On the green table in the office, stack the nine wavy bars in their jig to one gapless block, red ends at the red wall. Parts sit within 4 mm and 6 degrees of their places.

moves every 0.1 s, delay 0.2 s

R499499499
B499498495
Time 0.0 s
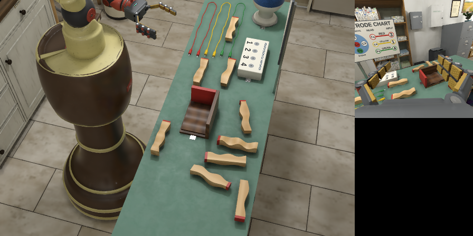C552 R484794600584507446445507417132e417687620

R498498499 B498494482
B495488465
B493483451
B492480441
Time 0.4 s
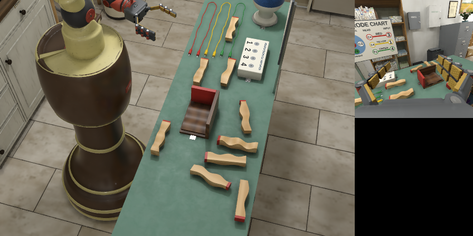C552 R484794595581507442442507419132e417687618

B491478436
B490478436
B491481442
B493484453
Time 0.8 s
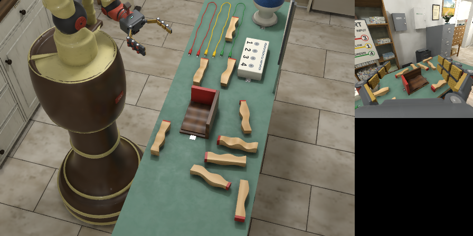C552 R476794571570507429428507430132e415687607

B496489468
B498495485
hold
hold
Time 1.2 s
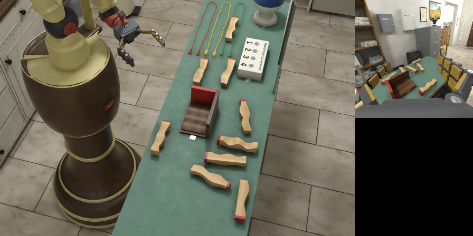C552 R469794556561507421421507440132e413687598

hold
hold
hold
hold
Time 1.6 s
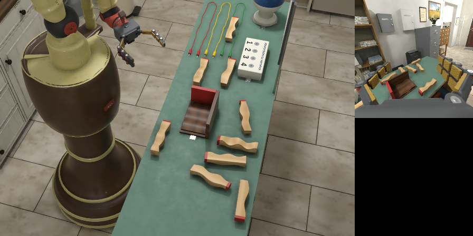C552 R469794556560507421420507440132e413687598

hold
hold
R499498501501498501500
R500498502503496502460
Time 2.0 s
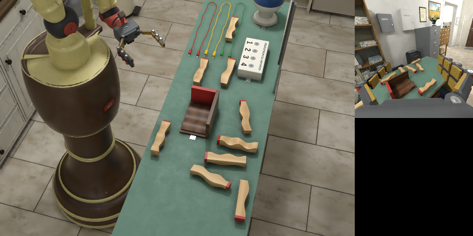C552 R469794556561507421420507440132e412687598

R502497504505494504460
R504497505507491506460
R506496507509489508500
R507496508509488509460
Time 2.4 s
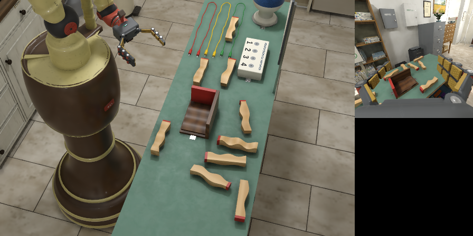C552 R470793558566514426425506435132e409684594

R507496508509487510460e452483458
R508496508509487511460e441490454
R507496508509487511460e437497459
R507496508508487512460e437504470
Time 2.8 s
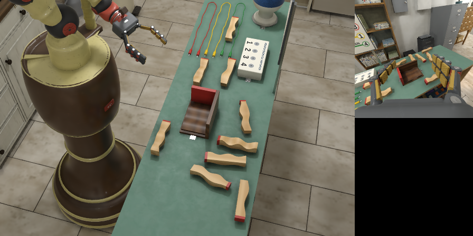C552 R474793561574533442437506422103e392675579

R508496508507488512460
R509496509507488512465
R510496509506487512500
R510496509505486512500
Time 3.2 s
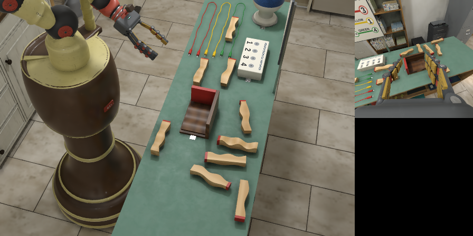C552 R477792564576552461452505413066e368675566

R511497509504485510500
R512498510503485508500
R512499511502484506500
R513499512501483504500
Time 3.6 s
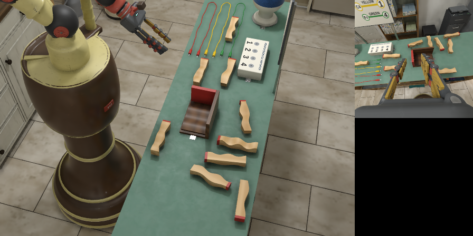C552 R483791569572566481471504404045e360671571

R512500512500482502500
R512500513500482501500
R512500513500482500500
R513500513500481499500e507520508
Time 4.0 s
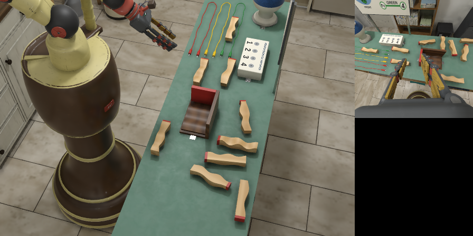C552 R489792574571571500496504400045e359676576

R514501513500481498500
R516502513500482497500
R515503513501482497500
R513502513501482497500
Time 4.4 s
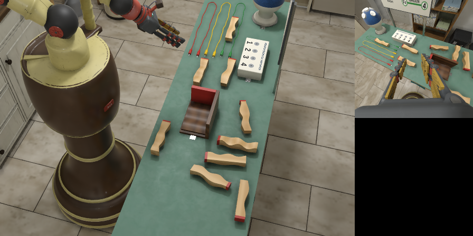C552 R496792580569570519524503403045e361686579

R513502512501482497500
R514503513501483497500
R515504513502483496500
R514505513503483496500e537505491
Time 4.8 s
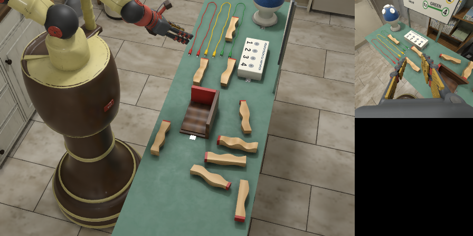C552 R502794586563568538550502413045e371692579

R514505513503483496500e542501489
R515504513503483496500e544500487
R515505513502482497500e544504487
R515505513502482498500e544508488
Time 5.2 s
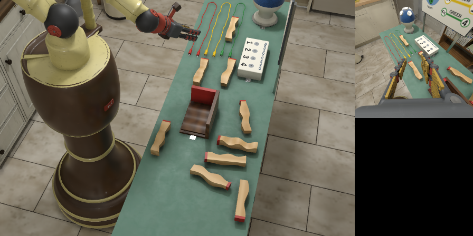C552 R509796592554563556571502429045e386694576

R515505514501483499500e543509489
R515503514500483499500
R513503513499484499500
R511503511498486500500
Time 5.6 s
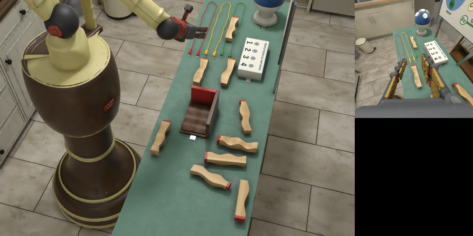C552 R517799598538561569587501451045e405696571

R508501508498491500500
R504500505499495500500
R500498502
R498497500500499499500
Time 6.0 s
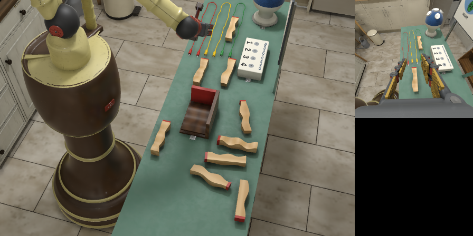C552 R522800602525563573595500468045e419699569

R498498500
hold
hold
hold
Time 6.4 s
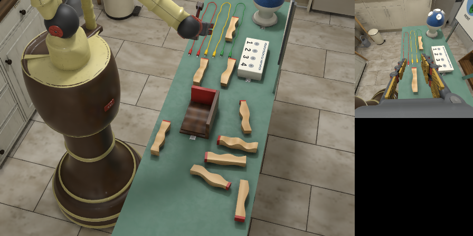C552 R522800603524563574595500470045e420699569

hold
hold
R498497499
R497496499
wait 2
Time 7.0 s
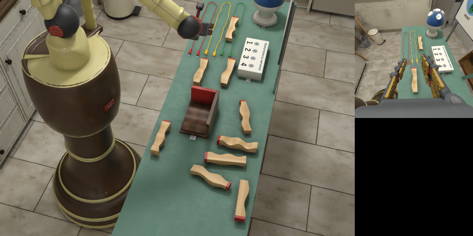C552 R522800603524563574595500469045e420699569

R498498500
hold
hold
R498501499e503505499
R498506499e503510499
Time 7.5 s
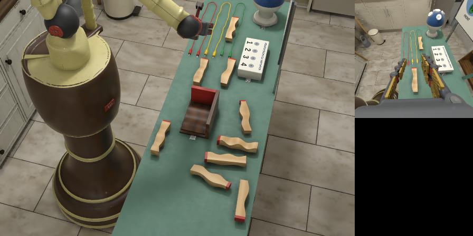C552 R522800603524563574595500469045e419699569

R498512500e503515500
R498516500e503519500
R498520500e504522499
R499524500e505524499
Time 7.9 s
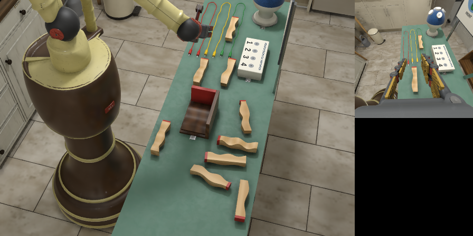C552 R522804602524563574595500470045e419702569

R499523500e505524499
R498520500e503523499
R498518499e502522500
R498519499e503522499
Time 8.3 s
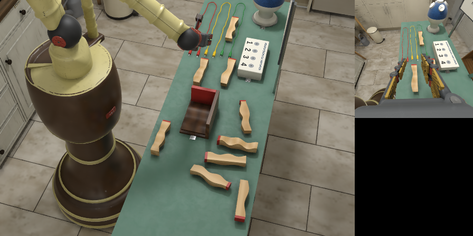C552 R522815603524563574595500470045e420712568

R498519500e503522499
R499518500e503521500
R499518500e503521500
R498517500e503520500
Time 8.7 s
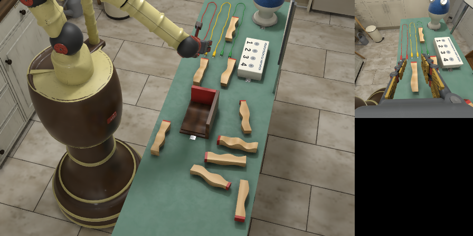C552 R522824602524563574595500470045e420721568

R498517500e503519500
R498515500e503519499
R498515500e503519499
R499515499e503518499
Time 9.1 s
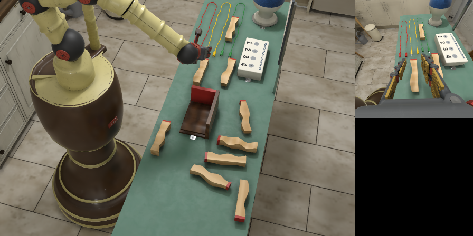C552 R522832602524563574595500470045e420729568

R499515499e503518499
R498515500e503518500
R498514500e502517500
R498513500e502517500
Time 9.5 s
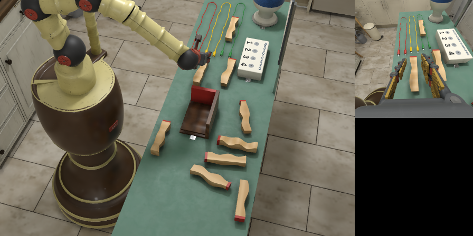C552 R522840602524563574595500470045e420737568

R499515500e503518499
R499515500e503518499
R499514500e503517499
R498510499e501515500
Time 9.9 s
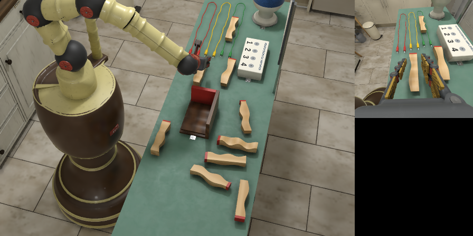C552 R522847602524563574595500470045e420744569

R498506499e500513500
hold
hold
R499498500
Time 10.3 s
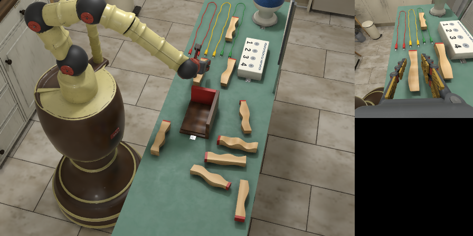C552 R522851602524563574595500470045e419750569

hold
hold
R499503503500500500496
R500508506
R502514509
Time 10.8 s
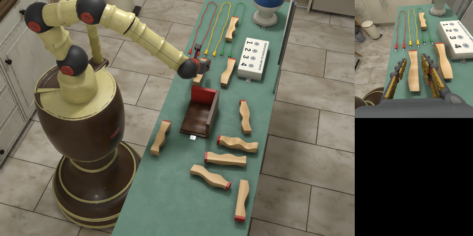C552 R522851602524563574595500470045e419751569

R503518510501501500500
R502519508
R500516505
R499510502
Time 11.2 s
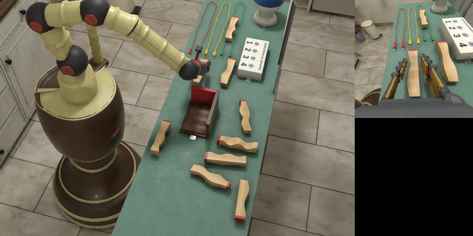C552 R523858606524563574595500469041e423753569

R498507500
hold
R499499500
hold
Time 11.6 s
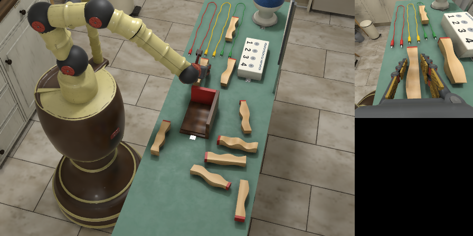C552 R523864607524563574595500469041e425756569

R499498500500500500474
hold
hold
hold
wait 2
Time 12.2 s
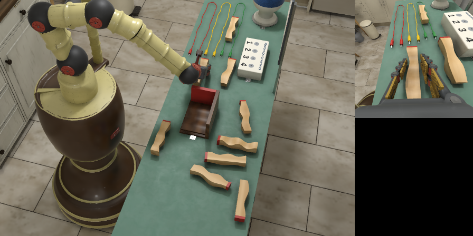C552 R523864607524563574595501469040e425756569

hold
hold
hold
hold
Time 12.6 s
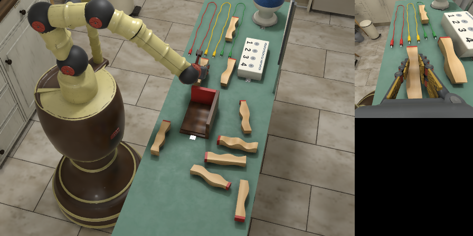C552 R523864607524563574595500469028e425756569

hold
hold
R498494499
R498489498
R498478495
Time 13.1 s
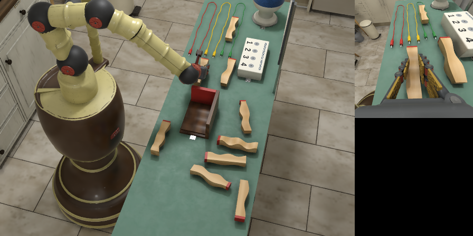C552 R523864607524563574595500469027e425756569

R498469491
R498461485
R498455481
R497454479500499500500
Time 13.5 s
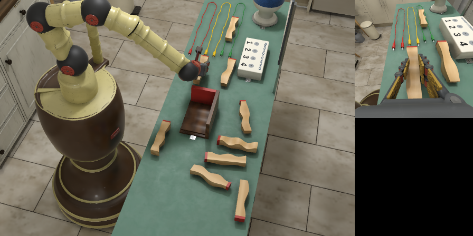C552 R523856605524563574595500468027e422752569

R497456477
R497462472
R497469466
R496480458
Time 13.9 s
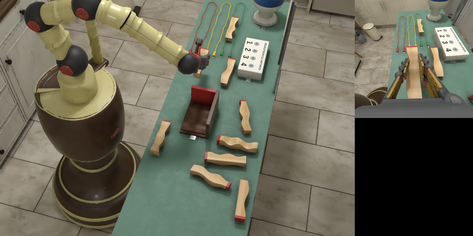C552 R522837596524563574595500469027e416745568

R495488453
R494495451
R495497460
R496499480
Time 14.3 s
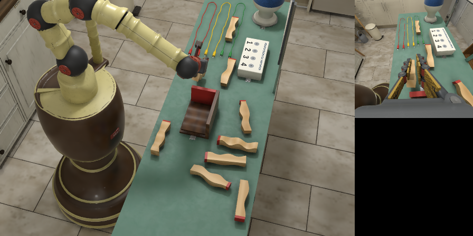C552 R521828579524563574595500469015e416743564

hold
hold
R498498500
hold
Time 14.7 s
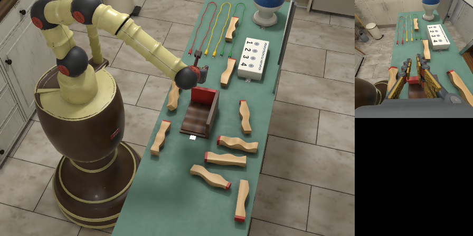C552 R520828569524563574595500469015e418743560

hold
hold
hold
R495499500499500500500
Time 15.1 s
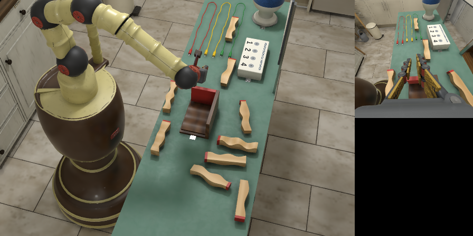C552 R520828568524563574595500469015e418743560

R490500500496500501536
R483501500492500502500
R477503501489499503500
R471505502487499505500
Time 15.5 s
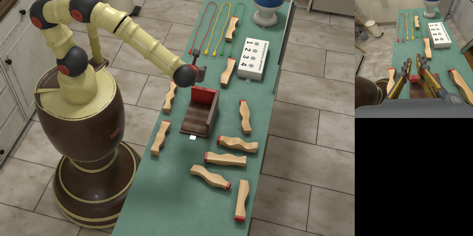C552 R518828568523566571595500469015e416742561

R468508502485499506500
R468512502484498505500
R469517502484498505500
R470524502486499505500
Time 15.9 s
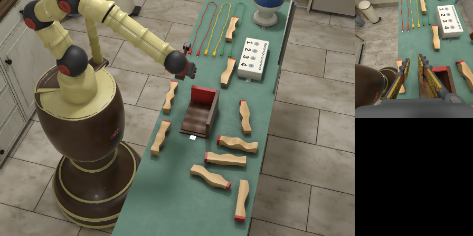C552 R505832569518580557595500470028e405738567

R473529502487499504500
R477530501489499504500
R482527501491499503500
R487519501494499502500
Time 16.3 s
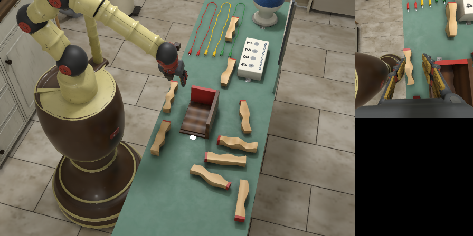C552 R494844570512591539596499472051e396737572

R492511501496499501500
R495504500
R497501500
hold
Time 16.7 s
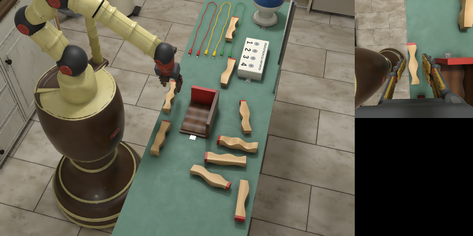C552 R489852571509595531596500473051e394738574

hold
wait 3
Re501505499
hold
R499499500
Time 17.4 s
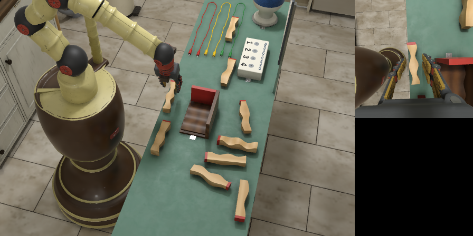C552 R489852571509595531596500473051e394738574

hold
R499498500
R499499500500500500494
R499503503498500501500
R500508506497500501500
R501514509495501501500
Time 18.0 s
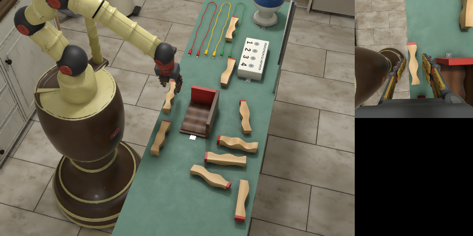C552 R489852571509595531596500473051e394738574

R501519510494501501500
R501519509496500500500
R500516505
R499512502
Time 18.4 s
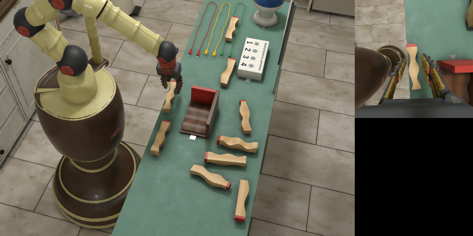C552 R490859574507597524596500472045e397739574

R499507501
hold
hold
R499498499499500500468
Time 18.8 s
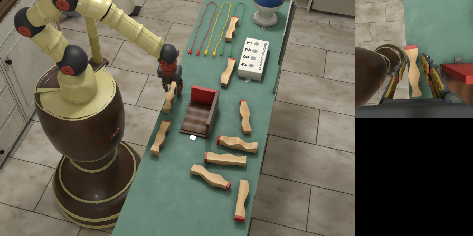C552 R490865576507597523596500472045e399740573

hold
hold
hold
hold
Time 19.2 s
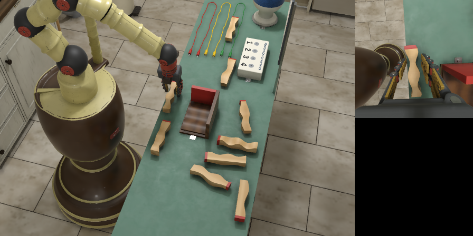C552 R490865576507597522596500472045e400740573

hold
hold
hold
hold
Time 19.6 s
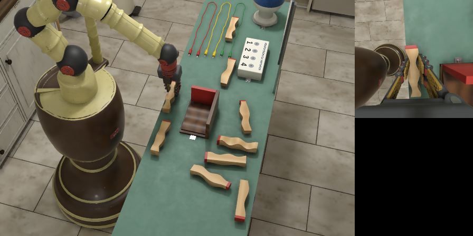C552 R490865576507597522596500472026e399740573

hold
hold
hold
R499495500
R499489499
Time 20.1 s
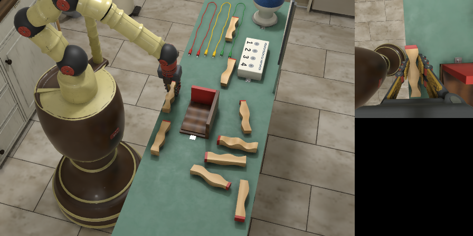C552 R490865576507597523596500472025e400740573

R498480494500502498500
R498473488500503497500
R497468481499505496500
R499466473498507494500
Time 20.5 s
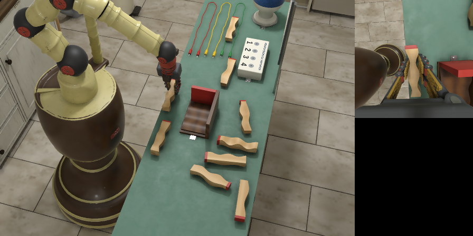C552 R490859574509597522596498471025e397739574

R499472466497509493500
R499479460496510492500
R498487455495512491500
R498492453494513490500
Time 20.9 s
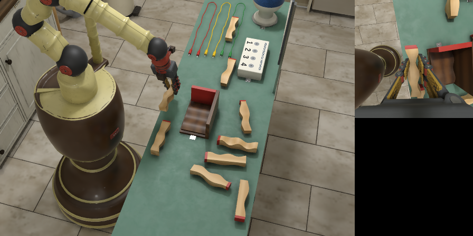C552 R490847561521596518591488460025e387736576

R498494452493513490500
R499495451492513490500
R499496451492513490500
R499497452491514491500
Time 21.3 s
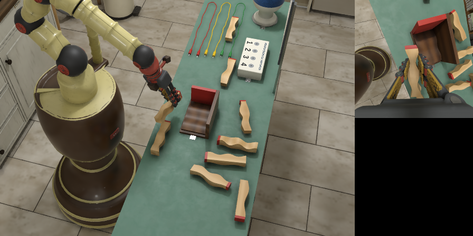C552 R490844541538592506579471446025e380736579

R499497452491514491500
R499498451491513492500
R499499451490513492500
R500499452490513492500
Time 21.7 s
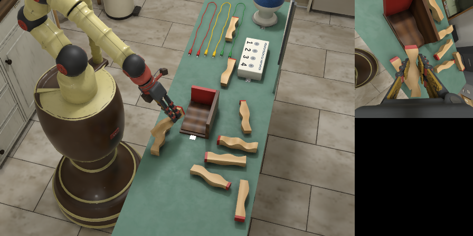C552 R491843520550586487562455436025e379738581

R500500457490512493500
R500501461491511494500
R500502465491510495500
R500502467492509496500
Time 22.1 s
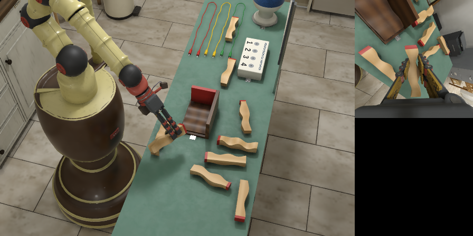C552 R492843500554577467544440433025e382738580

R501503469493509496500
R500504468493509497500e531483472
R499505462491510497500e528500476
R500506456489512496500
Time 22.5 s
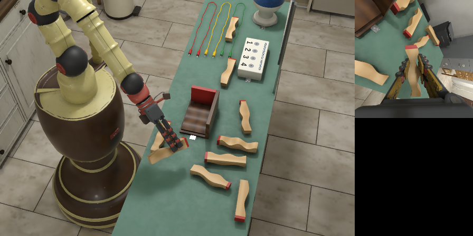C552 R493844486554569452531431435025e394727570

R500511455488513496500
R502515456489512496500
R501519463490510497500
R500520472492508498500
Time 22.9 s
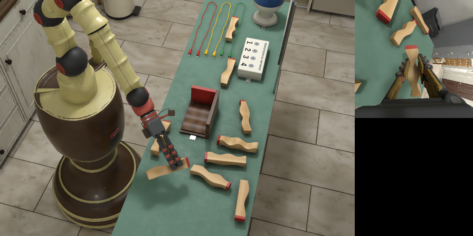C552 R493848467547558434516421442025e407728559

R500516482494505499500
R500510490496503499500
R499504496
hold
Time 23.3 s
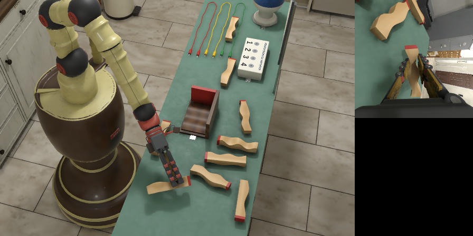C552 R494856456541550424509415449025e418736549

R499499500
hold
hold
hold
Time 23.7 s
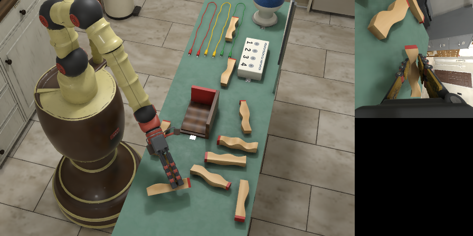C552 R494857455541549423508414449025e419738548

hold
R499499500
R499503500
R499508501
R499512501
R499513500
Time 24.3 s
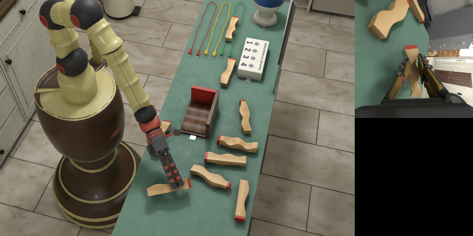C552 R495858455541549423508414449025e420739547

R499509500
R499504500500501500510
R499501501500501500505
hold
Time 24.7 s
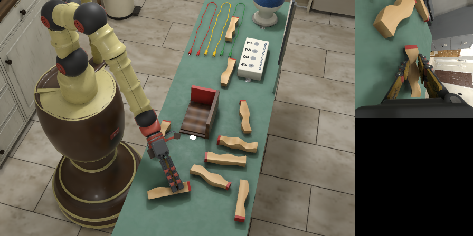C552 R495863455541549423508414449025e423742545

hold
hold
R499498500
hold
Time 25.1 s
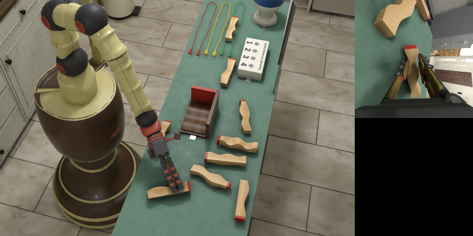C552 R495864455540549423508414449030e423742545

hold
R498497501
R497496503500500500508
R496494505
R496492507
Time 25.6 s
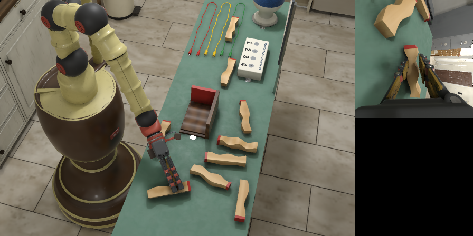C552 R494864455540549423508414449030e423742545

R495490508
R495489509
R495486509
R495482508
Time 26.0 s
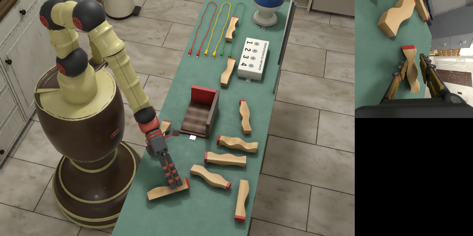C552 R493861458540549423508414449038e421740548

R495477507
R495475506
R497480504
R498487502
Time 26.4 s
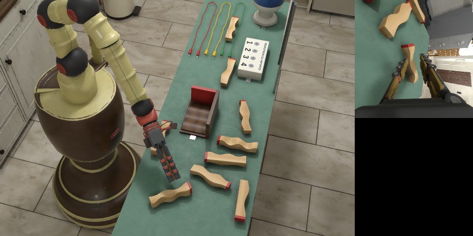C552 R491854462540549423508414449038e416735552

R498494501
R499497500
R499498500
hold
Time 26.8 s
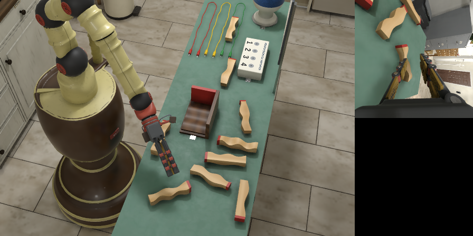C552 R490848463540549423508414449038e412731556

hold
R501497497502499500500
R504496492504498500514
R508496486508497500500
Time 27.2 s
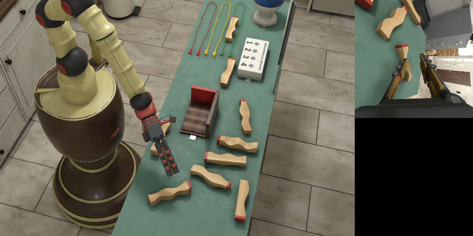C552 R490848463540550423508414449038e412731556

R510497482512496501500
R510497479515496501500
R507500478516495502500
R504502480517494502500
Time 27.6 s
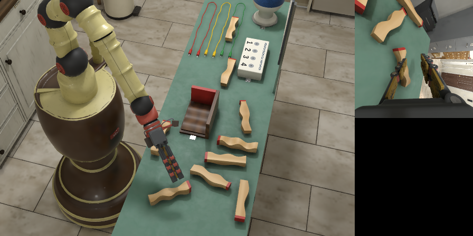C552 R495847457543560433512422438047e412730553

R500503483517493502500e502508478
R495502485516493502500
R492503487516493502500
R488503489517493502500
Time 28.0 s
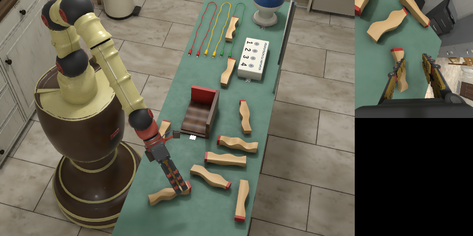C552 R497849448546576455521441422052e413731544

R485503491517493502500
R481502493517493502500
R478502496517493502500
R475501498517493502500
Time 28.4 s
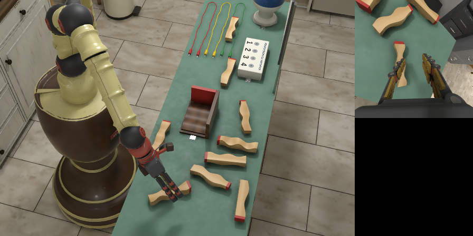C552 R492851443547586480531463413052e414733533

R473501500516494502500
R473501501515495502500
R476501503513495502500
R483500503509496501500
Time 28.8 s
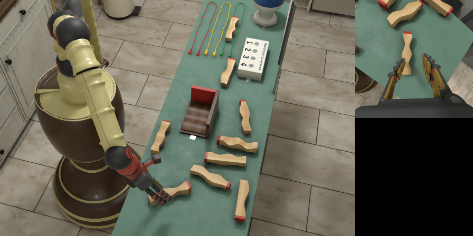C552 R481852442544589507541486410052e412737521

R490500503506498500500
R496499503
R499499502
R500499502500500501500
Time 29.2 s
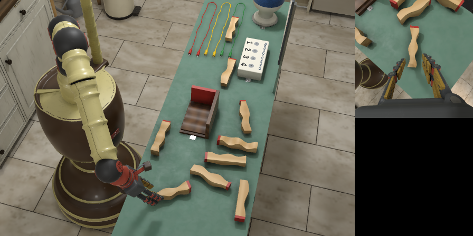C552 R474853442543588520545498411052e411741514

hold
hold
R499498501
hold
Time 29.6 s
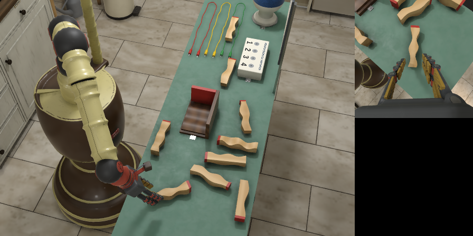C552 R474853442542588520545499411052e411741513

hold
R500498502
R501498503
hold
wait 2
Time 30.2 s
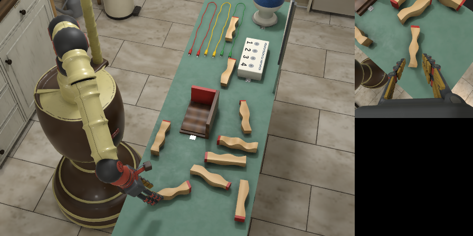C552 R474853442542588520545499411052e411741513

R502502503500500500494
R505507505
R507513506500499501500
R508517506500499502500
R507517505
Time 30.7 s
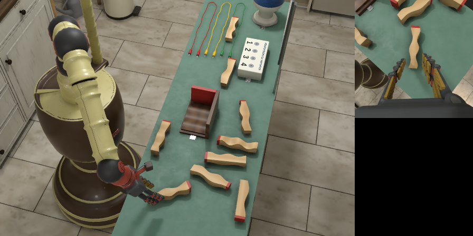C552 R475855443542588520545499411052e412741513

R504514503
R501509503
R500506503
hold
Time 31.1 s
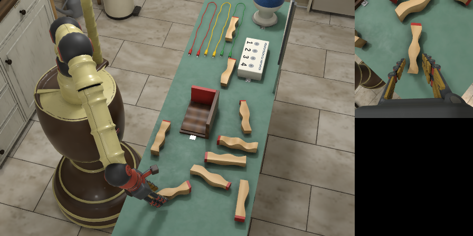C552 R478863445540589521546500411052e415744511

hold
R500498501499500500468
hold
R499498502500500500500
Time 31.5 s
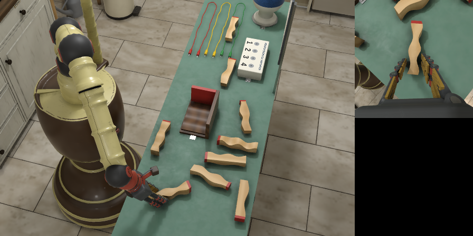C552 R478865445540589521546500411046e415745511

hold
hold
hold
hold
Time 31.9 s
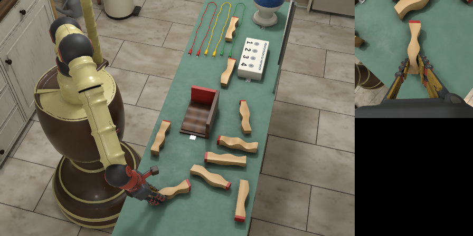C552 R478864445540589521546500411026e415745511

R500499501
hold
hold
R500495501
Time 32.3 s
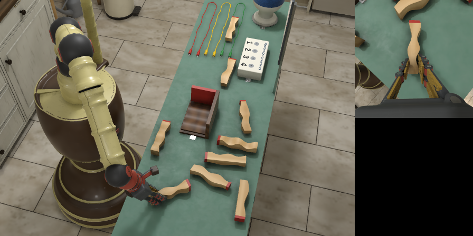C552 R478864445540589521546500411025e415745511

R500491500499501500500
R501486496496502500500
R500484491493503499500
R500485485490505499500
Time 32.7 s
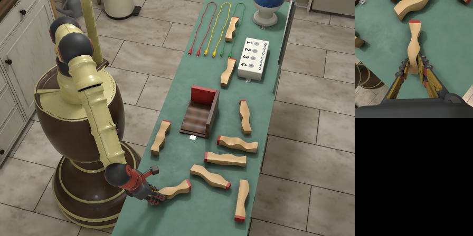C552 R478863444540589519545499411025e415744511

R499488481487508500500
R497492479485510500500
R495494480484510500500
R493494480483510500500
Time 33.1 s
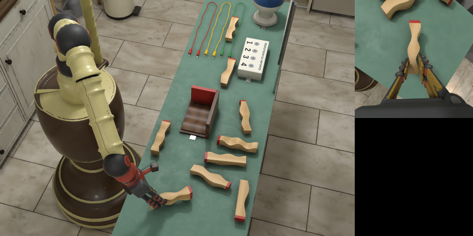C552 R478858437542591501537484408025e413740517

R490494481483511500500
R488494483483511500500
R486494484483511500500
R484493486483511500500
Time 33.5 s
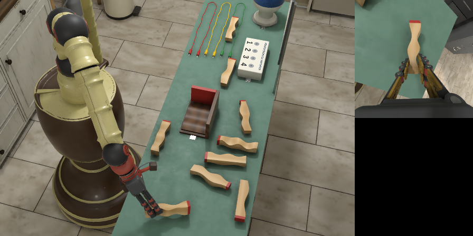C552 R475856428540587472522461410025e411736524

R482493489483511500500
R479493492483511501500
R477493494484510501500
R475494496484510501500
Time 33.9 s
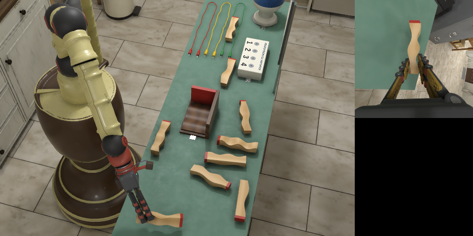C552 R468854422533577446508440420025e409735531

R472496499483510501500
R471497503483510501500
R471498506483509502500
R469500510483509503500
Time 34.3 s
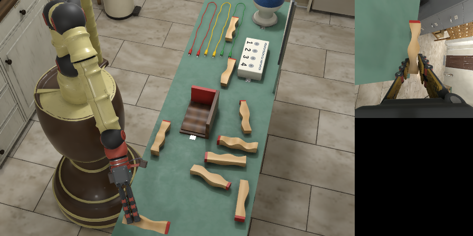C552 R457853420523561424498423437025e407735537

R469504513483509503500
R471508515485507503500
R475510516487506504500
R482509513491504503500
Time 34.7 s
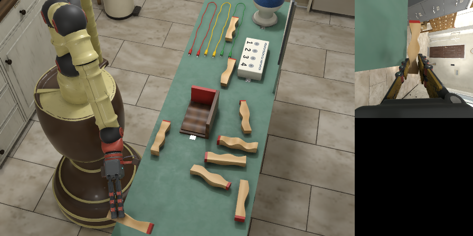C552 R444854424511541410494410458025e407739539

R489508509495502502500
R494504504
Re492517517
R499499501
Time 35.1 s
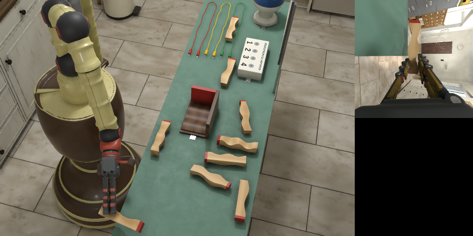C552 R437858428505531405496405469025e409744537

hold
hold
hold
hold
R500503501499501500500
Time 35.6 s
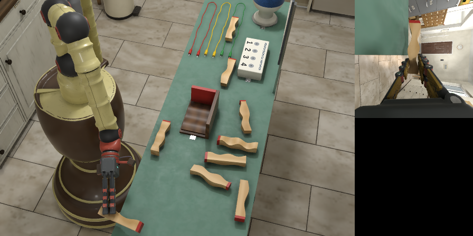C552 R437858428505531405496405469025e408746538

R501508501
R502512501
R502512501
R501509501
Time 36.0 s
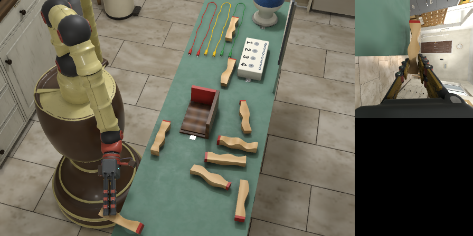C552 R437861428504531405495405469025e410747536

R500504501500500500525
hold
R499500502
hold
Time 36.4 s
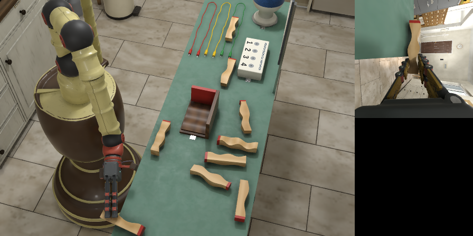C552 R438865428504530405496405469025e412750534

hold
hold
hold
hold
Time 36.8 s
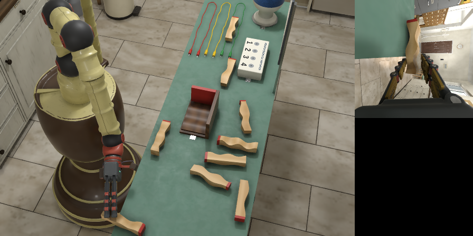C552 R438865428504531405496405469049e412751533

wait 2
R499498504
R499499509
R499499515
R500498519
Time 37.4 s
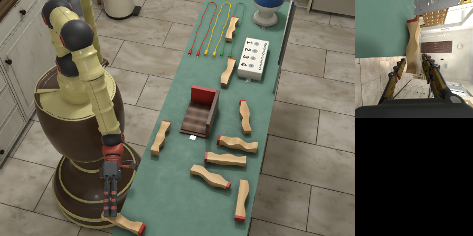C552 R438865429504531405496405469051e412750534

R500493519
R499487516
R499478511
R499473506
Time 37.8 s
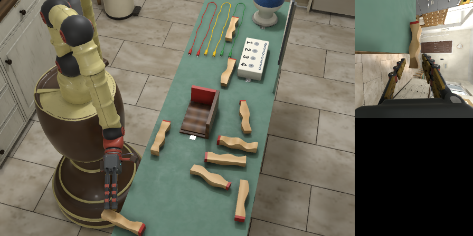C552 R437864437504531405496405469051e411749538

R499476503
R500483502
R500491501
R500495500
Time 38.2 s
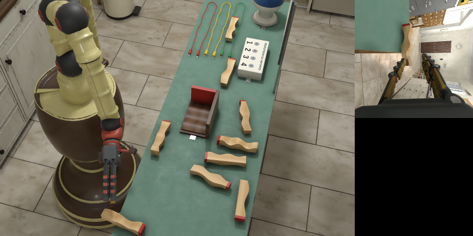C552 R437855439504531405495405469051e408742545

R499498500
hold
hold
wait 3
R499499500
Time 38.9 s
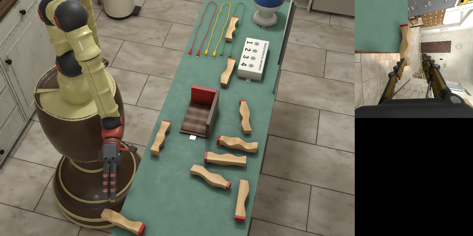C552 R437853439504531405496405469051e407740546

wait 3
R498498501500500499500
R497497500500501499497
R495496500500502498500
R494496499501503497500
R493495499501504496500
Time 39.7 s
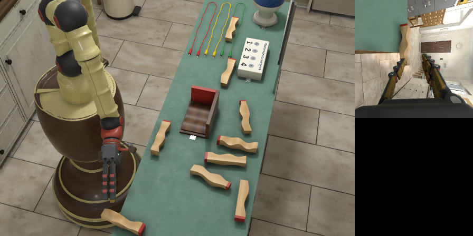C552 R437853439504531405495405469051e407740546

R492494499500505496500
R492494499500505496500
R492494499500504496500
R492494499499504496500
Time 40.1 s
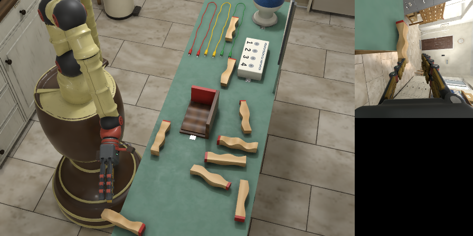C552 R434852438500531405488406469048e406739547

R492495499499505496500
R492495499499505496500
R491495499500505495500
R490495500500506495500
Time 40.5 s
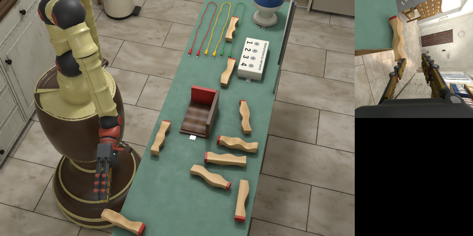C552 R431850437496531405480407470048e405739547

R489496500500507495500
R488496500500507494500
R488496499500507493500
R487496500500507493500
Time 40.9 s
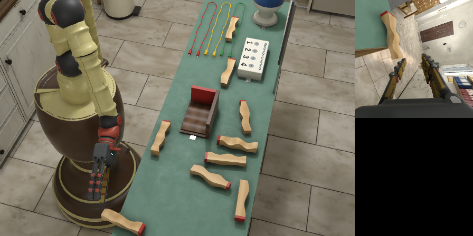C552 R427849437490532406470409473048e405738548

R487496500499508493500
R486497501499508493500
R485497501499509492500
R484497501499510492500
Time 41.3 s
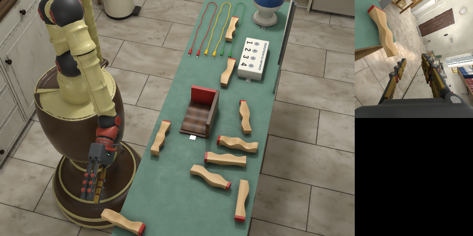C552 R421848436483533407458412477048e404737549

R484497502499510491500
R484497503499511490500
R483497503499511490500
R483499503499512490500
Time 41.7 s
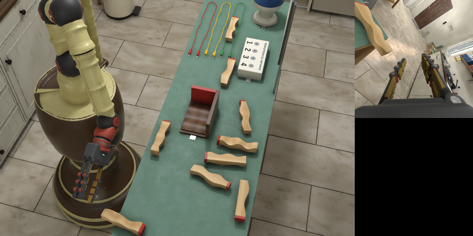C552 R415847437474535410444419484048e403737549

R483500504499513489500
R482500506499513489500
R482500507498513489500
R483501507498513488500e498500501
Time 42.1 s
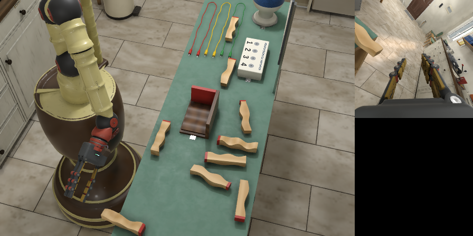C552 R408847438465539415430429497048e402736549

R484502507498514488500e498500500
R484502508498515488500e499500499
R484502509498515488500e499499499
R485503509498515488500e499499499
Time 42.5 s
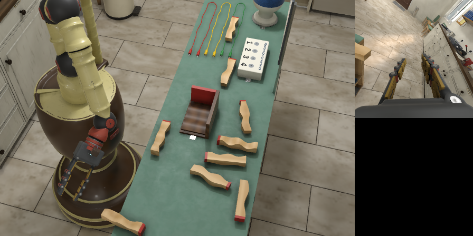C552 R400848440456544422419443513048e401735550

R486504510497515488500
R487504510497515489500
R488504511497515489500
R489505511497515488500
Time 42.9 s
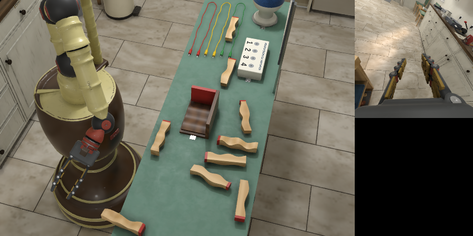C552 R394851444448551431415459534048e400735551

R490505512497515488500
R491505512497515489500
R492506512497516489500
R493506512497516489500
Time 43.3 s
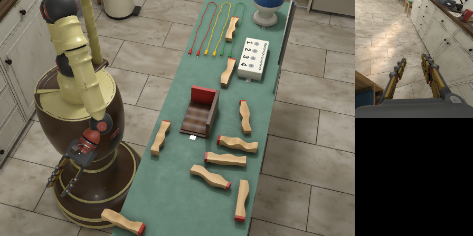C552 R389853449443558441420476555048e399735551

R494506512497515489500
R495505512497515490500
R496505512497516490500
R498506511497516490500
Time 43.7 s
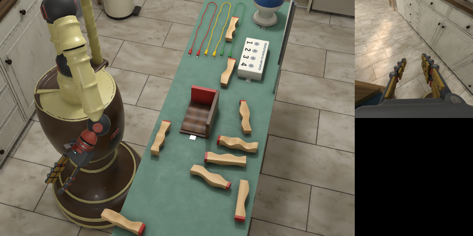C552 R386857453441565452432492573048e398734550

R499506511497515490500
R500506512497515490500
R500506512497516490500
R501506511497516491500
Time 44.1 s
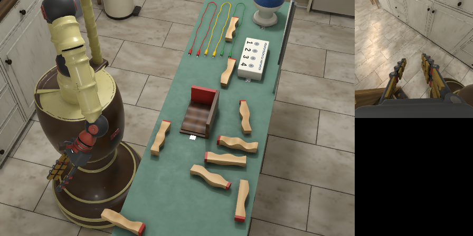C552 R385860458441572463451505587048e398734550

R502505510497515491500
R503505510498515491500
R504505510498515492500
R505505510497515492500
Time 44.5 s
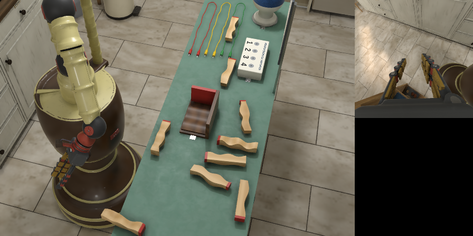C552 R386863463445579473474515595048e398734549

R505505509497515492500
R505505509498515492500
R506505508498515492500
R508504508498515492500
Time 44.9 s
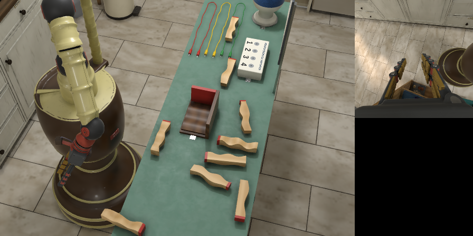C552 R388866467450584482498520598048e397734548

R507503507498514493500
R504501505499509496500
R501499503500503498500
hold
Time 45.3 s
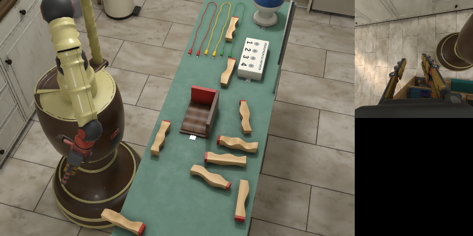C552 R391868470456589490523522595047e397734547

hold
R503501503499506497500
R508503505498513494500
R510503506498516493500
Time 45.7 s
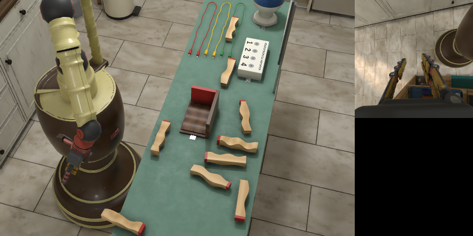C552 R392868470458590491526522594048e397734547

R510503506498516493500
R511503506499516493500
R511502505499516492500
R512502504499516492500
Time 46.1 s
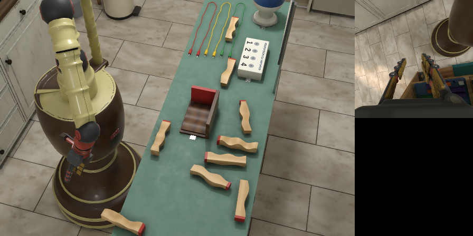C552 R396870472465594497547521586048e397734546

R512502504499516493500
R512502503499516493500
R513501502499516493500
R514500502499517493500
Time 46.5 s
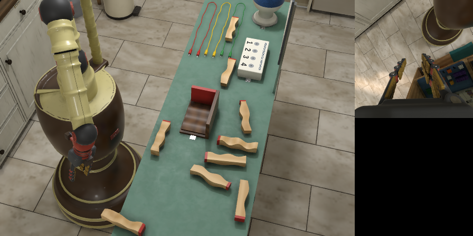C552 R401872474475597503569515571048e396734545

R514500501500517493500
R514499500500517492500
R514499500500517492500
R515499499500517493500
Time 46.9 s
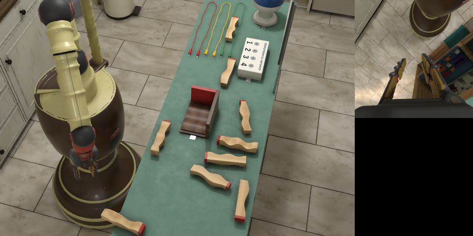C552 R407873474486599507586508551048e396734543

R515499498500517493500
R515498497501517493500
R515497497501517493500
R515496496501517493500
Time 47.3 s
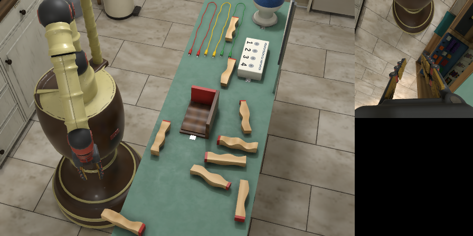C552 R414873473499600509596498527048e396734542

R514496495501518492500
R514496495502517492500
R514496495502517493500
R514495493502517493500
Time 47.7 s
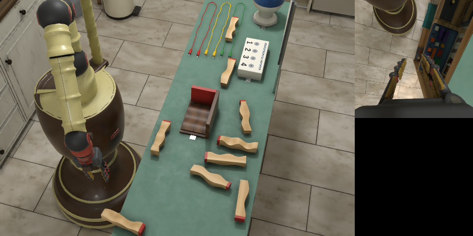C552 R421872471512599510599488500048e395735540

R513495492502516493500
R513495492502516493500
R513494492502516493500
R512493491502516493500
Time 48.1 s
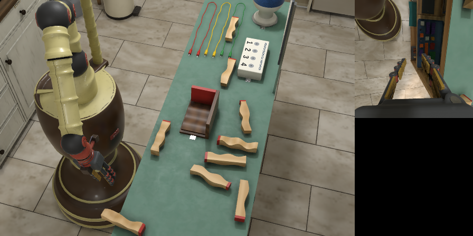C552 R427871468524597509594478475048e395735538

R511493491503515493500
R511494490503515493500
R510493489503515493500
R510492489503515493500
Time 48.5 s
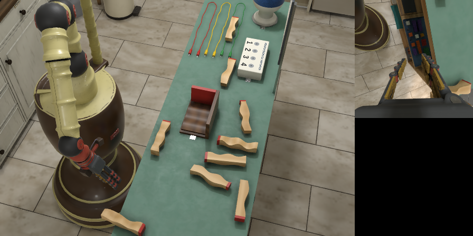C552 R432869463536593506583471452048e394736537

R509492489503515493500
R509493489503515493500
R508492489503514493500
R507492488503514493500
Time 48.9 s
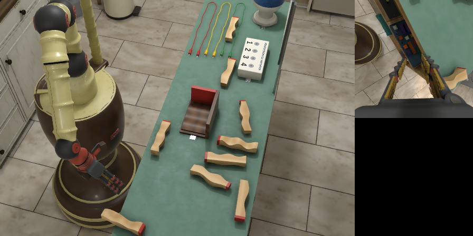C552 R437866458546589501567467433048e393736535

R507492487503514493500
R506492487504514493500
R506491487504514493500
R505491487504513493500
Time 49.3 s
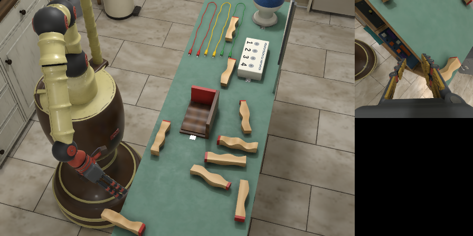C552 R441864452554584495547465419048e393737533

R505491487504513493500
R504491486504514493500
R503491485504514492500
R502492485504514492500
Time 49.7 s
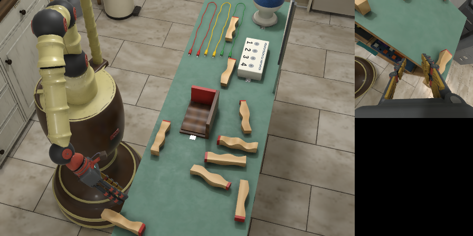C552 R443861446561579489526468409048e392738531

R502492485504514492500
R501491485505514492500
R500491484505514492500
R500491484505514491500
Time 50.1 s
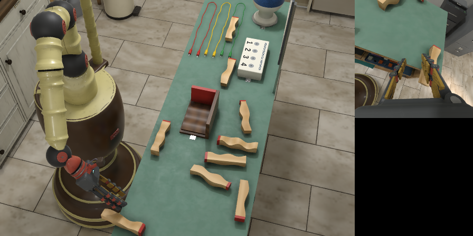C552 R445858439566572481502473404048e391739530

R499491484505514491500
R498492483505514491500
R497493483505514491500
R497495485505513492500
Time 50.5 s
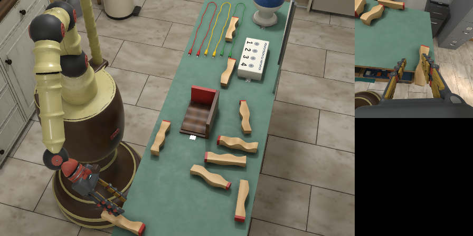C552 R445854431570566473479483404048e390740528

R497496487505511492500
R497497492503508494500
R498497495501506497500
Re500508504
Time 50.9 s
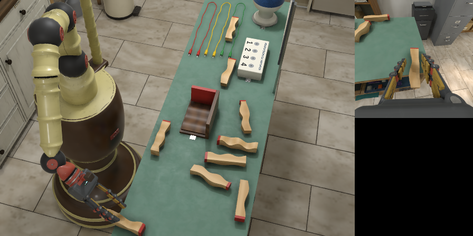C552 R444853424572560465460495409048e390741525

R500497501500501499500
hold
hold
hold
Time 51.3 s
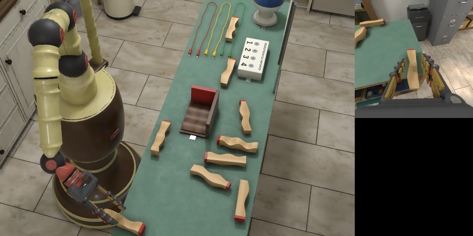C552 R443852422572558462455498411048e389742526

R502502501
R505507501500499500497
R508513500500498500500
R509516499
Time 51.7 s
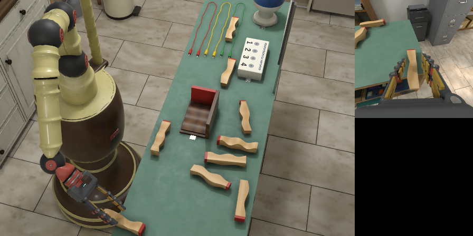C552 R444853422572558462455498411048e390743525

R507517500500499499500
R504514501
R501510501
R500505501
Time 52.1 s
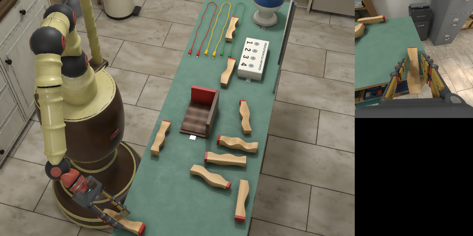C552 R447860421573558464457498410045e391747520

hold
hold
R500499502500500500474
hold
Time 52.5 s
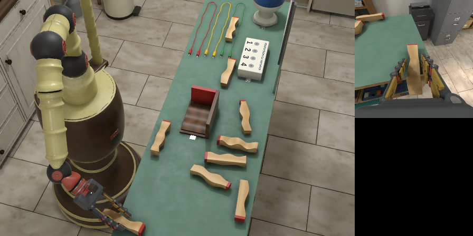C552 R448864421574557464457498410045e391749519

R500498501
hold
hold
hold
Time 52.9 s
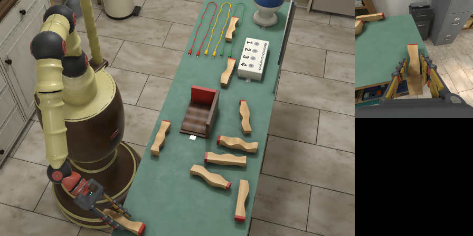C552 R448864421574557464457498410036e391749519

hold
hold
hold
hold
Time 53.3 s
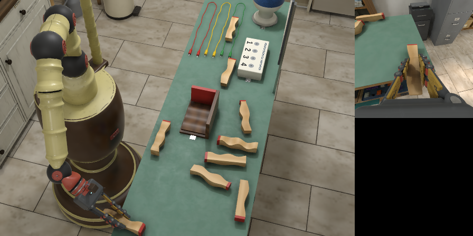C552 R448864421574557464457498410029e391749519

hold
R500496503
R502492505500499500500
R506487512500495500500
R510484519500491500500
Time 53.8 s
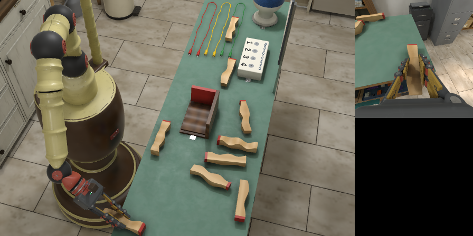C552 R448863421574557464457499410029e391749519

R515484527500488500500
R520485535500485500500
R523487540500482500500
R524487541500481499500
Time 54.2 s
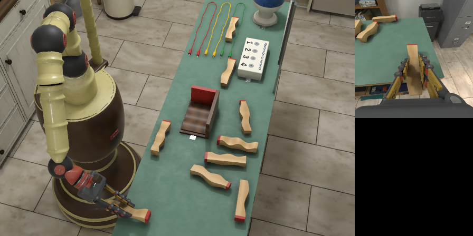C552 R453858431578558475470498405029e392745522

R524488541501481499500
R525488541501481499500
R525489541501481500500
R525489541500481500500
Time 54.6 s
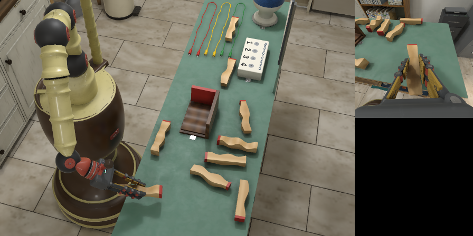C552 R463853448582558496497498400029e394742525

R525489541500481499500
R525489542501481499500
R525490542501481499500
R526491541500481499500
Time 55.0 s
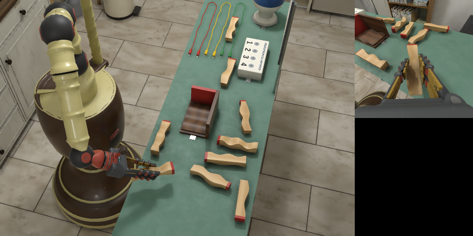C552 R474850466579558519524499403029e399740528

R526492541500481500500
R526493542501481500500
R526495542501482499500
R526497542501482499500
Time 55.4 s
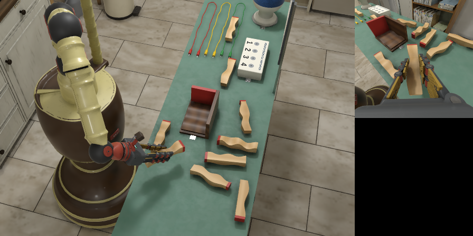C552 R485847484571558540550499414029e405739529

R526498542500481499500
R527500542500481500500
R527501542501482500500
R527501542501482500500
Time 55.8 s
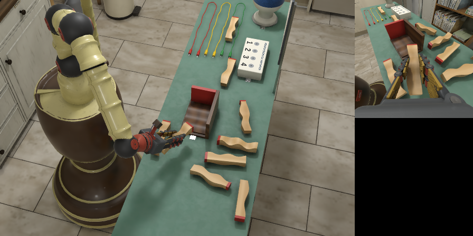C552 R496847502557558559572499431029e413740530

R527501542500482499500
R526502542500483499500
R523501538501484499500
R520501532501486499500
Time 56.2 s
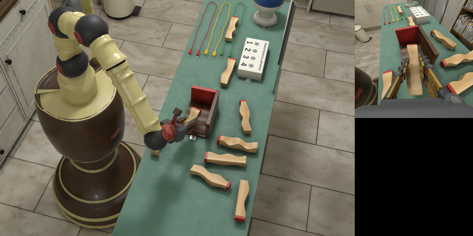C552 R508848520538558572588500453029e425742531

R514500523500490500500
R508499515500494500500
R503498507
hold
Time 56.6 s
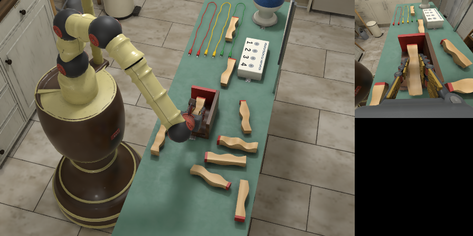C552 R516849533524558578596500470029e435746533

R499498499
hold
hold
hold
hold
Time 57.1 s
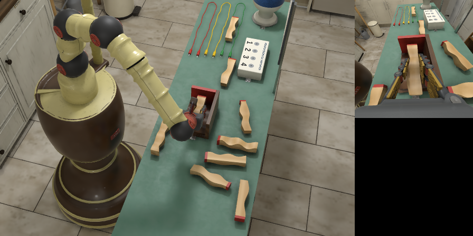C552 R517849534523557578596500471029e436746533

R498498499
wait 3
R500502502
R501506505
R503512509501500499500
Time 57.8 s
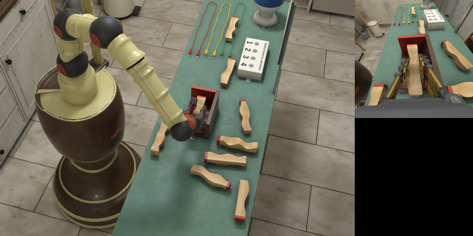C552 R516849534523557578596500471029e436746533

R505516510
R504515509
R503511506
R501507503
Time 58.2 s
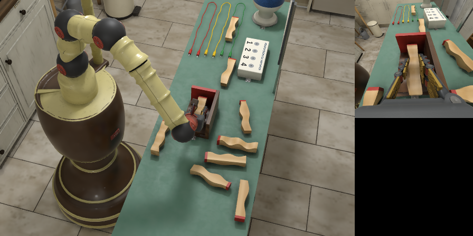C552 R518855537524557579596500471029e439749533

R500505501
R499502501
R499501501500500500510
R499500501500500500506
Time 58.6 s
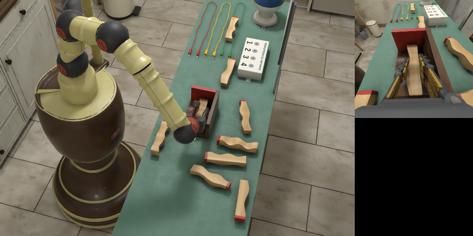C552 R520859539524557579596500471029e441751532

Re499513501
Re498514501
Re500511500
Re500509499
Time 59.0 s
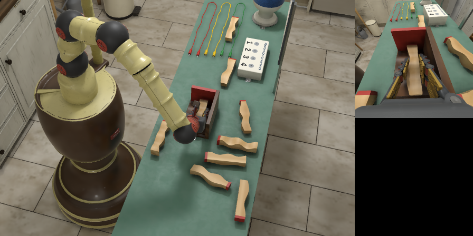C552 R520860539524557579596500471030e441752533

Re499509499
Re500508499
Re501507499
hold
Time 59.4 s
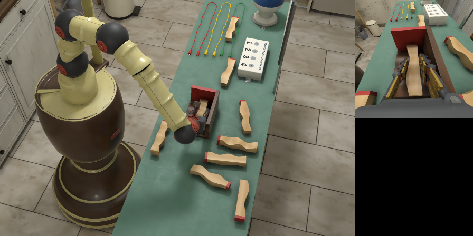C552 R520860539524557579596500471035e440753533

hold
R499494499
R499488499
R499478499
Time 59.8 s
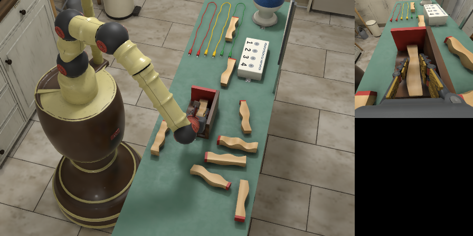C552 R520860539524557579596500471035e440753533

R499469499500501500510
R500459498
R501453497500502500500
R504452495500505500500
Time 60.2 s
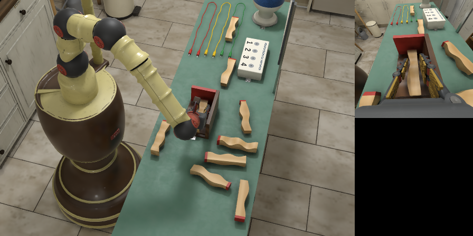C552 R520852539524557579596500470035e437748535

R506457492500507500500
R510466488499510500500
R514476484499513501500
R517484482499516501500
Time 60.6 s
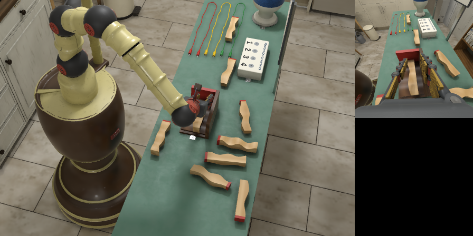C552 R522833537530557576593500464043e431740540

R519490480499518500500
R519493480498519500500
R519495480498519501500
R519498480498519501500
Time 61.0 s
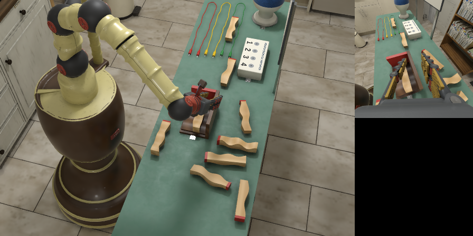C552 R530826529545559567583500444045e427736542

R520500480498519501500
R520503481499519501500
R520506481499519502500
R520511481498520502500
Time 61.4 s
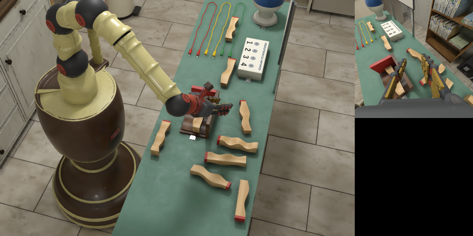C552 R539825520560562550564500423045e425734544

R520515481498520501500
R520519481498519501500
R520522480499519502500
R521524481499519502500
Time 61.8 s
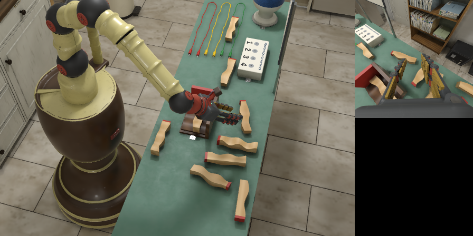C552 R548830512570564531540501408045e426735546

R520525482499519502500
R517526484499517501500
R514524487499514501500
R509518491499510501500
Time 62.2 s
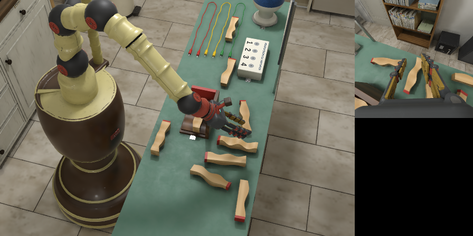C552 R558840504573567510513501401045e433738545

R505512494499506500500
R501506497499503500500
hold
hold
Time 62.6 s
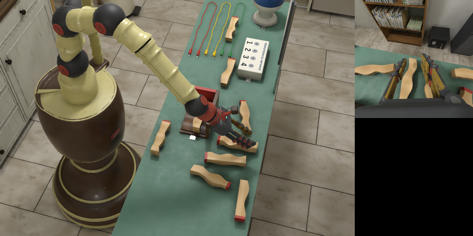C552 R564849499573568499498501400045e438743544

hold
hold
R501503501
R503508503500500499496
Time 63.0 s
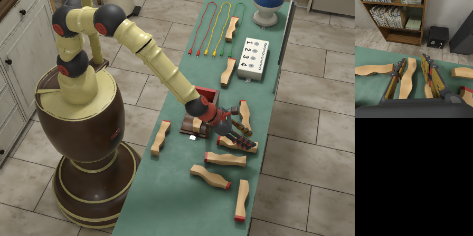C552 R564850499573568498497500400045e439743545

R505515504
R506518504
R505518503
R503515501
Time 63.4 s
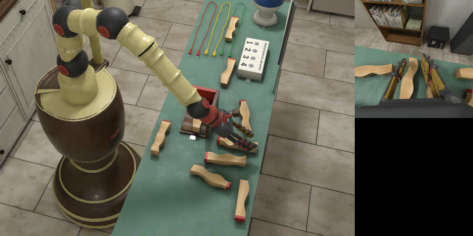C552 R566855501573568498497500400045e440746544

R500510500
R498507500
hold
hold
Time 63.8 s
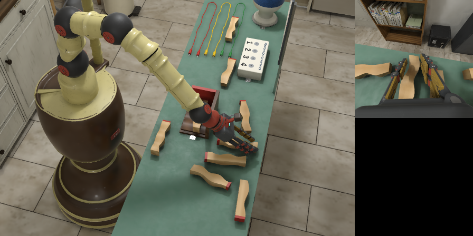C552 R568862501573568498497500400041e443751543

hold
R499499500500500500479
Re500507501
hold
hold
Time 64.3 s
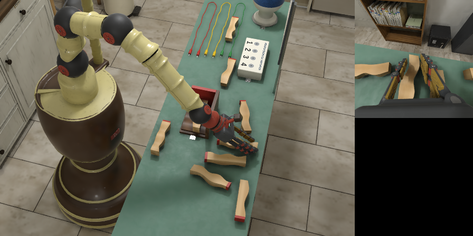C552 R568862501573568498497500400041e444752543

hold
hold
hold
hold
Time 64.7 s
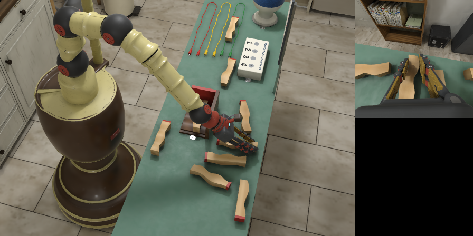C552 R568862501573568498497500400031e443753544

hold
hold
R498493500
R497487501500501500500
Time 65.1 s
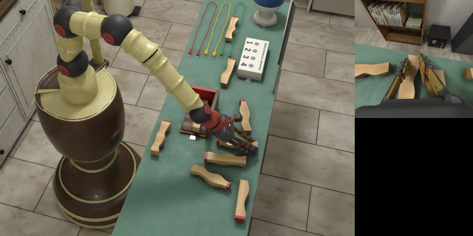C552 R568862501573568498497500400031e443753544

R496475501500502499500
R494464502500503499500
R492455503500505499500
R490450504500506499500
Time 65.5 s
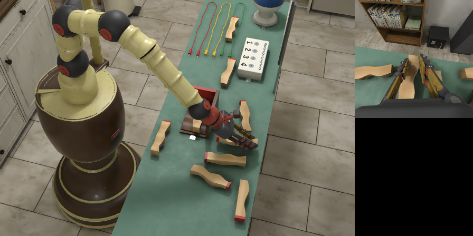C552 R567856501574567496495500400031e441749545

R488451505500507498500
R485457506500509498500
R481467508499513497500
R478475510499515496500
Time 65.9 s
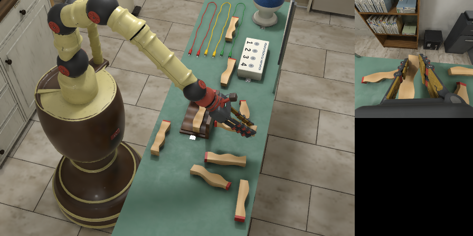C552 R562836504575565488485500401031e432736551

R475484512498517495500
R473488512498518495500
R472492512498519496500
R473493512498518497500e486496515
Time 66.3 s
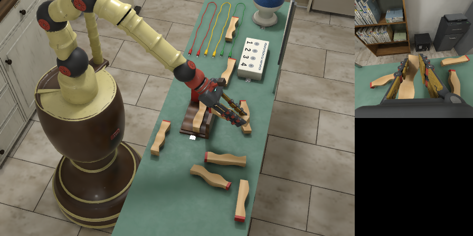C552 R553826508574559469462500407031e420731562

R475496512499519498500
R475496511500519499500
R474499511501519501500
R474501511501519502500
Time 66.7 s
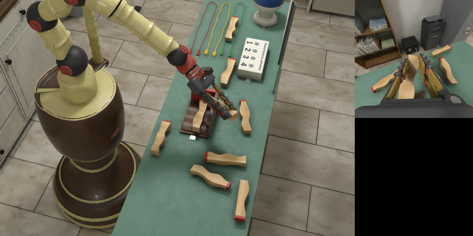C552 R542824513566555449438501422031e410731569

R474503511502520503500
R474504511503520503500
R474505511503519502500
R474506511504519502500
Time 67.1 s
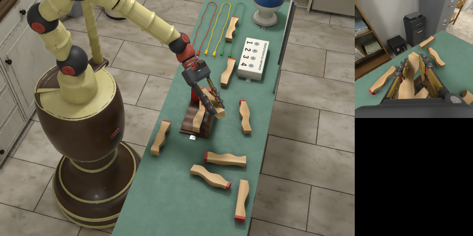C552 R531825518547558434418500442031e410728572

R475506510505519502500
R476506509505519502500
R475509509504519502500
R475511510504519502500
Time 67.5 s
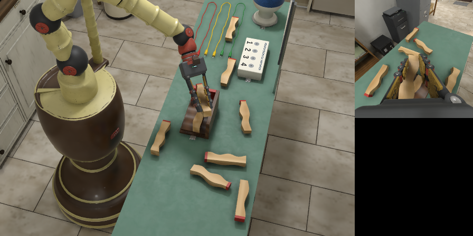C552 R520828522526563427406501467031e414727574

R475518510503520501500
R475525509503520500500
R476531508502518500500
R479530507502515500500
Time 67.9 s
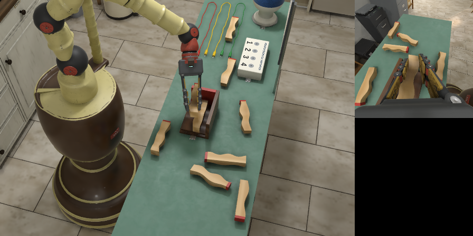C552 R510835527504567426400500495031e420729576

R484524505501511500500
R490514503501507500500
R495505502
R497501501500501500500
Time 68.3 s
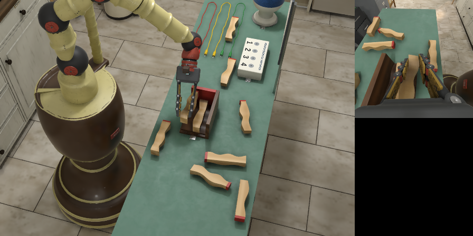C552 R502847529489568428401500515031e428733576

hold
hold
hold
hold
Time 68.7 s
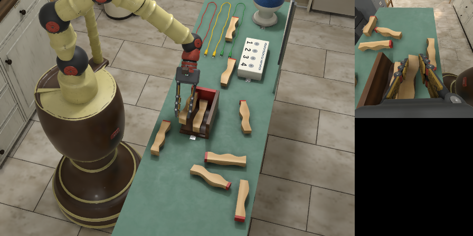C552 R501848530488568428401500517031e429734576

R500504500501499500500
R502510500501498501500
R504517500501497501500
R505520501501497500500
R505516500
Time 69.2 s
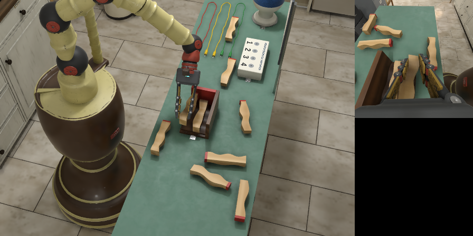C552 R502851530488569428401499516031e431735576

R508508500
R510502498
R512499497
R511499497
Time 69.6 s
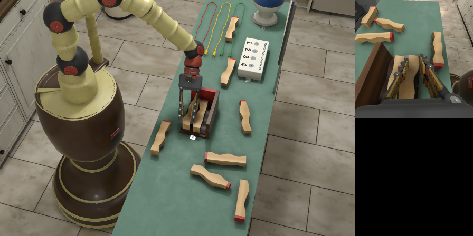C552 R505858530489569429401498513031e436739577

R508499498500499500500
R502500500
R497500501
R495500501
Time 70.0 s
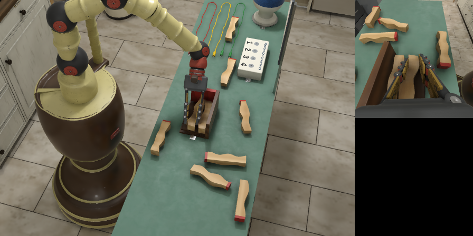C552 R511858529489569429401498513031e440740576

R496500501500500500510
R497500501500500500506
hold
hold
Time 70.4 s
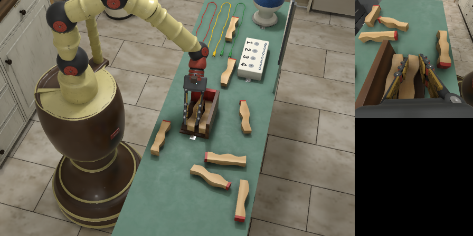C552 R510859529490569428401498513031e440740576

hold
hold
hold
hold
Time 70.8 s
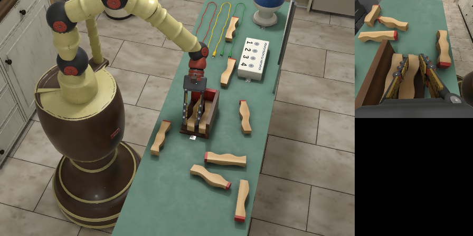C552 R510859529490569428401498513037e440740576

R499495499
R497490499
R492484496501502500500
R485480492502503499517
R476479486504504498500
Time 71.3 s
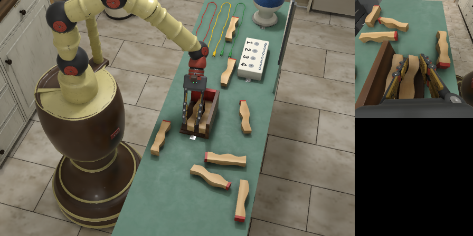C552 R510858529490569428401498512037e439739576

R466482482506506498500
R460489479507507499500
R458496477507507499500
R460502478506507498500
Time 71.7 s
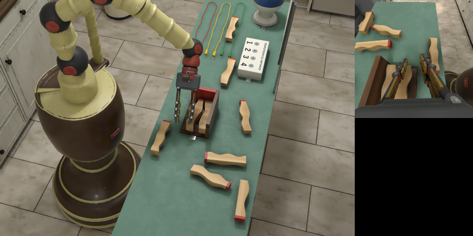C552 R500850523487573433402500519039e428733573

R465505482505507498500
R475505488503505499500
R485503492502503500500
R492501496
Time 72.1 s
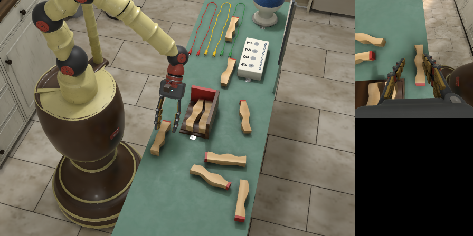C552 R483851514483580442404500528054e416729569

hold
hold
hold
R497503498
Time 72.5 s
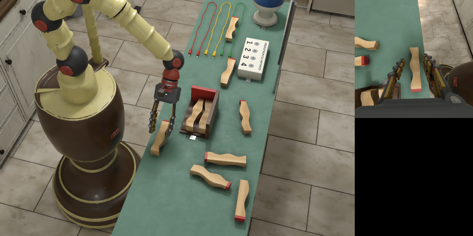C552 R479852512482581444405500531054e415728569

R496509497500500499496
R495516496
R495520495
R495520495
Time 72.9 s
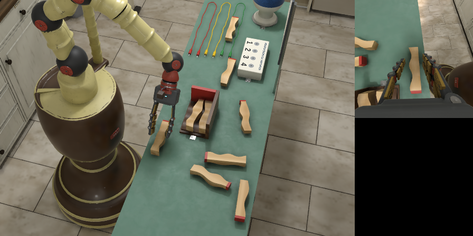C552 R479855511482581444405500531054e416729568

R497517497
R498511499
R498506500
R498502500e502505499
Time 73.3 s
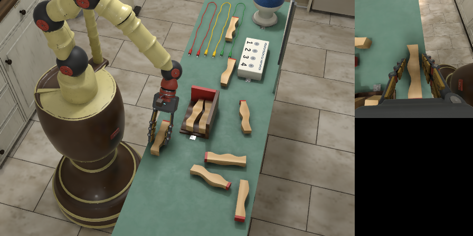C552 R478864509482581444405500531050e420732566

Re501504499
hold
R499498499500500500474
hold
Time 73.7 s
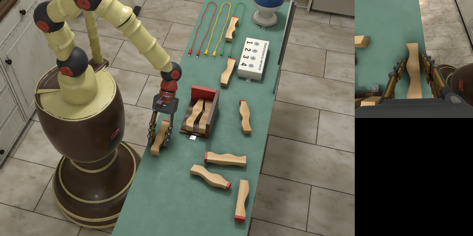C552 R477865509482581444405500531050e420734566

hold
hold
hold
hold
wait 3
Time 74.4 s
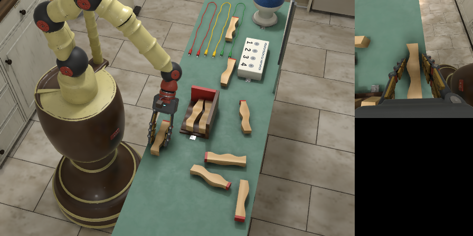C552 R477865509482581444405500531050e420734566

hold
hold
hold
hold
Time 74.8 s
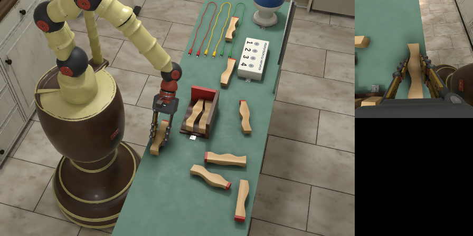C552 R477865509482581444405500531035e420734566

hold
hold
hold
R500495501
R501491503
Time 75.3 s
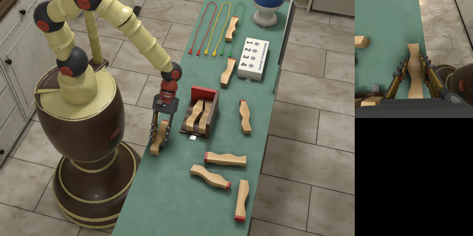C552 R477865509482581444405500531034e421734566

R505484508500501500500
R510479514500502500500
R517477522501503501500
R523477528501504501500
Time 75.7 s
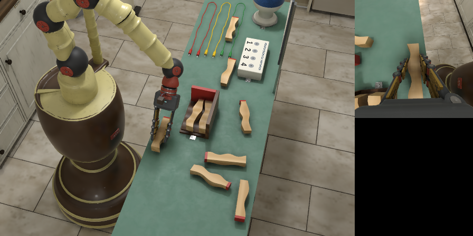C552 R479861512482581444405500532034e419732567

R526480533501504501500
R527485535501504501500
R525491533502504501500
R521495528502503501500
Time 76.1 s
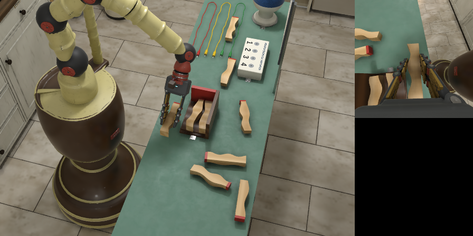C552 R489852525477581446407498537034e423731571

R515497520501502500500
R508498512
R503499505
hold
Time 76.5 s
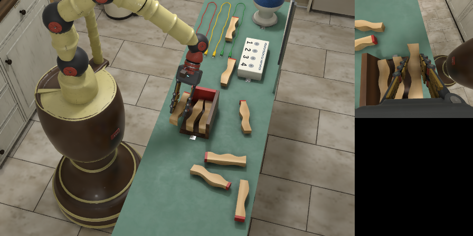C552 R498851536474581448409497540034e431733574

R500498500
hold
hold
hold
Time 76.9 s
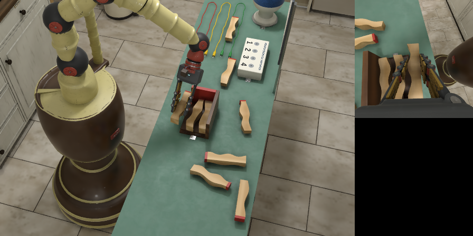C552 R499851537474582448409497540034e432733574

R499503502500501500500
R500509504
R501515505
R503517505500501499500
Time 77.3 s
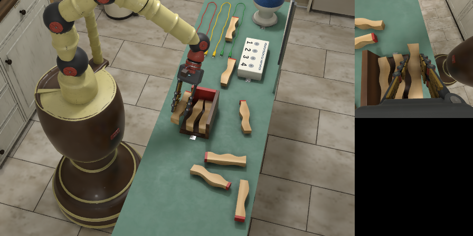C552 R499852537474582448409497541034e432733574

R504514503
R506508501
R509503499
R511500498
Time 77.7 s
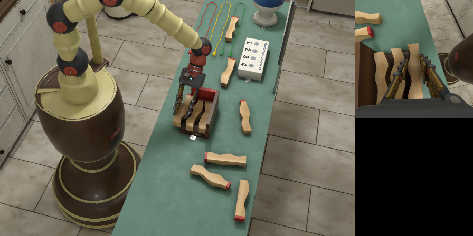C552 R501859539473581448409497542034e437737575

R508498497
R506498499
R502500500
R498500501
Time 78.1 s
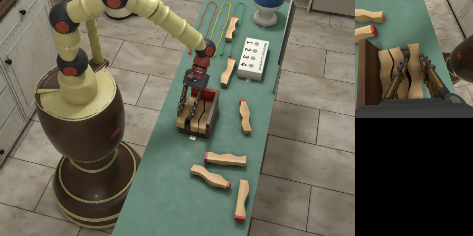C552 R505860538474581448409497542034e441739575

R496500502
R496501502500500500510
R497500502500500500506
hold
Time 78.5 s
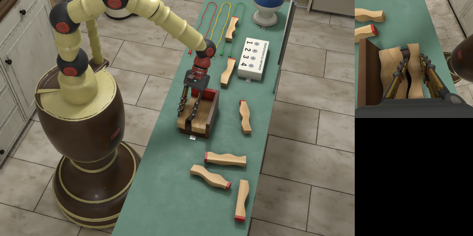C552 R505860538474581448409498542034e441739575

hold
hold
hold
hold
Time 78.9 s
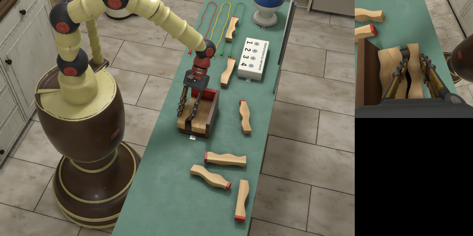C552 R505861538474581448410498543038e441739575

hold
hold
hold
R498494500
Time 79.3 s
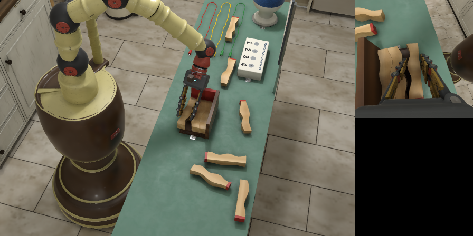C552 R505861539474581448409498542041e441739575

R499489500500499500513
R500482502500496500500
R501477504499493500500
R503473508499489500500
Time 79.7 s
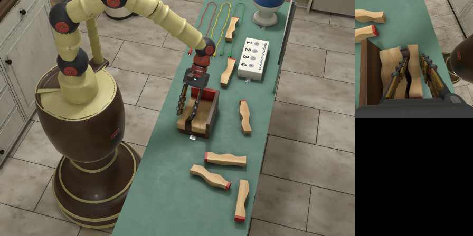C552 R505858539474581448409497541041e440738575

R505473510499485500500
R506476512499483500500
R507479512498482501500
R507480512498481501500
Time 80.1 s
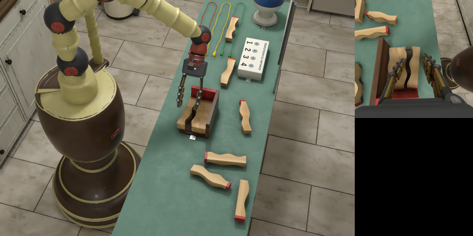C552 R507847543485581443403498523054e432733577

R507480512497481500500
R506482512497482499500
R506484512497482499500
R506487511496481499500
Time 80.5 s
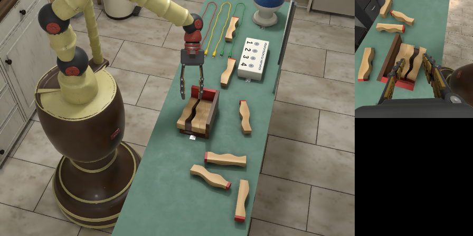C552 R510839548502578438400498495054e423728580

R506490511496481499500
R505493512496482499500
R506493512497482498500
R506494511497482498500
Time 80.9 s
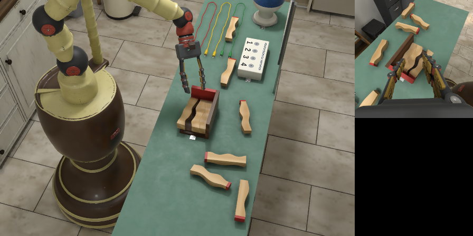C552 R513835553521574436406498467054e415726580

R506494511497481498500
R506495511497481497500
R505496510497481497500
R505497510498481497500
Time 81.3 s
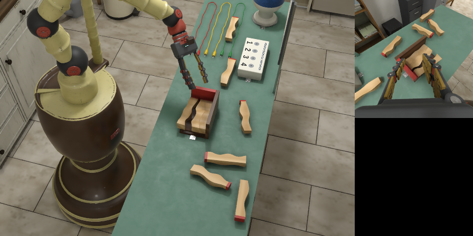C552 R517833559540570441418498442054e407725580

R506497510498482497500
R506498510498482497500
R507498509499481497500
R506498509499481498500
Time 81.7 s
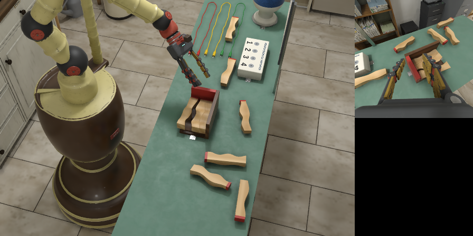C552 R520832563558566452438498422054e398725578

R506497509499481498500
R507498510500481498500
R507498509500481498500
R508498509500481498500
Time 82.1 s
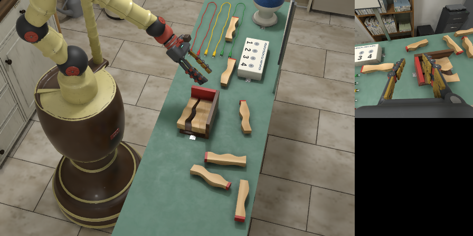C552 R523832568572563470462498407054e391726576

R507498509501481499500
R507498508501481499500
R508499508501480499500
R508499508501480500500
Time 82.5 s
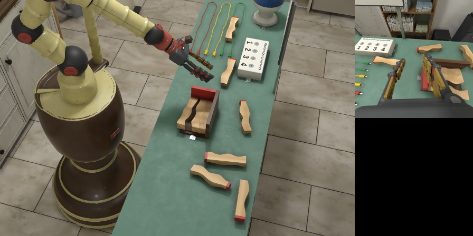C552 R527832572578562491490499400054e387730575

R509499508500481500500
R510501508500481500500e517509498
R510505508501481501500e525505496
R510508508501481501500
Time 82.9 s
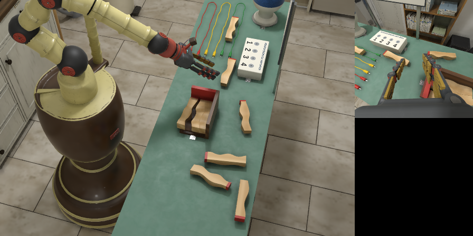C552 R531833576577562515520499402054e386739576

R509511509500481501500
R510509509499482501500
R510511509499482502500
R510511509499481502500
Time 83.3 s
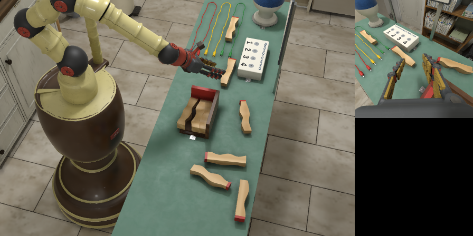C552 R536837580568563536547499412054e398742573

R510512509499481502500
R510512510499482501500
R510511510499482501500
R510511511499481501500
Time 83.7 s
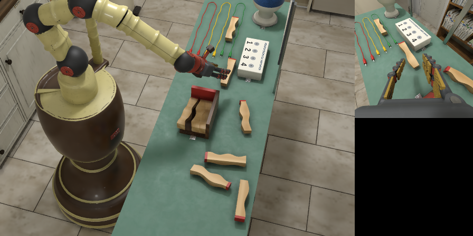C552 R541843585553567552570500429054e414745569

R510512510500481501500
R509511509500483500500
R508509508500485499500
R505506507500490499500
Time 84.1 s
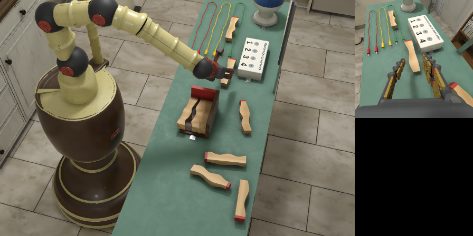C552 R546849589535568564587501451054e430750565

R502503504500494500500
R500499502500497500500
hold
hold
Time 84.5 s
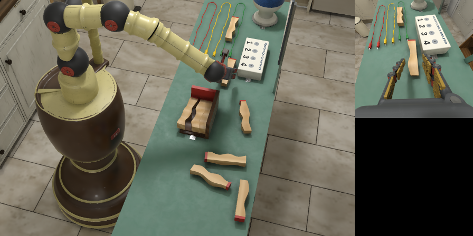C552 R549852592526568568593500464054e440755564

hold
R500502503500500499496
R500507506
R500514510501499500500
R500518512
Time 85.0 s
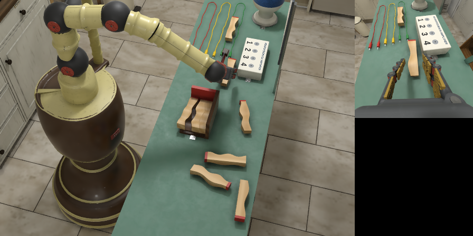C552 R549852592526568568594500465054e440755564

R500519510
R499515506500500499500
R498510502
R499506500
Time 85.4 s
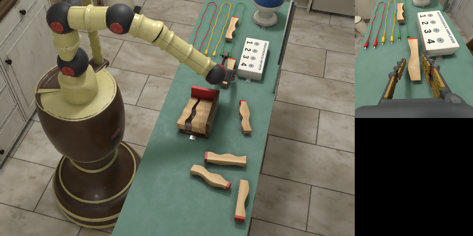C552 R549861597525568569594500466050e444759565

R499502500
hold
hold
R499498500500500500474
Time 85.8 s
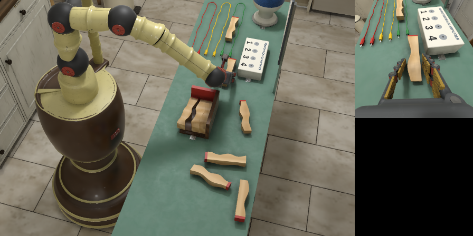C552 R550864598525568569594500466050e445761565

hold
hold
R498498499
hold
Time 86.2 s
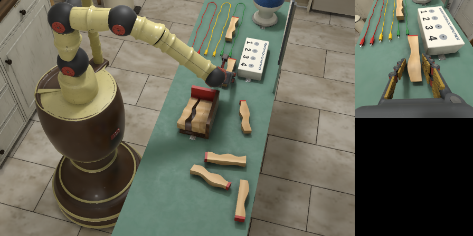C552 R550864598525568569594500466050e445761565

hold
hold
hold
hold
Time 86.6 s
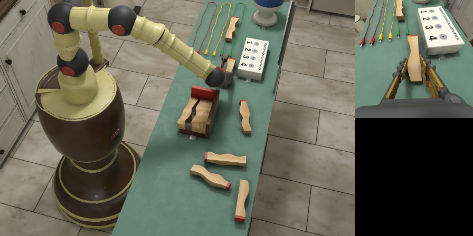C552 R549864597525568569594500466035e445760565

hold
hold
hold
R498494499
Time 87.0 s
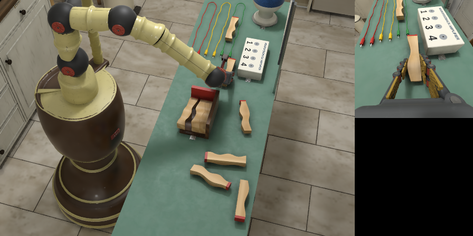C552 R549864597525568569594500466035e445760565

R497489498
R495479493
R492472486
R489464479500499500500
R486461475
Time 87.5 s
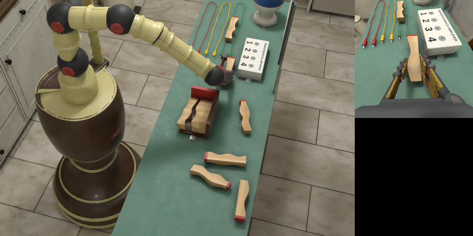C552 R549861596526568569594500465035e443758564

R485459472
R483461470500498500500
R482465468
R481470465
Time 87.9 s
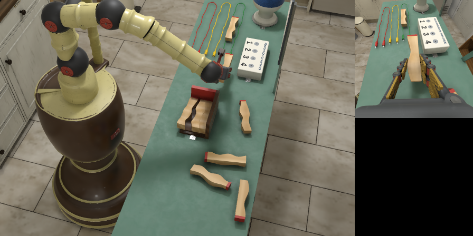C552 R544845586526568569594499466035e435750562

R479477461
R478484458500498500500
R476491457
R476497456500498501500
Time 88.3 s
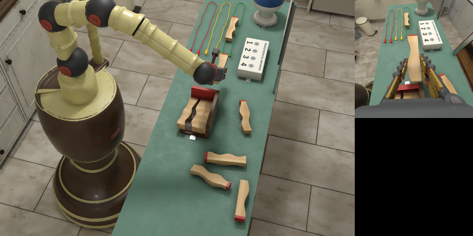C552 R536832570525568569594499467035e429745558

R475500455
R475504455500498501500
R476509457
R478514460500499500500
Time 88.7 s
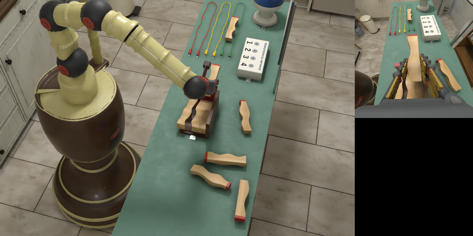C552 R526831551523568570595499469035e427744552

R482519467500499500500
R485522475
R490519484499499500500
R494513492
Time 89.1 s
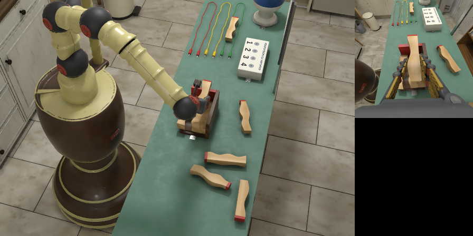C552 R518837534522567570596499470035e427747544

R497505498
R498501500
hold
hold
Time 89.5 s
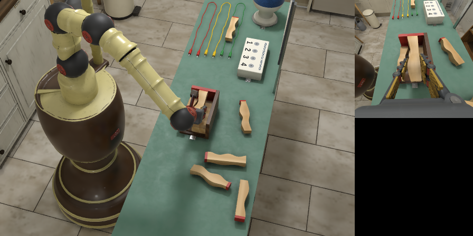C552 R515843529522568570596499471035e428749541

hold
R500502501
R500507503
R501513505500500499500
R502516505499500499500
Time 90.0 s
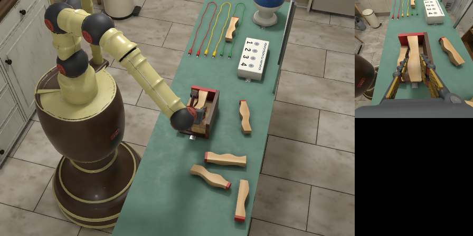C552 R516844529522568570596499471035e429749541

R502513505
R502509503
R501506502
R499505501500500499500
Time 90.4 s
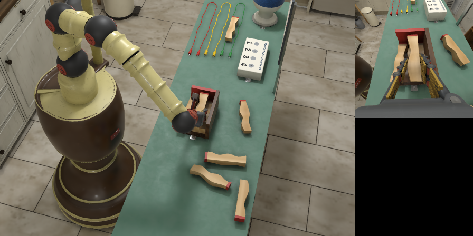C552 R517851532522569570596499471035e430752540

R499503501
R499502501500500500510
R499500501500500500506
hold
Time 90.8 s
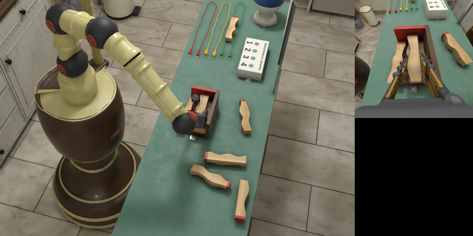C552 R517854532522568569596498471035e431753540

hold
R499498500
hold
hold
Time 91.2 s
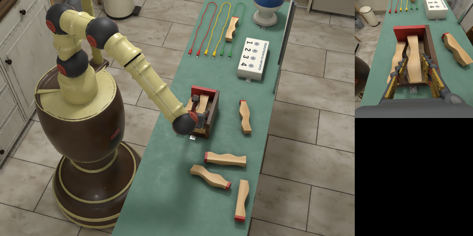C552 R517854532522568570596498472045e431753540

hold
hold
R499494500
R499489500
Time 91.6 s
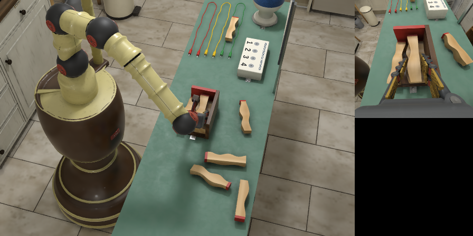C552 R518854532522568569596498471041e431753540

R499479499500502500500
R500469499500503500509
R501460499500505500500
R502458500500508500500
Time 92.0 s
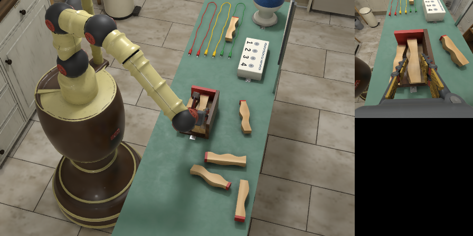C552 R518848532524568569595498470041e430751541

R504463499501511500500
R505471499501513500500
R506483499502515499500
R507490500502517499500
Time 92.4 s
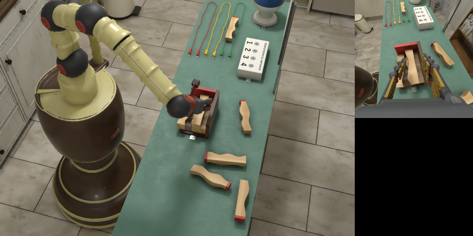C552 R519832532533568565590498457050e423743546

R507494500502518499500
R507494500502519498500
R506495500502519497500
R506495500502518497500
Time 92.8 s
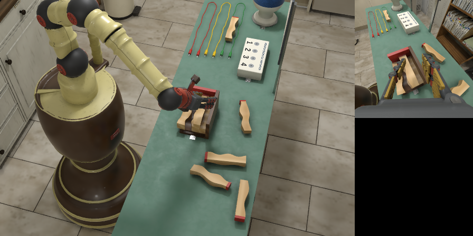C552 R523828532549566557576499435050e416739552

R507495500502518497500
R508495500502518497500
R507496500502518497500
R507495501502518496500
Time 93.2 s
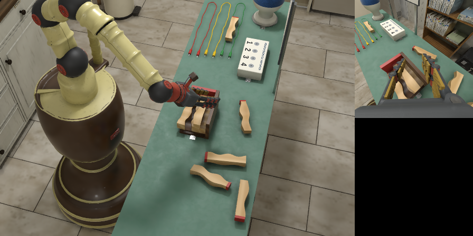C552 R527827532566562543555499417050e408737559

R507495501501519496500
R508496501501519497500
R509496501500518498500
R509497501500518498500
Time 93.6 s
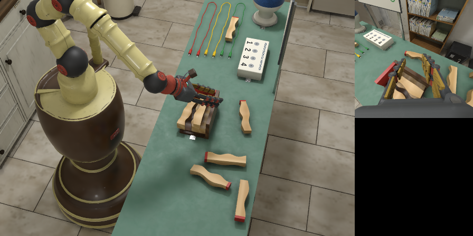C552 R531826532578557524530499405050e401736566

R508497501500519497500
R508497501500519498500
R508498502500518499500
R510497502499518499500
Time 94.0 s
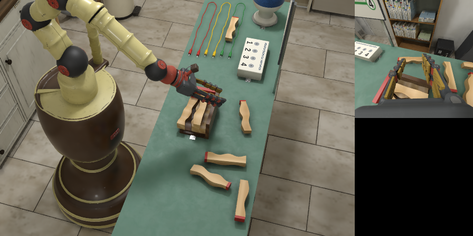C552 R535825533584555502502500400050e396737571

R510498501499519499500
R510498501500519499500
R510498502500519500500e512507500
R511497501500519500500e519502500
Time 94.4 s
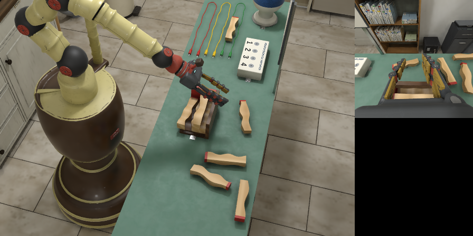C552 R540825534581554478474500403050e394740573

R512498501500518500500
R512499501500518501500
R511499501501518501500
R511498501501518501500
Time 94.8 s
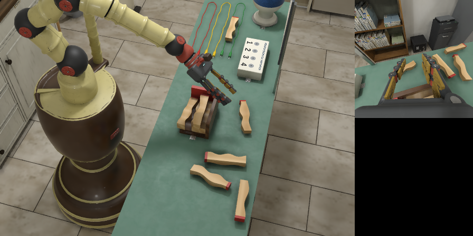C552 R545826534571555457448500414050e401741574

R511499501501519501500
R511501500501519501500
R511503500501518501500
R511504499502518501500
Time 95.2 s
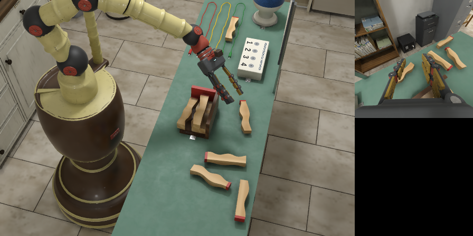C552 R551826535555558440426500432050e415742575

R511506499502518501500
R512509499502518501500
R512513500502518500500
R511516500502518500500
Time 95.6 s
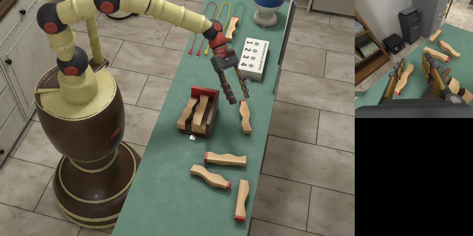C552 R556829534535561429411500455050e433746577

R511522499501518500500
R511528498500517500500
R509532498500515500500
R507530499500513499500
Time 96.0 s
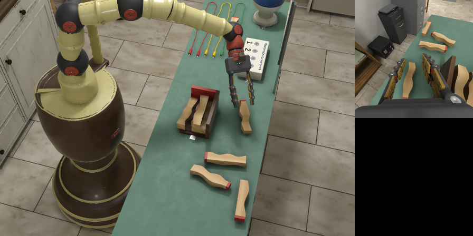C552 R562838535514563424402500482050e452756580

R504522499500509499500
R502514499500505499500
R500505499
hold
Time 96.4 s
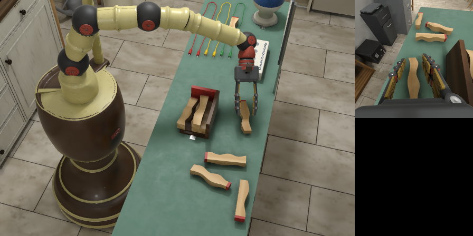C552 R566851534500564423400499499050e466768580

hold
R499499500
hold
hold
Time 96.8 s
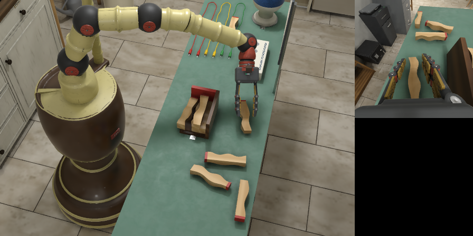C552 R566852534500564423400500500050e468770580

R498502499
R498507498500500500496
R498515496
R498519495
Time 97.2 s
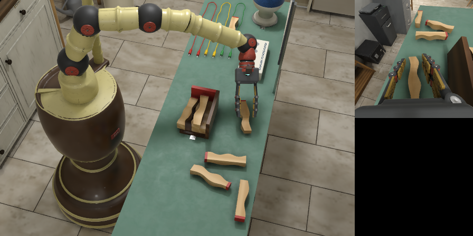C552 R566853534500564423400500500050e468770580

R498519496
R498515498
R498510499
R498506499
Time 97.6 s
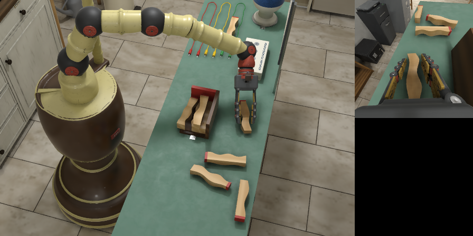C552 R566862532500563423400500500046e470774580

hold
hold
R499498500500499500474
hold
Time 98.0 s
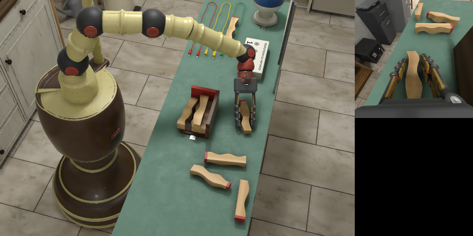C552 R566865532500564423400500500046e470776580

hold
hold
hold
hold
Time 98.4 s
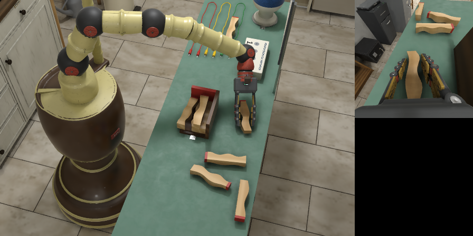C552 R566865532501563423400500499044e470776580

hold
hold
hold
hold
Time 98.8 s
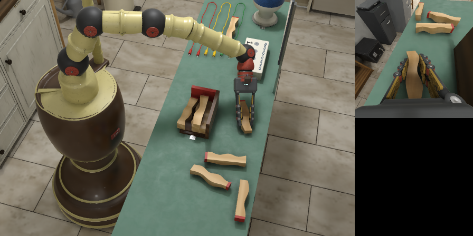C552 R566865532500563423400500499032e470776580

hold
hold
R497494500
R496488500500501499500
R492478500
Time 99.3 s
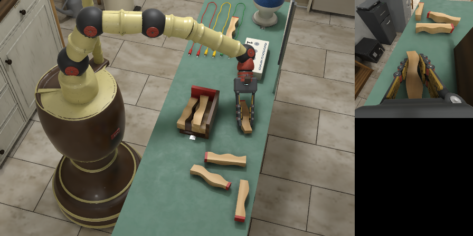C552 R566865532500563423400500499032e470776580

R486469500500502500500e492488500
R480461501500503500500e487484500
R476457501501504501500
R473455501500505501500
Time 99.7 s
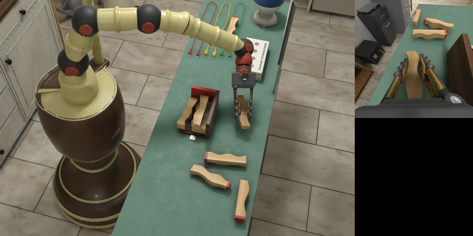C552 R562855532500563423400501501032e466770580

R471458500500505501500
R466464501500505500500
R461471501500506500500
R456481501500507501500
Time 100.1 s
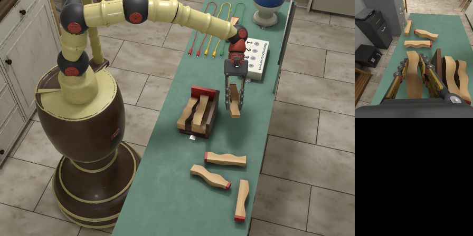C552 R550838532495564423400500507032e456759579

R452490502500508501500
R450498502500509501500
R449502501500509501500
R451508501500508501500
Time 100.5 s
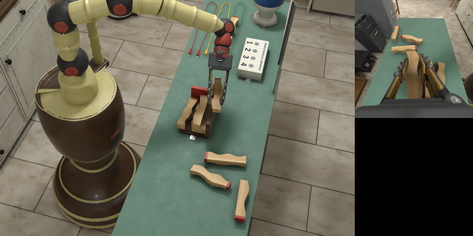C552 R531831533488564424401501516032e443750579

R454513501500507501500
R461518501500507501500
R468520501501506501500
R479517501
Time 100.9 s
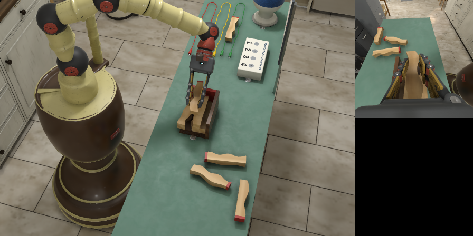C552 R511836533480563425404500526032e432746578

R488511500500502500500
R493505500
R497501500
hold
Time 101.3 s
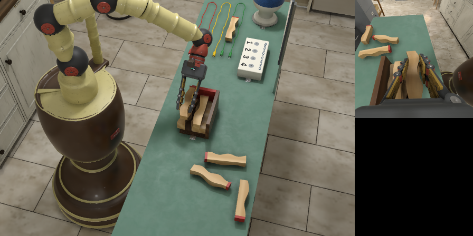C552 R503843533476563426405499531032e430746578

hold
R499503501
R499510502
R499516503
R501519503501500501500
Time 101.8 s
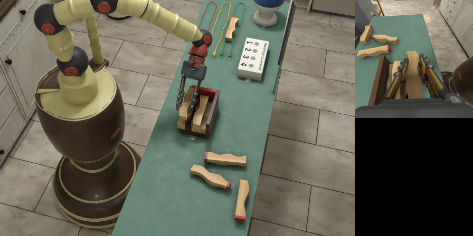C552 R503844533476563427405499531032e430747578

R503517502
R505511500
R508505499
R511500498
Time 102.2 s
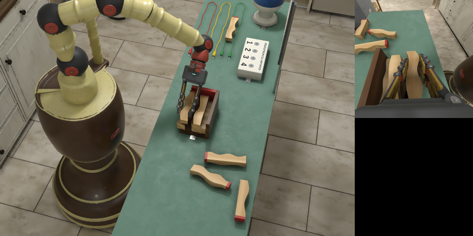C552 R504852535474563427405498531032e435750579

R512499496
R511499496
R507498498
R503498500
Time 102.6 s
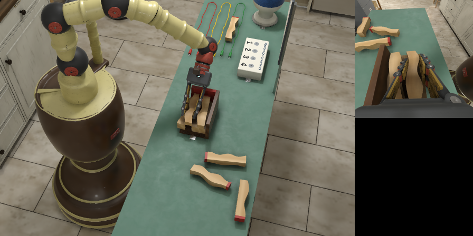C552 R509854534474564427405498532032e439753578

R500499500
R498500501
R497501501
R496502501500500500510
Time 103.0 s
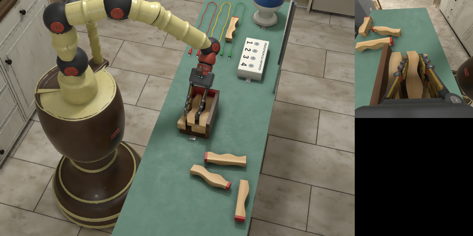C552 R511854533475564427405498532032e441753578

R496502501500500500506
hold
hold
hold
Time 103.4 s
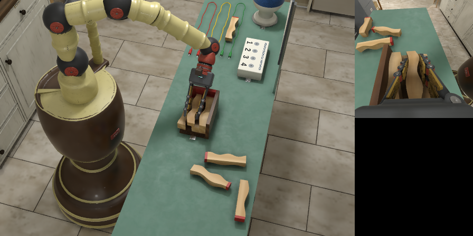C552 R511854533475564427405499531032e440753578

Re498507500
hold
hold
hold
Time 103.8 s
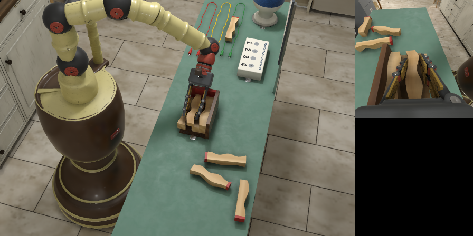C552 R510855534475563427405498531037e440754578

hold
hold
hold
R498499500
R498496500
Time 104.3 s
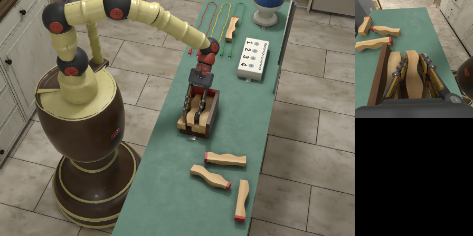C552 R510855534475564427405498531038e440754578

R498490501500499500512
R500480504500496500500
R501473510500493499500e486491505
R503471517500490499500e482489506
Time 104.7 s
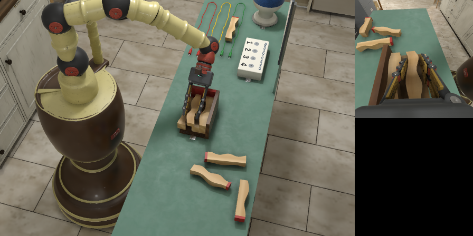C552 R510852534476563427405498530038e439753578

R505472522500486500500e480488508
R507475525500483500500e478488508
R506481526501482500500e477490507
R507485527501481500500
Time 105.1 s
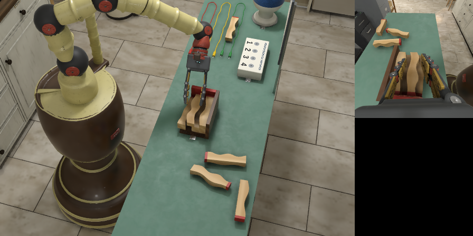C552 R512841542490564423401499512049e430747581

R507487527500481500500
R507490526500481500500
R507492526500482500500
R506495526500482500500
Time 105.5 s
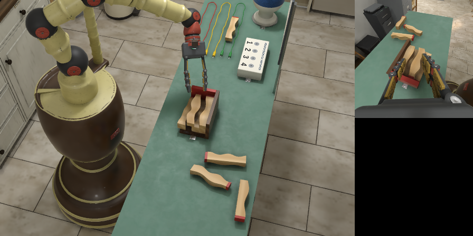C552 R516835554512564424401499483050e419743583

R507496526501481500500
R507497526501481500500
R506497526500481499500
R507498526500481499500
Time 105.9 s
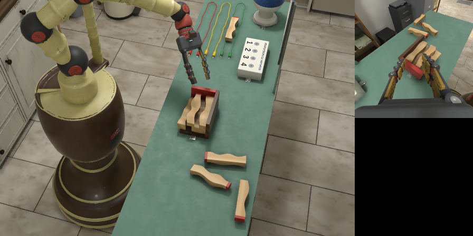C552 R519833566533564430410499456050e410740583

R507499526500481500500
R507500525501481500500
R507501525501481500500
R507501525500481499500
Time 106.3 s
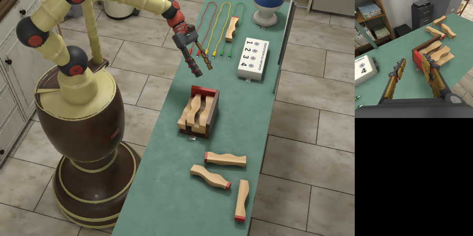C552 R523833578552563442426498433050e404739582

R508502525500481499500
R508503524501481499500
R508502525501481499500
R507503524500481500500
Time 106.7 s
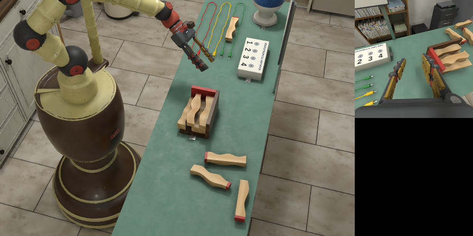C552 R526835589566562459448499415050e399739580

R508503524500481500500
R509503524501481499500
R509503524501481499500
R508503524501480499500
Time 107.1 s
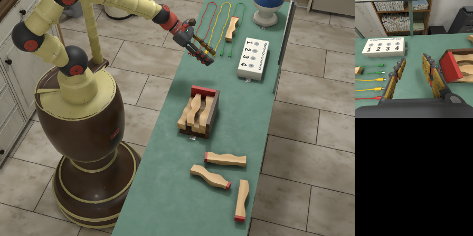C552 R530837600576562479474499403050e396739579

R509504524501480499500
R509504523500481500500
R510503524500481500500
R510503524501481499500
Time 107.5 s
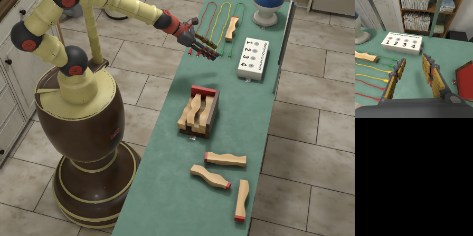C552 R534839611579561502503499400050e396741579

R510504523501481499500
R510503523501481500500
R511504524501481500500
R512504524501481500500
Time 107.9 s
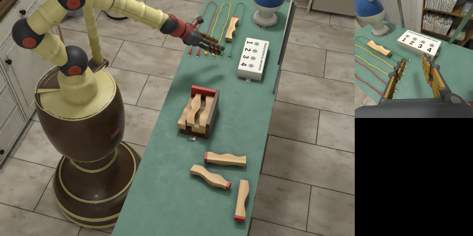C552 R539842622575561524531499405050e401744579

R511504524500481500500
R511503524500481500500
R512504524500481501500
R512504524500481501500
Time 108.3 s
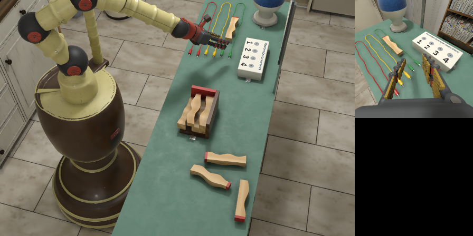C552 R544844633565562544557499418050e411746581

R513504524499481501500
R512504524499481502500
R513503525499482502500
R513504525498482501500
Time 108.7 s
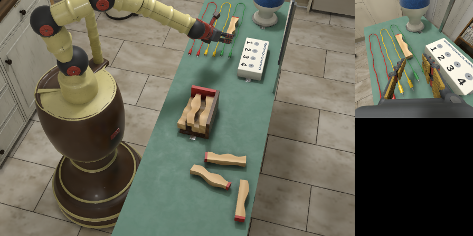C552 R549847645548564560578500438050e426748583

R512504525498482500500
R510504523499483500500
R509502520499485500500
R506501515499489500500
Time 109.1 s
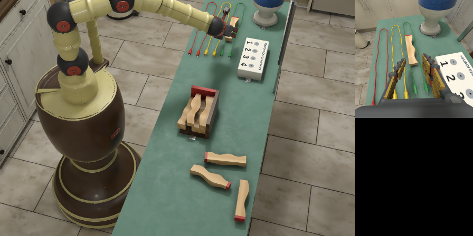C552 R555849656529567568592500461050e443753587

R503500509500494500500
R500499504501497500500
hold
hold
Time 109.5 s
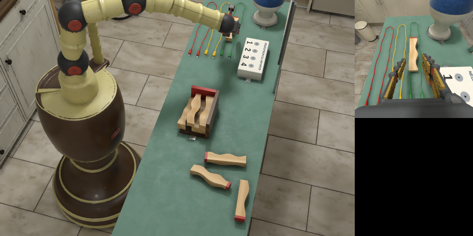C552 R558851662518568571597500475050e452758590

hold
R499502503500500500496
R499507506
R499513510
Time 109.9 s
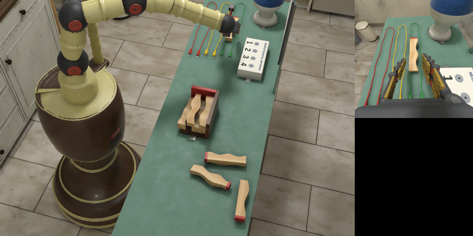C552 R558851662518568572597500476050e453759590

R499517511501500499500
R499518509
R498516505
R498510502
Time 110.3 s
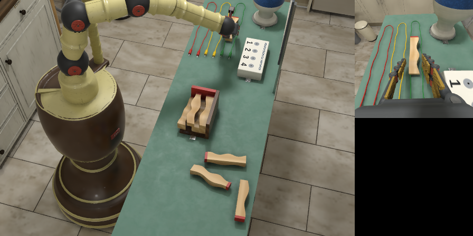C552 R558858666518567572597500476046e455762592

R499505500
R499502500
hold
R498498500
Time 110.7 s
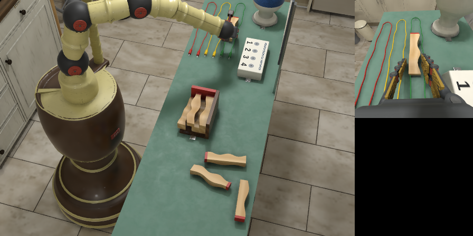C552 R558863667518567572597500476046e457765593

R498497500500500500474
hold
hold
hold
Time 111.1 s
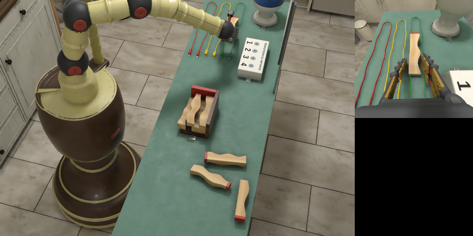C552 R558863668518567572597500476046e457765593

R499498499
hold
hold
hold
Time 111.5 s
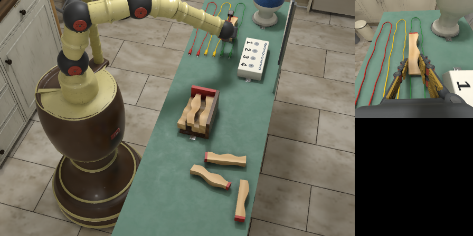C552 R558863667518567572597500476032e457765593

hold
hold
R498495498
R496490495
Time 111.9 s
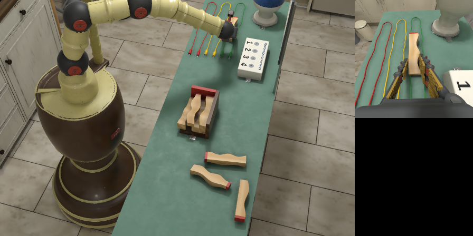C552 R558863667518567572597500476031e457765593

R492483487
R488479478
R483477467500501500500
R479478459
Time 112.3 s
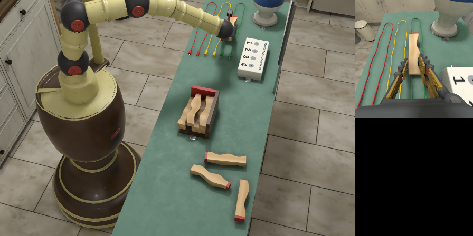C552 R556859663518567572597500476031e455762592

R477479456500501500500
R477482455
R477483454500501501500
R477484453499502501500
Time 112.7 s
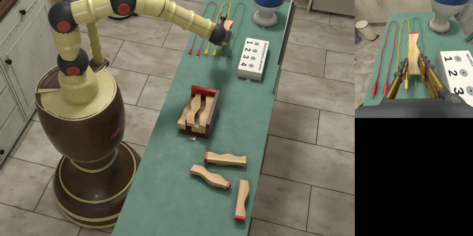C552 R548850645520567572596499473031e445753584

R476484453
R476483454500501501500
R476484454500501501500
R477484453e481492487
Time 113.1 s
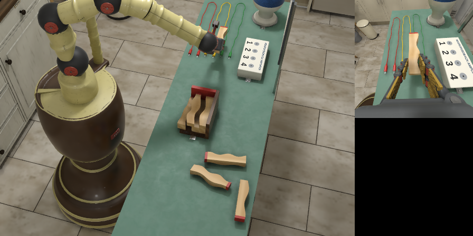C552 R538844625522567571596499471031e433746576

R477485453499501500500e482493488
R476485453e483493489
R476485453500501501500e485493490
R476486452500501501500e487495490
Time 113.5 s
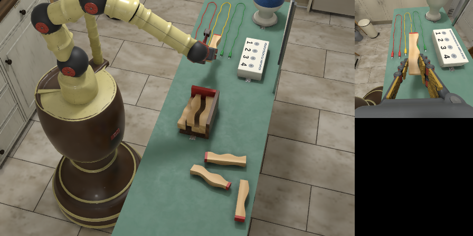C552 R529838605524567570595499468031e423741570

R477487452500501501500e487495491
R476488452500501501500e489496491
R476489452499501500500e490497491
R476491452499501500500e492498491
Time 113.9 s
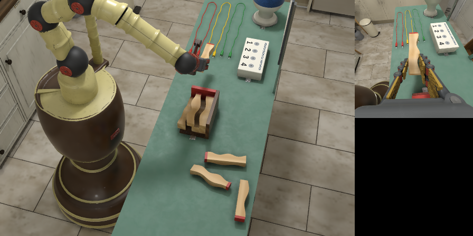C552 R519833584525567570594500466031e415738566

R475494452500502501500
R476496452
R476498451500501501500
R476500451499501500500
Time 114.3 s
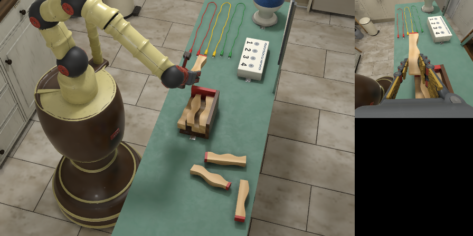C552 R509830563527567569593500463031e410737563

R476505453499501500500
R477510456500501501500
R481516463500501501500
R485521470
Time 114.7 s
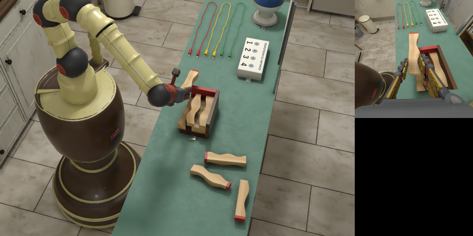C552 R500832542528568568592499462031e409737557

R489519481
R494513490
R497506496499501500500
hold
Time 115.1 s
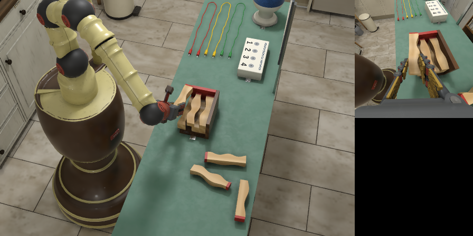C552 R495840530529568568592500461031e412740549

Re501506499
R499499500
hold
hold
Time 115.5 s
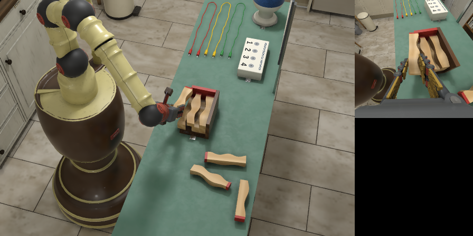C552 R494841530529568567592500460031e412741549

hold
R500503501
R502508502501499500500
R504514503
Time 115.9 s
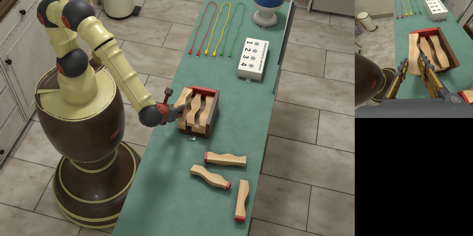C552 R494842530529568567592500460031e412741549

R506517504501499500500
R507514503
R507507500
R509502499
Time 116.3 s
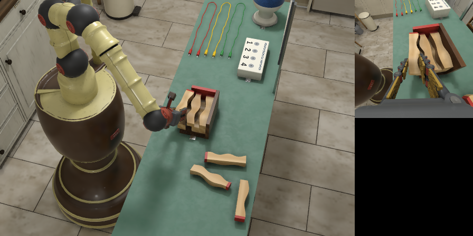C552 R497849531527568568592501462031e416744546

R510499498
R508499498
R504499499
hold
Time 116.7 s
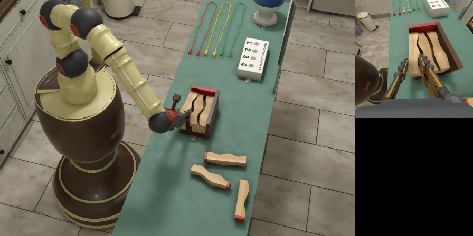C552 R501850531527568568592501462031e419746544

R497500501
R495501501
R496501501500500500510
R498499500500500500506
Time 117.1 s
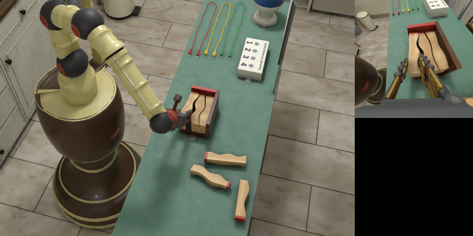C552 R502851531528568568592501462031e420746544

hold
hold
hold
hold
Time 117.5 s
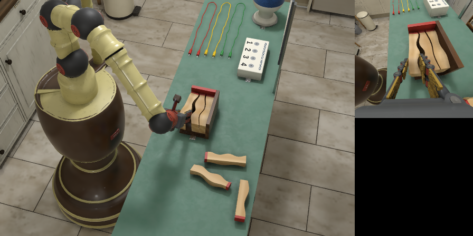C552 R501851531528568568592501462033e419746544

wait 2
R498495500
R499489499500501500508
R500482497500504500500e495497503
R502477493501507500500e492495504
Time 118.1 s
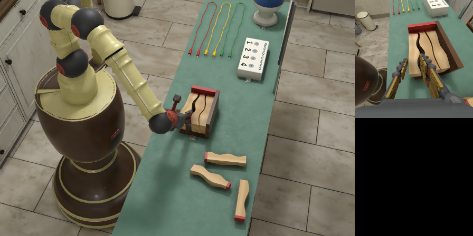C552 R501851531528568568592501462037e419746544

R504477488501511499500e491494503
R507480483501515499500e490493503
R507487481501518499500e490496503
R508492480501519499500e490497504
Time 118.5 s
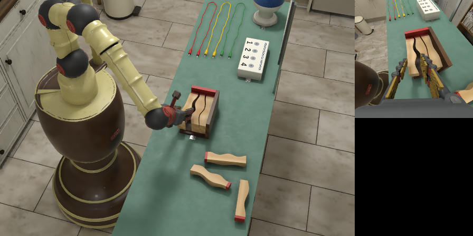C552 R503843528535567565588501452043e415743547

R508496480501519499500e491499503
R508498480501519499500e492499504
R508500481501519499500e492499505
R508499481500520499500e492498507
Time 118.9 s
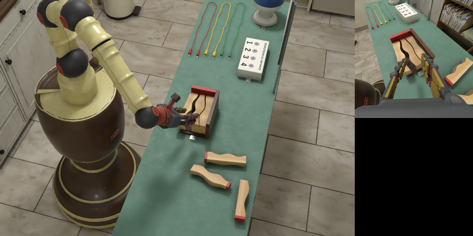C552 R507839519552565555571501430045e410741549

R508500482500520499500e493498508
R509499481500519499500
R509500481499519499500
R509500481499520499500
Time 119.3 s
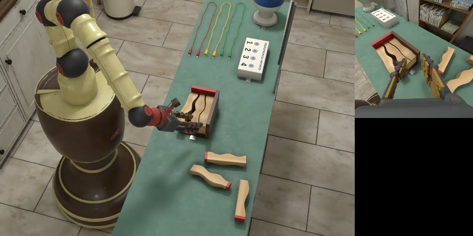C552 R511839511567564538548502412045e407740552

R509501482499520500500
R509500482499520500500
R510501482500520500500
R510500482500519500500
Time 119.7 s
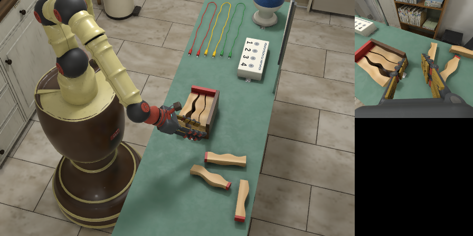C552 R515840502575564517521501402045e405740556

R511500482499519500500
R511500481499520500500
R511501482499520500500
R511501482499520500500
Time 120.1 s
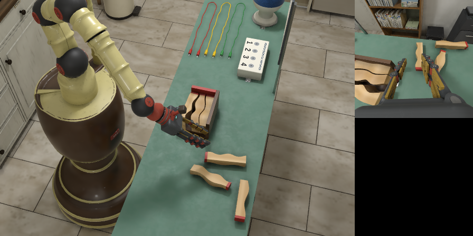C552 R520841494577564495492502400045e405739558

R511501482499520500500
R512501481499519500500
R512501481499519500500
R512501481500520500500
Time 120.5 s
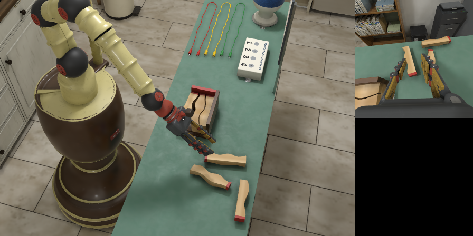C552 R526842486572564472463501407045e408740559

R512501482500520500500
R512502482499519500500
R513502481498519499500
R513502481498519499500
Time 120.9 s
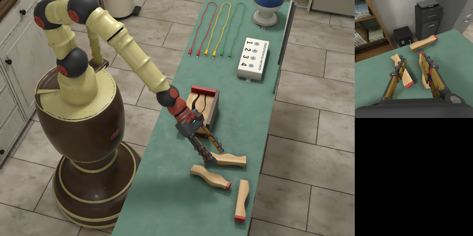C552 R531844477560565453438501422045e417740556

R513502481498520499500
R513502480498520499500
R513503481498519499500e538516489
R513503481497519499500e538519489
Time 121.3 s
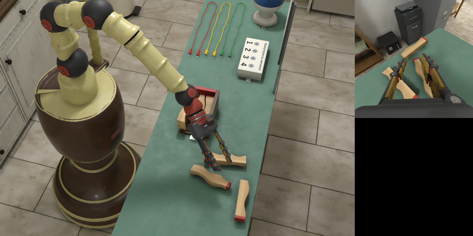C552 R537846469544563437418501443045e429744553

R513502480496519499500e539524489
R512505481495518499500e539529489
R513503480494518499500e541532489
R512503480495519499500
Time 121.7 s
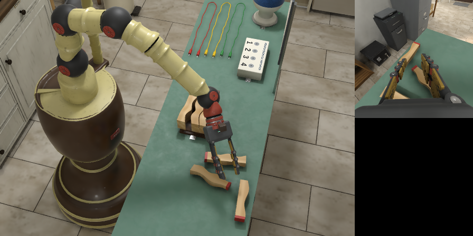C552 R543848460524561425405500469045e445751549

R513503480495519499500
R513504480495518500500
R511504481496517500500
R509502483496515500500
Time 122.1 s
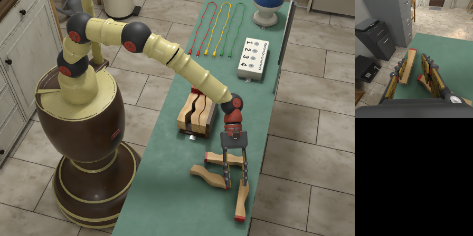C552 R550850451502556417400500497045e461764544

R506501487497510500500
R503500492498506500500
R500498497
R499498499499501499500
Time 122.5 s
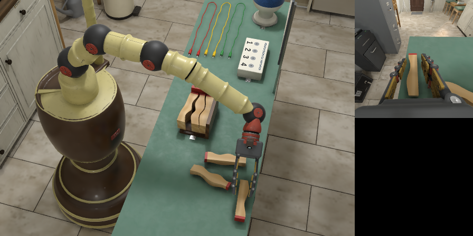C552 R555852444483552416402499520045e474780539

hold
hold
hold
hold
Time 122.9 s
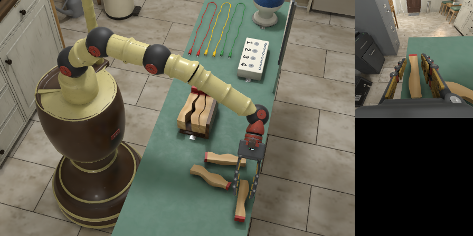C552 R555852443481551416403500523045e476782538

R498502499
R497507498500499500496
R496515496
R496518496
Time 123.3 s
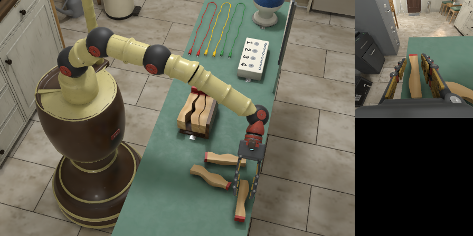C552 R555853443481551416403500523045e476783538

R497519497
R498515498
R498510499
R498504499
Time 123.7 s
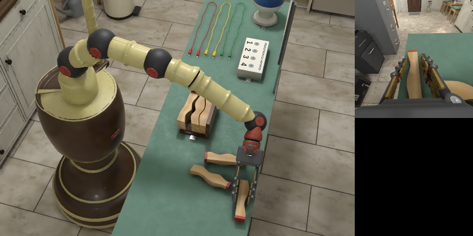C552 R555861441481551416402500522041e477787537

R498501499500500500500
hold
hold
R499498501500500500474
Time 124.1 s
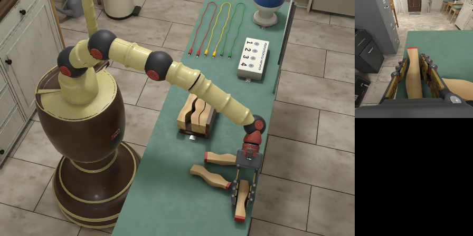C552 R555865441481551416402500522041e477789537

hold
hold
hold
hold
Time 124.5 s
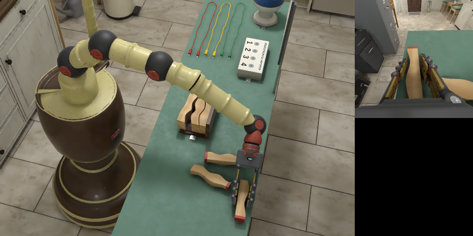C552 R555865441481551416402500522040e478789537

hold
hold
hold
hold
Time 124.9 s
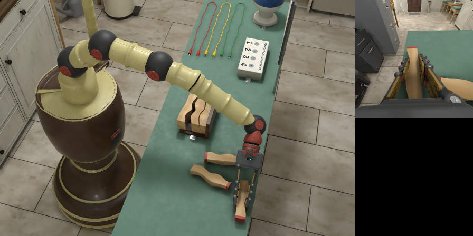C552 R555865441481551416402500522028e478789537

hold
R498494500500499500500
R497489502500498500500
R495480506501495499500
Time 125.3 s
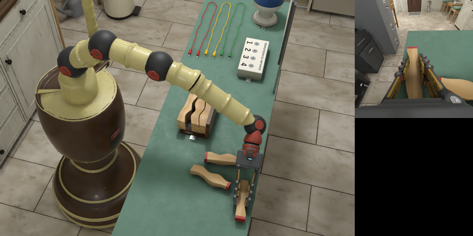C552 R555865441481551416402500522028e478789537

R494473511501491499500
R492471516501487500500
R490475520502485500500
R489481521503483500500
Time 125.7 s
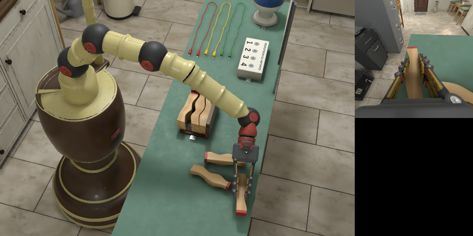C552 R553856444491551415401500511028e472779539

R489486521504482500500
R489489520504482501500
R490489520504482501500
R490490521504482501500
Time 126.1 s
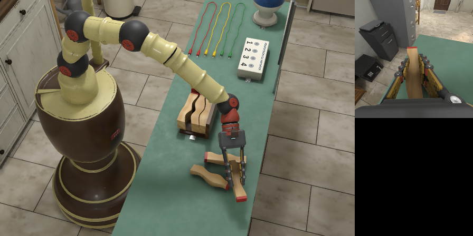C552 R549849454513554417401500484028e457761546

R489490521504482501500
R489490520503482501500
R490490520502482501500
R490491520502481502500
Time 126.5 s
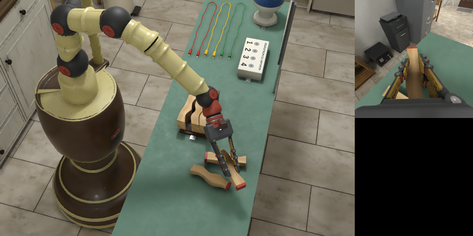C552 R545845463534558426409500458028e442750550

R490491520502481502500
R490490520502482501500
R490490520501482500500
R491490519501481500500
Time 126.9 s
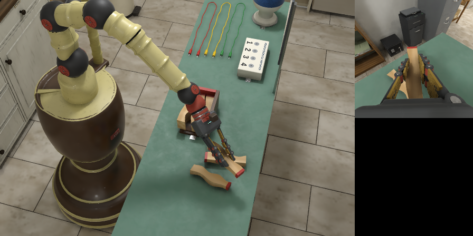C552 R540842472552560440425499434028e428743554

R491491519501481500500
R491492519500481500500
R491492519500481500500
R491491519500481500500
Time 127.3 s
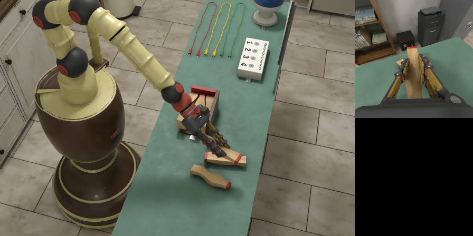C552 R537839481567561457446500416028e416742558

R491491518500481500500
R491491518500481499500
R492491518500481499500
R493491518500481499500
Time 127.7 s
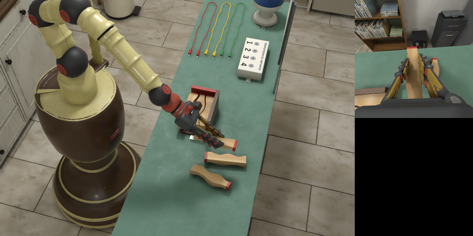C552 R533836490576561477472499404028e408743560

R493492518501481499500
R493493518501481498500
R492493518500481498500
R493493518500481498500
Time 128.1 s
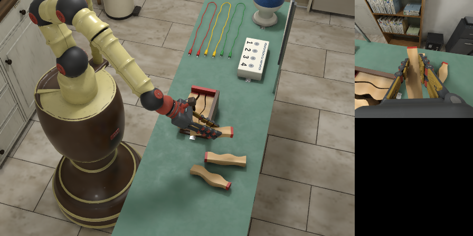C552 R530833499580559500500500400028e405744560

R494493518501481498500
R494495518501481498500
R494495518501481498500
R494497519501481498500
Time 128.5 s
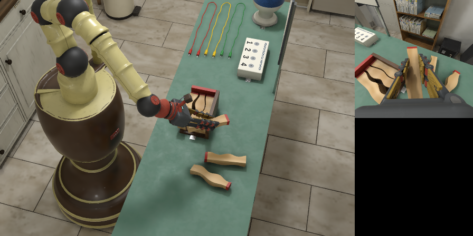C552 R527832507579557523528500404028e405745558

R494498519501481498500
R495499518501481498500
R495499518501481498500
R495500519502481498500
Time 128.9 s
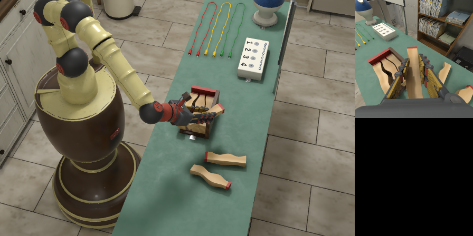C552 R524831516570555545554499416028e409746553

R495500520502481498500
R496500520501482499500
R496501520501482499500
R495502521501481499500
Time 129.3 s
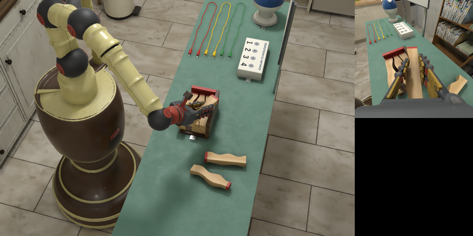C552 R522832525556552564576499435028e415749547

R495504520501481499500
R496506519501483500500
R496506517500485500500
R497504512500489500500
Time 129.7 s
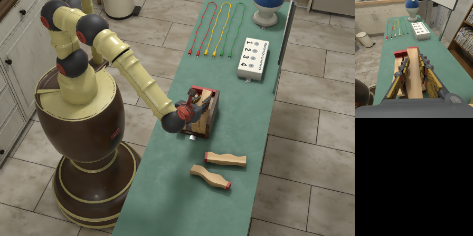C552 R520834534536551578591499458028e423752543

R497502508500494499500
R497500504500497499500
hold
hold
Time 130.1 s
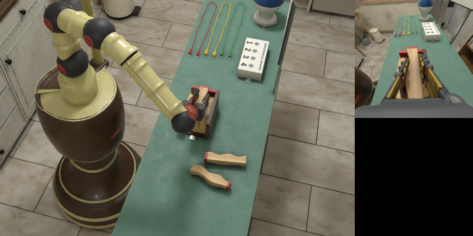C552 R519837538525551582596499471028e428754541

hold
R500502501
R500507503
R501513505
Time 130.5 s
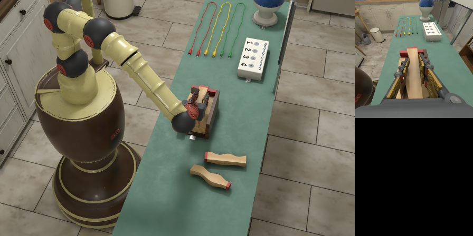C552 R519837538525551582596499472028e429754541

R501515506500499499500
R501514505
R501510503
R500506502
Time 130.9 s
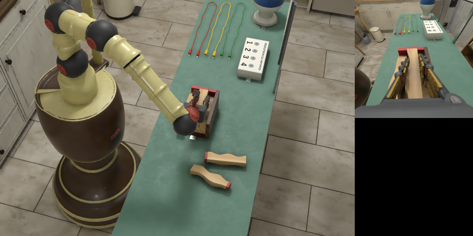C552 R520843541524551582596498473028e431757541

R499504502
R499503502
R500502502500500500510
R500501502500500500506
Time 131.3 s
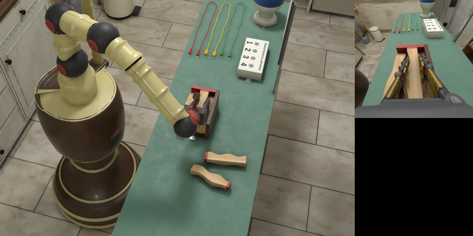C552 R520846541525551582596498472028e432758540

hold
R499499503
hold
hold
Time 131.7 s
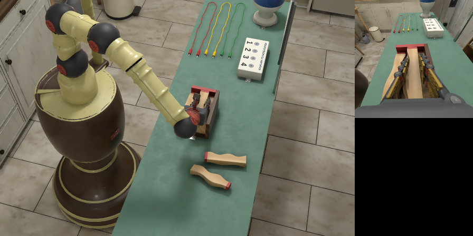C552 R521847542525551583596498472033e432759540

hold
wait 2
R499494499
R499489499
R499481495499503500500
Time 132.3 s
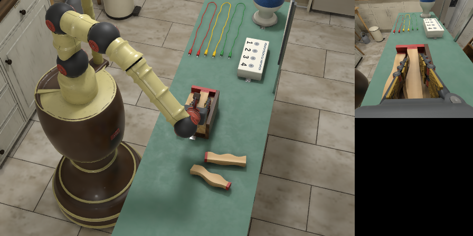C552 R521847542525551582596498472034e432758540

R498475490499506500523
R498473483500510500500
R499476477500513500500
R501482473500516501500
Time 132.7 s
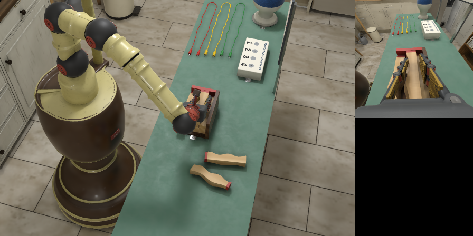C552 R521840540528552581595498468034e429755541

R501489471500518501500
R500493471499518500500
R500495471499519500500
R500497470499519501500
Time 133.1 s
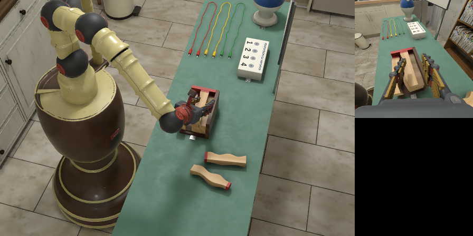C552 R521833528546552572585499447052e422750543

R501499471499519501500
R501500471500519501500
R501503471500519501500
R501504471499518500500
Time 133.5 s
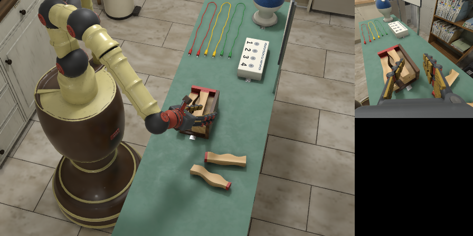C552 R522832515564553556567499425057e415747545

R502505472499518500500
R502506472499519501500
R502508472499520501500
R502510472499519501500
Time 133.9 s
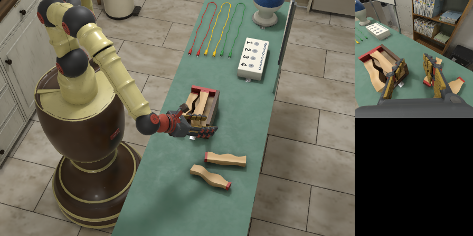C552 R524834502576554537544500410057e412746546

R502511473499519501500
R503512472500519501500
R503512473500519501500
R503512472499519501500
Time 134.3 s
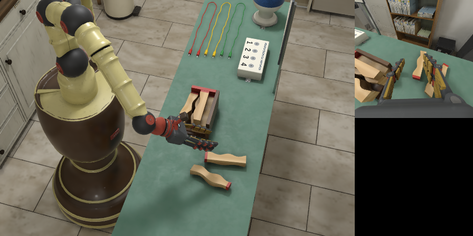C552 R525839490582555514517500401057e410746548

R503512472499520501500
R503513473499520501500
R504512474500519500500
R504511475500517500500
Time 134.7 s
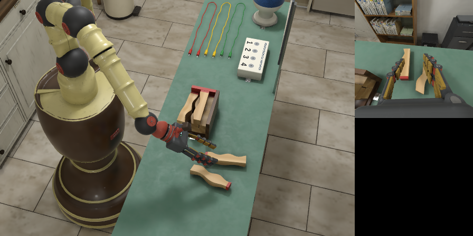C552 R527845477582557490488501401057e411748548

R503510478499515501500
R502507485499511501500
R501503491499507500500
R500501497
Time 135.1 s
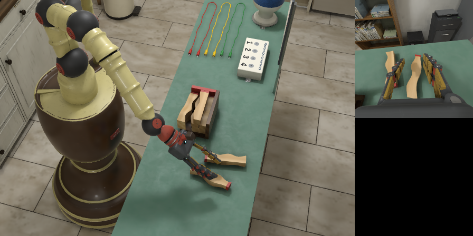C552 R529851466576558471464501407057e414753548

R500499499500502500500
R500498500500501500500
hold
hold
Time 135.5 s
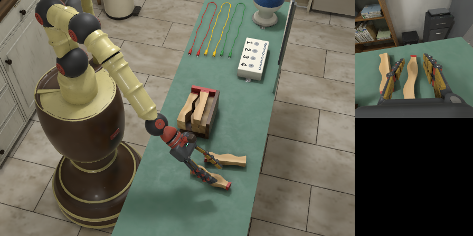C552 R529852463574558465457500410057e415755548

hold
R501503501
R503508501500500499496
R506514501
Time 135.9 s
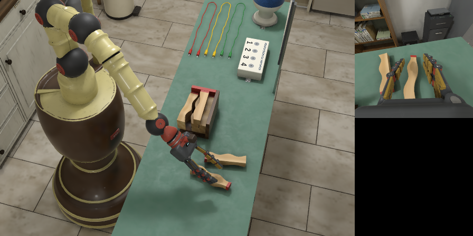C552 R530852463574557465457500410057e415755548

R507517501
R505518501e509514493
R502515501e509510494
R500509500e506506494
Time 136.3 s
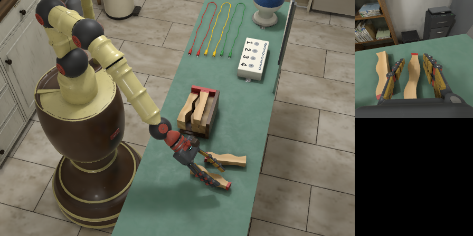C552 R533859464574557465457500410056e417760547

R499506501e505504495
Re504502496
R499500501
hold
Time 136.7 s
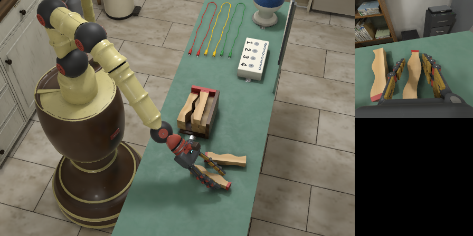C552 R533864464574557465457500410053e419763545

R499499500500500500474
hold
R499498500
hold
hold
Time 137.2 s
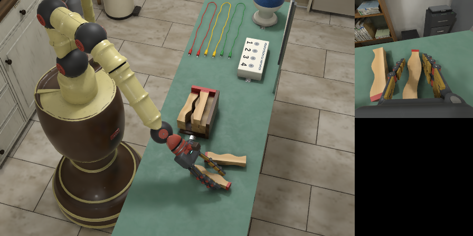C552 R533864463574557465457500410053e420763545

hold
hold
hold
hold
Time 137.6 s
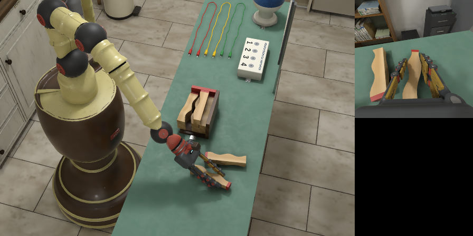C552 R533864463574557465457500410039e420763545

hold
hold
hold
R499494502500499500500
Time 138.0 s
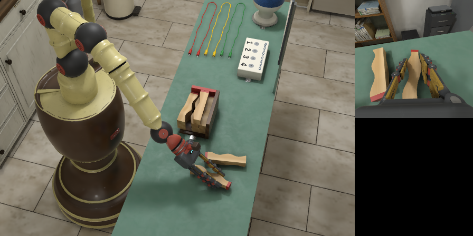C552 R533864463574557465457500410039e420763545

R498489503500498500500
R496480508500495500500
R493474515500491500500
R491470521500486500500
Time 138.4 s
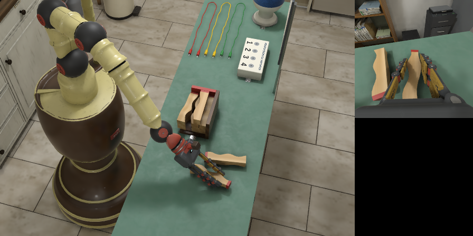C552 R533862464575557466458500409038e419761545

R489470526501482500500
R488473529501480500500
R488476529501480500500
R489478530501480500500
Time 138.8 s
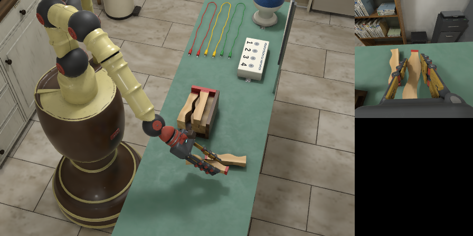C552 R530851473580557480476500403038e415750547

R489479530501480501500
R488480530501480501500
R489480530501480500500
R489481530501480500500
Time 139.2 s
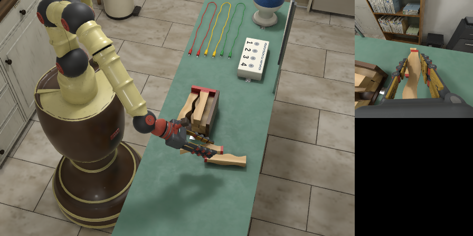C552 R525842486582557504505500400038e411743548

R489482530501480500500
R490485530501479500500
R490488530501479500500
R490491531501480501500
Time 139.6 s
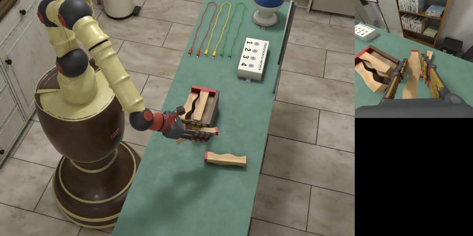C552 R520834499577557527533501405038e410739548

R490493531501480500500
R490495531500480500500
R490497531500480500500
R491498531501480500500
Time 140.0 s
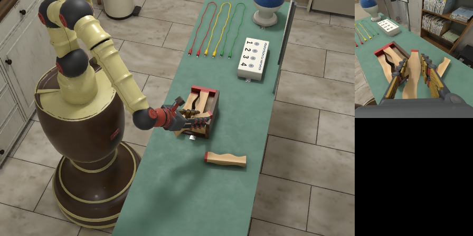C552 R516831512566557549559501419038e412738547

R491499531501480500500
R491500531500480500500e513507495
R491501532500480501500e514508497
R491503533501480501500e517507498
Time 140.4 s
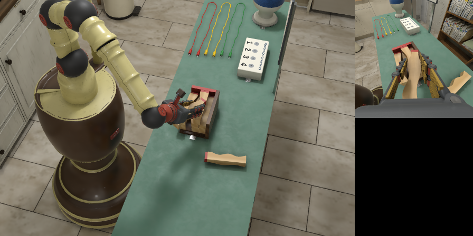C552 R512830525549557566580501439038e415739545

R491504532501481500500e518506498
R492507529500482500500e517507498
R492508525500484500500
R494506519500489500500
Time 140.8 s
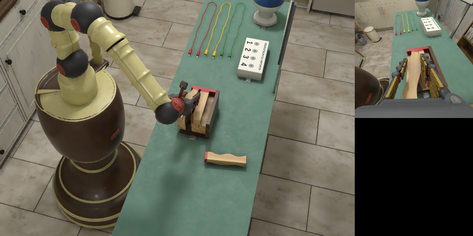C552 R508832539527558577594502465038e421741546

R496503511500493500500
R497501505
hold
hold
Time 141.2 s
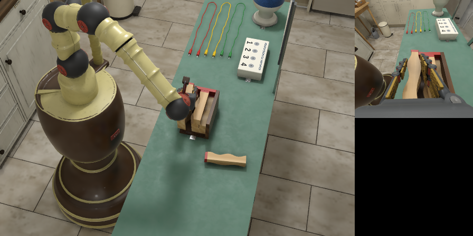C552 R506836547513558580598502482038e425743546

hold
R499504502
R500511504
R501517505
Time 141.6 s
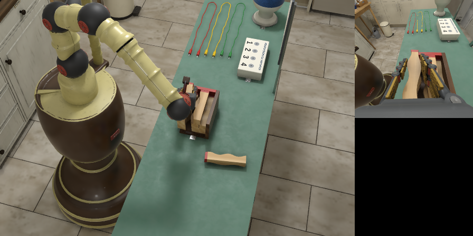C552 R506836548513558581599502483038e425743546

R503519505500500500500
R505515503
R507508500
R510503499
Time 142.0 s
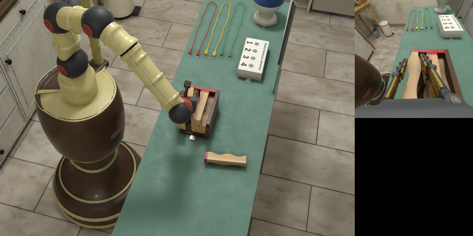C552 R507844550512558581599503483038e428746545

R513500498
R514498498
R512498499
R507498501
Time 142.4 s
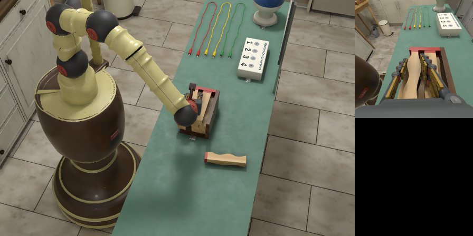C552 R512846549512558581599503484038e432748543

R503498502
R499499503
R497500504
R495501504
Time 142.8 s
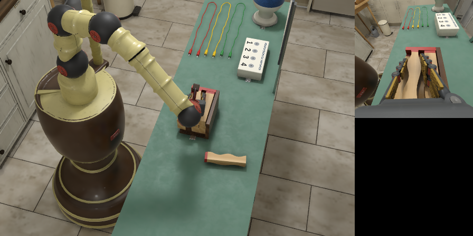C552 R515846548512558581599503484038e434749542

R495502504500499500510
R496502504501499501507
hold
hold
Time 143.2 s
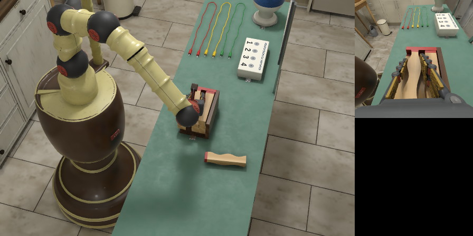C552 R514846548513558580599501483038e433749543

hold
hold
hold
hold
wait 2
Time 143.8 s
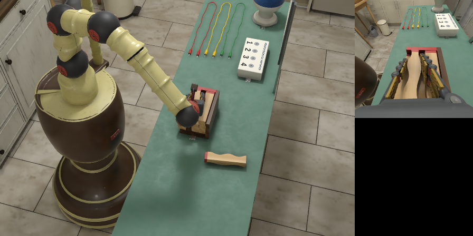C552 R514846548513558581599501483042e433749543

hold
hold
R498497503
R498492503500500501500
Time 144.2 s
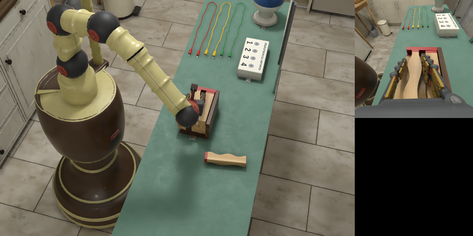C552 R514846548513558581599502483045e433749543

R500483499500502500500
R501476492500505500508
R503474485500509500500
R505476480500513500500
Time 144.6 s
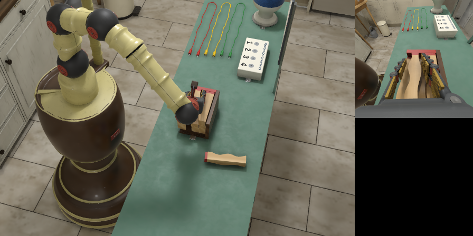C552 R514842548515558580598502481046e432747544

R508482476500516500500
R509488474500517500500
R509492473500518499500
R509495473500518499500
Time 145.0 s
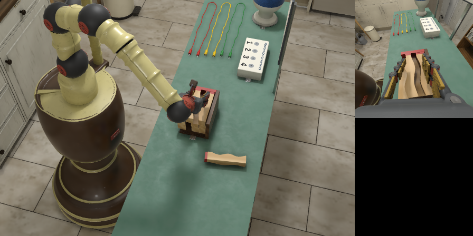C552 R517834539530558575592503461052e426743544

R508496473500518499500
R509497474500519500500
R509497474499519500500
R510497475499518499500
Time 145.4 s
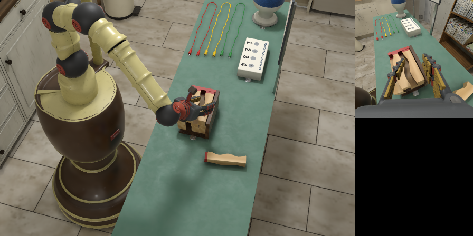C552 R522832527550557565578502438054e421741544

R510500475499518499500
R510502475499519500500
R510504475500519500500
R510506475500519499500
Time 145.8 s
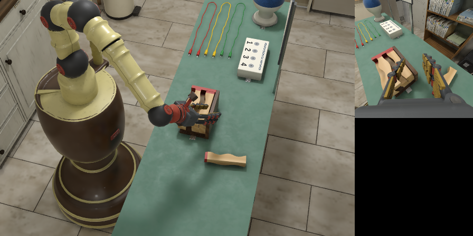C552 R527832516566557548558502419054e417739545

R510508475499519499500
R510509476499519500500
R511512476499518500500
R511515476499518500500
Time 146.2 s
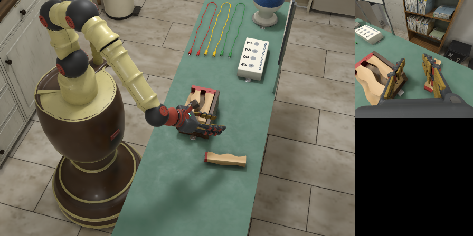C552 R532835505577557528533502406054e416739547

R512518475499519500500
R511521476499519500500
R510521479499517500500
R508519482498515500500
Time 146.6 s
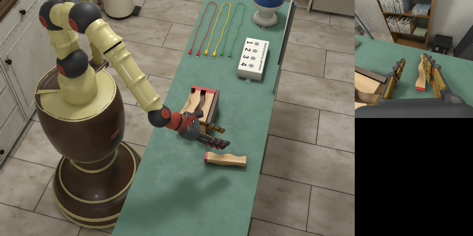C552 R538843494582558507507502400054e418742547

R506513487499511500500
R503507493499507500500
R501502496
hold
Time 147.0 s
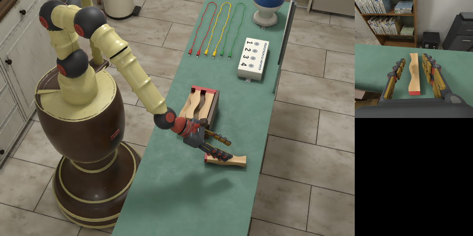C552 R542851487581558491488501401054e421747546

R499499500
hold
hold
R499498500500501499500
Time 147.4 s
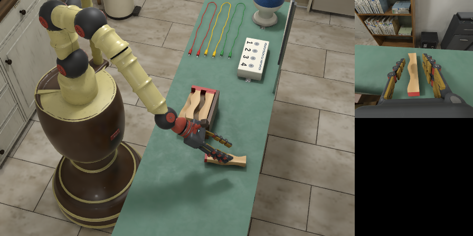C552 R542851486581558489486500401054e422748547

hold
R499498501500500500500
hold
R499499500
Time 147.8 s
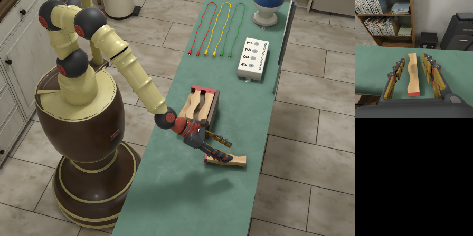C552 R542851486581557488485500401054e421749547

R499499500
R501502501
R503507502500499500496
R505513503
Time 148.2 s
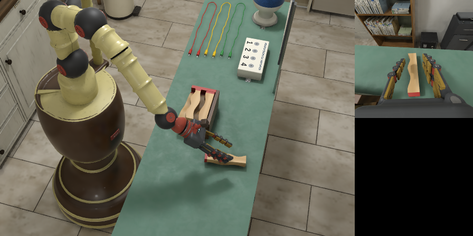C552 R542852486581558488486500401054e421748547

R506517503
R505518502500500500500
R502515501
R500510501500500500500
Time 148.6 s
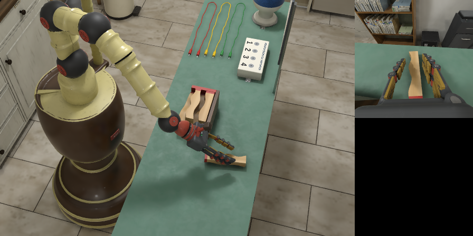C552 R545858487581558489487500401050e424752546

R499505501
R499502500
hold
hold
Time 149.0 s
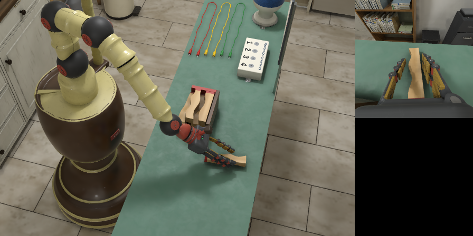C552 R546863488581558489487500401050e426756544

R499498500500500500474
hold
hold
hold
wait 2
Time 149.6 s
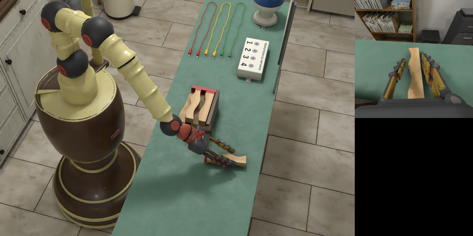C552 R546863487581558489487500401049e427756544

hold
hold
hold
hold
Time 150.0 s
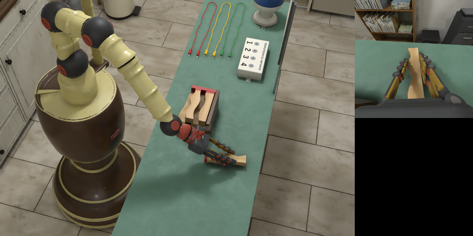C552 R546863487581558489487500401035e427756544

hold
hold
R498494501
R496489502500501500500
R493479505500504500500
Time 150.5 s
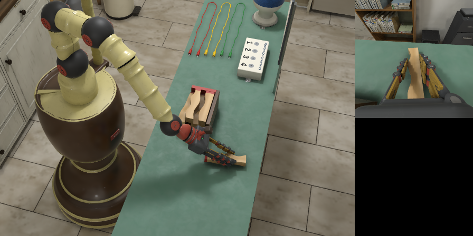C552 R546863487581558489487500401035e427756544

R489470509500508500500
R485462514500512501500
R482458518500515501500
R480459519500516501500
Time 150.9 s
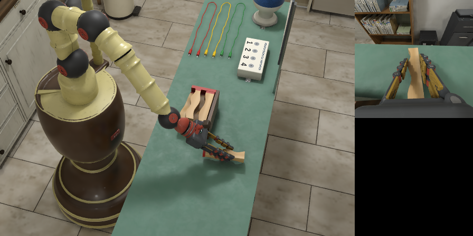C552 R543856489580558484481500402035e421751550

R479463520501517501500
R479470520501518501500
R478477520501518502500e476496521
R478484520500518501500
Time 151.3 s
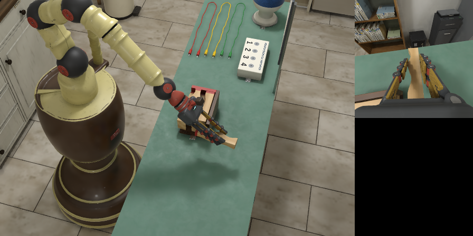C552 R535839498573559466458500409035e407743564

R479488520500518501500
R478493520500519501500
R478494520500519500500
R478496520500519500500e498500503
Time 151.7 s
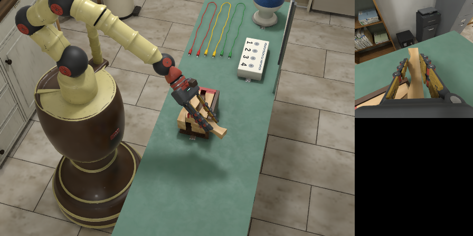C552 R526832507561560448435500424035e395745573

R479497520500519500500
R479498520500519500500
R479499520499519500500
R479498520499519500500
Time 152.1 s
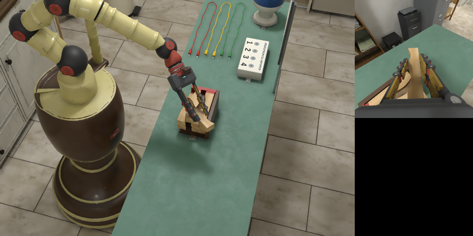C552 R516831515544560433416500445035e392746575

R479499519499519500500
R478500519499519500500
R479500519499519500500
R479501519500519500500
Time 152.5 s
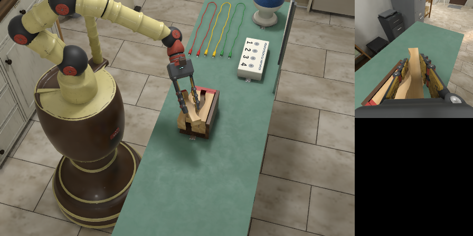C552 R507831524524559423405500470035e396746575

R479502518500519500500
R478504518500519501500
R479506518500519501500
R481507516499518500500
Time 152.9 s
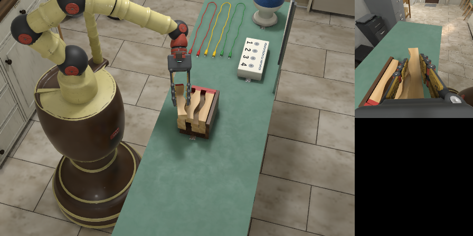C552 R498832532502559419400501498035e403747577

R483507514499515500500
R487505510500511500500
R491502506500507500500
R495501502
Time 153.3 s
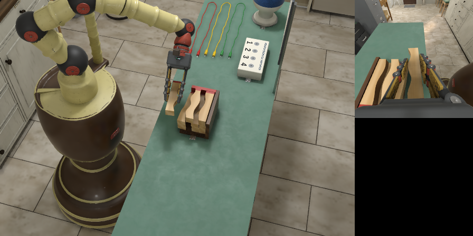C552 R490836540482558421403500523035e411749579

R497500500500501500500
R498499500501501500500
R499498500
hold
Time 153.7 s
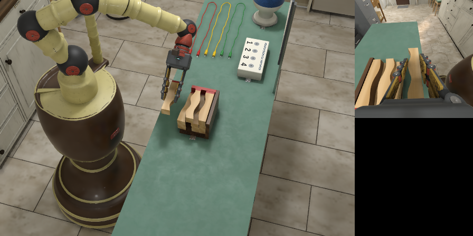C552 R488837541476558422404500529035e413749579

hold
R504501499
R510504499
R517509499499500500500
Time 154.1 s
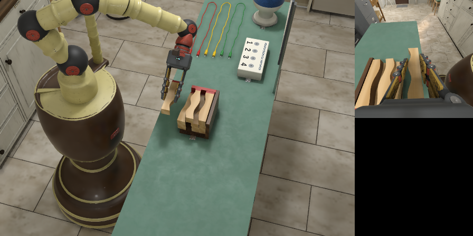C552 R488837541476559423404500530035e413749579

R521512499499499500500
R518513499
R513512499
R510508499
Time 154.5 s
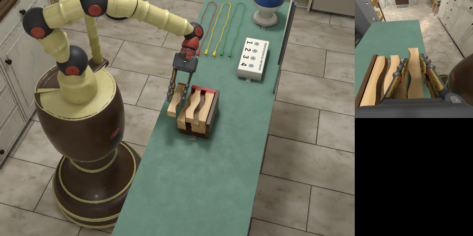C552 R496841541475558422405499530035e422752580

R510503498
R512500497
R512499497
R510498497
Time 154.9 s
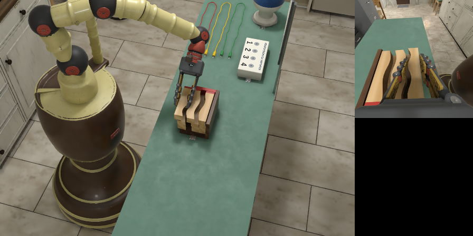C552 R502845541476558422404500529035e428755581

R505499498
hold
R497500501
R495501501
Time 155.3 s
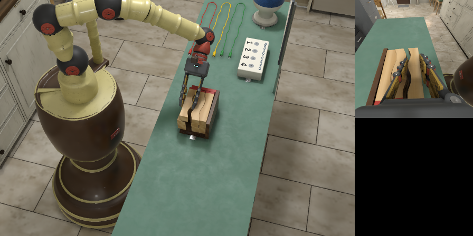C552 R507846540476558422404499529035e431756581

R495501501500500500510
R497500500500500500506
R498500500
hold
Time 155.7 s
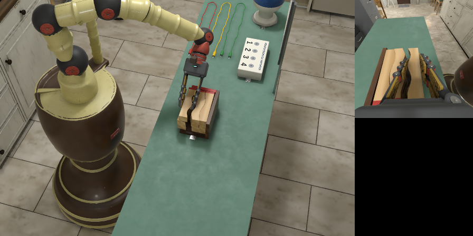C552 R506846540476558422404500529035e431756581

hold
hold
hold
hold
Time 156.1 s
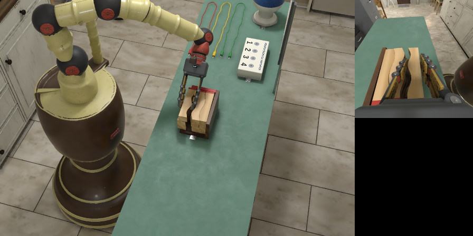C552 R506847540476558422404500529041e431756581

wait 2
R498493500
R497486500500500500523
R492479502501499499500
R485477504
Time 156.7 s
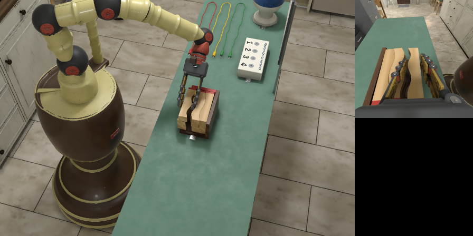C552 R505846540476558422404500529041e431756581

R474482507502497497500
R466491510503496497500
R465502510503496497500
R472514509503497497500
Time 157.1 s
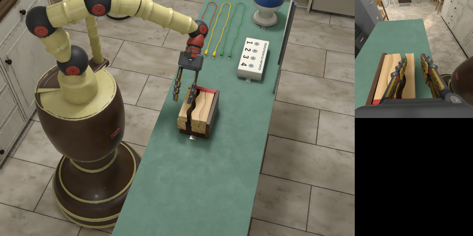C552 R499838542480560423404502526045e420750580

R483528505502498499500
R493536501
R498539500
R500535500
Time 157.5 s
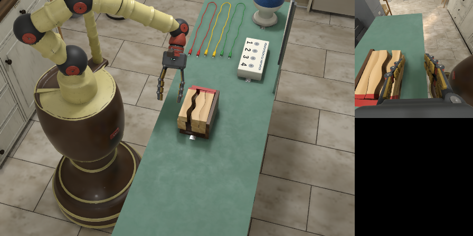C552 R488844545487563424402505521064e408749580

R502526499
R505516498
R508508497
R512502497
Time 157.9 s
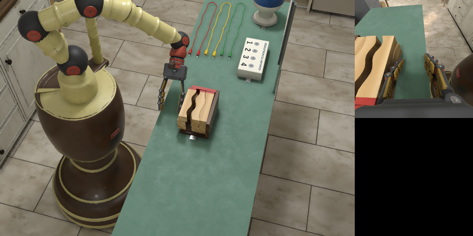C552 R488860545486563424402504521064e416754581

R513498497
R510498497
R507498497
R505498498500500499500
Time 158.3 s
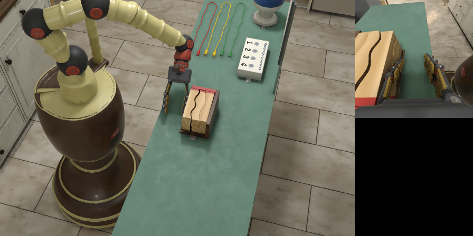C552 R493862544486563424402504521064e421756581

R503499499500500497500
R503499499500500496500
R503499499499500497500
R502499499499500498500
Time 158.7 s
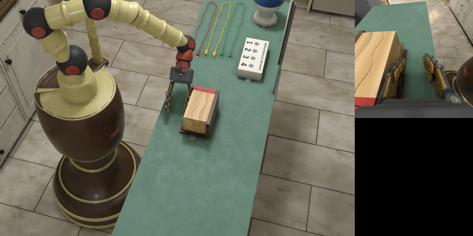C552 R495862544488564424402506521062e421756581

hold
hold
hold
R498497500501501501500
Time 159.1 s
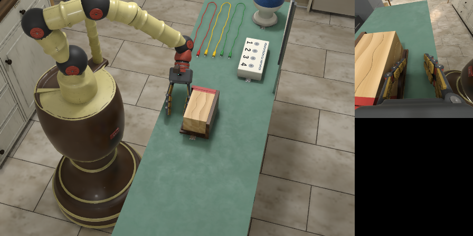C552 R496863543490563423403510520062e421756581

R495496502501501502500
R489493505501499503500
R483488508500496504540
R481479512499491504540
R481472515498487504540
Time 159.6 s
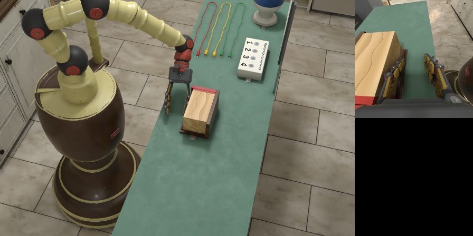C552 R494862544489564424402507520064e419755581

R482468517497485503540
R484468516497486503540
R488475512497489502540
R492483508498493501540
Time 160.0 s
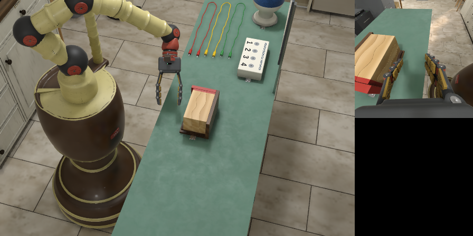C552 R486851551501561421400503501071e404749580

R496491504499497501540
R498496501500499501536
Re511488504
Re511489503
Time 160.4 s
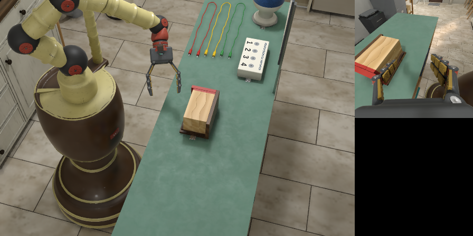C552 R483844554510559420401501488105e395745578

hold
hold
R498498500
hold
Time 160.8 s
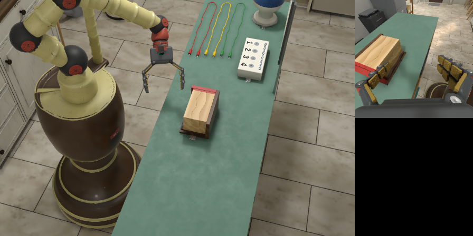C552 R483844554510559420401500488132e397743579

hold
hold
hold
hold
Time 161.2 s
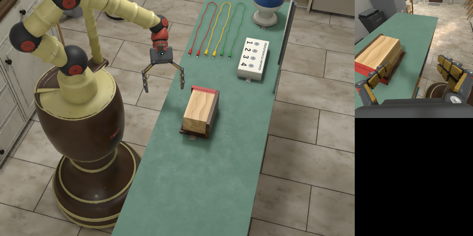C552 R482844555510559420401500488132e397743579

hold
hold
hold
hold
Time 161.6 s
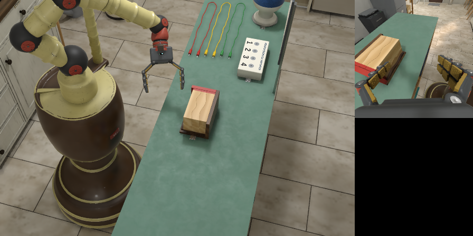C552 R482844555510559420401500488132e397743579

done
